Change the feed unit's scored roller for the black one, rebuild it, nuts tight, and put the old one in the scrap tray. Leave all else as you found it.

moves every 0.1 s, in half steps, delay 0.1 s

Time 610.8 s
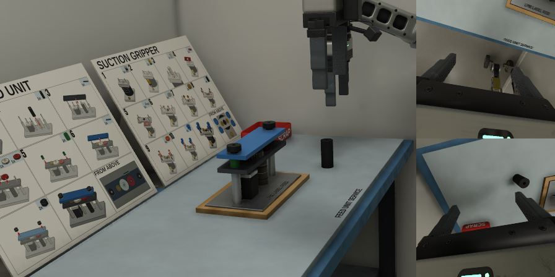C514 R564577619500600500460500408110e631549623 L541545503500600500540500591110e577500442

hold
B505500501
B518500505
B534500509
B546501512
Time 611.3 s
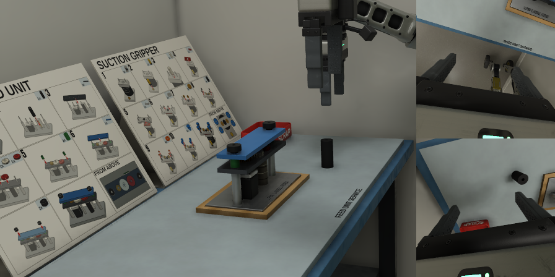C514 R554577621500600500461500408110e623549625 L533545505500600500539500592110e572500443

B550501513
B546500512
B534500509
B517500504
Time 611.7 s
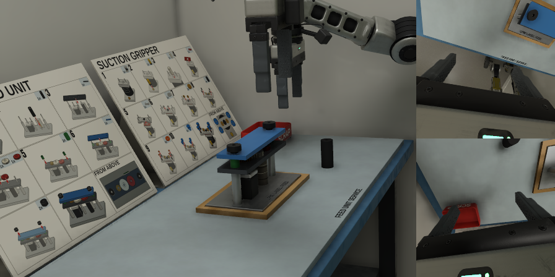C514 R534577624500600500464500407110e602549631 L516546508501600500536500593110e557500448

hold
hold
hold
hold
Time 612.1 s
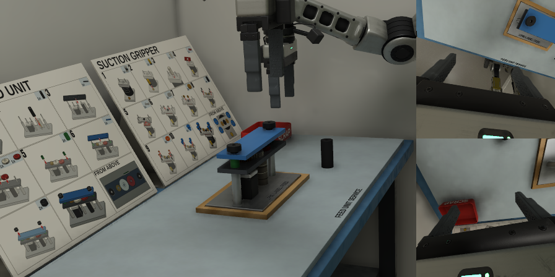C514 R535577624500600500464500407110e602549631 L517545507500600500536500593110e557500448

hold
hold
R501492496500504500460 L497506508500504500460
R497486490500508500460e495488505 L493516519500508500460
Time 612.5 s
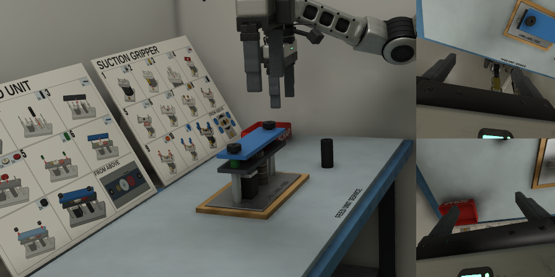C514 R535576623500600500462500407086e601549631 L517546509500600500538500593110e556501448

R491486473500522500460e490484501 L487528537500514500460
R488492454500538500475e484490484 L481540554500520500500
R483494431500556500500e476494465 L475550567500526500500
R479494415500570500500e470492454 L472558577502530502500
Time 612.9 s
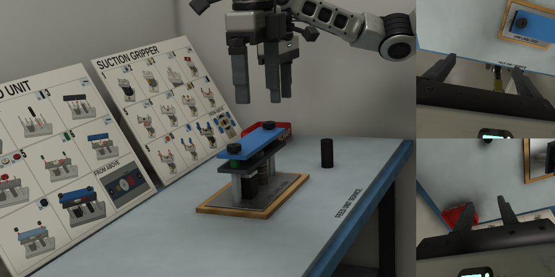C514 R532574612500600500435500424046e598546628 L512555521501600500552500585080e550502457

R476492404500578500500e467492441 L471560579502532502460
R475492400500582500500e466488435 L471560579500532500476
R475490400500582500500e469478443 L472558575500528500500
R478492408500578500500e473468458 L477556568502526502500
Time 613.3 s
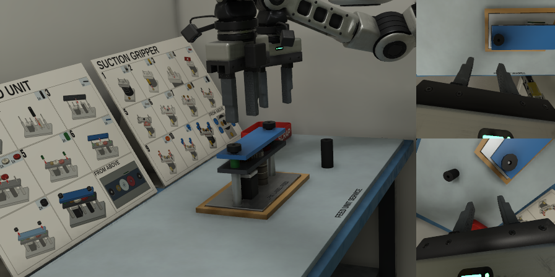C514 R527572593500600500406501467046e591543615 L507567535501600499568500574046e543507473

R482496425500566502500e478472465 L484556544502518502500
R485502442500550502500e484478472 L491554521
R491520462498530500500e494492483 L497542506500502502500
R496534481498516500500e501504494 L500526502
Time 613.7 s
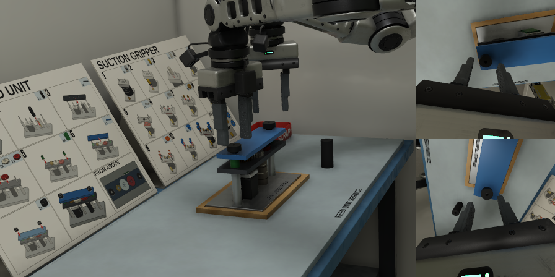C514 R524573580500600500400500504046e587538609 L505578541500600500574500568046e542512480

R499536494 L500512502
R500526500
R500514500
hold
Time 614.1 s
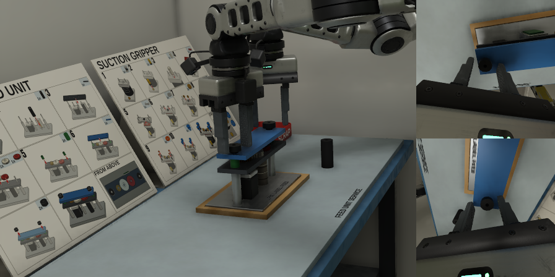C514 R524579579500600500400500507046e588540609 L505579541500600500574501568046e542513480

hold
hold
R498500502500500500460 L498500500500500500460
R496500503500500500460 L498502500500500500460
R496500501500500500466 L498502502500500498472
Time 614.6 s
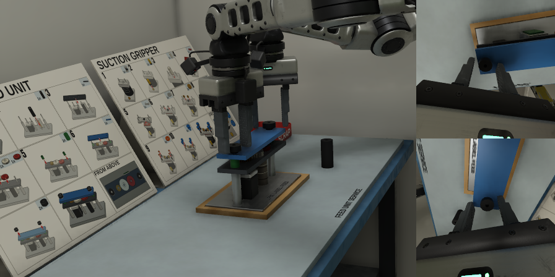C514 R523579580500600500400500507024e588540609 L505579541500600500574500568023e542512480

R500500500500492500500 L498502502500494500500
R500500500500456500500 L498502500502456500500
R500500500500416500500 L498502500502416500500
R500500500500396500500 L498502500500396500500
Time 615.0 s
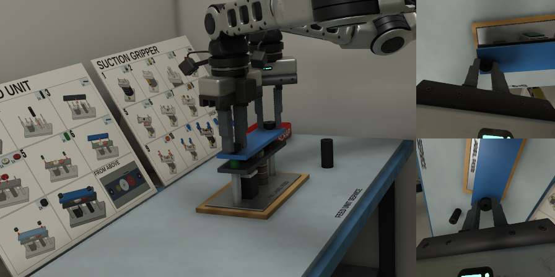C514 R523579580500600500403500476023e587539610 L505579541500600500550500586023e542513480

R500500502500392500500 L498502500500390500500
R500500502500392500500 L498502500500390500500
R500500502500392500500 L498502500500390500500
R498500500500394500500e496480514 L498502498500390500500
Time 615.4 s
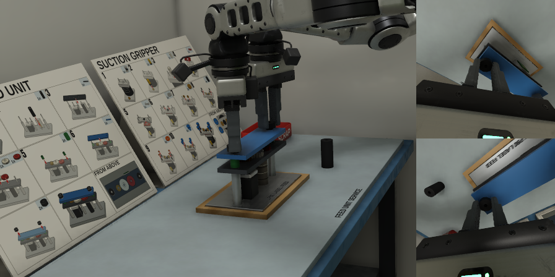C514 R523579580500600500441500419023e587536612 L505579542500600500484500599023e542513481

R498500500500394500500 L498502498500392500500
R500500502500392500500 L498502498500392500500e500496500
R500500502500392500500 L498502498500390500500
R500500502500392500500 L498502498500390500500
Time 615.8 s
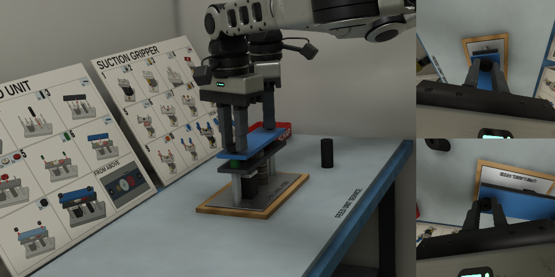C514 R523579580500600500526500403023e586533614 L505579542500600500413500549023e542513481

R498500500500392500500 L499502496500392500500
R498500500500392500500 L501502496500392500500
R498500500500392500500 L501502496500390500500e501494496
R500500500500392500500 L501502496500390500500
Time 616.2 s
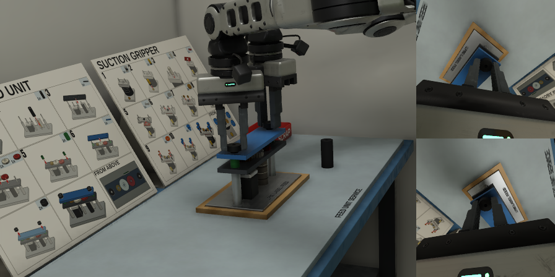C514 R523579580500600500587500451023e586531615 L505579542500600500404500472023e542512481

R500500500500394500500 L501502496500392500500
R498500500500394500500 L503502496500392498500
R498500500500392500500e497484504 L503502496500392498500
R500500500500392500500 L503502496500392498500
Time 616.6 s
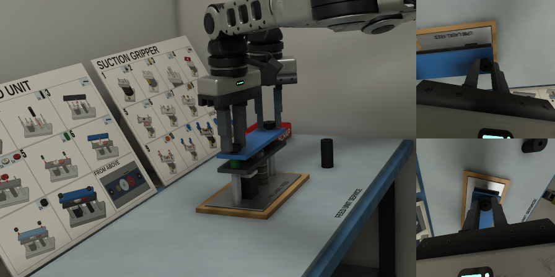C514 R523579580500600500599500517023e585529616 L504579542500600500444500417023e542512481

R500500500500392500500 L502502498500390498500
R500500500500392500500 L502502498500390498500
R500500500500392500500 L504502499502392498500
R500500500500392500500 L504502499502392500500
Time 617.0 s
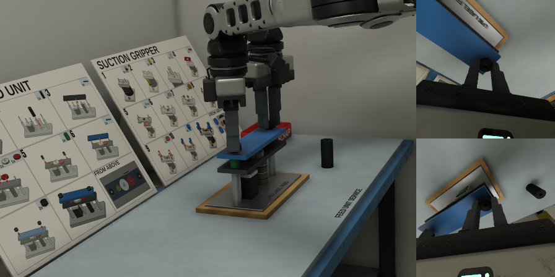C514 R523579580500600500548500588023e585527617 L504579542500600500530500405023e542512481

R500500500500392500500 L504502501500392500500
R500500500500392500500 L502502500500394498500e500494502
R500500500500400500500 L502502500502400498500
R500500500500436500500 L502502500502436500500
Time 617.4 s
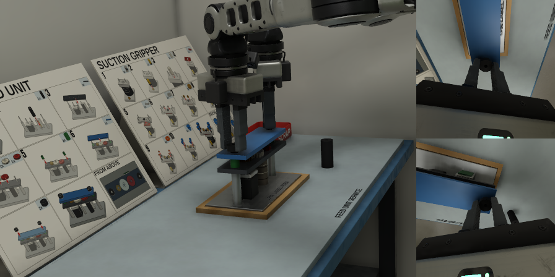C514 R523579580500600500473500596023e585526617 L504579541500600500588500452023e542511481

L502502500500476500500
hold
hold
R500500500500544500515e498496500 L502502502500546500515
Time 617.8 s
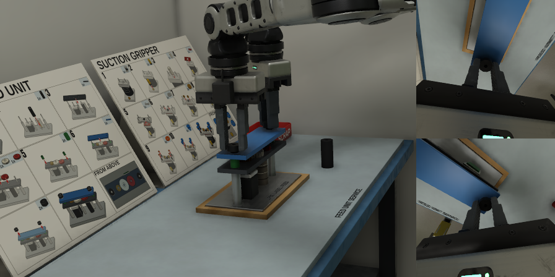C514 R523579580500600500463500593023e585526617 L505579541500600500593500462023e542511481

R500500500500588500500 L502502502500590500500
R500500500500608500500 L502502502500610500500
R500502500500610500500 L500498500500610500500
R500500500500610500500 L498498500500608500500
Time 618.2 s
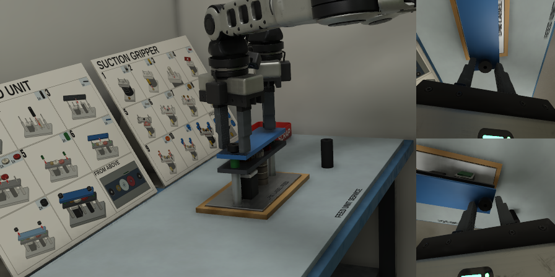C514 R523579580500600500533500594038e585527617 L505579542500600500545500411038e542512481

R500500500500608500500 L498500500500608500500
R500500500500608500500e500504498 L500500500500610500500
R500500500500610500500 L500500500500610500500
R500500500500610500500 L500500500500608500500
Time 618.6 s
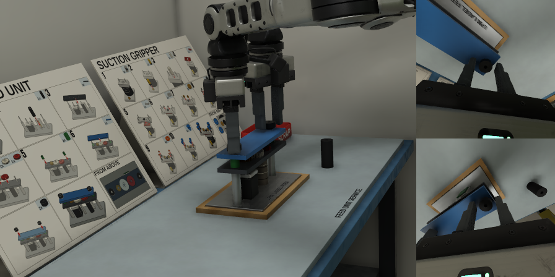C514 R523579580500600500586500550038e585528617 L505579542500600500476500403038e542512481

R500500500500608500500 L500500500500608500500
R500500500500608500500 L500500500500610500500
R500502500500608500500 L500500498500610500500e500494498
R500500500500608500500 L500500500500608500500
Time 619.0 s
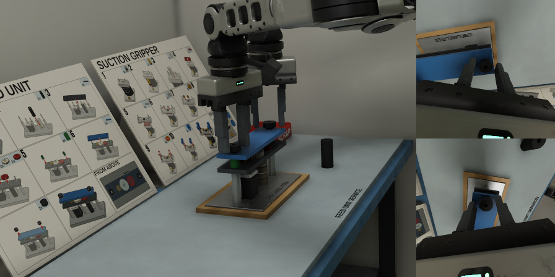C514 R523579580500600500593500464038e586531615 L505579541500600500409500459038e542512481

R500500500500610500500e501504496 L500500500500608500500
R500500498500610500500 L500500500500608500500
R500500500500608500500 L500500500500610500500
R500500500500608500500 L500500500500610500500
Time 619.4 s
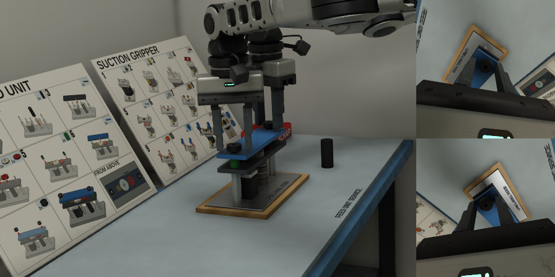C514 R523579580500600500538500408038e586533614 L505579541500600500407500536038e542512481

R500500502500610500500 L500500500500608500500
R500502500500610500500 L500500500500608500500
R500500500500608500500 L500500500500610500500
R500500498500608500500e503510494 L500500500500610500500
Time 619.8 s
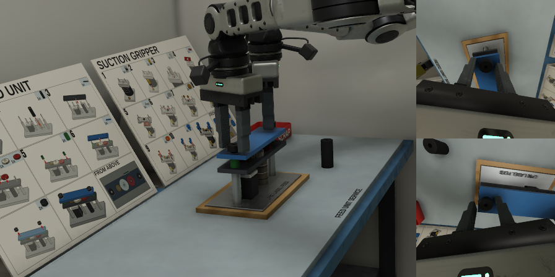C514 R523579580500600500469500405038e587536612 L505579542500600500452500588038e542513481

R500500500500602500500 L500500500500602500500
R500500500500564500500 L500500500500564500500
R500500500500524500500 L500500500500524500500
hold
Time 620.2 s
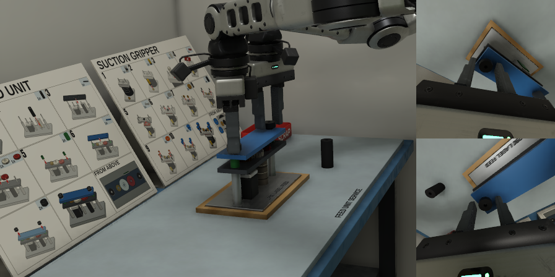C514 R523579580500600500422500437038e587537611 L505579541500600500509500600038e542513480

hold
R500500500500498500462 L500500500500498500462
hold
L502500502
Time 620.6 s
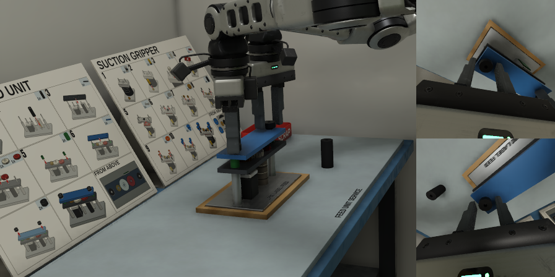C514 R523579580500600500422500438025e587537611 L505579542500600500509500600025e542513480

hold
hold
hold
R500500500500494502500 L500500500500494500500
R500500500500456502500 L500500500500456500500
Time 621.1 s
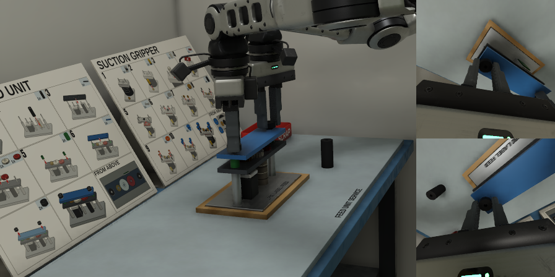C514 R523579580500600500423500436025e587537611 L505579542500600500507500600025e542513480

R500500500500414500500 L500500500500416500500e500494500
R500500500500396500500 L500500500500396500500
R502500500500392500500 L500500500500392500500
R502500500500390500500 L502500500500390500500
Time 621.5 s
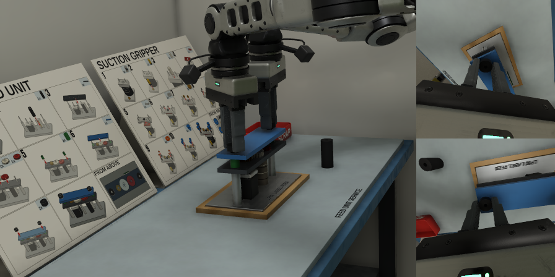C514 R523579580500600500482500402025e586535613 L505579542500600500442500582025e542513481

R502500500500390500500e497484510 L502500500500390500500
R502500500500392500500 L500500500500390500500
R502500500500392500500 L502500500500392500500
R502500500500392498500 L502500500502392500500
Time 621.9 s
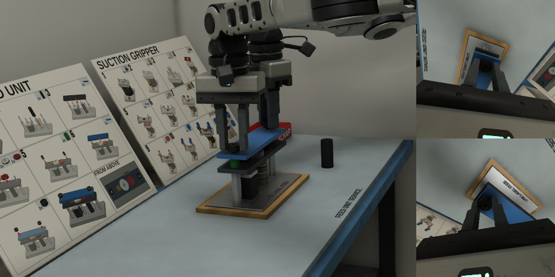C514 R523579580500600500566500425025e586532615 L505579542500600499400500505025e542513481

R502500500500390498500 L502500500502390500500
R502500500500390500500 L502500500502390500500
R502500502500392500500 L502500500500390500500e500494500
R500500502500392500500e497486506 L502500500500392498500
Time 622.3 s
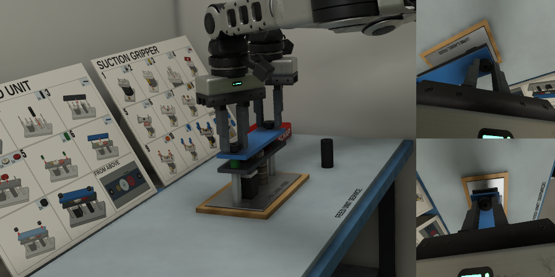C514 R523579580500600500600500495025e586530616 L505579542500600500427500431025e542512481

R500500502500390500500 L502500500500392498500
R500500502500390500500 L502500500500390500500
R500500502500392500500 L502500500502390500500
R500500502500392500500 L502500500502392500500
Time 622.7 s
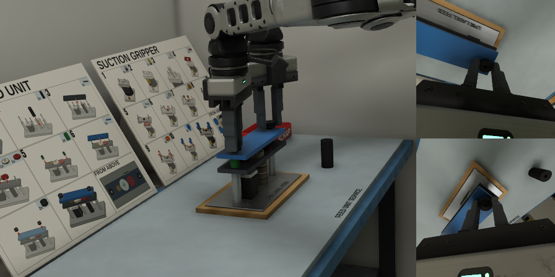C514 R523579580500600500579500561025e585528617 L505579542500600500489500401025e542512481

R500500502500392500500 L502500500502392498500
R500500502500392500500e497486504 L502500500502390498500
R500500500500390500500 L502500500502390498500
R500500500500390500500 L502500500502390500500
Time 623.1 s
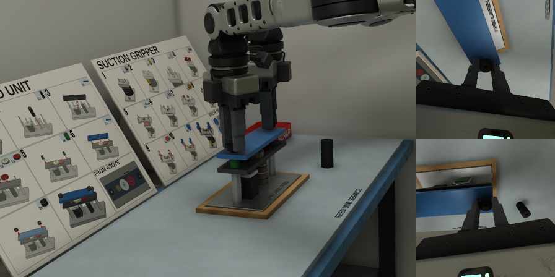C514 R523579580500600500511500599025e585526617 L505579542500600500564500423025e542512481

R500500500500398500500 L502500500502398500500
R500500500500436500500 L502500500502436500500e498494502
R500500500500476500500 L502500500502476500500
hold
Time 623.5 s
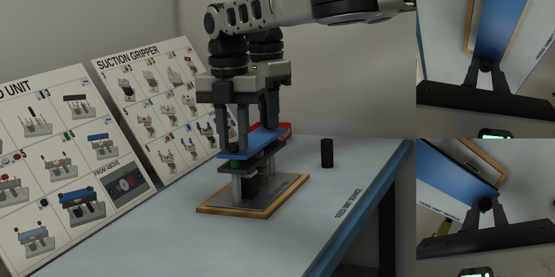C514 R523579580500600500463500593025e585525617 L505579542500600500593500462025e542511481

hold
L500500500500500500500
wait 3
R500500500500544500513 L502500500500546500513
R500500500500590500500 L502500500500590500500
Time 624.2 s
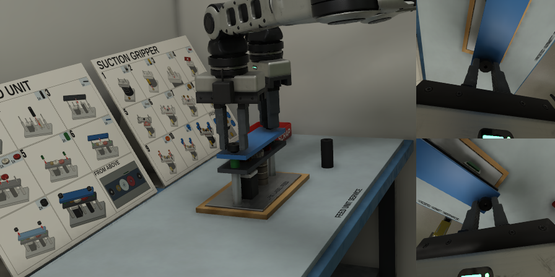C514 R523579580500600500474500597025e585526617 L505579542500600500588500452030e542511481

R500500500500608500500 L502500500500608500500
R500500500500608500500 L500500500500610500500
R500500498500608500500 L500500500500610500500
R500500500502610500500 L500500500500610500500
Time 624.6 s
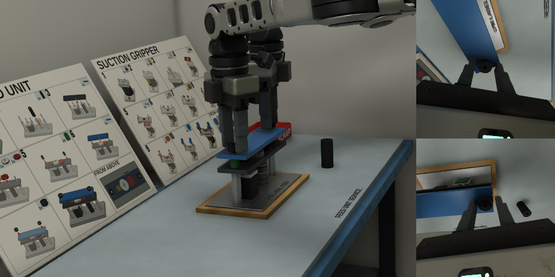C514 R523579580500600500560500580038e585528617 L505579542500600500516500401038e542512481

R500500500502610500500e502504498 L500500500500608500500
R500500500500608500500 L500500500500608500500
R500500500500608500500 L500500500500610500500
R500502500500610500500 L500502500500610500500
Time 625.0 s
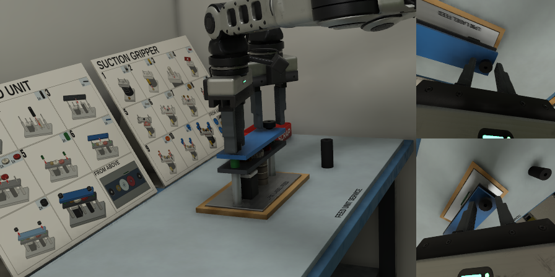C514 R523579580500600500599500513038e586530616 L505579542500600500440500420038e542513481

R500502500500610500500 L500500500500608500500
R500500500500608500500 L500500500500608500500e500494500
R500500500500608500500 L500500500500608500500
R500500500500608500500e502506498 L500500500500610500500
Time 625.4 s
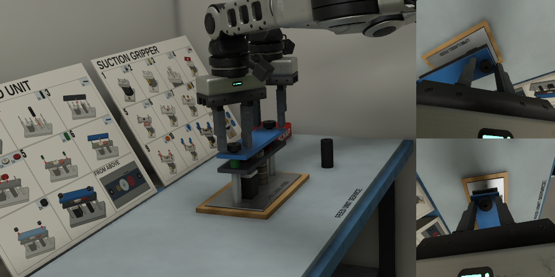C514 R523579580500600500584500446038e586532615 L505579542500600500403500477038e542512481

R500500500500610500500 L500500500500610500500
R500500500500610500500 L500500500500608500500
R502500500500608500500 L500500500500608500500
R500500500500608500500 L500500500500610500500
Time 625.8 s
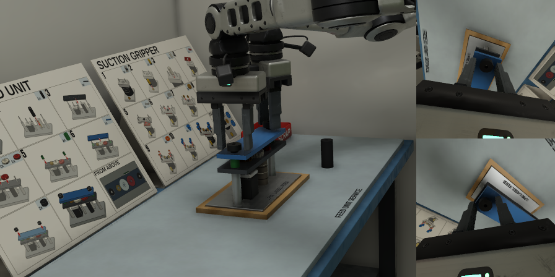C514 R524579580500600500519500402038e586534614 L505579542500600500416500554038e542513481

R500500500500608500500 L500500500500610500500
R500500498500608500500 L500500500500608500500
R500500500500610500500e503510494 L500500500500608500500
R500500500500602500500 L500500500500602500500
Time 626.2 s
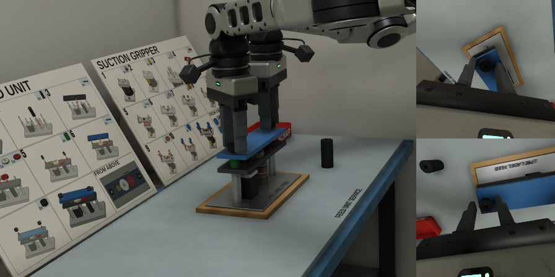C514 R524579580500600500443500418038e587537611 L505579542500600500481500598038e542513480

R500500502500564500500 L500500500500564500500e500494500
R500500500500524500500 L500500500500524500500
R500500500
hold
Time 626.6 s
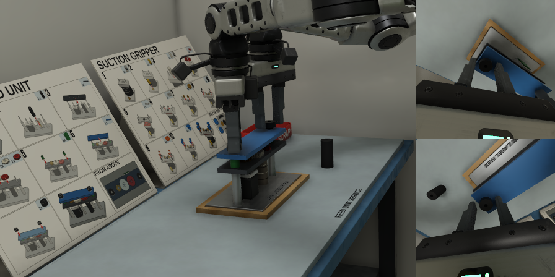C514 R524579580500600500422500438038e587538611 L505579542500600500510500600038e542513480

R500500500500500500462 L500500500500500500462
hold
hold
hold
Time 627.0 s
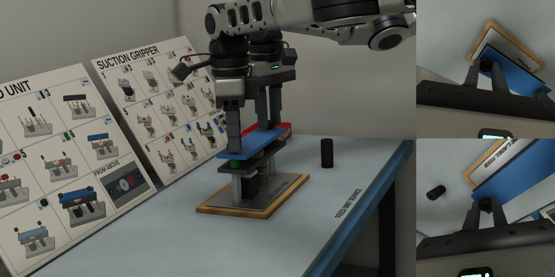C514 R523579580500600500422500438023e587538611 L505579542500600500510500600023e542513480

R500500500500492500500 L500500500500492500500
R500500500500454500500 L500500500500454500500
R500500500500414500500 L500500500500414500500
R500500500500396500500 L500500500500396500500
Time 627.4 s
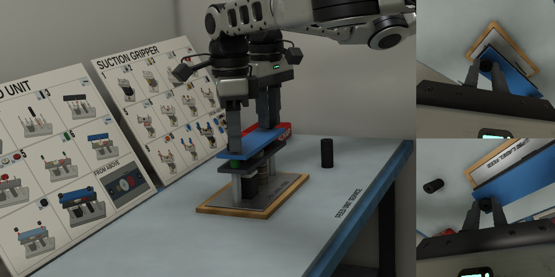C514 R523579580500600500445500416023e587537611 L505579542500600500478500597023e542513480

R500500500500392500500 L500500500500392500500
R500500500500390500500 L500500500500390500500
R500500500500390500500 L500500498500390500500
R500500500500392500500 L500500498500392500500e500496500
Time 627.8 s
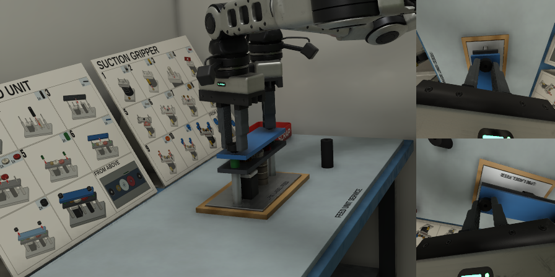C514 R523579580500600500522500402023e586534613 L505579542500600500415500552023e542513481

R500500500500392500500 L500500498500392500500
R500500500500392500500 L502500498500390500500
R500500500500390500500 L502500498500390500500
R500500500500390500500e496484512 L502500498502392500500
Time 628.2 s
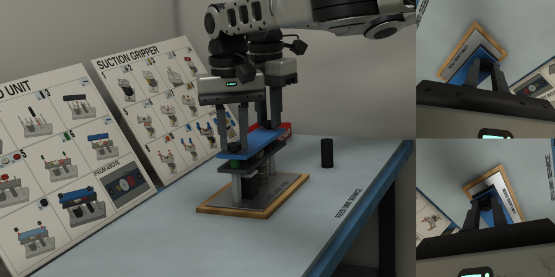C514 R523579580500600500585500448023e586532615 L505579542500600500403500475023e542513481

R500500500500392500500 L502500498502392500500e498494500
R500500500500392500500 L504500499500390498500
R502500500500390500500 L504500499500390498500
R502500500500390500500 L504500499500392498500
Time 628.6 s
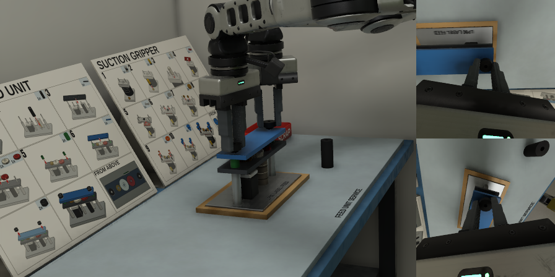C514 R523579580500600500597500525023e585529616 L504579542499600500451499413023e542512481

R502500500500392500500 L504500499502392498500
R502500500500392500500 L504500499502390498500
R502500500500390500500 L504500501502390498500
R502500500500390500500e497484504 L504500501502392498500
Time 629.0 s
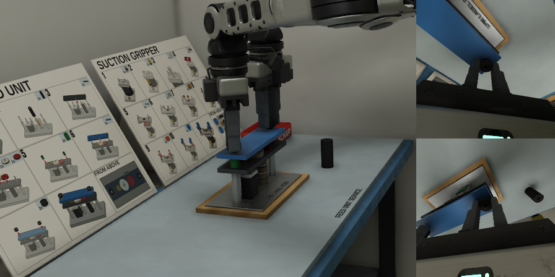C514 R523579580500600500549500587023e585528617 L504579542500600500529500404023e542512481

R502500500500392500500 L504500501502392498500
R502500500500392500500 L504500501502390498500
R502500500500398500500 L504500503502398500500
R502500500500434500500 L504500503502436500500
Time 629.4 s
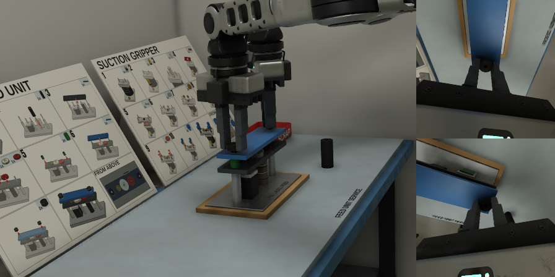C514 R523579580500600500474500596023e585525618 L505579541500600500588500453023e542512481

hold
R502500500500496500500 L504500503500496500500
hold
hold
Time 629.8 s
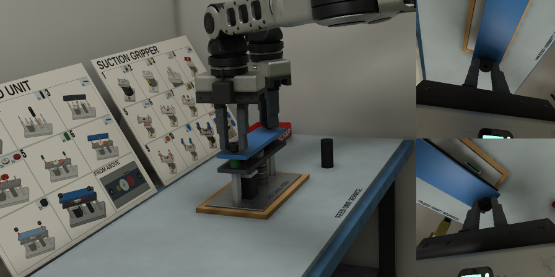C514 R523579580500600500463500593023e585525618 L505579541500600500593500463023e542512481

L500500500500500500500
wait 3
R502500500500546500515 L502500502500546500515
R502500500500590500500 L504500503500592500500
R500500500500608500500 L504500503500610500500
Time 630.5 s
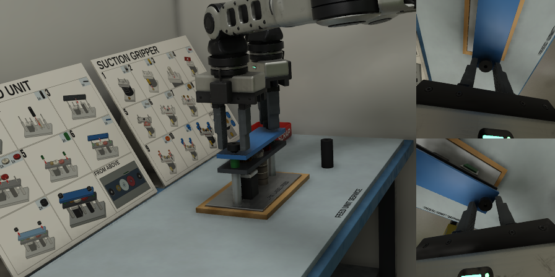C514 R524579580500600500504500600038e585526618 L505579542500600500569500428038e542512481

R500500500500608500500 L500500500500610500500
R500500498500610500500 L498500500500608500500
R500500500500610500500e500504498 L500500500500608500500
R500500500500608500500 L500500500500610500500
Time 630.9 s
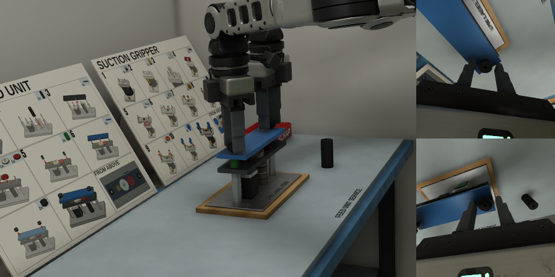C514 R524579580500600500575500567038e585528617 L505579542500600500496500400038e542513481

R500500500500608500500 L500500500500610500500
R500500500500610500500 L500500500500608500500
R500500500500610500500 L500500500500608500500
R500500500500608500500 L500500500500610500500
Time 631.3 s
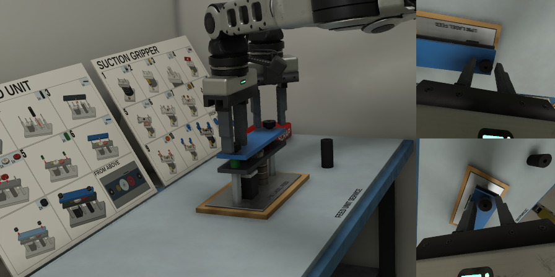C514 R524579580500600500600500492038e586531616 L505579542500600500426500433038e542513481

R500500500500608498500 L500500500500610500500
R500500500500610498500e501506494 L500500500500608500500e502494500
R500500500500610500500 L500500500500608500500
R500500500500608500500 L500500502500608500500
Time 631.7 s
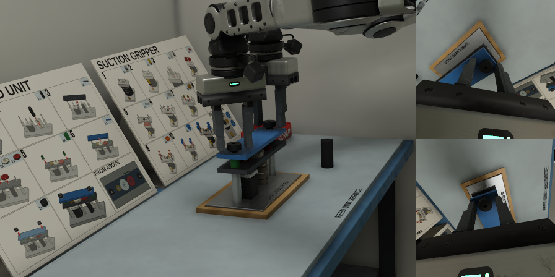C514 R524579580500600500564500423038e586532615 L505579542500600500400500507038e542513481

R500500498500608500500 L500500500500610500500
R500500500500608500500 L500500500500610500500
R500500500500608500500 L500500500500608500500
R500500500500610500500e501508494 L500500500500608500500
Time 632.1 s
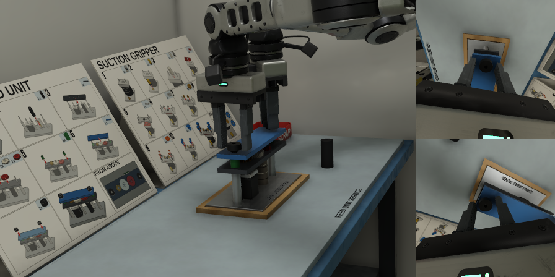C514 R524579580500600500500500400038e587536613 L505579542500600500428500570038e542513481

R500500500500610500500 L500500500500610500500
R500500500500608500500 L500500500500610500500
R500500500500600500500 L500500500500602500500
R500500500500564500500 L500500500500564500500
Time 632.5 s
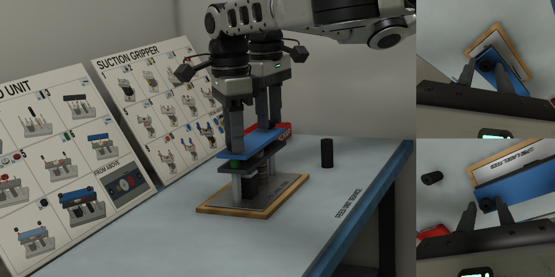C514 R524579580500600500425500434038e587538611 L505579542500600500505500600038e542514480

R500500500500524500500
R500500500500504500500
L500500500500500500500
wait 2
R500500500500500500462 L500500500500500500462
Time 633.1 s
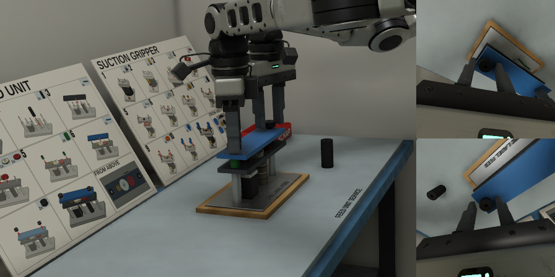C514 R524579580500600500422500438038e587538611 L505579542500600500510500600038e542514480

hold
hold
R500500500
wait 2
R500500500500492500500 L500500500500492500500
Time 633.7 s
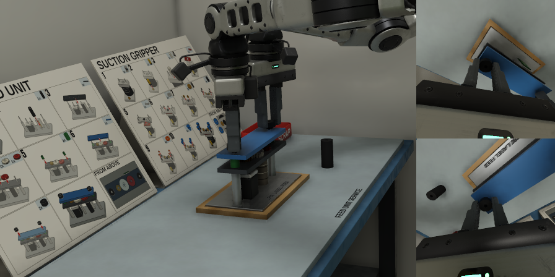C514 R523579580500600500422500438025e587538611 L505579542500600500510500600025e542514480

R500500500500456500500 L500500500500454500500e500492500
R500500500500414500500 L500500500500416500500
R500500500500394500500 L500500500500396500500
R500500500500392500500 L500500500500392500500
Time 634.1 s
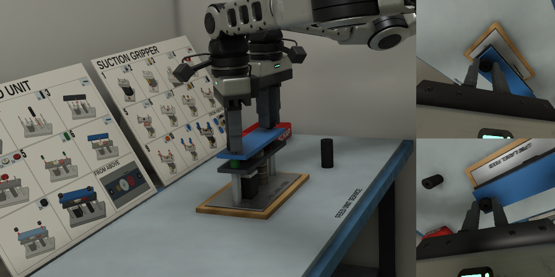C514 R523579580500600500454500411025e587537612 L505579542500600500469500595025e542513481

R500500500500392500500 L500500500500390500500
R500500500500392500500e496482512 L500500498500390500500
R500500500500390500500 L500500498500390500500
R500500500500390500500 L500500498500392500500
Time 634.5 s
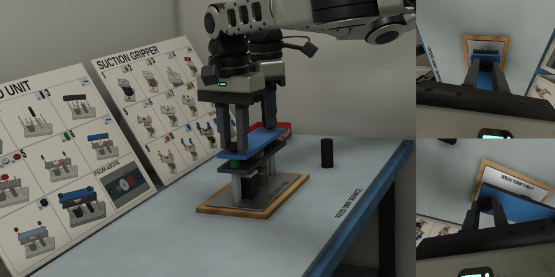C514 R523579580500600500531500405025e586533614 L505579542500600500410500543025e542513481

R500500500500392500500 L502500498500392500500
R500500500500392500500 L502500498500390500500
R500500498500390500500 L502500498500390500500e500494498
R500500498500390500500 L502500498500392500500
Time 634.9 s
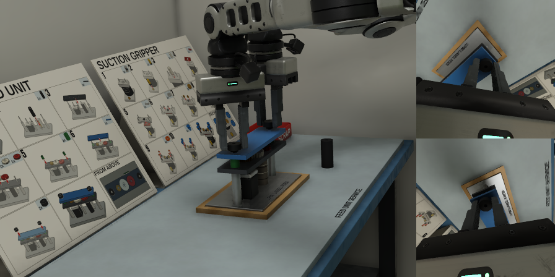C514 R523579580500600500594500466025e586531615 L505579542500600500410500456025e542513481

R500500498500392500500 L504500499500392500500
R500500498500392500500e499484506 L504500499500390500500
R500500498500390500500 L504500499500390500500
R500500498500390500500 L504500499500392500500
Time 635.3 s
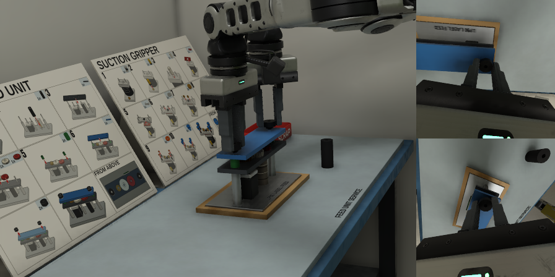C514 R523579580500600500590500544025e585528616 L504579542500600500470500405025e542512481

R500500498500392500500 L504500499500392500500
R500500498500392500500 L504500501500390498500
R500500498500390500500 L504500501502390498500
R500500498500390500500 L504500501502392500500
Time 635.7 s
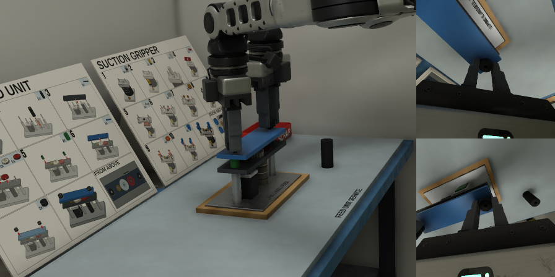C514 R523579580500600500541500591025e585527617 L504579542500600500538500408025e542513481

R500500498500390500500 L504500501502392498500
R502500498500398500500e497488504 L504500501502398498500e498494500
R500500500500436500500 L504500503502436500500
R500500500500476500500 L504500503500476500500
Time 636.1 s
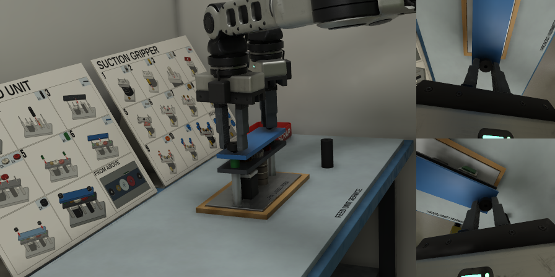C514 R523579580500600500465500594025e585525617 L505579541500600500592500460025e542512481

hold
hold
L500500500500500500500
hold
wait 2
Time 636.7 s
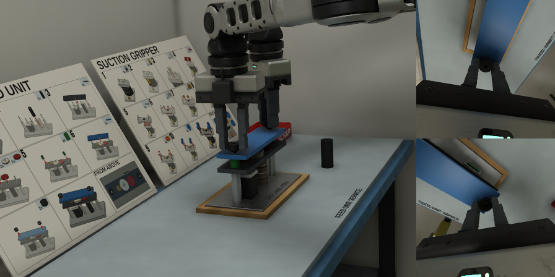C514 R523579580500600500463500593025e585525617 L505579541500600500593500463025e542512481

R502500500500544500513 L502500502500546500513
R502500500500590500500 L504500503500592500500
R500500500500608500500 L504500503500610500500
R500500500500608500500 L500500500500608500500
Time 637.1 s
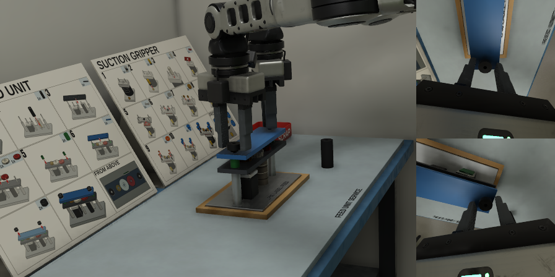C514 R523579580500600500524500597038e585527617 L505579542500600500553500415038e542512481

R500500500500608500500 L498500498500608500500
R500502500500610500500e500504498 L500500500500610500500
R500500500500610500500 L500500500500610500500
R500500500500608500500 L500500500500608500500
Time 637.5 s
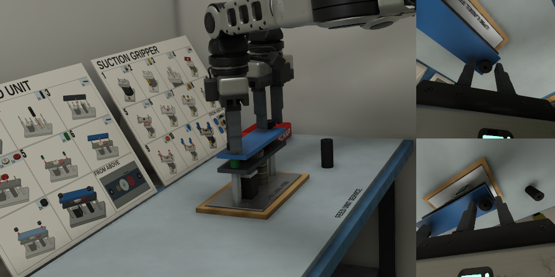C514 R523579580500600500586500550038e585528617 L505579542500600500476500403038e542513481

R500500500500608500500 L500500500500608500500
R500500500500610500500 L500500500500610500500
R500500500500610500500 L500500500500610500500
R500500500500608500500 L500500500500608500500e500494500
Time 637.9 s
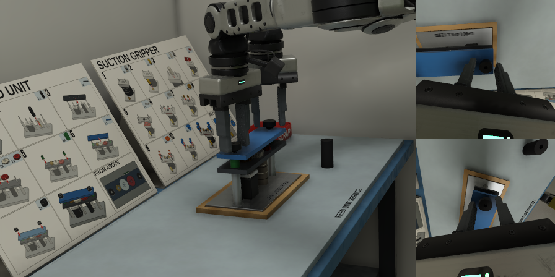C514 R524579580500600500598500482038e586531616 L505579542500600500419500441038e542513481

R500500500500608500500 L500500500500608500500
R500500500500608500500 L500498500500610500500
R500500500500608500500e501508496 L500500500500610500500
R500500500500610500500 L500500500500608500500
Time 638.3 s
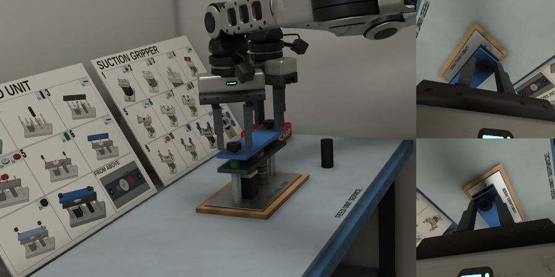C514 R523579580500600500556500417038e586533614 L505579542500600500402500518038e542513481

R500500500500610500500 L500500500500608500500
R500500500500608500500 L500500500500608500500
R500500500500608500500 L500500500500608500500
R500502500500608500500 L500500500500610500500
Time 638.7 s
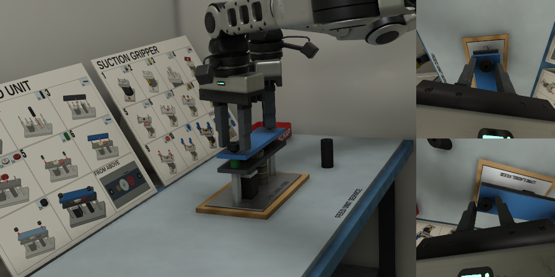C514 R523579580500600500479500402038e587536612 L505579542500600500444500583038e542513480

R500502500500610500500e501510492 L500500500500610500500
R500500500500602500500 L500500500500602500500
R500500500500564500500 L500500500500564500500e500494500
R500500498500524500500 L500500500500524500500
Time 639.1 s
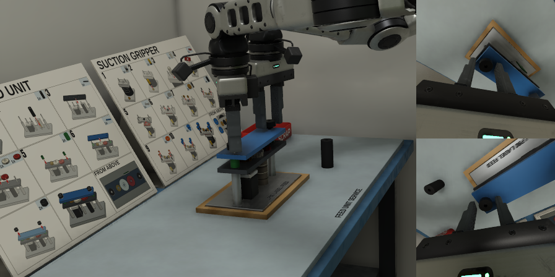C514 R523579580500600500423500436038e587538611 L505579542500600500508500600038e542513480

R500500500
hold
R500500500500498500462 L500500500500498500462
hold
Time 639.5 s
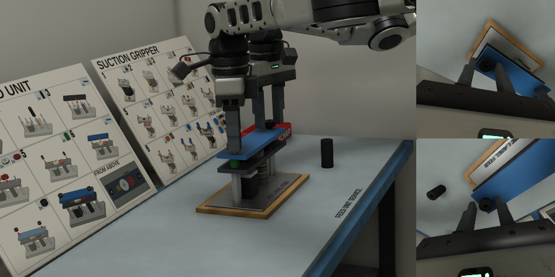C514 R523579580500600500422500438036e587538611 L505579542500600500509500600024e542513480

R500500500500500500500 L498500500500500500500
hold
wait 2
R500500500500492500500 L500500500500492500500
R500500500500456500500 L498500500500456500500
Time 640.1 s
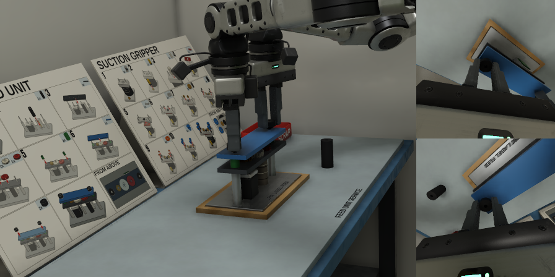C514 R523579580500600500423500436024e587538611 L505579542500600500507500600023e542513481

R500498500500416500500 L498500500500416500500
R500498500500396500500 L498500500500396500500
R500500500500392500500 L498500500500390500500
R500500500500390500500 L500500500500390500500
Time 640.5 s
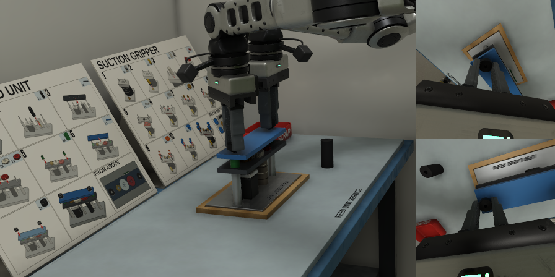C514 R524579580500600500481500402024e587536612 L505579542500600500442500581023e542513481

R500498500500390500500 L500500500500390500500
R500498500500390500500 L500500498500390500500
R500498500500392500500e495482509 L500500498500390500500e498494498
R500498500500392500500 L500500498500392500500
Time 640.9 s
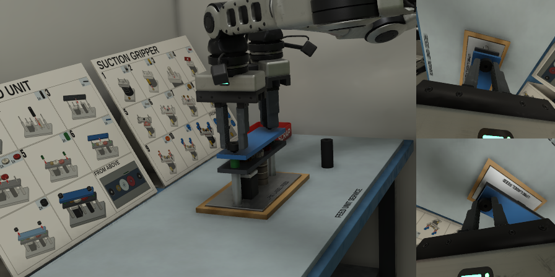C514 R523579580500600500550500413024e586533614 L505579542500600500403500524023e542513481

R500500498500392500500 L500500498500392500500
R500500498500390500500 L502500498500390500500
R500498498500390500500 L502500498500390500500
R500500498500390500500 L502500498500392500500
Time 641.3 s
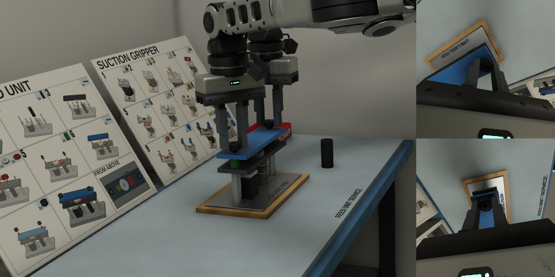C514 R523579580500600500597500475024e586531616 L504579542500600500415500447023e542513481

R500500498500392500500 L502500498500392500500
R500500498500392500500 L504500499500390500500e500494498
R500500498500390500500 L504500499500390500500
R500500498500390500500 L504500501500392500500
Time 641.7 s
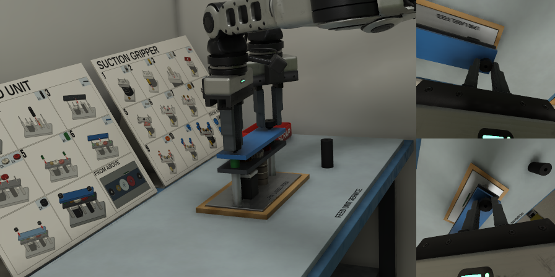C514 R523579580500600500579500561024e586529616 L504579542500600500489500401023e542512481

R500498498500390500500e497486504 L504500501500392498500
R502500498500392500500 L504500501500392498500
R502500498500392500500 L504500501500392498500
R502500498500390500500 L504500503500392500500
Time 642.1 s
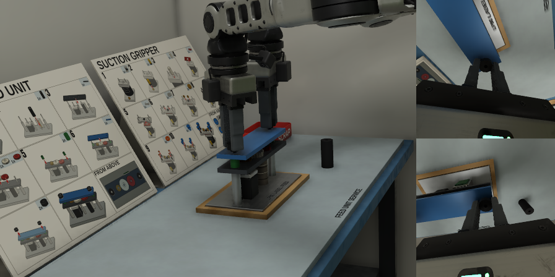C514 R523579580500600500522500598024e585526617 L504579541500600500556500417023e542512481

R500498500500398500500 L504500503500398500500
R500498500500436500500 L504500503502436498500
R500500498500476500500 L504500503502476498500
hold
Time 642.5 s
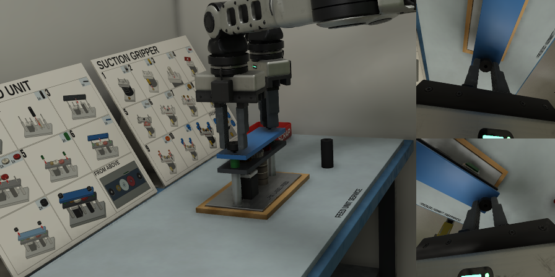C514 R523579580500600500464500593023e585526617 L505579541500600500592500461023e542513480

hold
R500500500500544500515 L502500502502546500515
R500500500500590500500e500500500 L502500502500590500500
R500500500500608500500 L504500503500610500500e500494500
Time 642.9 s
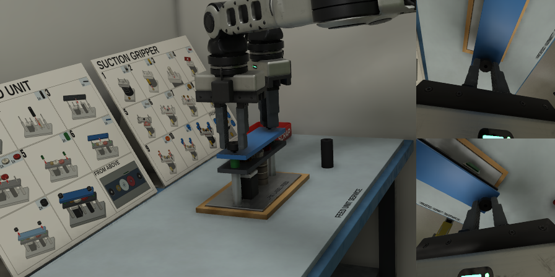C514 R524579580500600500494500600038e585526617 L505579542500600500576500436038e542513481

R500498502500610500500 L502500502500610500500
R500500500500610500500 L500500500500608500500
R500502500500608500500 L498502500500608500500
R500500500500608500500 L498500500500610500500
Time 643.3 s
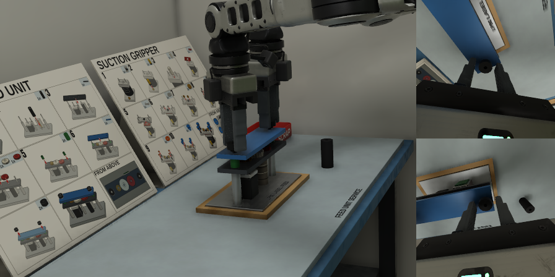C514 R523579580500600500560500580038e585527617 L505579542500600500517500401038e542512481

R500500500500610500500 L500500500500610500500
R500500500500610500500 L502500500500608500500
R500500500500608500500 L500500500500608500500
R500500500500608500500 L500500500500610500500
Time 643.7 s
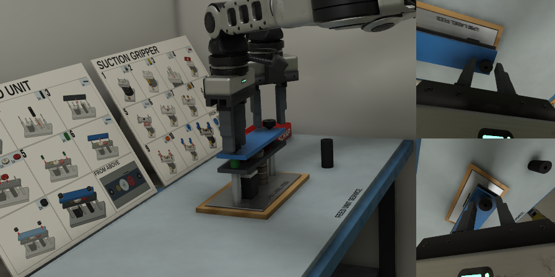C514 R523579580500600500599500512038e586530616 L505579542500600500441500420038e542513481

R500500500500608500500e500506498 L500500500500610500500
R500500500500610500500 L500500500500608500500e500496500
R500500500500610500500 L500498500500608500500
R500500498498608500500 L500498500500610500500
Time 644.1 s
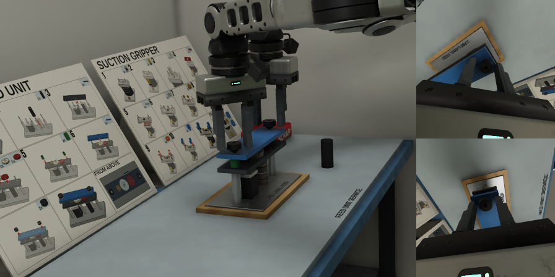C514 R523579580500600500571501430038e586532615 L505578542500600500400500497038e542512481

R500502500500608500500 L500502500500610500500
R500500502500610500500 L498502500500608500500
R500500500500610500500 L500500500500608500500
R500500500500608500500 L500498500500608500500
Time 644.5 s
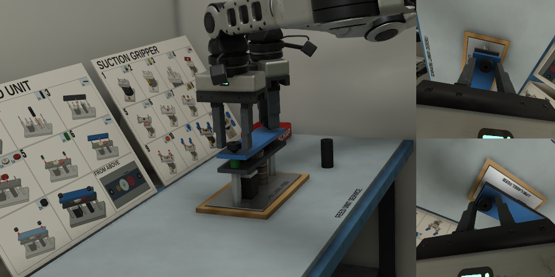C514 R523579580500600500509500400038e587535613 L505579542500600500422500562038e542513481

R500500500500608500500e501510494 L500500500500610500500
R500500500500608500500 L500500500500610500500
R500500500500602500500 L500500500500602500500e500494500
R500500500500564500500 L500498500500564502500
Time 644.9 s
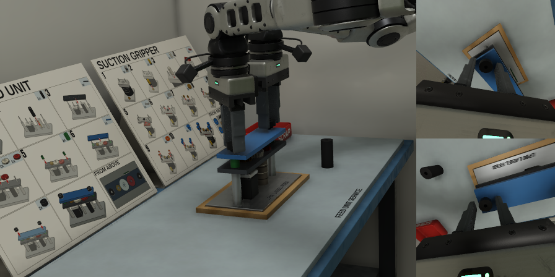C514 R523579580500600500429500430038e587537611 L505579542500600500499500600038e542513480

R500500500500524500500
L500502500500504500500
hold
hold
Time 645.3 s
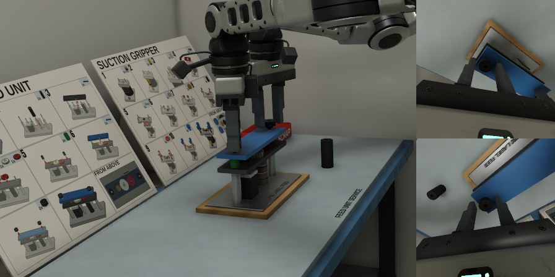C514 R523579580500600500422500438038e587537611 L505579542500600500510500600038e542513480

R500500500500500500462 L500500500500498500462
hold
hold
R500500500
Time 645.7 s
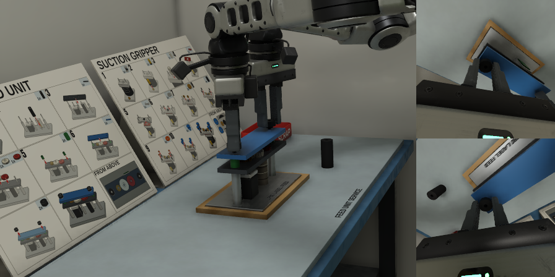C514 R523579580500600500422500438025e587537611 L505579542500600500509500600025e542513480

R500500500500492500500 L500500500500494500500
R500500500500454500500 L500500500500456500500
R500500500500414500500 L500500500500416500500
R500500500500396500500 L500500500500396500500
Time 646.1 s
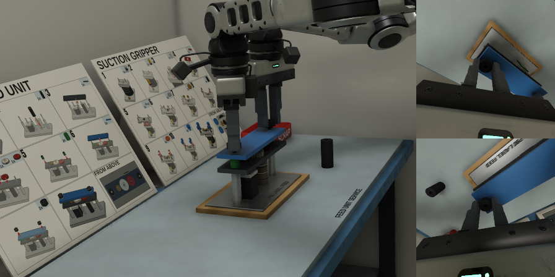C514 R523579580500600500445500416025e587536612 L505579542500600500478500598025e542513480

R500500500500392500500 L500500500500392500500
R500500500500392500500 L500500500500390500500
R500500500500392500500 L500500500500390500500
R500500500500390500500 L500500500502390500500
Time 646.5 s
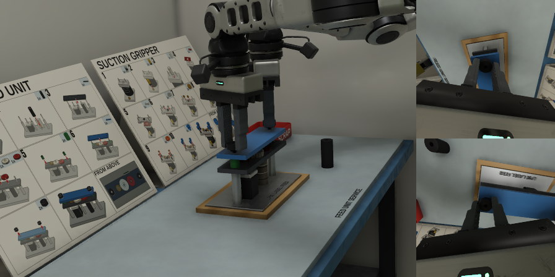C514 R523579580500600500521500402025e586534613 L505579542500600499415500552025e542513481

R500500500500390500500e496484512 L500500500502390500500e498494500
R500500500500392500500 L502500500500392500500
R500500500500392500500 L502500500500392500500
R500500498500390500500 L502500500502390500500
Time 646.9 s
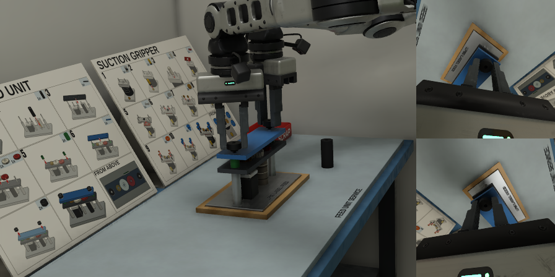C514 R523579580500600500585500448025e586531615 L505579542500600500403500475025e542512481

R500500498500390500500 L502500500502390500500
R500500498500392500500 L502500500500392500500
R500500498500392500500 L502500500500392498500
R500500498500390500500 L502500500502390500500
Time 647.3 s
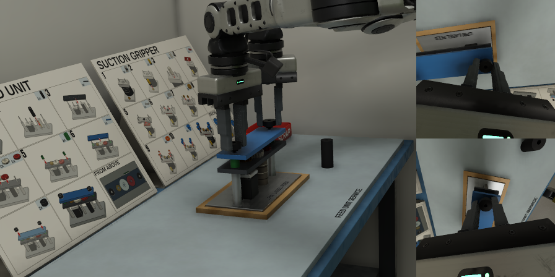C514 R523579580500600500597500525025e586529616 L505579542500600500451500413025e542513481

R500500498500390500500e497486504 L502500500500390500500e498494500
R500500500500390500500 L502500500500392498500
R500500500500392500500 L502500500500392498500
R500500500500392500500 L502500500500392500500
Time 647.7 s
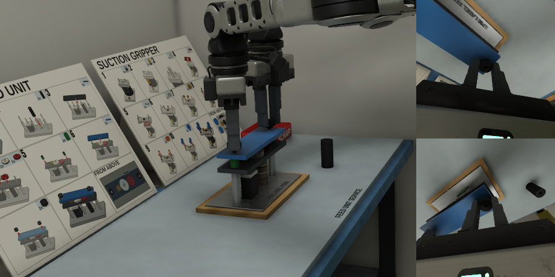C514 R523578580500600500557500582025e585527617 L505579542500600500519500402025e542512481

R500500500500392500500 L502500500500390500500
R500500500500390500500 L502500500500390500500
R500500500500398500500 L502500500502398500500
R502498500500436500500 L502498500502436500500
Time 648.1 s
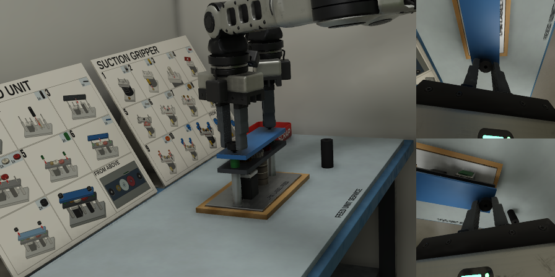C514 R523578580500600500473500596025e585526617 L505579542499600500588500453025e542513480

R502496500500476500500 L502496500500476498500
R500496500 L502494502
R500496500
L500496500
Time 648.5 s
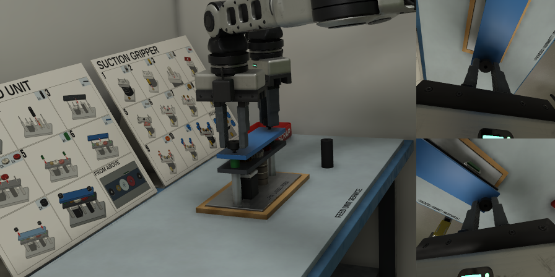C514 R523578580500600500463500593025e585525617 L505578542500600500593500463025e542512481

hold
hold
R500500500 L500500500
R500498500
R500486500e499486504 L500490500
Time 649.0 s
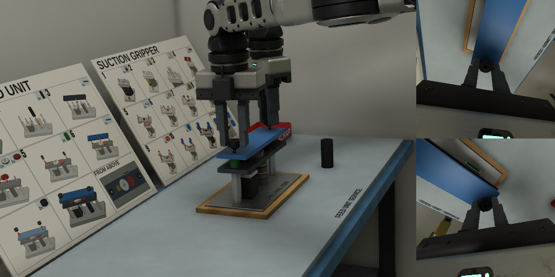C514 R523578580500600500463500593025e585525617 L505578542500600500593500462025e542512480

R502472500500502500500 L500478498
R510458497500508500500 L508472489
R519456496500518500500 L517478476
R533482494500532500500 L528500459
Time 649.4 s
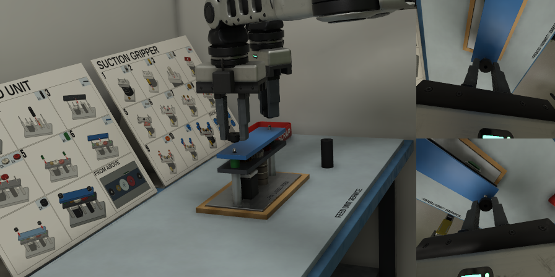C514 R525570579500600500470500595025e585521620 L507573539500600500593500462025e542510477

R547520492500544500500 L537526446e516502438
R562554488500556500500 L547546436e524506428
R570572487500566498500 L550552430
R576582486498570498500 L547562434
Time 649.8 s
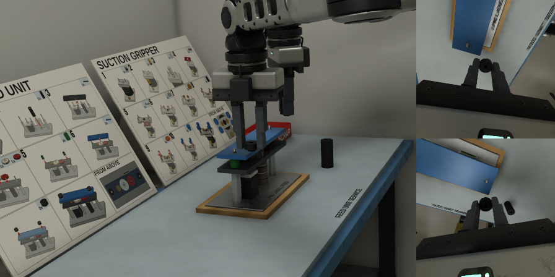C514 R536577577499600500502500600025e590530627 L514579528500600500592500462025e547511463

R576584486498570500500 L540574443
R570584487500566500500 L530582460
R562578490500558498500 L520584472
R541570493500538498500 L510570485
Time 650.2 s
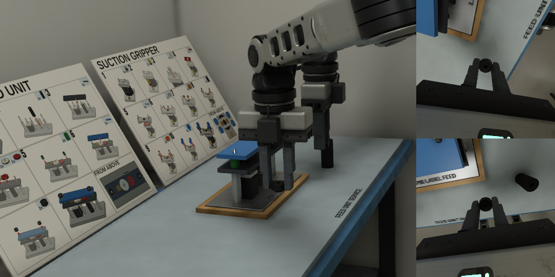C514 R551594575500600500549500587025e598544631 L522595517500600500592500462025e551518455

R519558496500520500500 L503552494
R506540499 L500532500
R502524500 L500520500
hold
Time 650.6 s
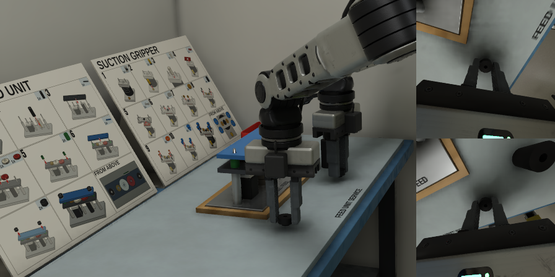C514 R555605574500600500561500579025e600548630 L523605516500600500592500462025e551521456

hold
hold
R498502500500500500513 L500500500500500500540
L500500500500500500540
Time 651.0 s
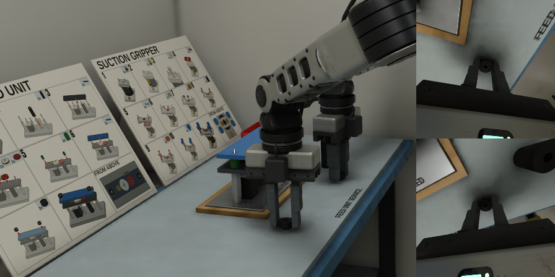C514 R555606574500600500561500579030e600548630 L523606516500600500592500462026e551521457

L500500500500500500537
hold
hold
hold
R500494500 L500492500
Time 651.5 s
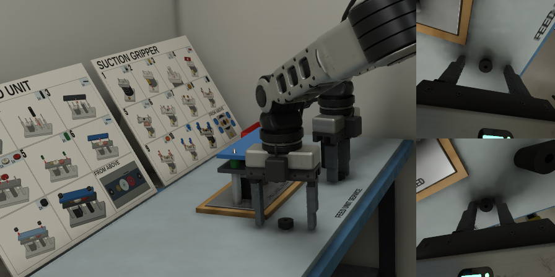C514 R555606574500600500561500579038e600548630 L523606516500600500592500462077e551521456

R500484500 L500480500
R498468502502498502500 L498456500
R492450503503496506500 L500428502
R479436505508490515500 L499408510e501458490
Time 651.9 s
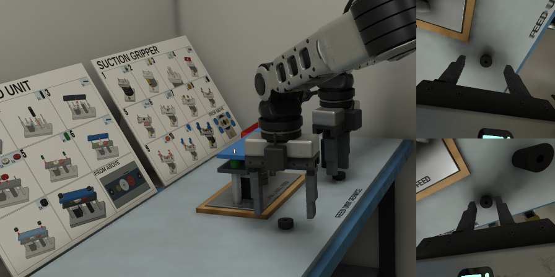C514 R554600574498600501559500580038e599546631 L523597516500600500592500462077e552518454

R462428511515484526500e479452509 L495400524
R454428512518480531500 L490410549500502500500
R456436510518480529500 L484430577500504500500
R467452508515484522500 L480448594500504500500
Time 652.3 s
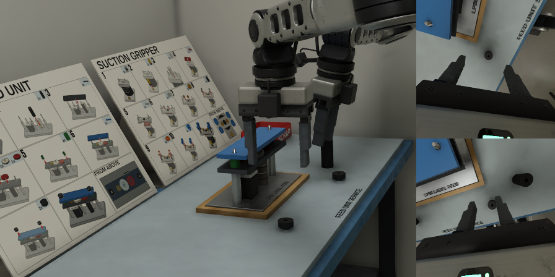C514 R546585576477597511548501588038e595536632 L521578526500600500592500461077e548510460

R479468507510490515500 L479460602500504500500
R489482505507496509500 L478466606500504500500
R496494501 L478470606500504500500
L480480594500504500500
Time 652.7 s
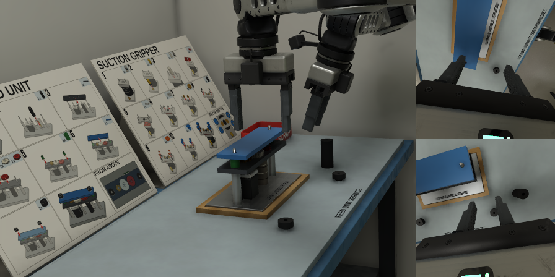C514 R543580577469594516544500590038e594533632 L516570551500600500591500458077e542508481

L484500575500504500500
L490534549
L493568523
L497584506
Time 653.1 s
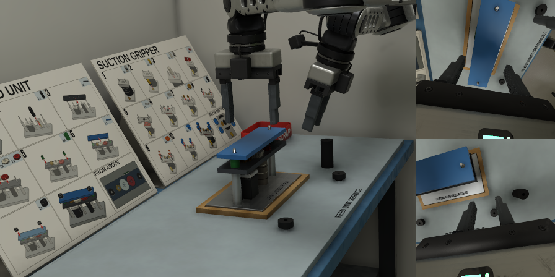C514 R543580577469594515544500590038e594533632 L514579560501600500590499457077e541512494

L500580500
L500560500
L500538500
L500522500
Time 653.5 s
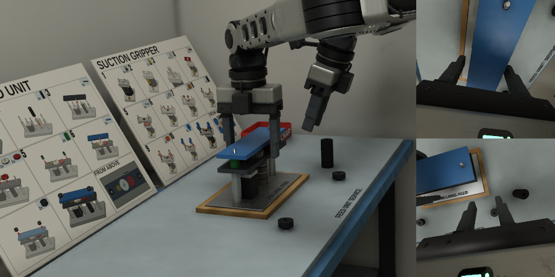C514 R543580577469594515544500590038e594533632 L514590560500600500590500456077e541518495

hold
hold
hold
L500500500500500500460
L500500500500502500460
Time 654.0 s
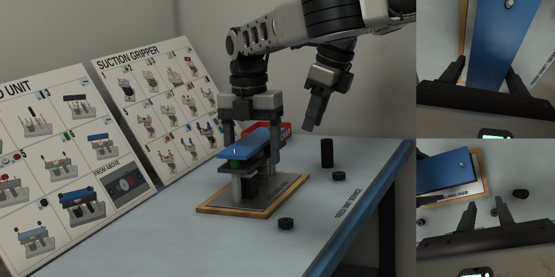C514 R543580577469594515544500590038e594533632 L514591560500600500590500456065e541519495

L500500500500502500460
L500500500500500500490
L500500500500500500490
L500500500500500500490
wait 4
L500496500
L500492500
L500488500
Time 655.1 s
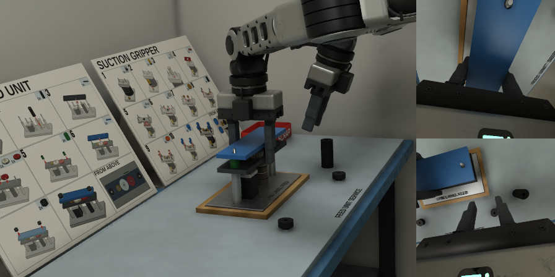C514 R543580577469594515544500590038e594533632 L514591560500600500590500456056e541519495

L500486500
L500486500
L500484500
L500484500
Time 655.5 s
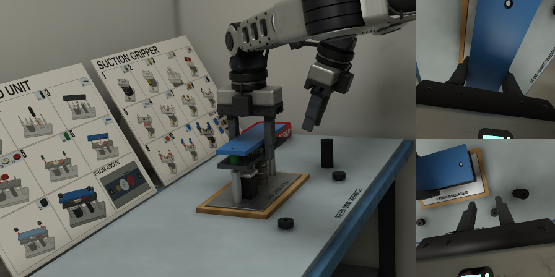C514 R543580577469594515544500590038e594533632 L514588560500600500590500456056e541518495

L500486500
L500486500
L500486500
L500486500
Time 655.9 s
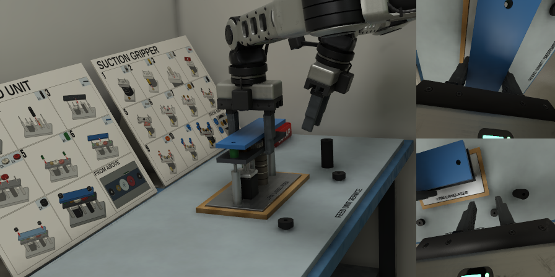C514 R543580577469594515544500590038e594533632 L514585560500600500590500456056e541516494

L500488500
L500486500
L500486500
L500486500
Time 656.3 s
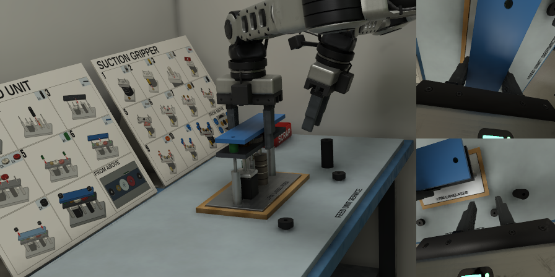C514 R543580577469594515544500590038e594533632 L514583560500600500590500456056e541515494

L500488500
L500488500
L502486500
L502488500
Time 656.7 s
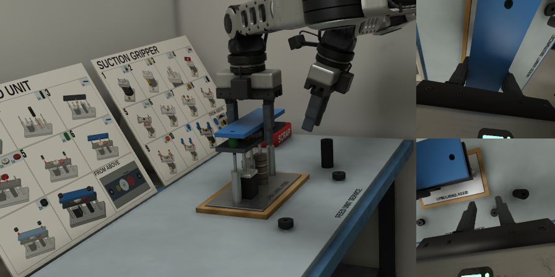C514 R543580577469594515544500590038e594533632 L514581560500600500590500456056e541514494

L500494500
hold
hold
hold
L500490500
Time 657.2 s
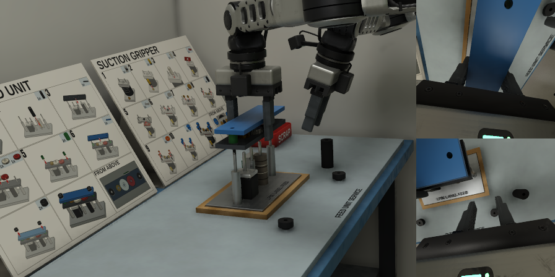C514 R543580577469594515544500590038e594533632 L514580560500600500590500456056e541514494

L500482498
L495472491
R498498500 L489470478
R489494494 L479474459e500480466
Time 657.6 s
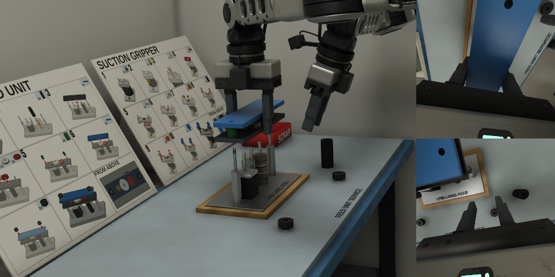C514 R543580577469594515544500590038e594533632 L512575558500600500590500456056e541511492

R475486489 L471482442
R454474482 L466486425
R434464477 L461486416
R419460471 L457484412
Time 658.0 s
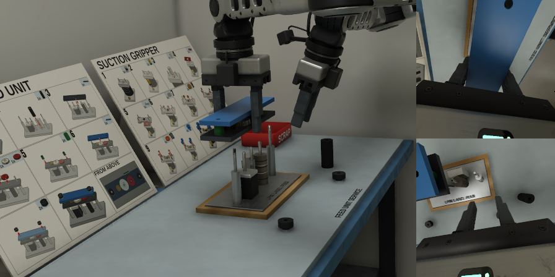C514 R531574573470594515544500590038e589529626 L504571540500600500590500456056e542509481

R417466469 L457486412
R431496473 L457494412
R450530481 L459502414
R471568490 L460520418
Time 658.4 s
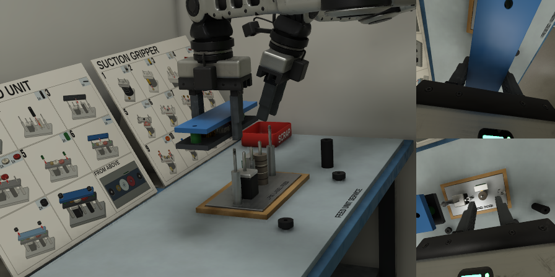C514 R519574568470594515544499590038e584526613 L496571524501600500590500456056e544509470

R488592496 L464538425
R498590500 L470562438
R500572500 L478576455
R500548500 L488586472
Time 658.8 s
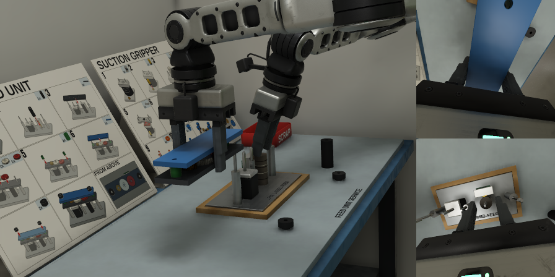C514 R517593568470594516544499590038e586534609 L489585510501600500590499456056e545515467

R502530500 L494586487
L497574494
R500504500 L498558498
R500500500 L500538500
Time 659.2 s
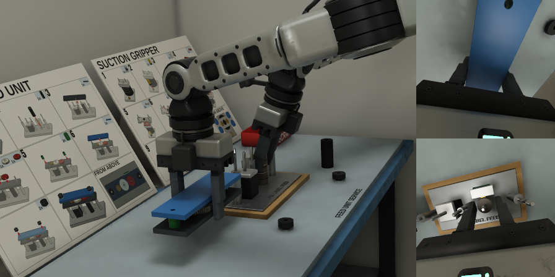C514 R517596568469594515544500590038e586536609 L489600508501600500590499456056e545522470

L500522502
L502510502
hold
hold
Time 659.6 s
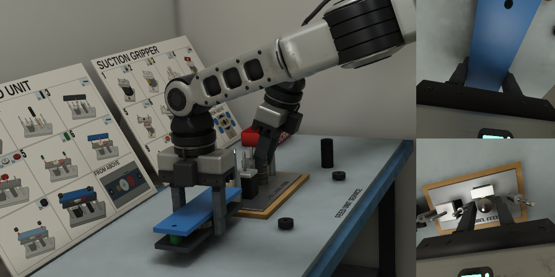C514 R517596568469594515544500590038e586536609 L489603509500600500590500456056e545524471

hold
L500496500
hold
L500496500
L500496500
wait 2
R500500500500498500462
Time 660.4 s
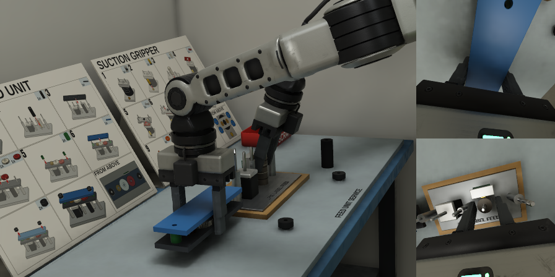C514 R517596568469594515544500590038e586536609 L489603509500600500590500456056e545524471

hold
hold
hold
R500498500
R500488500
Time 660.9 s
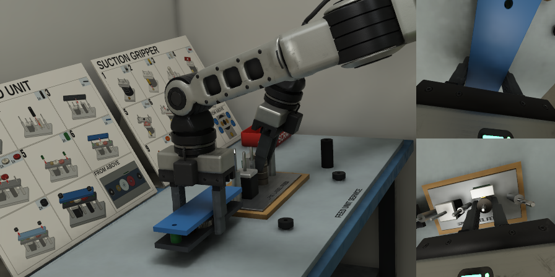C514 R517595568469594515543500590024e586536609 L489603509500600500590500456056e545524471

R500470500
R500442500
R500418500
R502402500
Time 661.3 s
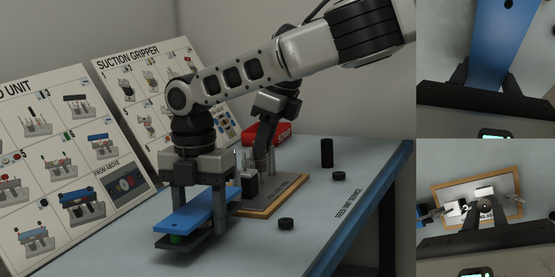C514 R517582568469594515543500590024e585531611 L489603509500600500590500456056e545524471

R502394500
R502398502500502500500
R503412508498506498500
R509446525498518498500
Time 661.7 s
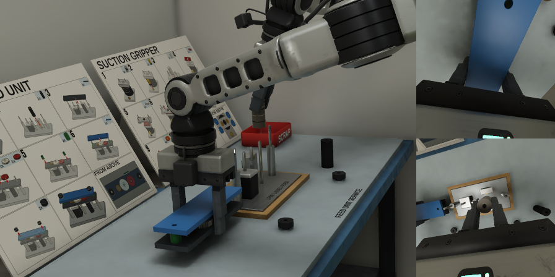C514 R518563568470594515545500589024e583521613 L489603509500600500590500456056e545524471

R514478544498530498500
R521510567497544496500
R527530584497556496500e516518546
R532540597499564496500e521522553 Le498494502
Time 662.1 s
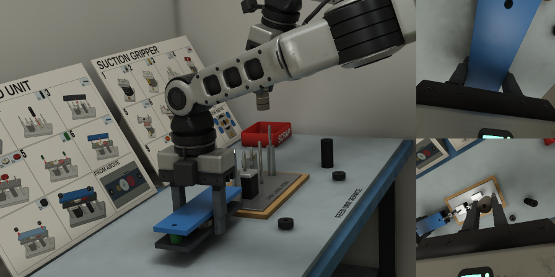C514 R523564584479595522574501567024e585522620 L489603509500600500590500456056e545524471

R535542601500566498500
R535542601502568498500
R533544599504566501500
R527552584506556501500
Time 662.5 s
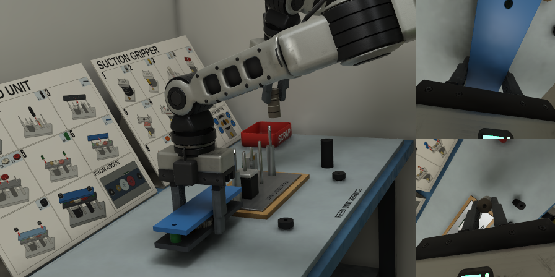C514 R529573603491595530596500529023e591528630 L489603509500600500590500456056e545523471

R523566568506544501500
R515578540504528501500
R506582519502512502500
R501564504
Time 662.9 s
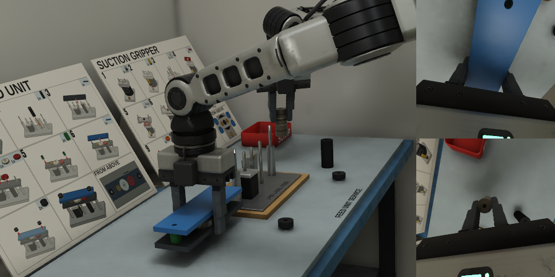C514 R532590613498594534600500507023e595536633 L489603509500600500590500456056e545523471

R500540500
R500518498500500500500
hold
hold
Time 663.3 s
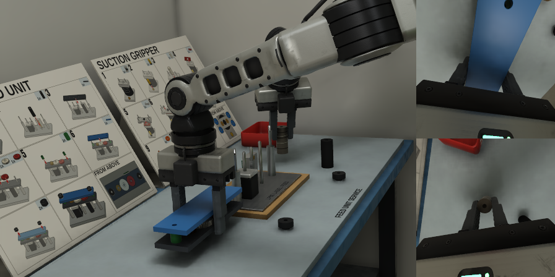C514 R532594613498594534600500507023e595538632 L489603509500600500590500456056e545523471

hold
R500504500
R500510500
R500518500
R500520500
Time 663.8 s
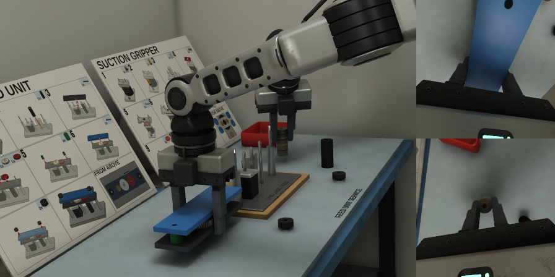C514 R532597613498594534600500507023e596539631 L489603509500600500590500456056e545523471

R500518500
R500512500
hold
hold
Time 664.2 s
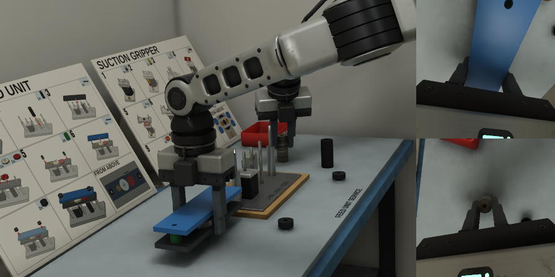C514 R532599613498594534600500507023e596540631 L489603509500600500590500456056e545523471

R502502500500500500523
hold
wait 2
R500496500
R500488500
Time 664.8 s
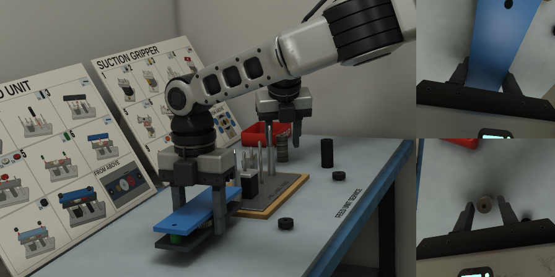C514 R533599613498594534600500507046e596540631 L489603509500600500590500456056e545523471

R500474500
R502450498
R507434495500502500500
R522440485500508500500
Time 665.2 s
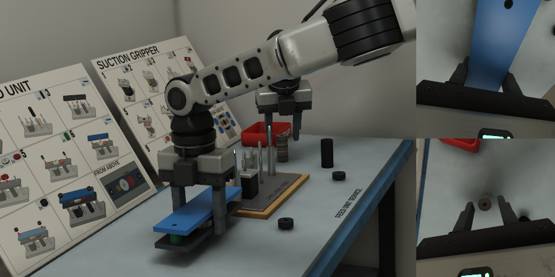C514 R533589612498594534600500507046e595537633 L489603509500600500590500456056e545523471

R538462471500514500500e500480514
R560490455500522500500e500478514
R574510447500526500500e499480510
R574518447500526498500e497482506
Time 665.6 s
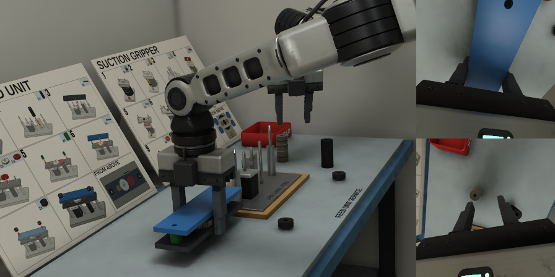C514 R545585604502594534600501493046e595533635 L489603509500600500590500456056e545523471

R562518456500522498500e494482501 L500498500
R540520471500514498500e494490497
R520520485498508500500e498498498
Re498500498
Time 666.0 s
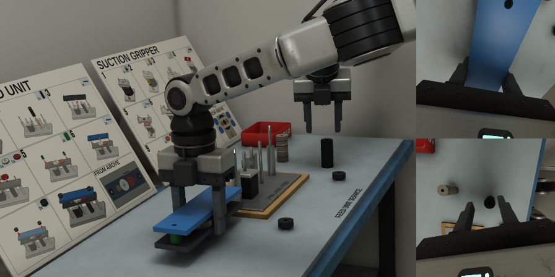C514 R554589597506594534598501481046e595531635 L489602508500600500590500456056e545523471

R502506498
hold
hold
R500506500
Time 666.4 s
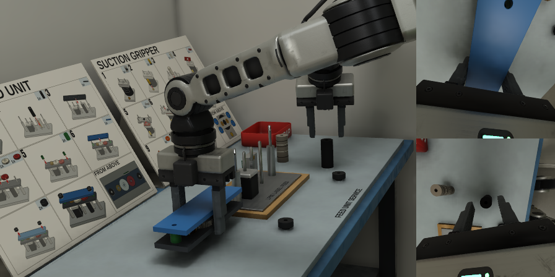C514 R554590597506594533598500481046e595531635 L489603509500600500590500456056e545523471

R500516500
R500530500
R500536500
R500532500
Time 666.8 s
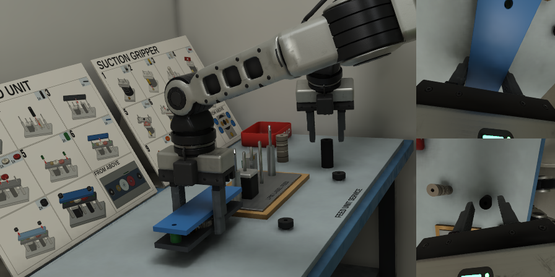C514 R554596597506594533598500481046e595533634 L489603509500600500590500456056e545523471

R500522500
R500510500
hold
hold
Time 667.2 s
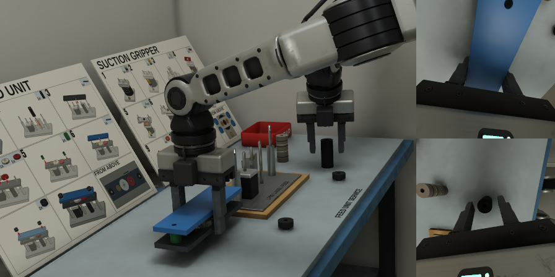C514 R554599597506594533598500481046e595535634 L489603508500600500590500456056e545523471

R500500500500500500460
R500500500500500500460
R500500500500500500460
R502500500500500500490
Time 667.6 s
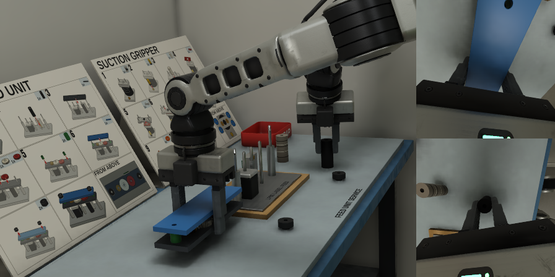C514 R554599597506594533598500481023e595535634 L489603508500600500590500456056e545523471

R502498500500500500490
R500486500500500500490
R498468500
R496442497500496500500
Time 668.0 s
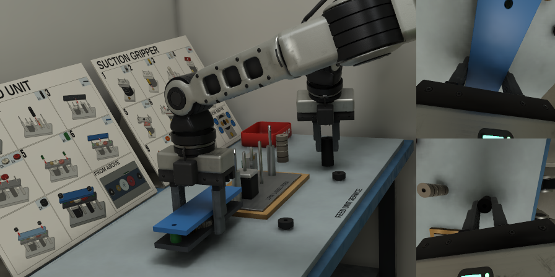C514 R554594597506594533598500481023e595533634 L489603509500600500590500456056e545523471

R491418493498490498500e483440504
R480402483496478497500e476410499
R463400471494464499500e475406489
R445416456492444499500
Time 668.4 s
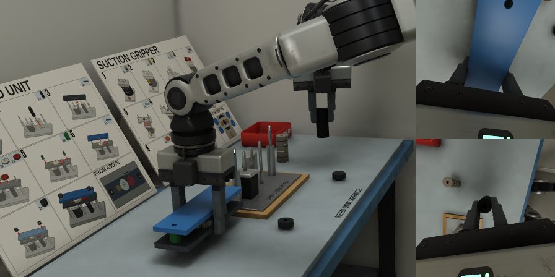C514 R549576593502595531600499497023e591518634 L489603509500600500590500456056e545523471

R429434444492428499500
R418456433494414501500
R411474428497406504500
R410484430501408506500
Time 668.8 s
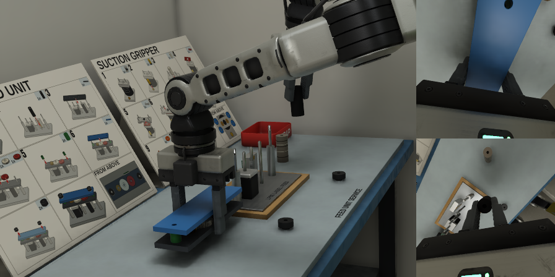C514 R530566578483596522579500561023e585511624 L489602508500600500590500456056e545523471

R418490435505416509500
R436502449507434509500
R456516466505454507500
R476528483503474504500
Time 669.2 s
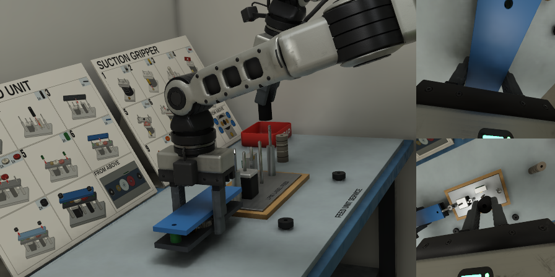C514 R519566569471594516548500588023e582511614 L489603508500600500590500456056e545523471

R491532493
R496520497500498502500
hold
hold
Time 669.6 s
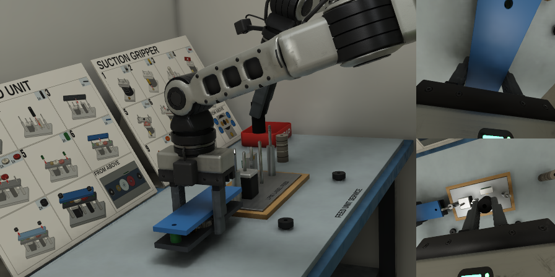C514 R517570568469594515544500590023e582514613 L489603508500600500590500456056e545523471

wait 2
R502504500
R502508500
R500510500
R500510502
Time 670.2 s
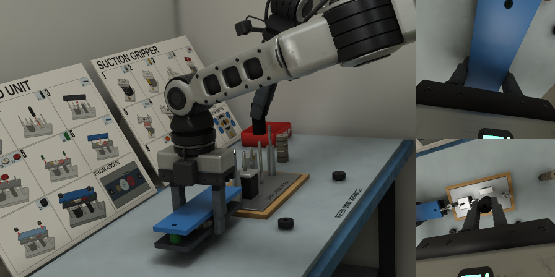C514 R517572568469594515544500590023e582514613 L489603509500600500590500456056e545523471

R500510500
R500510500
R500512500
R502512500
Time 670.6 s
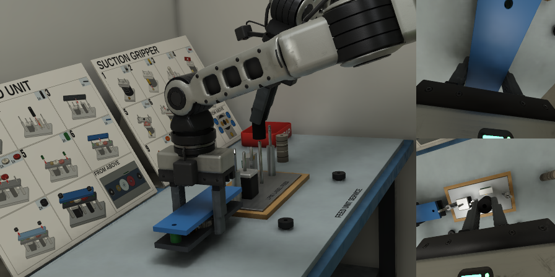C514 R517574568469594515544500590023e582516613 L489603509500600500590500456056e545523471

R502510500
R500508500
R500506500
hold
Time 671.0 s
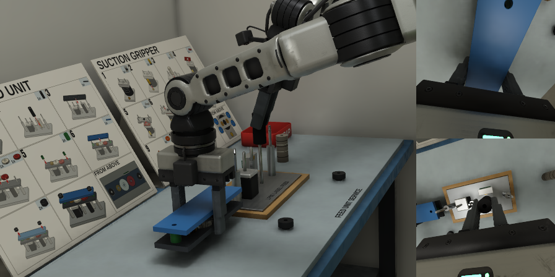C514 R517576568469594515544500590023e582517613 L489603509500600500590500456056e545523471

hold
R500508500
R500518500
R500534500
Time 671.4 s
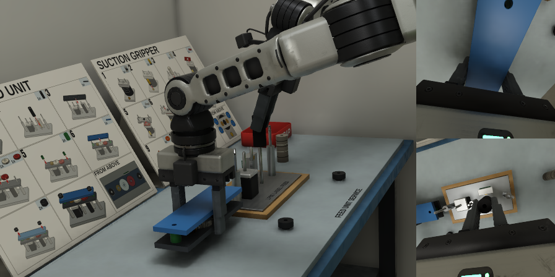C514 R517578568469594515544500590023e582518613 L489603509500600500590500456056e545523471

R500548500
R502560500
R502560500
R500548500
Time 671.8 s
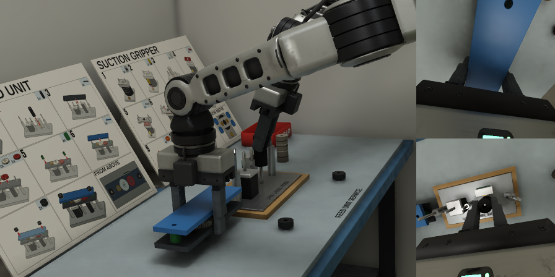C514 R517590568469594515544500590023e583524611 L489603509500600500590500456056e545523471

R500536500
R500524500
R500514500
R500506500
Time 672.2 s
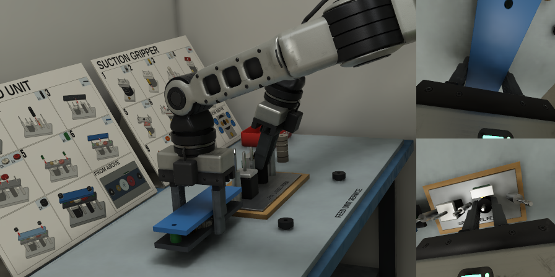C514 R517595568469594515544500590023e583527610 L489603509500600500590500456056e545523471

hold
hold
R502502500500500500515 L500490500
R502500500 L500480500
R500490500 L500460500
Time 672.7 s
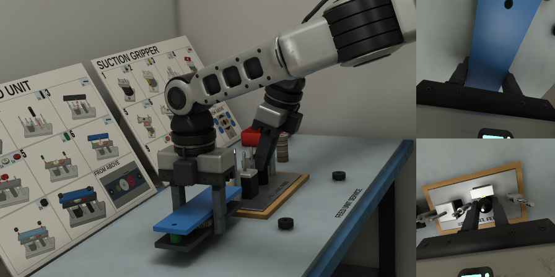C514 R517596568469594515544500590038e583528610 L489601509500600500590500456056e545523470

R500474500 L500444500
R502452500 L503426504
R504432501498500500500e498458518 L507412511
R514428504496504497500 L513408524
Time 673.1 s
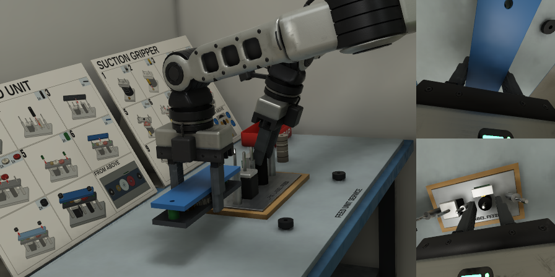C514 R518589568469594515544500590038e583522612 L489589509500600500590500456056e545516467

R528440506495508495500 L519414541
R545472508491512491500 L529432558
R563504510488516486500 L535448573500500500500
R575534512486520482500 L539472584
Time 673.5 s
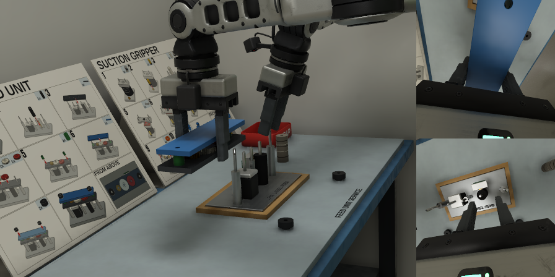C514 R525579569474596512550503587038e585519620 L494572519500600500590500456056e544509469

R583552515486524482500 L543488588
R585562515486524480500 L545502591
R583562513488524480500 L543510590
R575556512490522483500e524532531 L543514588e488500557
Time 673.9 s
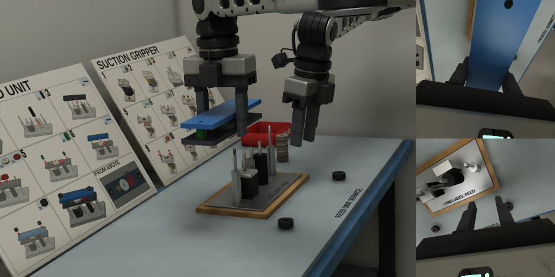C514 R545592572491599504566503575038e590528629 L504571540500600500590500456056e542509479

R563548510492518485500 L541512586
R545534508493512489500 L538510576
R530520504497508492500 L532510563
L521516543
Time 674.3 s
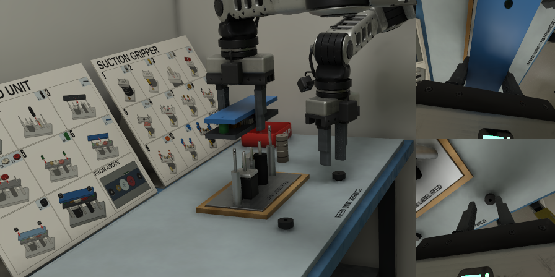C514 R554599574499600500573501568038e594533633 L511574555500600500590500456056e541510491

R504502501 L511524526
L505522511
L502514502
hold
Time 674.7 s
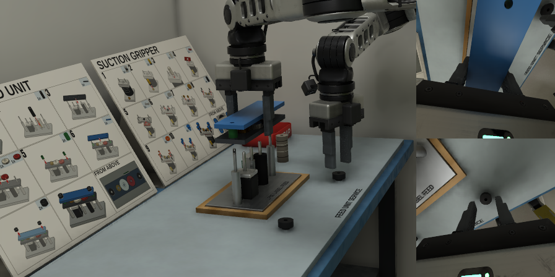C514 R555600574500600500574500567038e594533633 L514578560500600500590500456056e541512494

L500502498500498500500
hold
L500498500500500500500
hold
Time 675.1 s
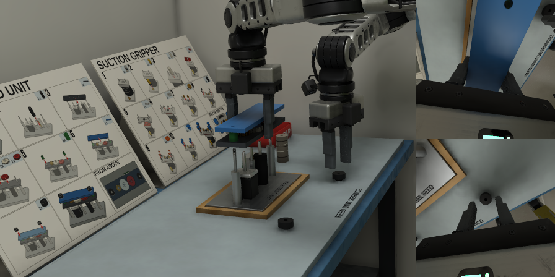C514 R555600574500600500574500567038e594533633 L514579560500600500590500456056e541513494

L500502500
L500506500
L500508500
L500508500
L500508500
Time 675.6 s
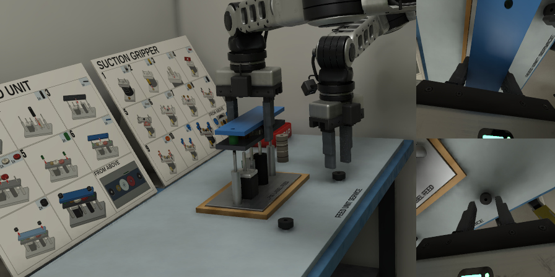C514 R555600574500600500574500567038e594533633 L514581560500600500590500456056e541514494

L500508500
L500508500
L502508500
hold
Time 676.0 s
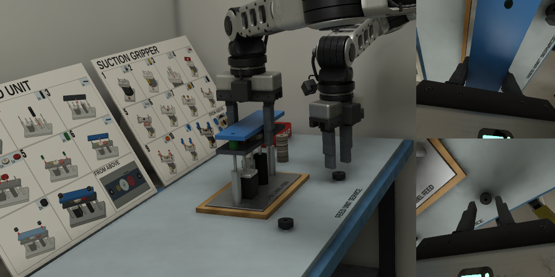C514 R555600574500600500574500567038e594533633 L514583560500600500590500456056e541515494

hold
L500498500
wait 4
L500500500
hold
hold
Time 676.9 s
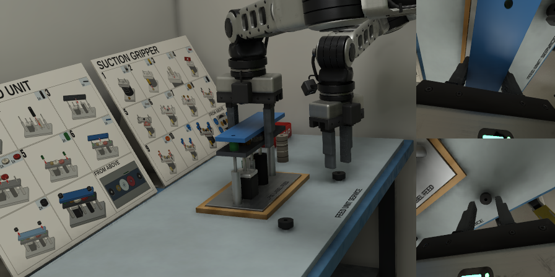C514 R555600574500600500574500567038e594533633 L514583560500600500590500456056e541515494

hold
L500500500
L500506500
L502510500
L502510500
L500508500
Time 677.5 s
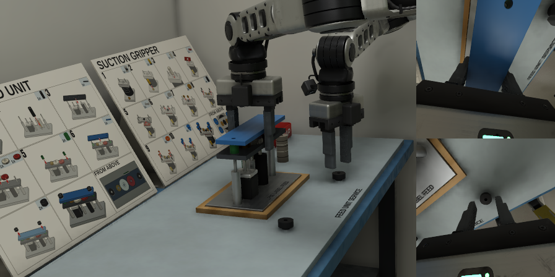C514 R555600574500600500574500567038e594533633 L514585560500600500590500456056e541516494

L500510500
L500510500
L500510500
L500510500
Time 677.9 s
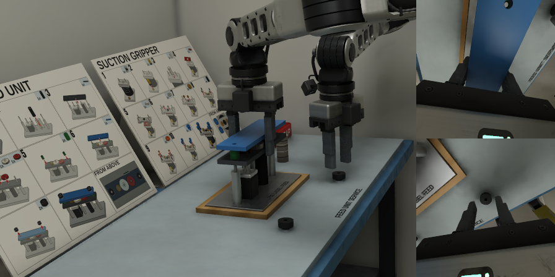C514 R555600574500600500574500567038e594533633 L514588560500600500590500456056e541517495

L500510500
L500510500
L500510500
L500506500
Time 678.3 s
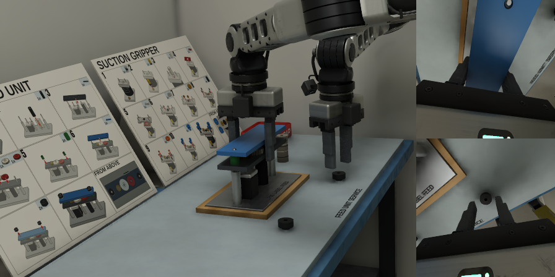C514 R555600574500600500574500567038e594533633 L514590560500600500590500456056e541518495

hold
hold
L500500500500500500520
hold
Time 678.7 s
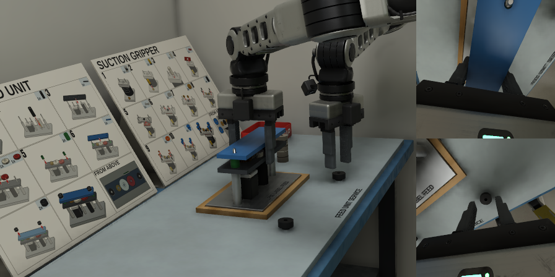C514 R555600574500600500574500567038e594533633 L514591560500600500590500456067e541519495

hold
hold
L500498500
L500488500
L500474500
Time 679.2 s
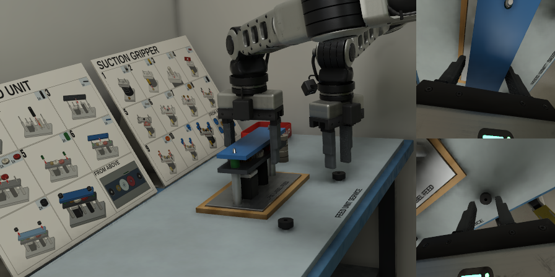C514 R555600574500600500574500567038e594533633 L514589560500600500590500456076e541518495

L500448500
L501428496
L504426484
L508438467500498500500
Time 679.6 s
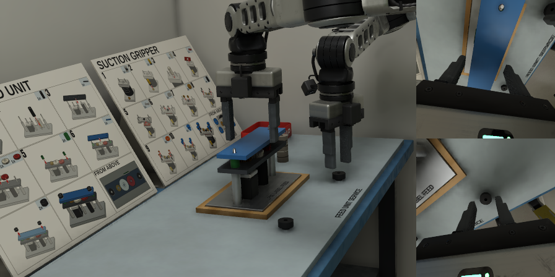C514 R555600574500600500574500567038e594533633 L514577559500600500590500456076e541512492

L512466441500494500500
L517492417500492500500
L521508404500490498500
L521516398500490498500e524498406
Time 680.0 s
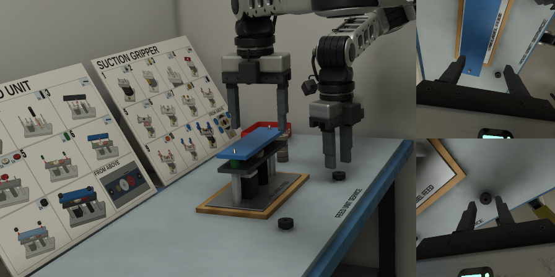C514 R555600574500600500574500567038e594533633 L517573543500600501592501461076e543510475

L521528400498492500500
L520538406498492500500
L517558417500492498500
L513574433500494498500
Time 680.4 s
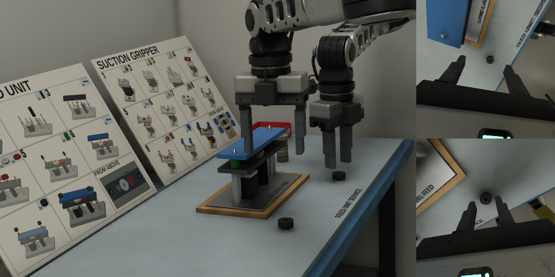C514 R555600574500600500574500567038e594533633 L522583521500600501595500468076e550512457

L510584455
L505580476500498500500
L501562490
L501538496
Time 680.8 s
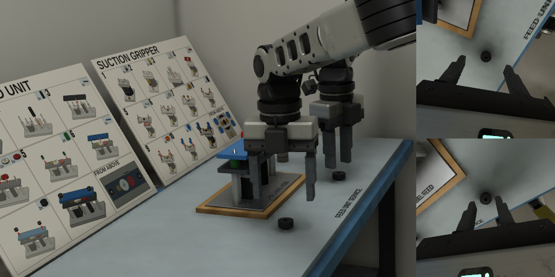C514 R555600574500600500574500567038e594533633 L523598516500600500595500469076e552518454

L502516500
L500504500
hold
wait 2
R500506500500494500508 L500506500500496500470
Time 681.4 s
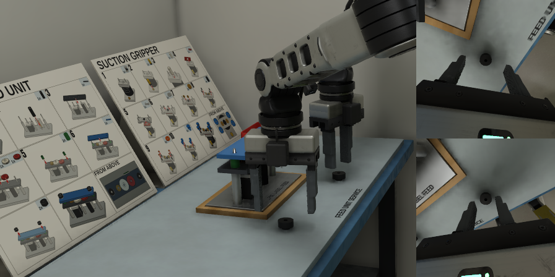C514 R555600574500600500574500568038e594533633 L523600516500600500595500469076e552519455

R500512500500486500500 L500512500500490500500
R500522500500476500500 L500522500500482500500
R500528500500470500500 L500528500500478500500
R500526500500472500500 L502526500500482500500e495504509
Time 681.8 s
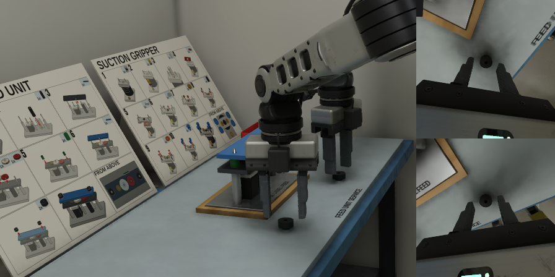C514 R555604574500600500560500580046e594534633 L523605516500600500598500482046e551521456

R500516500500480500500 L500518502500488500500e495500507
R500508500 L500508502500492500500
hold
hold
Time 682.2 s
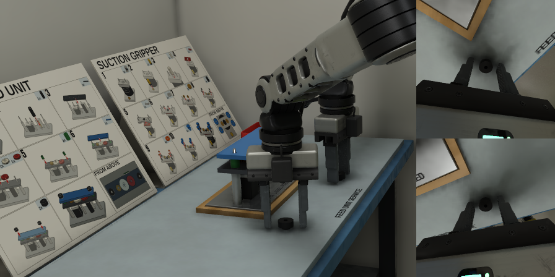C514 R555606574500600500555500583046e594535632 L523606516500600500599500486046e551521457

hold
R500500500500500500460 L500500498500500500460
R500500500500500500460 L500500498500500500460
R500500500500500500460 L500500500500500500463
R500500500500500500490
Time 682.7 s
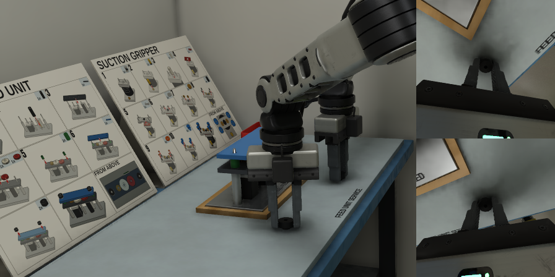C514 R555606574500600500555500583025e594535632 L523606516500600500599500486024e551521456

R500494500500500500490 L500492500
R500480500500498500490 L500480500
R492460501500492500500 L500456500
R479440503500482500500 L500430500
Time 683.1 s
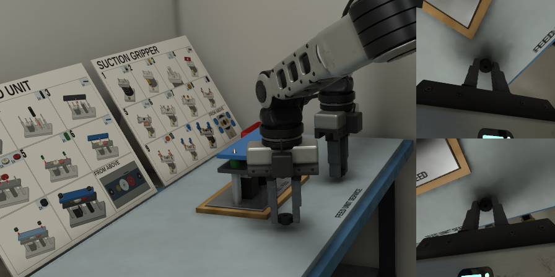C514 R554600574500600500552500586025e594533633 L523600516500600500599500486024e551519455

R463426507500466500500 L495408505500502500500
R442420511500450500500 L490398515500504500500
R432418511500440500500 L475404533498508500500
R428418511500436500500 L458424557498514500500
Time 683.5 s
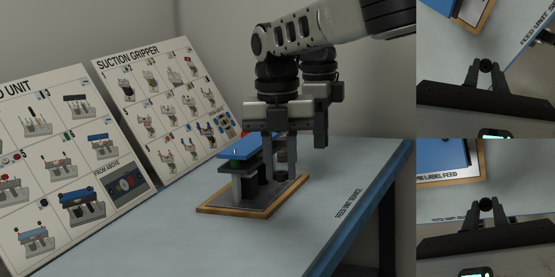C514 R544585576500600500522500597025e590523631 L520581519500600500599500483024e551512455

R428418513500438500500 L446450576500518500500
R432422513500440500500 L440470585500520500500e462486592
R440436512500444500490 L445484578500520500500e468492589
R448460509500452500490 L455492563500516502500e482496572
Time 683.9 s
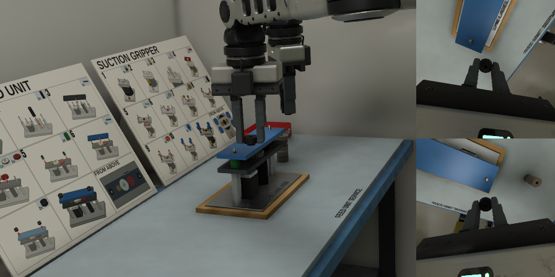C514 R529569579500600500479500598023e586514624 L509573536501600500595499470024e543509473

R461494507500464500490 L468502540502510502500
R475526503500478502500 L483510520
R488542502500488502500 L495512505500502500500
R496536501
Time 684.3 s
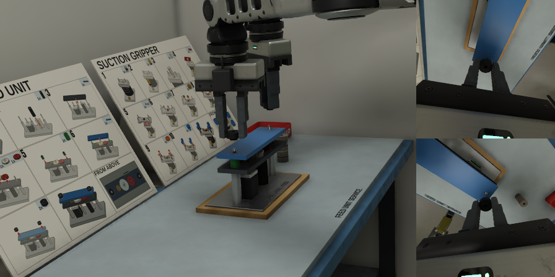C514 R524572580500600500461500592023e584516619 L505575542500600500594500465024e542510480

R498520502 L500502500
R500508500
hold
hold
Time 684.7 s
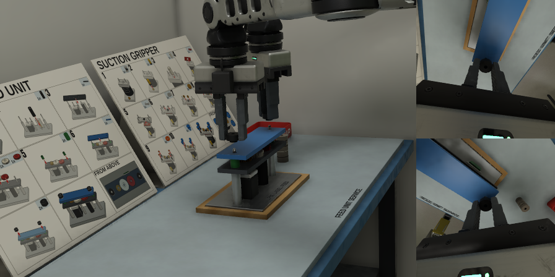C514 R523575580500600500460500592023e584517619 L505575542500600500594500465024e542510480

R500500500
R500504500 L500504500
R500510500 L500510498
R500514500 L500514498
R500512500 L500512500
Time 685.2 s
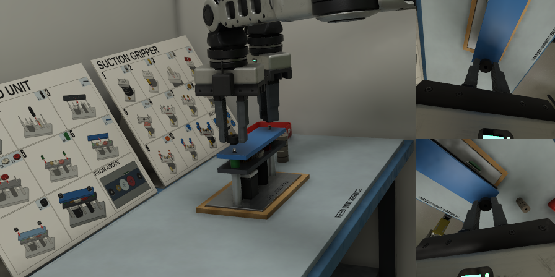C514 R523577580500600500460500592023e584518619 L505577541500600500594500465024e542511480

R500510500 L500510500
R500510500 L500510500
R500508498 L500508500
R500504500
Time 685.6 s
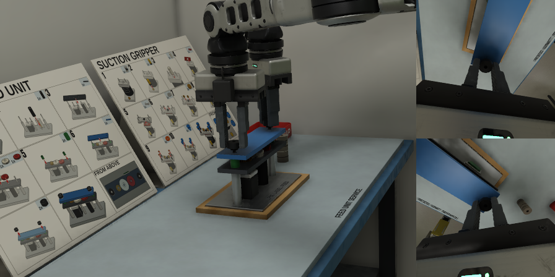C514 R523578580500600500460500592023e584519618 L505579541500600500594500465024e542512481

hold
hold
R500502500500544500500e496492497 L500500500500544500500
R500502500500590500500 L500500500500590500500
R500502500500610500500 L500500500500608500500
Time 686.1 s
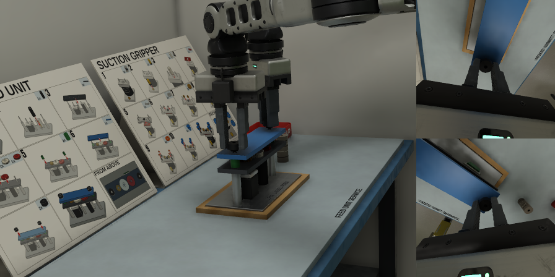C514 R523578580500600500491500600023e584518618 L505579542500600500578500437023e542512481

R500502500500610500500 L500500500500610500500
R500502500500610500500 L500500500500610500500
R500502500500610500500e498502498 L500500498500610500500
R500502500500610500500 L500500498500610500500
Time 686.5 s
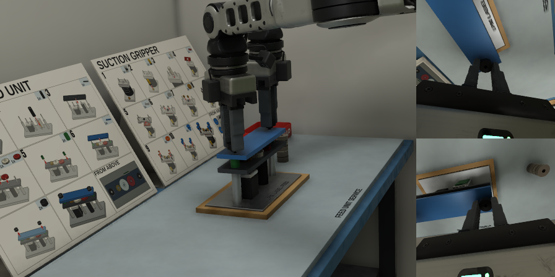C514 R523578580500600500558500582023e584519618 L505579542500600500519500402023e542513481

R500502500500610500500 L500500498500610500500
R500502500500610500500e498502498 L500500498500610500500
R500502500500610500500 L500500498500610500500
R500502500500612500500 L500500498500610500500
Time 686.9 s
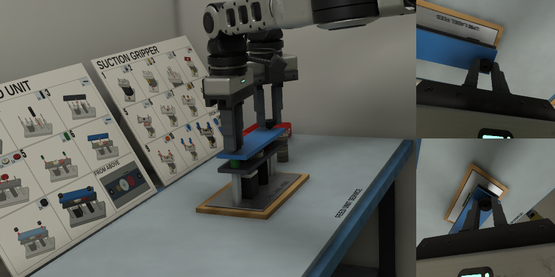C514 R523579580500600500600500505023e584519618 L505579542500600500434500425023e542513481

R500502500500612500500 L500500498500610500500
R500502500500610500500e500502500 L500500498500610500500e500494498
R500502500500610500500 L501500496500610500500
R500502500500610500500 L501500496500610500500
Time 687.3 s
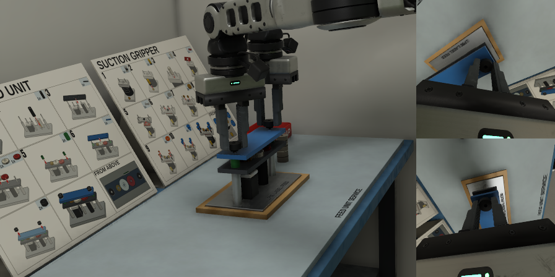C514 R523579580500600500579500438023e584520618 L505579542500600500401500486023e542513481

R500502500500610500500 L501500496500610500500
R500502500500610500500e498502498 L499500496500610500500
R500502500500610500500 L498500498500610500500
R500502500500610500500 L498500498500608502500
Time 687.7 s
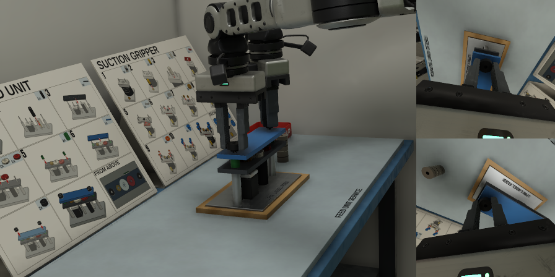C514 R523579580500600500500500400023e584521618 L505579542500600500429500570023e542513481

R500502500500610500500 L498500498500608502500
R500502500500610500500e500502500 L498500498500610500500
R500502500500610500500 L498500498500610500500
R500502500500610500500 L498500498500610500500
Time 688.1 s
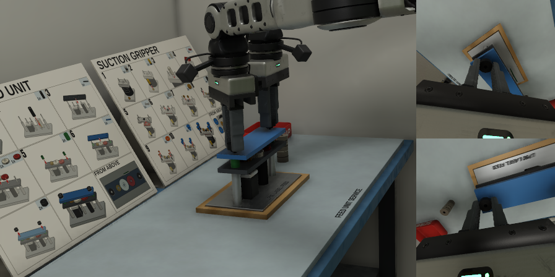C514 R523579580500600500435500424023e585522618 L505579542500600500491500600023e542513480

R500502500500610500500 L498500498500610500500
R500502500500610500500e498504498 L498500498500610500500
R500502500500604500500 L498500500500602500500
R500502500500566500500 L498500500500566500500
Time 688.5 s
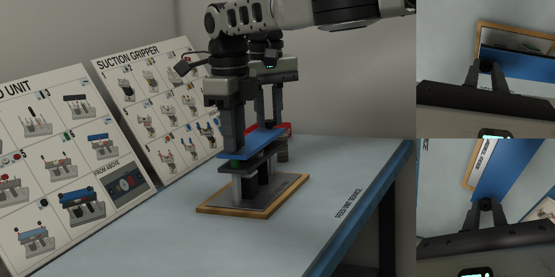C514 R523579580500600500400500494023e585523618 L505579542500600500565500576023e542514480

R500502500500524500500
hold
hold
R500502500500454500515 L498500500500454500515
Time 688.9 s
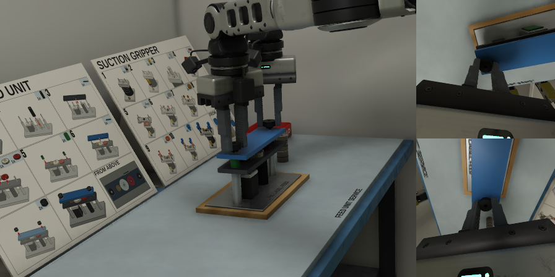C514 R523579580500600500401500514023e585524618 L505579542500600500579500561023e542514480

R500502500500410500500 L498500500500410500500e500494500
R500502500500392500500 L500500500502392500500
R500498500500390500500e500490502 L502500502502390500500
R500498500500390500500 L502500500500390500500
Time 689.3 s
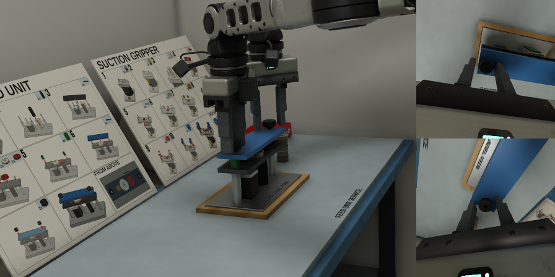C514 R523579580500600500411500454038e585523618 L504579541500600500529500596038e542513480

R498500500500390500500 L500502500500390498500
R498500500500390500500 L500500500500390498500
R500500500500390500500e500490502 L500500500500390500500
R500500500500390500500 L500500500500390500500
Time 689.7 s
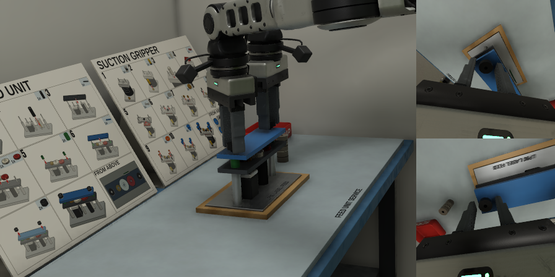C514 R523579580500600500472500404038e584522618 L505579541500600500450500587038e542513480

R500500500500390500500 L500500500500390500500
R500500500500390500500 L500500500500390500500
R500500500500390500500 L500500500500390500500e500494500
R500500500500390500500 L500500500500390500500
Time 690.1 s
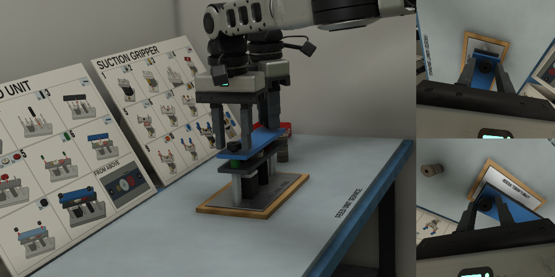C514 R523579580500600500550500414038e584521618 L505579541500600500403500524038e542513481

R500500500500390500500e500490502 L500500500500390500500
R500500500500390500500 L500500500500390500500
R500500500500390500500 L500500500500390500500
R500500500500390500500 L500500500500390500500
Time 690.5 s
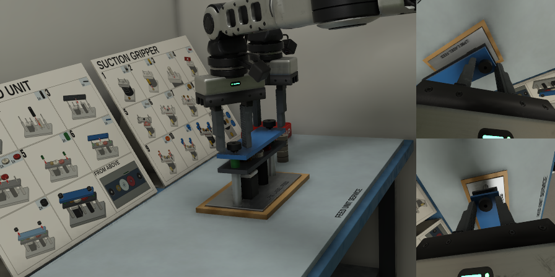C514 R523579580500600500599500487038e584520618 L505579542500600500422500438038e542513481

R500500500500390500500 L500500500500390500500
R500500500500390500500e498490500 L500500500500390500500
R500500500500390500500 L500500500500390500500
R500498500500390500500 L500500500500390500500e500492500
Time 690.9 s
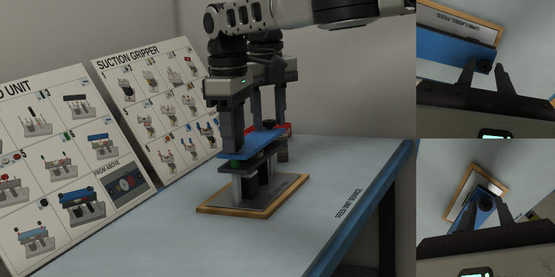C514 R523579580500600500578500563038e584519618 L505579541500600500491500400038e542513480

R500500500500390500500 L500500500500390500500
R500500500500390500500 L500500500500390500500
R500502500500390500500 L500500500500390500500
R500500500500390500500 L500500500500390500500
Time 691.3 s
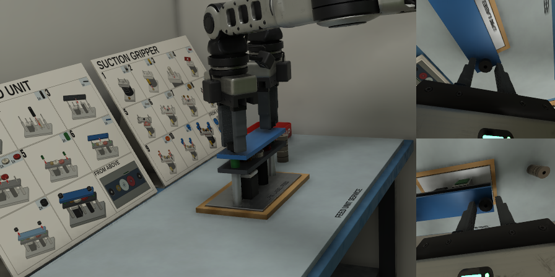C514 R523579580500600500518500598038e584519618 L505579541500600500558500419038e542512480

R500500500500398500500e498494500 L500500500500398500500
R500500500500436500500 L500500500500436500500
R500500500500476500500 L500500500500476500500
hold
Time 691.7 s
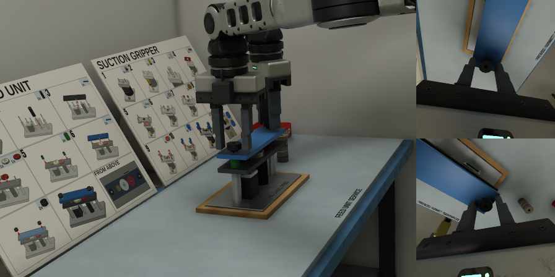C514 R523579580500600500460500592038e584518618 L505579541500600500594500465038e542513480

hold
R500498500500502500462 L502500500500500500462
L502498500
hold
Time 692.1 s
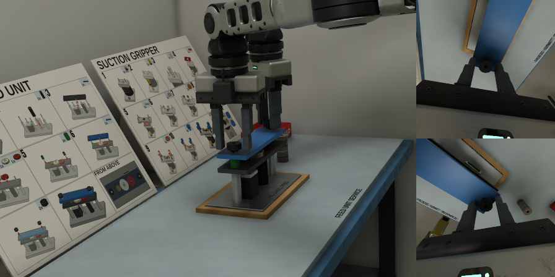C514 R523579580500600500460500592025e584518618 L505579542500600500594500466025e542513480

R500500500500506500500 L500498500500508500500
R500500500500544500500 L500498500500546500500
R500500500500586500500 L500498500500586500500
R500500500500606500500 L500498500500606500500
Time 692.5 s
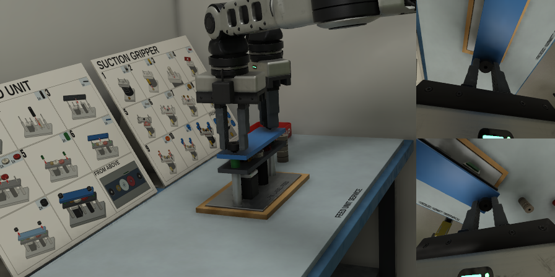C514 R523579580500600500481500598024e584519618 L505579542500600500584500445025e542513480

R500500500500610502500e500498502 L500498500500610500500
R500500500500610502500 L500498500500610500500
R500500500500610500500 L500498500500610500500
R500500500500610500500 L500498500500610500500
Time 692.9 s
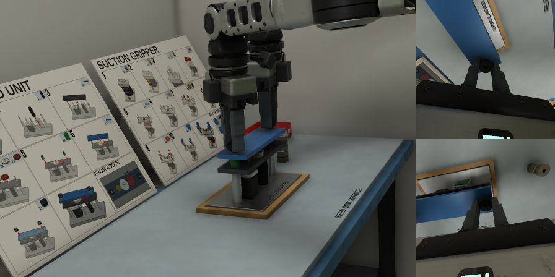C514 R523579580500600500558500582024e584519618 L505579542500600500519500402025e542513480

R500500500500610500500e502500502 L500498500500610502500e502494500
R500500500500610500500 L500498500500610502500
R500500500500610500500 L500498498500610500500
R500500500500610500500 L500498498498610500500
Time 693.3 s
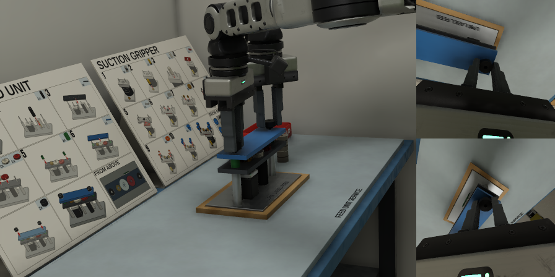C514 R523579580500600500599500515024e584520618 L505579542500600500442501419025e542513480

R500500500500610500500e502498502 L500498498500610502500
R500500500500610500500 L500498498500610502500
R500500500500610500500 L500498498500610502500
R500500500500610500500 L500498498498610502500
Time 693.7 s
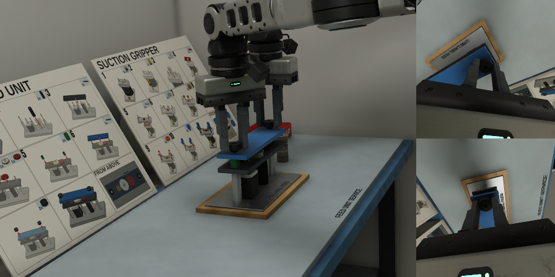C514 R523579580500600500579500439024e584520618 L505579542500600500401500486025e542513480

R500500500500610500500 L500498498498610502500
R500500500500610500500e500500500 L500498498500610502500
R500500500500610500500 L500498498500610502500
R500500500500610500500 L500498498500610502500
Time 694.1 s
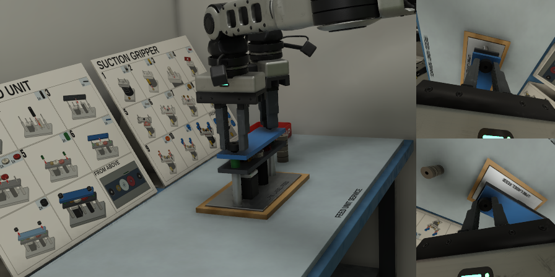C514 R523579580500600500510500401024e584521618 L505579542500600500421500562025e542514480

R500500500500610500500 L500498498500610500500
R500500500500610500500 L500498500500610500500e500494500
R500500500500610500500e500500500 L500498500500610500500
R500500500500610500500 L500498500500610500500
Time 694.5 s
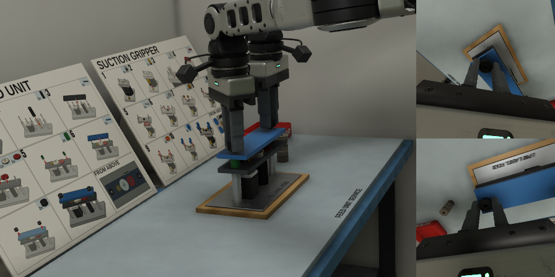C514 R523579580500600500435500424024e585522618 L505579542500600500491500600025e542513481

R500500500500610500500 L500498500500610500500
R500500500500610500500 L500498500500610500500
R500500500500604500500 L500498500500604500500
R500500500500566500500e498496500 L500498500500566500500
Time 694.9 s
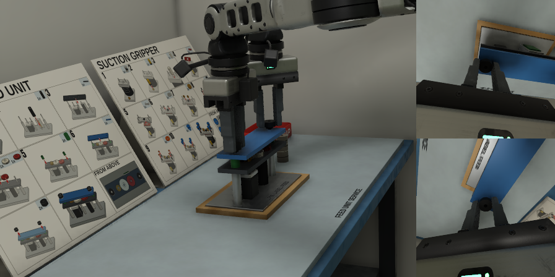C514 R523579580500600500400500494024e585524618 L505579542500600500565500576025e542513481

R500500500500524500500
L500498500500504500500
hold
hold
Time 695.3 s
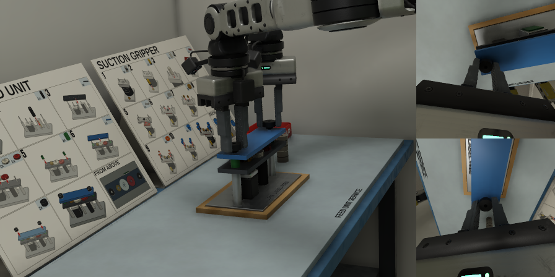C514 R523579580500600500401500514024e585523618 L505579542500600500579500561025e542514480

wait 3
L500496500
hold
hold
R500498500500456500514 L500496500500454500513
R500498500500410500500 L500496500500410500500
R500500500500392500500 L500498500500392500500
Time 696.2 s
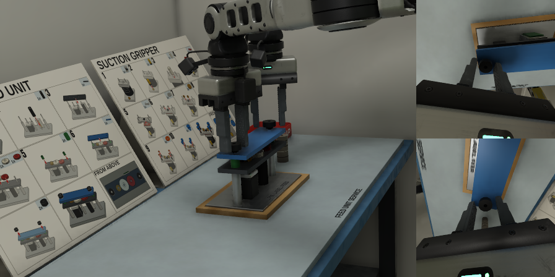C514 R523579580500600500404500473038e585523618 L505578542500600500547500588038e542514480

R500502500500390500500 L500502498500390500500e500494498
R500500500500390500500 L500502500500390500500
R500498500500390500500e498490500 L500500500500390500500
R500498500500390500500 L500500500500390500500
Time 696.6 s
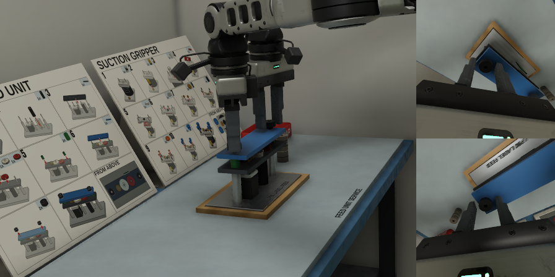C514 R523579580500600500445500417038e585522618 L505579542500600500478500598038e542513481

R500500500500390500500 L500500500500390500500
R500502500502390500500 L502502500502390500500
R500500500502390500500e498490500 L500500500502390500500
R500500500500390500500 L500500498500390500500
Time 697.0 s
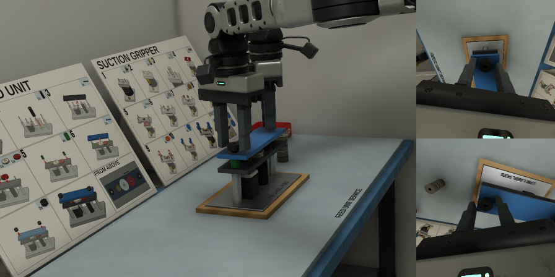C514 R523579580500600500532500405038e584521618 L505579541500600500410500543038e542513480

R500500500500390500500 L500500500500390500500
R500500500500390500500 L500500500500390500500
R500500500500390500500 L500500500500390500500
R500500500500390500500e498492500 L500500500500390500500
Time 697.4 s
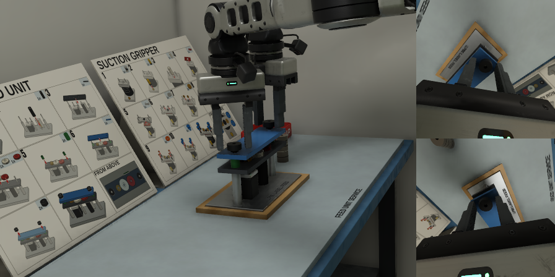C514 R523579580500600500586500449038e584521618 L505579541500600500404500473038e542513480

R500500500500390500500 L500500500502390500500
R500498500500390500500 L500500500502390500500e500496498
R500500500500390500500 L500500500500390500500
R500500500500390500500 L500500502500390500500
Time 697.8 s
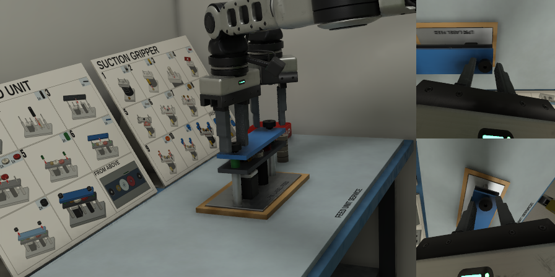C514 R523579580500600500596500527038e584519618 L505579541500600500453500412038e542513480

R500502500500390500500 L500500500500390498500
R500500500500390500500 L500500500500390498500
R500500500500390500500e498492500 L500500500500390500500
R500500500500390500500 L500500500500390500500e500492498
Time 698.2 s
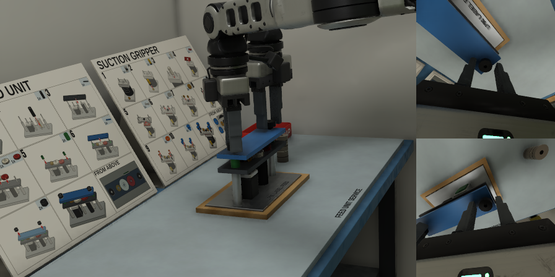C514 R523579580500600500537500593038e584519618 L505579542500600500541500409038e542513480

R500498500500390502500 L500498500500390500500
R500498500500390502500 L500498500500390500500
R500500502500398500500 L502500500500398500500
R500502500500436500500 L500502500500436500500
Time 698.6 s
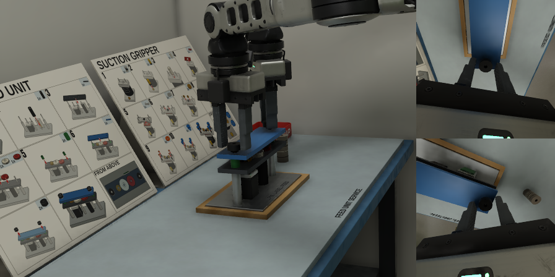C514 R523579580500600500470500595038e584519619 L505579542500600500590500456038e542512480

R500500498500476500500 L500500500500476500500
R500500500 L500500500
hold
hold
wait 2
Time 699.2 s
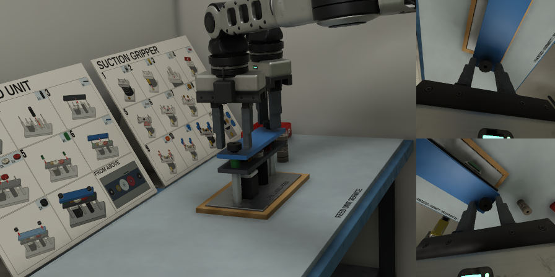C514 R523579580500600500460500592038e584519618 L505579542500600500594500465038e542512480

L500502500
hold
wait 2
R500500500500500500462 L500500500500500500463
hold
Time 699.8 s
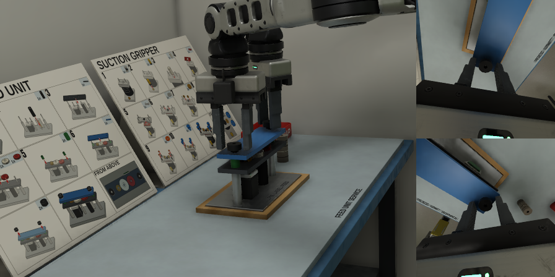C514 R523579580500600500460500592030e584519618 L505579542500600500594500465032e542512480

hold
hold
R500500500500524500500e500494500 L500500500500524500500
R500500500500568500500 L500500500500568500500
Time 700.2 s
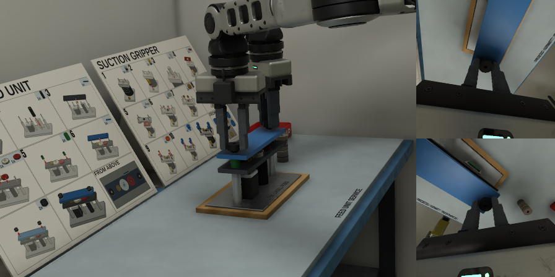C514 R523579580500600500466500594024e584519618 L505579542500600500591500459024e542512480

R500500500500598500500 L500500500500598500500
R500500500500608500500 L500500500500608500500
R500500500500610500500e502498502 L500500500500610500500
R500500500500610500500 L500500500500610500500
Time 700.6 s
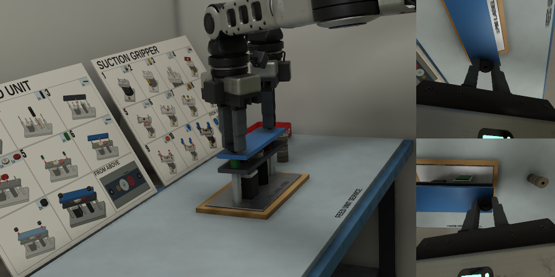C514 R523579580500600500549500587024e584519618 L505579542500600500529500404024e542513480

R500500500500610500500 L500500500500610500500
R500500500500610500500 L500500498500610502500
R500500500500610500500e500500500 L500500498500610502500
R500500500500610500500 L500500498500610500500
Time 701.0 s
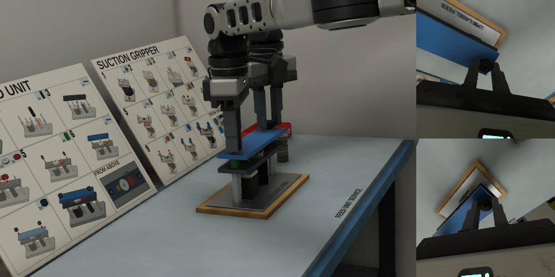C514 R523579580500600500597500525024e584519618 L505579542500600500450500413024e542513480

R500500502500610500500 L500500498498610500500
R500500502500610500500 L500500498498610500500
R500500502500610500500e502500502 L500500498498610500500
R500500500500610500500 L500500498500610502500
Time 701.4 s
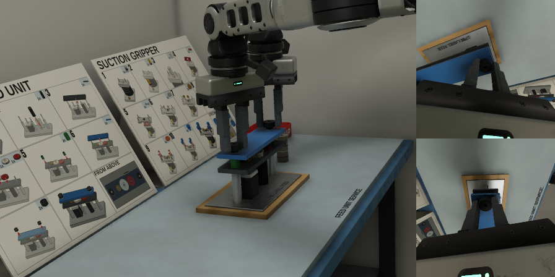C514 R523579580500600500590500456024e584520618 L505579542500600500406500466024e542514480

R500500500500610500500 L500500498500610502500
R500500500500610500500 L500500498498610502500e500494500
R500500500500610500500 L500500498498610502500
R500500500500610500500e500500500 L498500498498610502500
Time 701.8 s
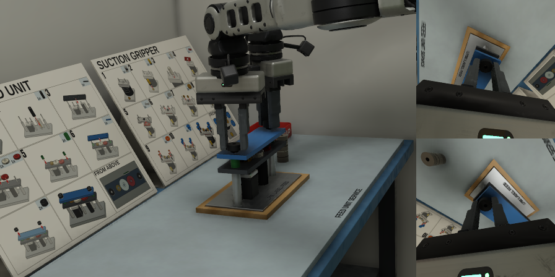C514 R523579580500600500530500405024e584521618 L505579542500600500411500545024e542513480

R500500500500610500500 L498500498500610500500
R500500500500610500500 L498500498500610500500
R500500500500610500500 L498500498500610502500
R500500500500610500500e500502500 L498500498500610502500
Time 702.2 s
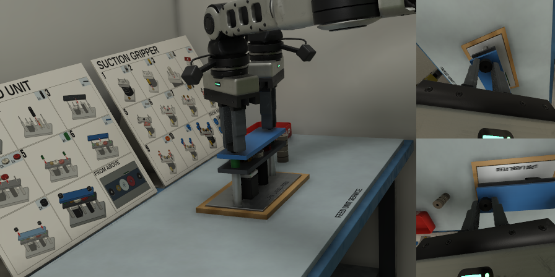C514 R523579580500600500452500413024e585522618 L505579542500600500471500596024e542514480

R500500500500610500500 L498500498500610502500
R500500500500612500500 L498500500500610500500
R500500500500610500500 L498500500500610500500
R500500500500610500500e500502500 L498500500500610502500e502494502
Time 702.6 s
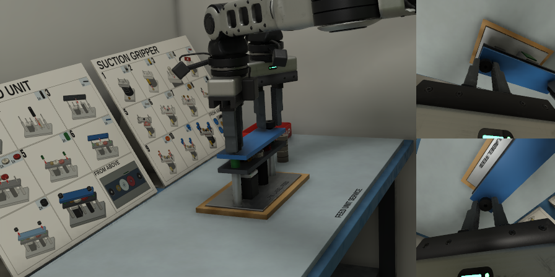C514 R523579580500600500403500475024e585524618 L505579542500600500549500587024e542514480

R500500500500586500500 L498500500500586502500
R500500500500544500500 L498500500500542500500
hold
hold
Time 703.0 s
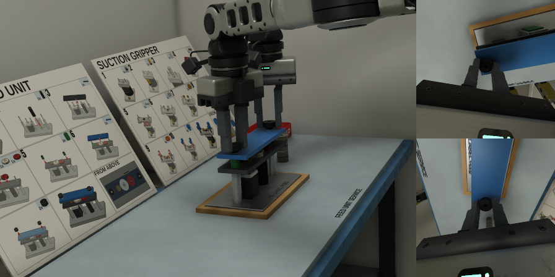C514 R523579580500600500401500514024e585524618 L505579542500600500579500561024e542513481

R500500500500454500514 L498500500500454500514
R500500500500410500500 L498500500500410500500
R500500500500390500500 L500500500500392500500
R500500500500390500500e500492502 L502500500500390500500
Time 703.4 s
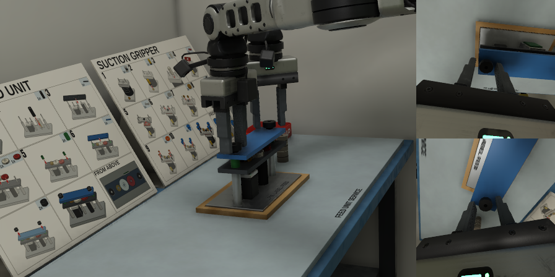C514 R523579580500600500411500454038e585523618 L505579541500600500529500596038e542513481

R500500500500390500500 L502500500500390500500
R500500500500390500500 L500500500500390500500
R500500500500390500500e500492502 L500500500500390500500
R500498500500390500500 L500500500500390500500
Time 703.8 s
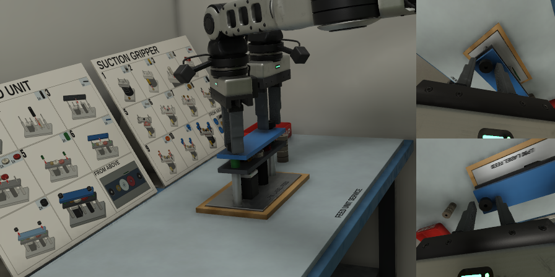C514 R523579580500600500472500404038e585522618 L505579541500600500450501587038e542514481

R500498500500390500500 L500500500502390500500e498494502
R500500500500390500500 L500500500502390500500
R500500500500390500500 L500500500500390500500
R500500500500390500500e498488500 L500500500500390500500
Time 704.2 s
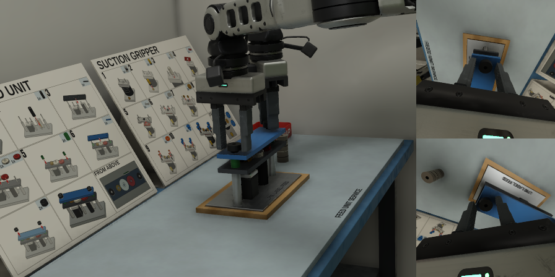C514 R523579580500600500542500409038e584521618 L505579541500600500406500533038e542513480

R500500500500390500500 L500500500500390500500
R500500500502390500500 L500500500500390500500
R500502500500390500500 L500500500500390500500
R500500500500390500500 L500500500500390500500
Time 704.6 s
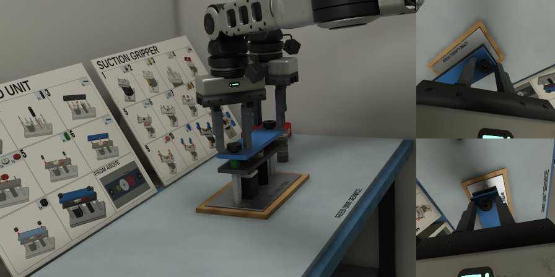C514 R523579580500600500595500468038e584520618 L505579541500600500411500455038e542513480

R500500500500390500500 L500500500500390500500
R500500500500390500500e496492497 L500500500500390500500
R500500500500390500500 L500500500500390500500
R500498500500390500500 L502500500500390500500
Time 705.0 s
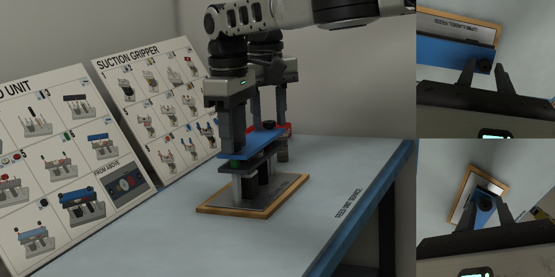C514 R523579580500600500589500546038e584519618 L505579541500600500472500404038e542513480

R500500500500390500500 L502500500500390500500e500494500
R500500500500392500500 L500500500500390500500
R500500500500392500500 L498500500502390500500
R500502500500390500500e502496502 L500500500502390500500
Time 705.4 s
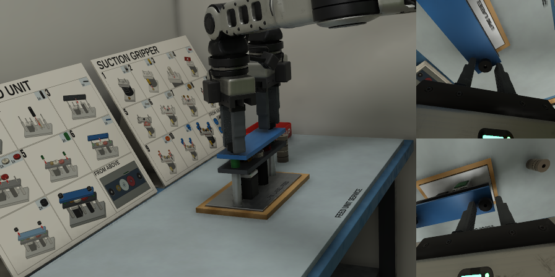C514 R523579580500600500528500596038e584519618 L505579541500600500550500413038e542513480

R500500500500390500500 L500500500500390500500
R500500500500398500500 L500500502500398498500
R500500500500434500500 L500500500500436498500
L500500500500476500500
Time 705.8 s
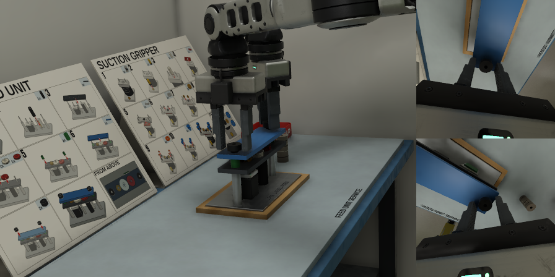C514 R523579580500600500462500592038e584519618 L505579542500600500593500464038e542513480

hold
hold
R500500500500500500462 L500500500500500500462
hold
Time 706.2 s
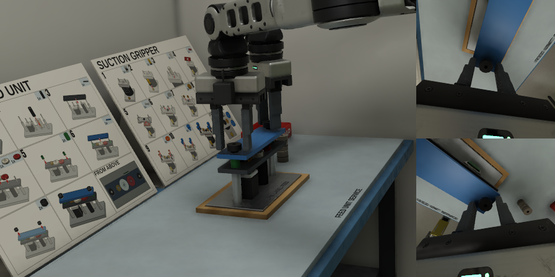C514 R523579580500600500460500592023e584519618 L505579541500600500594500466024e542513480

L500500500
hold
R500500500500508500500 L500500500500508500500
R500500500500544500500 L500500500500546500500
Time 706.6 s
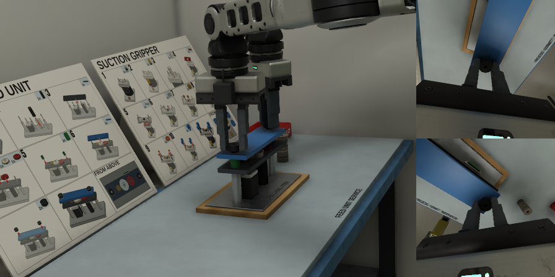C514 R523579580500600500465500594023e584519618 L505579541500600500592500460023e542513480

R500500500500586500500e500498500 L500500500500586500500
R500500500500606500500 L500500500500606500500
R500500500500610500500 L500500500500610500500
R500500500500610500500e500500500 L500500500500610500500
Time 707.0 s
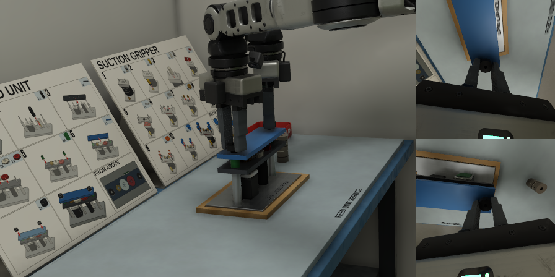C514 R523579580500600500540500592023e584519618 L505579542500600500538500408023e542513481

R500500500500610500500 L500500500500610500500
R500500500500610500500 L500500500500610502500
R500500502500610500500 L500500498500610502500e501494496
R500500502500610500500e500498502 L500500498500610500500
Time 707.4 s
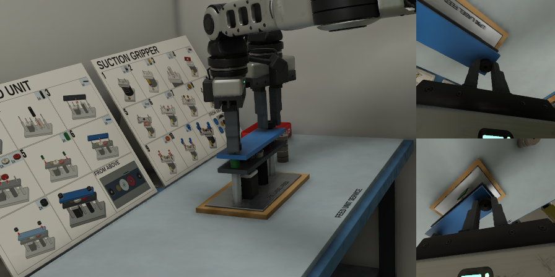C514 R523579580500600500590500544023e584520618 L505579542500600500469500405023e542513481

R500500502500610500500 L500500498500610500500
R500500502500610500500 L500500498500610500500
R500500502502610500500 L500500498500610500500
R500500502502610500500 L500500498500610502500
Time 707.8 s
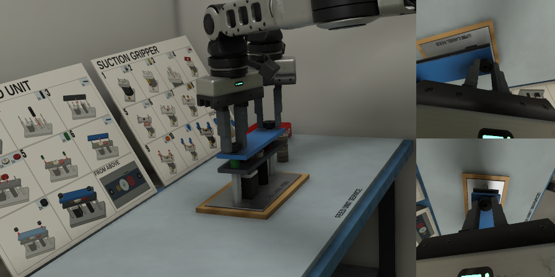C514 R523579580500600500590500456023e584520618 L505579542500600500406500466023e542513481

R500500502500610500500e502500502 L500500498500610502500
R500500502500610500500 L500500498500610502500
R500500500500612500500 L500500498500610502500
R500500500500612500500 L500500498500610502500
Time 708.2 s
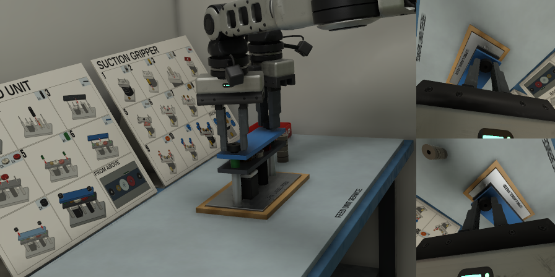C514 R523579580500600500529500404023e584521618 L505579542500600500411500545023e542513480

R502500500500610500500e500498502 L498500498500610502500
R502500500500610500500 L498500498500610502500
R502500500500610500500 L498500498500610502500
R502500500500610500500 L498500498500610502500
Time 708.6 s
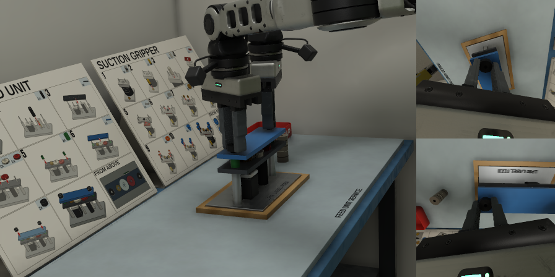C514 R523579580500600500460500408023e585522618 L505579542501600500462500592023e542514480

R500500500500610500500 L498500498500610502500
R500500500500610500500e500502498 L498500498500610502500e498494498
R500500500500610500500 L498500500500610502500
R500500500500610500500 L498500500500610502500
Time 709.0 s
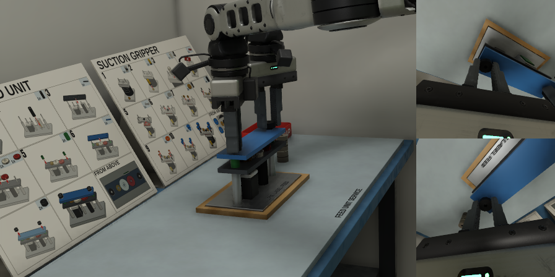C514 R523579580500600500403500475023e585523618 L505579542500600500549500587023e542513481

R500500500500602500500 L498500500500602502500
R500500500500564500500 L498500500500564502500
R500500500500524500500 L498500500500524500500
hold
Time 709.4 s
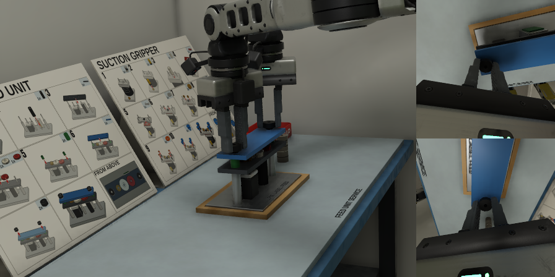C514 R523579580500600500401500514023e585524618 L505579542500600500579500562023e542514481

hold
R500500500500456500515e498490502 L498500500500454500515
R500500500500410500500 L498500500500410500500
R500500500500390500500 L498500500500390500500
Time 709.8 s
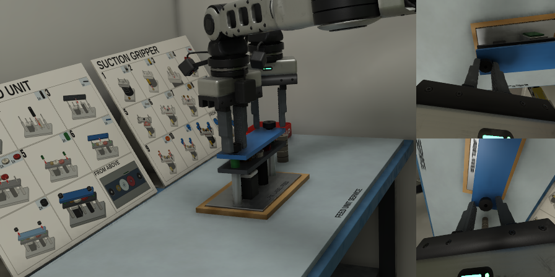C514 R523579580500600500402500483038e585523618 L504579541500600500556500583038e542514481

R500500500500390498500 L502500500500390500500
R500500500500390500500 L502500500500390500500
R500500498500390500500e498488502 L500500500500390500500
R500500500500390500500 L500500500500390500500e500494500
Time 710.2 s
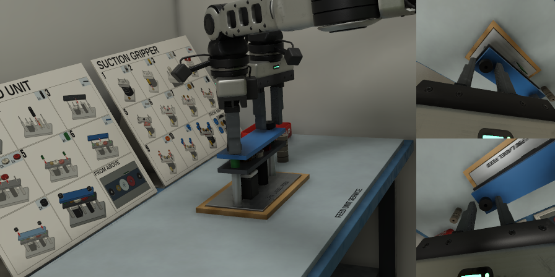C514 R523579580500600500454500411038e585522618 L505580541500600500469500595038e542514480

R500498500500390500500 L500500500500390500500
R500500500500390500500 L500500500500390500500
R500502500500390498500 L500500500500390500500
R500500500500390498500 L500500500500390500500
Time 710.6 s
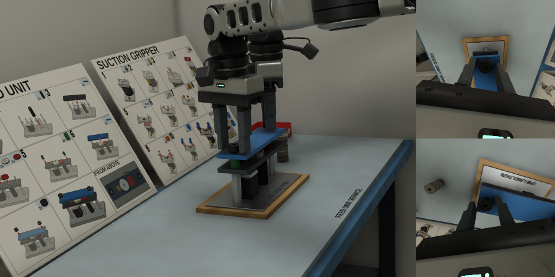C514 R523579580500600500522500403038e584521618 L505579541500600500414500552038e542513481

R500500500500390500500 L500500500500390500500
R500500500500390500500 L500500500500390500500
R500500500500390500500e500492502 L500500502500390500500e500494500
R500500500500390500500 L500500500500390500500
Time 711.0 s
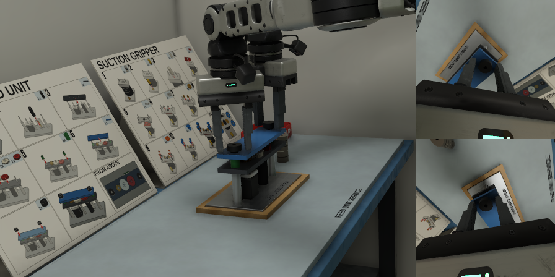C514 R523579580500600500586500449038e584520618 L505580541500600500404500474038e542513481

R500500500500390500500 L500498500500390500500
R500500500500390500500 L500500500500390500500
R500500500500390500500e502494502 L500502500500390500500
R500500500500390500500 L500500500500390500500
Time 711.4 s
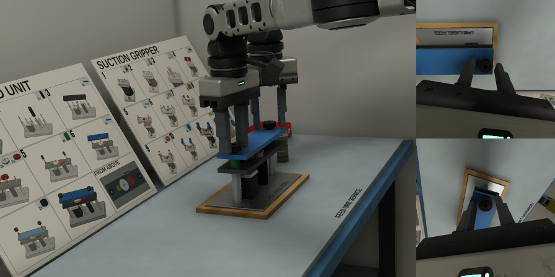C514 R523579580500600500593500537038e584520618 L505579542500600500462500408038e542513481

R500498500500390500500 L500500500500390500500
R500500500500390500500 L500500500500390500500
R500500500500390500500e498492500 L500500500500390500500
R500500500500392500500 L500500500500390500500
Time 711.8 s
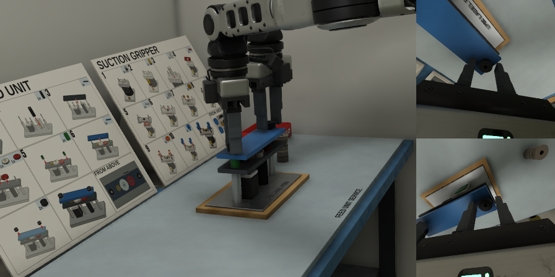C514 R523579580500600500537500593038e584519618 L505580542500600500541500409038e542513480

R500500500500392500500 L500500500500390500500e500494500
R500500500500390500500 L500500500500390500500
R500500500500396500500 L502500500500398500500
R500500500498434500500 L502500500500436500500
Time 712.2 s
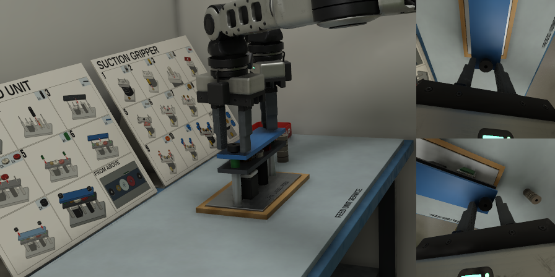C514 R523579580500600500470500595038e584519618 L505579542500600500590500455038e542513480

L500500500500476500500
hold
hold
R500500500500500500462 L500500500500500500462
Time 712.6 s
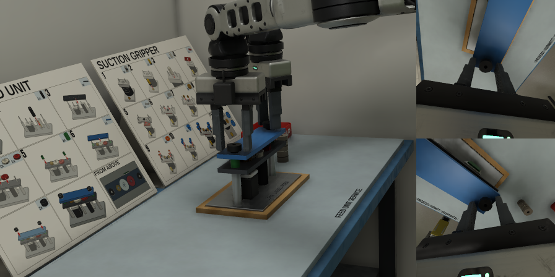C514 R523579580500600500460500592038e584519618 L505579541500600500594500465038e542513480

hold
hold
hold
R500500500502508500500 L500500500500508500500
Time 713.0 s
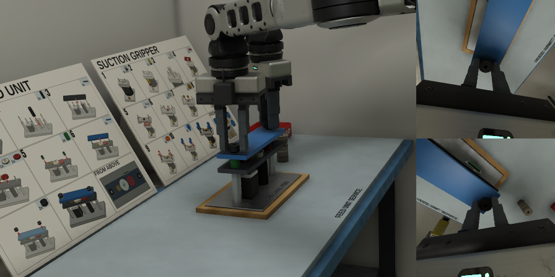C514 R523579580500600500460501592024e584519618 L505579541500600500594500466025e542513480

R500500500502546500500 L500500500500546500500
R500500500500588500500e498494500 L500500500500588500500
R500500500500608500500 L500500500500610500500
R500500500500612500500 L500500500500612500500
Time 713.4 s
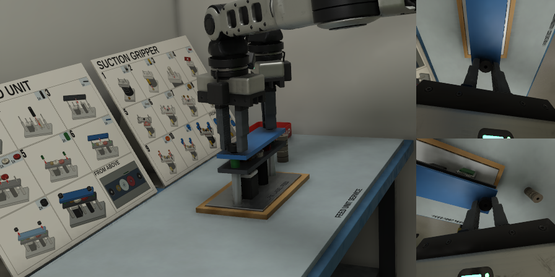C514 R523579580500600500522500598024e584518618 L505579542500600500555500416025e542513480

R500500500500614500500 L500500500500612500500
R500500500500614500500 L500500500500614500500
R500500500500612500500e498500498 L500500498500614500500e498494500
R500500500500612500500 L500500498500612500500
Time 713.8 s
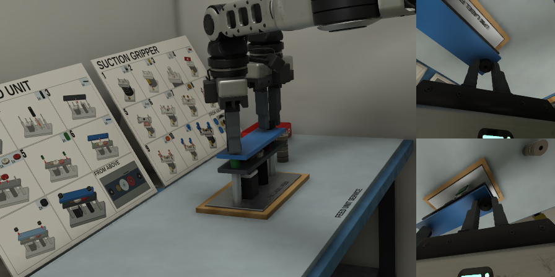C514 R523579580500600500581500558024e584519618 L505580542500600500485500401025e542513480

R500500502500612500500 L500500498500612502500
R500500502500614500500 L500500498500612502500
R500500502500614500500e500502500 L500500498500614502500
R500500502500614500500 L500500498498614502500
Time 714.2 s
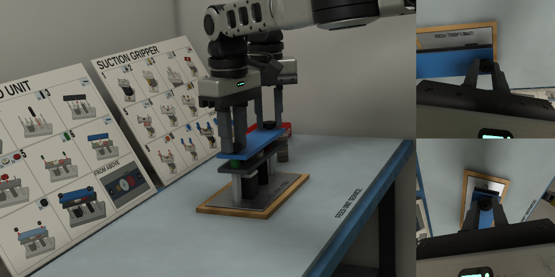C514 R523579580500600500598500479024e584520618 L505580542500600501417501444025e542513480

R500500502500612500500 L500500498498612502500
R500500500500612500500e498500498 L500500498498612502500
R500500500500614500500 L500500498498612502500
R500500500500614500500 L500500498500614502500
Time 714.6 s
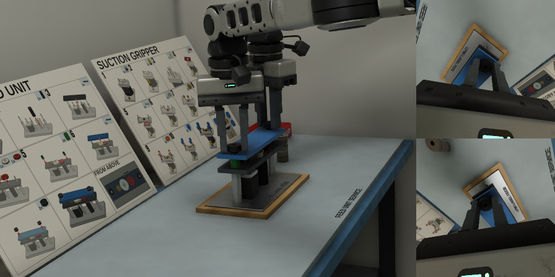C514 R523579580500600500541500409024e584521618 L505580542500600500406500533025e542514481

R502500500500612500500 L500500498500614502500
R502500500500612500500e502500502 L498500498500612502500
R502500500500612500500 L498500498500612502500
R500500500500614500500 L498500498500612502500
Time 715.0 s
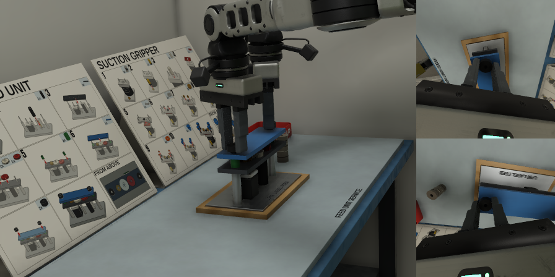C514 R523579580500600500471500404024e584521618 L505580542501600500452500588025e542514481

R500500500500614500500 L498500498500614502500
R500500500500614500500e500500500 L498500498500614502500
R500500500500612500500 L498500500500614500500e500494500
R500500500500606500500 L498500500500606500500
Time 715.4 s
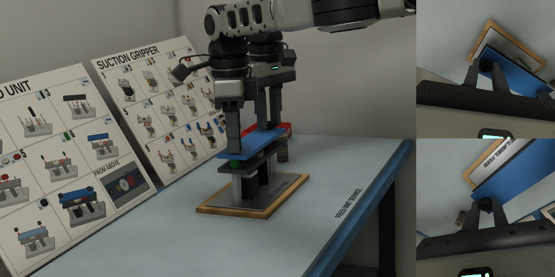C514 R523580580500600500410500457024e584522618 L505580542500600500532500595025e542514481

R500500500500568500500 L498500500500568500500
R500500500500528500500
L500500498500506500500
hold
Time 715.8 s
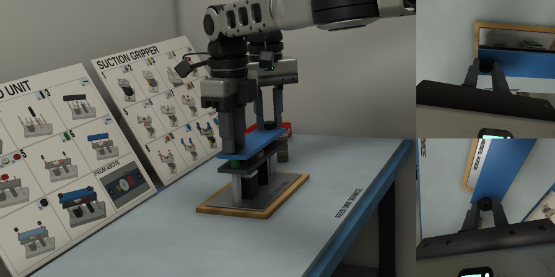C514 R523580580500600500401500485024e585523618 L505580542500600500558500581024e542513481

hold
R500500500500504500513 L500500498500500500514
hold
hold
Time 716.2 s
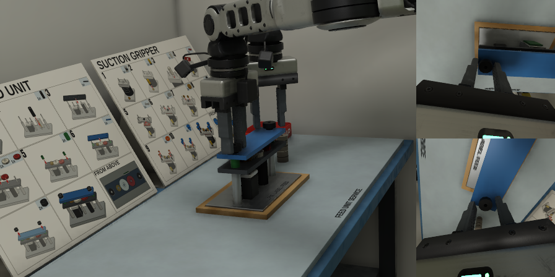C514 R523580580500600500401500486037e585523618 L505580541500600500558500581038e542513480

hold
R500500500500492500500 L500500502500494500500
R500500500500454500500 L500500500500456500500
R500500500500414500500 L500500500500414500500
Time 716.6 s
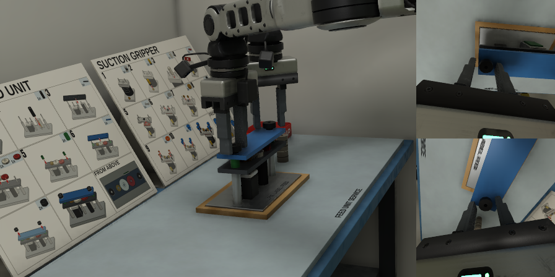C514 R523580580500600500404500473037e585523618 L505580541500600500548500588038e542513480

R500500500500394500500e502492502 L500500500500394500500
R500500500500390500500 L500500500500390500500
R500500500500390500500 L500500500500388500500
R500502500500396500500 L500500500500396500500
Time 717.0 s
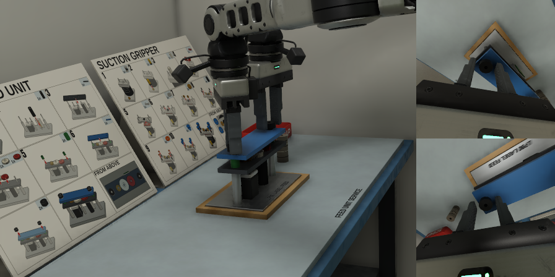C514 R523580580500600500461500408037e585522618 L505580541500600500461500592038e542513481

R500500500500434500500 L500500500500434500500
R500500500500476500500
hold
hold
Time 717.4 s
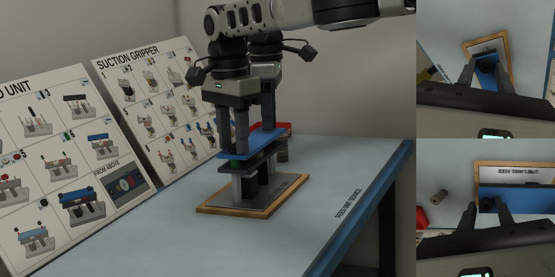C514 R523580580500600500479500402037e585522618 L505580541500600500444500583038e542513481

R500500498500500500463 L500500500500500500462
hold
hold
hold
R500500500500504500500 L500500500500504500500
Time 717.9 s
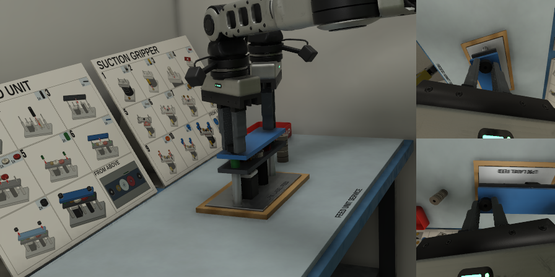C514 R523580580500600500479500402024e585522618 L505580541500600500444500583024e542513481

R500500500500520500500e498494500 L500500500500526500500
R500500500500538500500 L500500500500552500500
R500500500500546500500 L500500500500564500500
R500500500500548500500 L502500500500566500500
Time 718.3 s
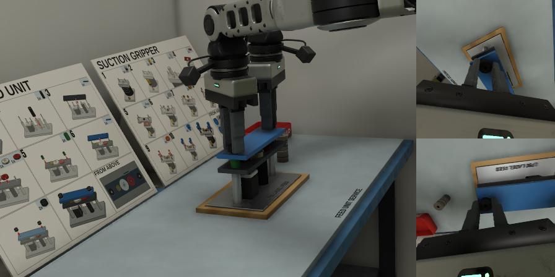C514 R523580580500600500459500409023e584522618 L505580542500600500469500595024e542514481

R500500500500550500500 L502500500500566500500
R500500500500548500500 L502500500500564500500
R500500500500534500500 L500500498500542500500
L500500498500518500500
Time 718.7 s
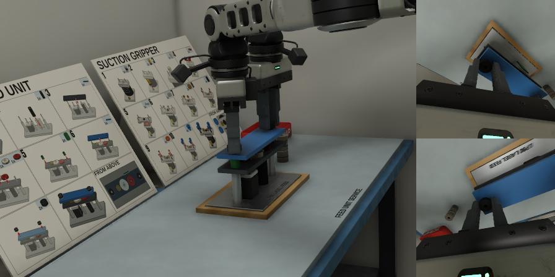C514 R523580580500600500435500424023e585523618 L505580542500600500508500600025e542514480

hold
hold
R500500502500504500523 L500500500500502500521
hold
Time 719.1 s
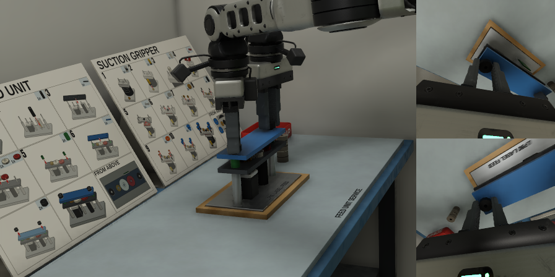C514 R523580580500600500434500425046e585523618 L505580541500600500510500600046e542514480

hold
hold
R500492498 L500494500
R500482498 L500482500
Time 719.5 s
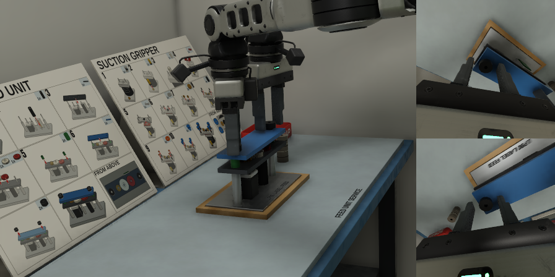C514 R523579580500600500433500426046e585522618 L505579541500600500510500599046e542514480

R500464502500498500500 L501464494
R501444506502492498500 L502444486500498500500
R506444517505478495500e499464506 L504442466500496500500
R509466527507460491500e501470506 L510456441500492500500
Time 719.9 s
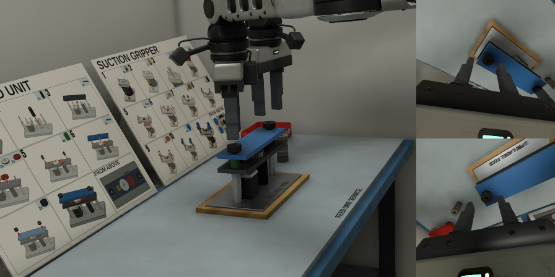C514 R524569581501600502439502421046e584517619 L505569538500600500509500600046e542509476

R512498544508442485500e499488504 L513474419500488500500
R515526556511424479500e502504502 L515486405500486500500
R517544567509414475500e502514502 L514492409500488498500
R519554571508408471500e502518500 L514496421500490498500
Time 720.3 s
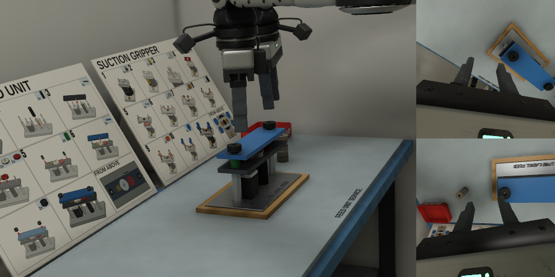C514 R527573593512599512488513402046e584517620 L508565519500600500500500600046e549508459

R521554573504406466500e499520496 L509502445498492500500
R521552571501406462500e497518490 L504510468
R518548563499416464500 L502512486
R513540552498430467500
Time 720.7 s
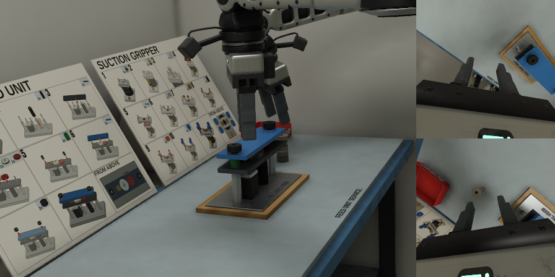C514 R531584608525594525554509416046e584521618 L509567511500600500496500600046e552508453

R509530536499450476500
R505526521500472488500
R503518508499490496500
R501508504
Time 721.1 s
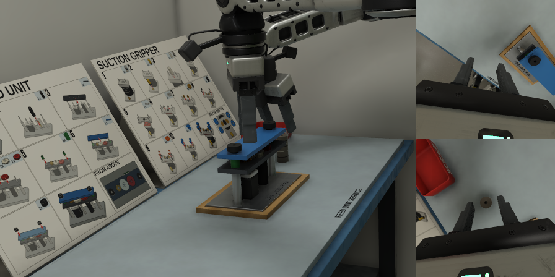C514 R533590613529591531573500432046e584524616 L509567511500600500496500600046e552508453

R500502500500500500500
hold
hold
R500498500500490500500
R498498500498476500500
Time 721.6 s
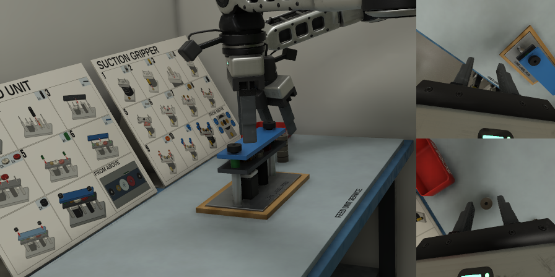C514 R533590613528591532575500434046e585524617 L509567511500600500496500600046e552508453

R498496500498456502500
R498496500500442502500
R500500500502444500500e510486534
R500512498502454498500
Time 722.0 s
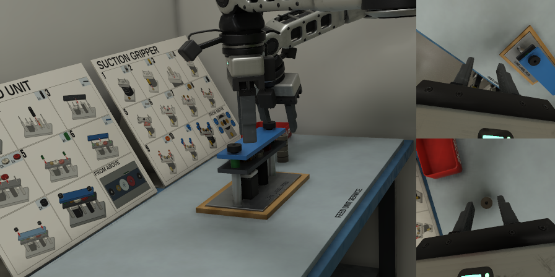C514 R532590613513591540595500469046e587522624 L510567511500600500496500600046e552508453

R500530498500472498500
R500544500500488500500
R500540500
R500526500 L500502500
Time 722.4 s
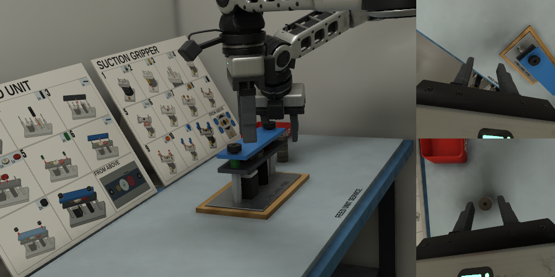C514 R532597613509591541598500478046e587525624 L509567511500600500496500600046e552508453

R500512500
hold
hold
hold
R500500500500500500460
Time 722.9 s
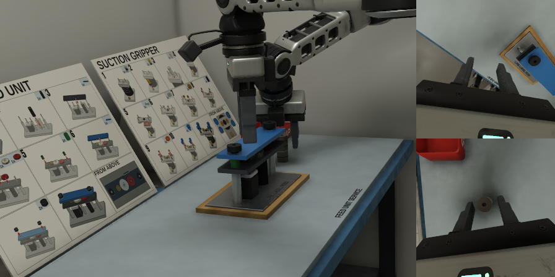C514 R532599613509591541597500478046e587526624 L509567511500600500496500600046e552508453

R500500500500500500460
R500500500500500500460
hold
R500494500
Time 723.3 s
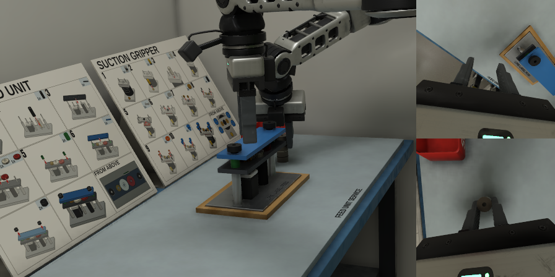C514 R532599613509591541597500478023e587526624 L509567511500600500496500600046e552508453

R500484500
R499468508
R497452520
R495450542
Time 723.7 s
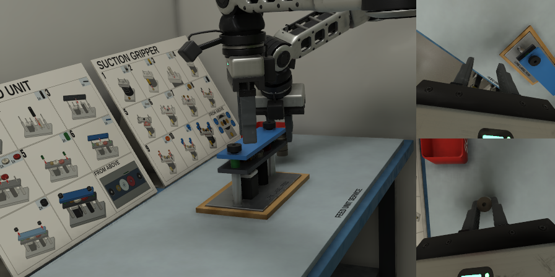C514 R532591616509591541598501478023e588523626 L509567511500600500496500600046e552508453

R493460568e510470534
R491474588
R489482595
R489488597
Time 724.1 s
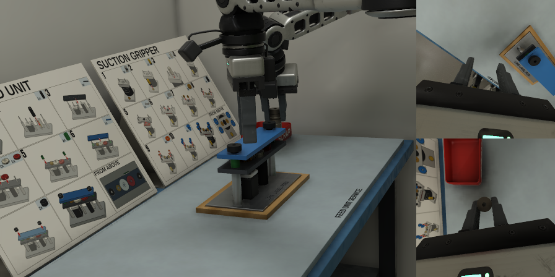C514 R530586632509591541597500478023e591518634 L509567511500600500496500600046e552508453

R489488599
R490490591
R490492573
R493498552
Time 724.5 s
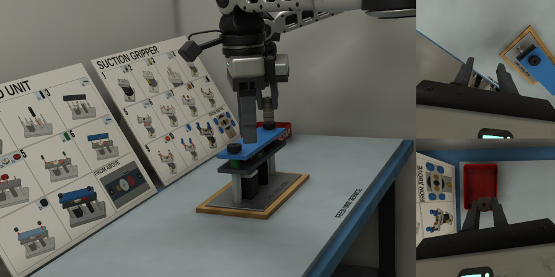C514 R528584652509591541597500478023e593518637 L509567511500600500496500600046e552508453

R496508528
R500510512
R499506504
hold
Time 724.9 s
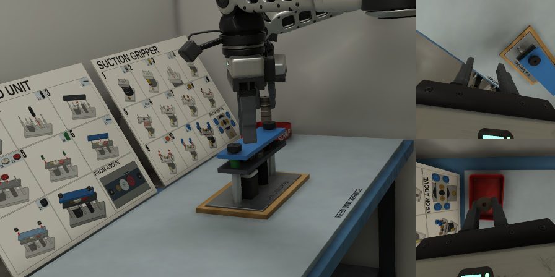C514 R528585655509591541597500478023e593519637 L509567511500600500496500600046e552508453

hold
hold
R500508498
R500518498500500498500
R500536500
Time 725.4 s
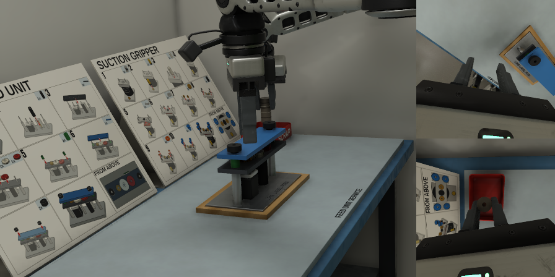C514 R528588654510591541597500478023e593520636 L509567511500600500496500600046e552508453

R500546502
R500544500
R500534500
R500524500
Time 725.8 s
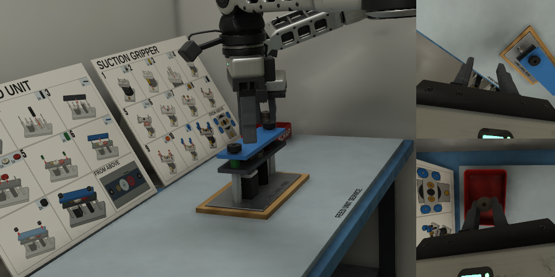C514 R528596655510590541597499478023e591525633 L509567511500600500496500600046e552508453

R500516498
R500506500
hold
hold
R500502500498500500523
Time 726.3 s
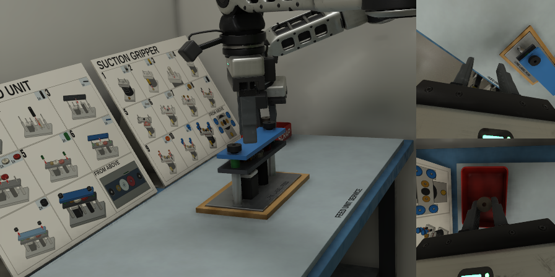C514 R528598655510590542597499478023e591527632 L510567511500600500496500600046e552508453

hold
R500502500500500500500
R500500500
R500492500
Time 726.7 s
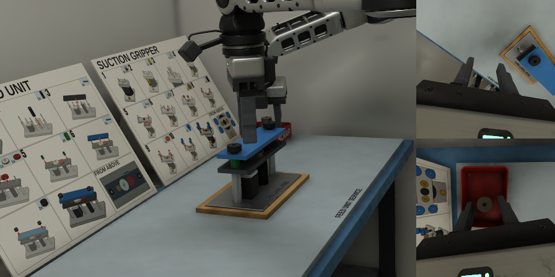C514 R528598654510591541598499478046e591527632 L509567511500600500496500600046e552508453

R500480500
R500462498e500470514
R501442494
R501436476
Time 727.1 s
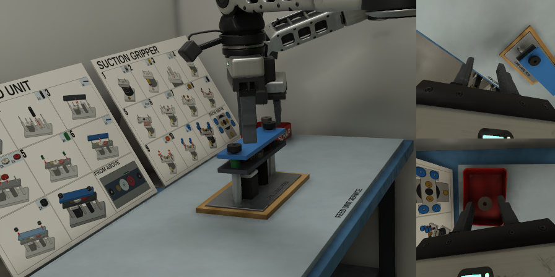C514 R528590654510591541598499478046e592521635 L509567511500600500496500600046e552508453

R503446450
R503456428
R503460420
R503466430
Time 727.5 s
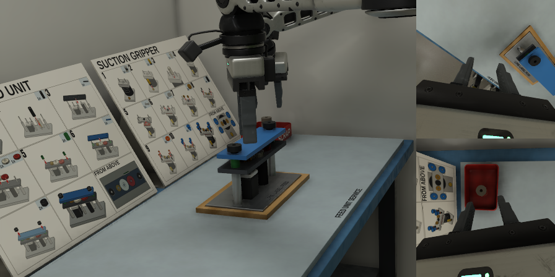C514 R528580640510591541598500478046e592516635 L509567511500600500496500600046e552508453

R503478450
R502490472
R499496490
hold
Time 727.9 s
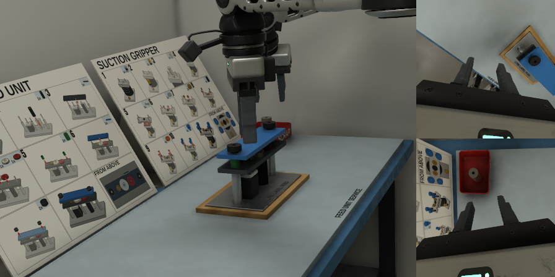C514 R529577633510591541598499478046e590514634 L509567511500600500496500600046e552508453

hold
hold
hold
hold
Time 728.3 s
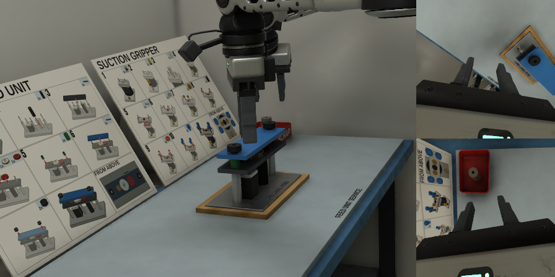C514 R529577633510591541597499478046e590514634 L509567511500600500496500600046e552508453

hold
hold
hold
hold
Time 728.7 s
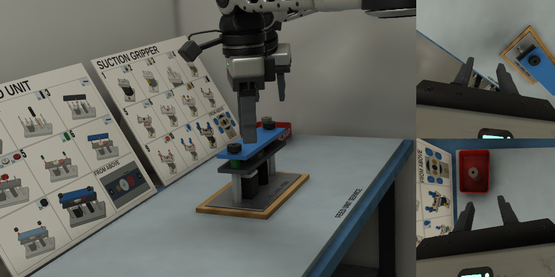C514 R529577633510591541597499478046e590514634 L509567511500600500496500600046e552508453

done
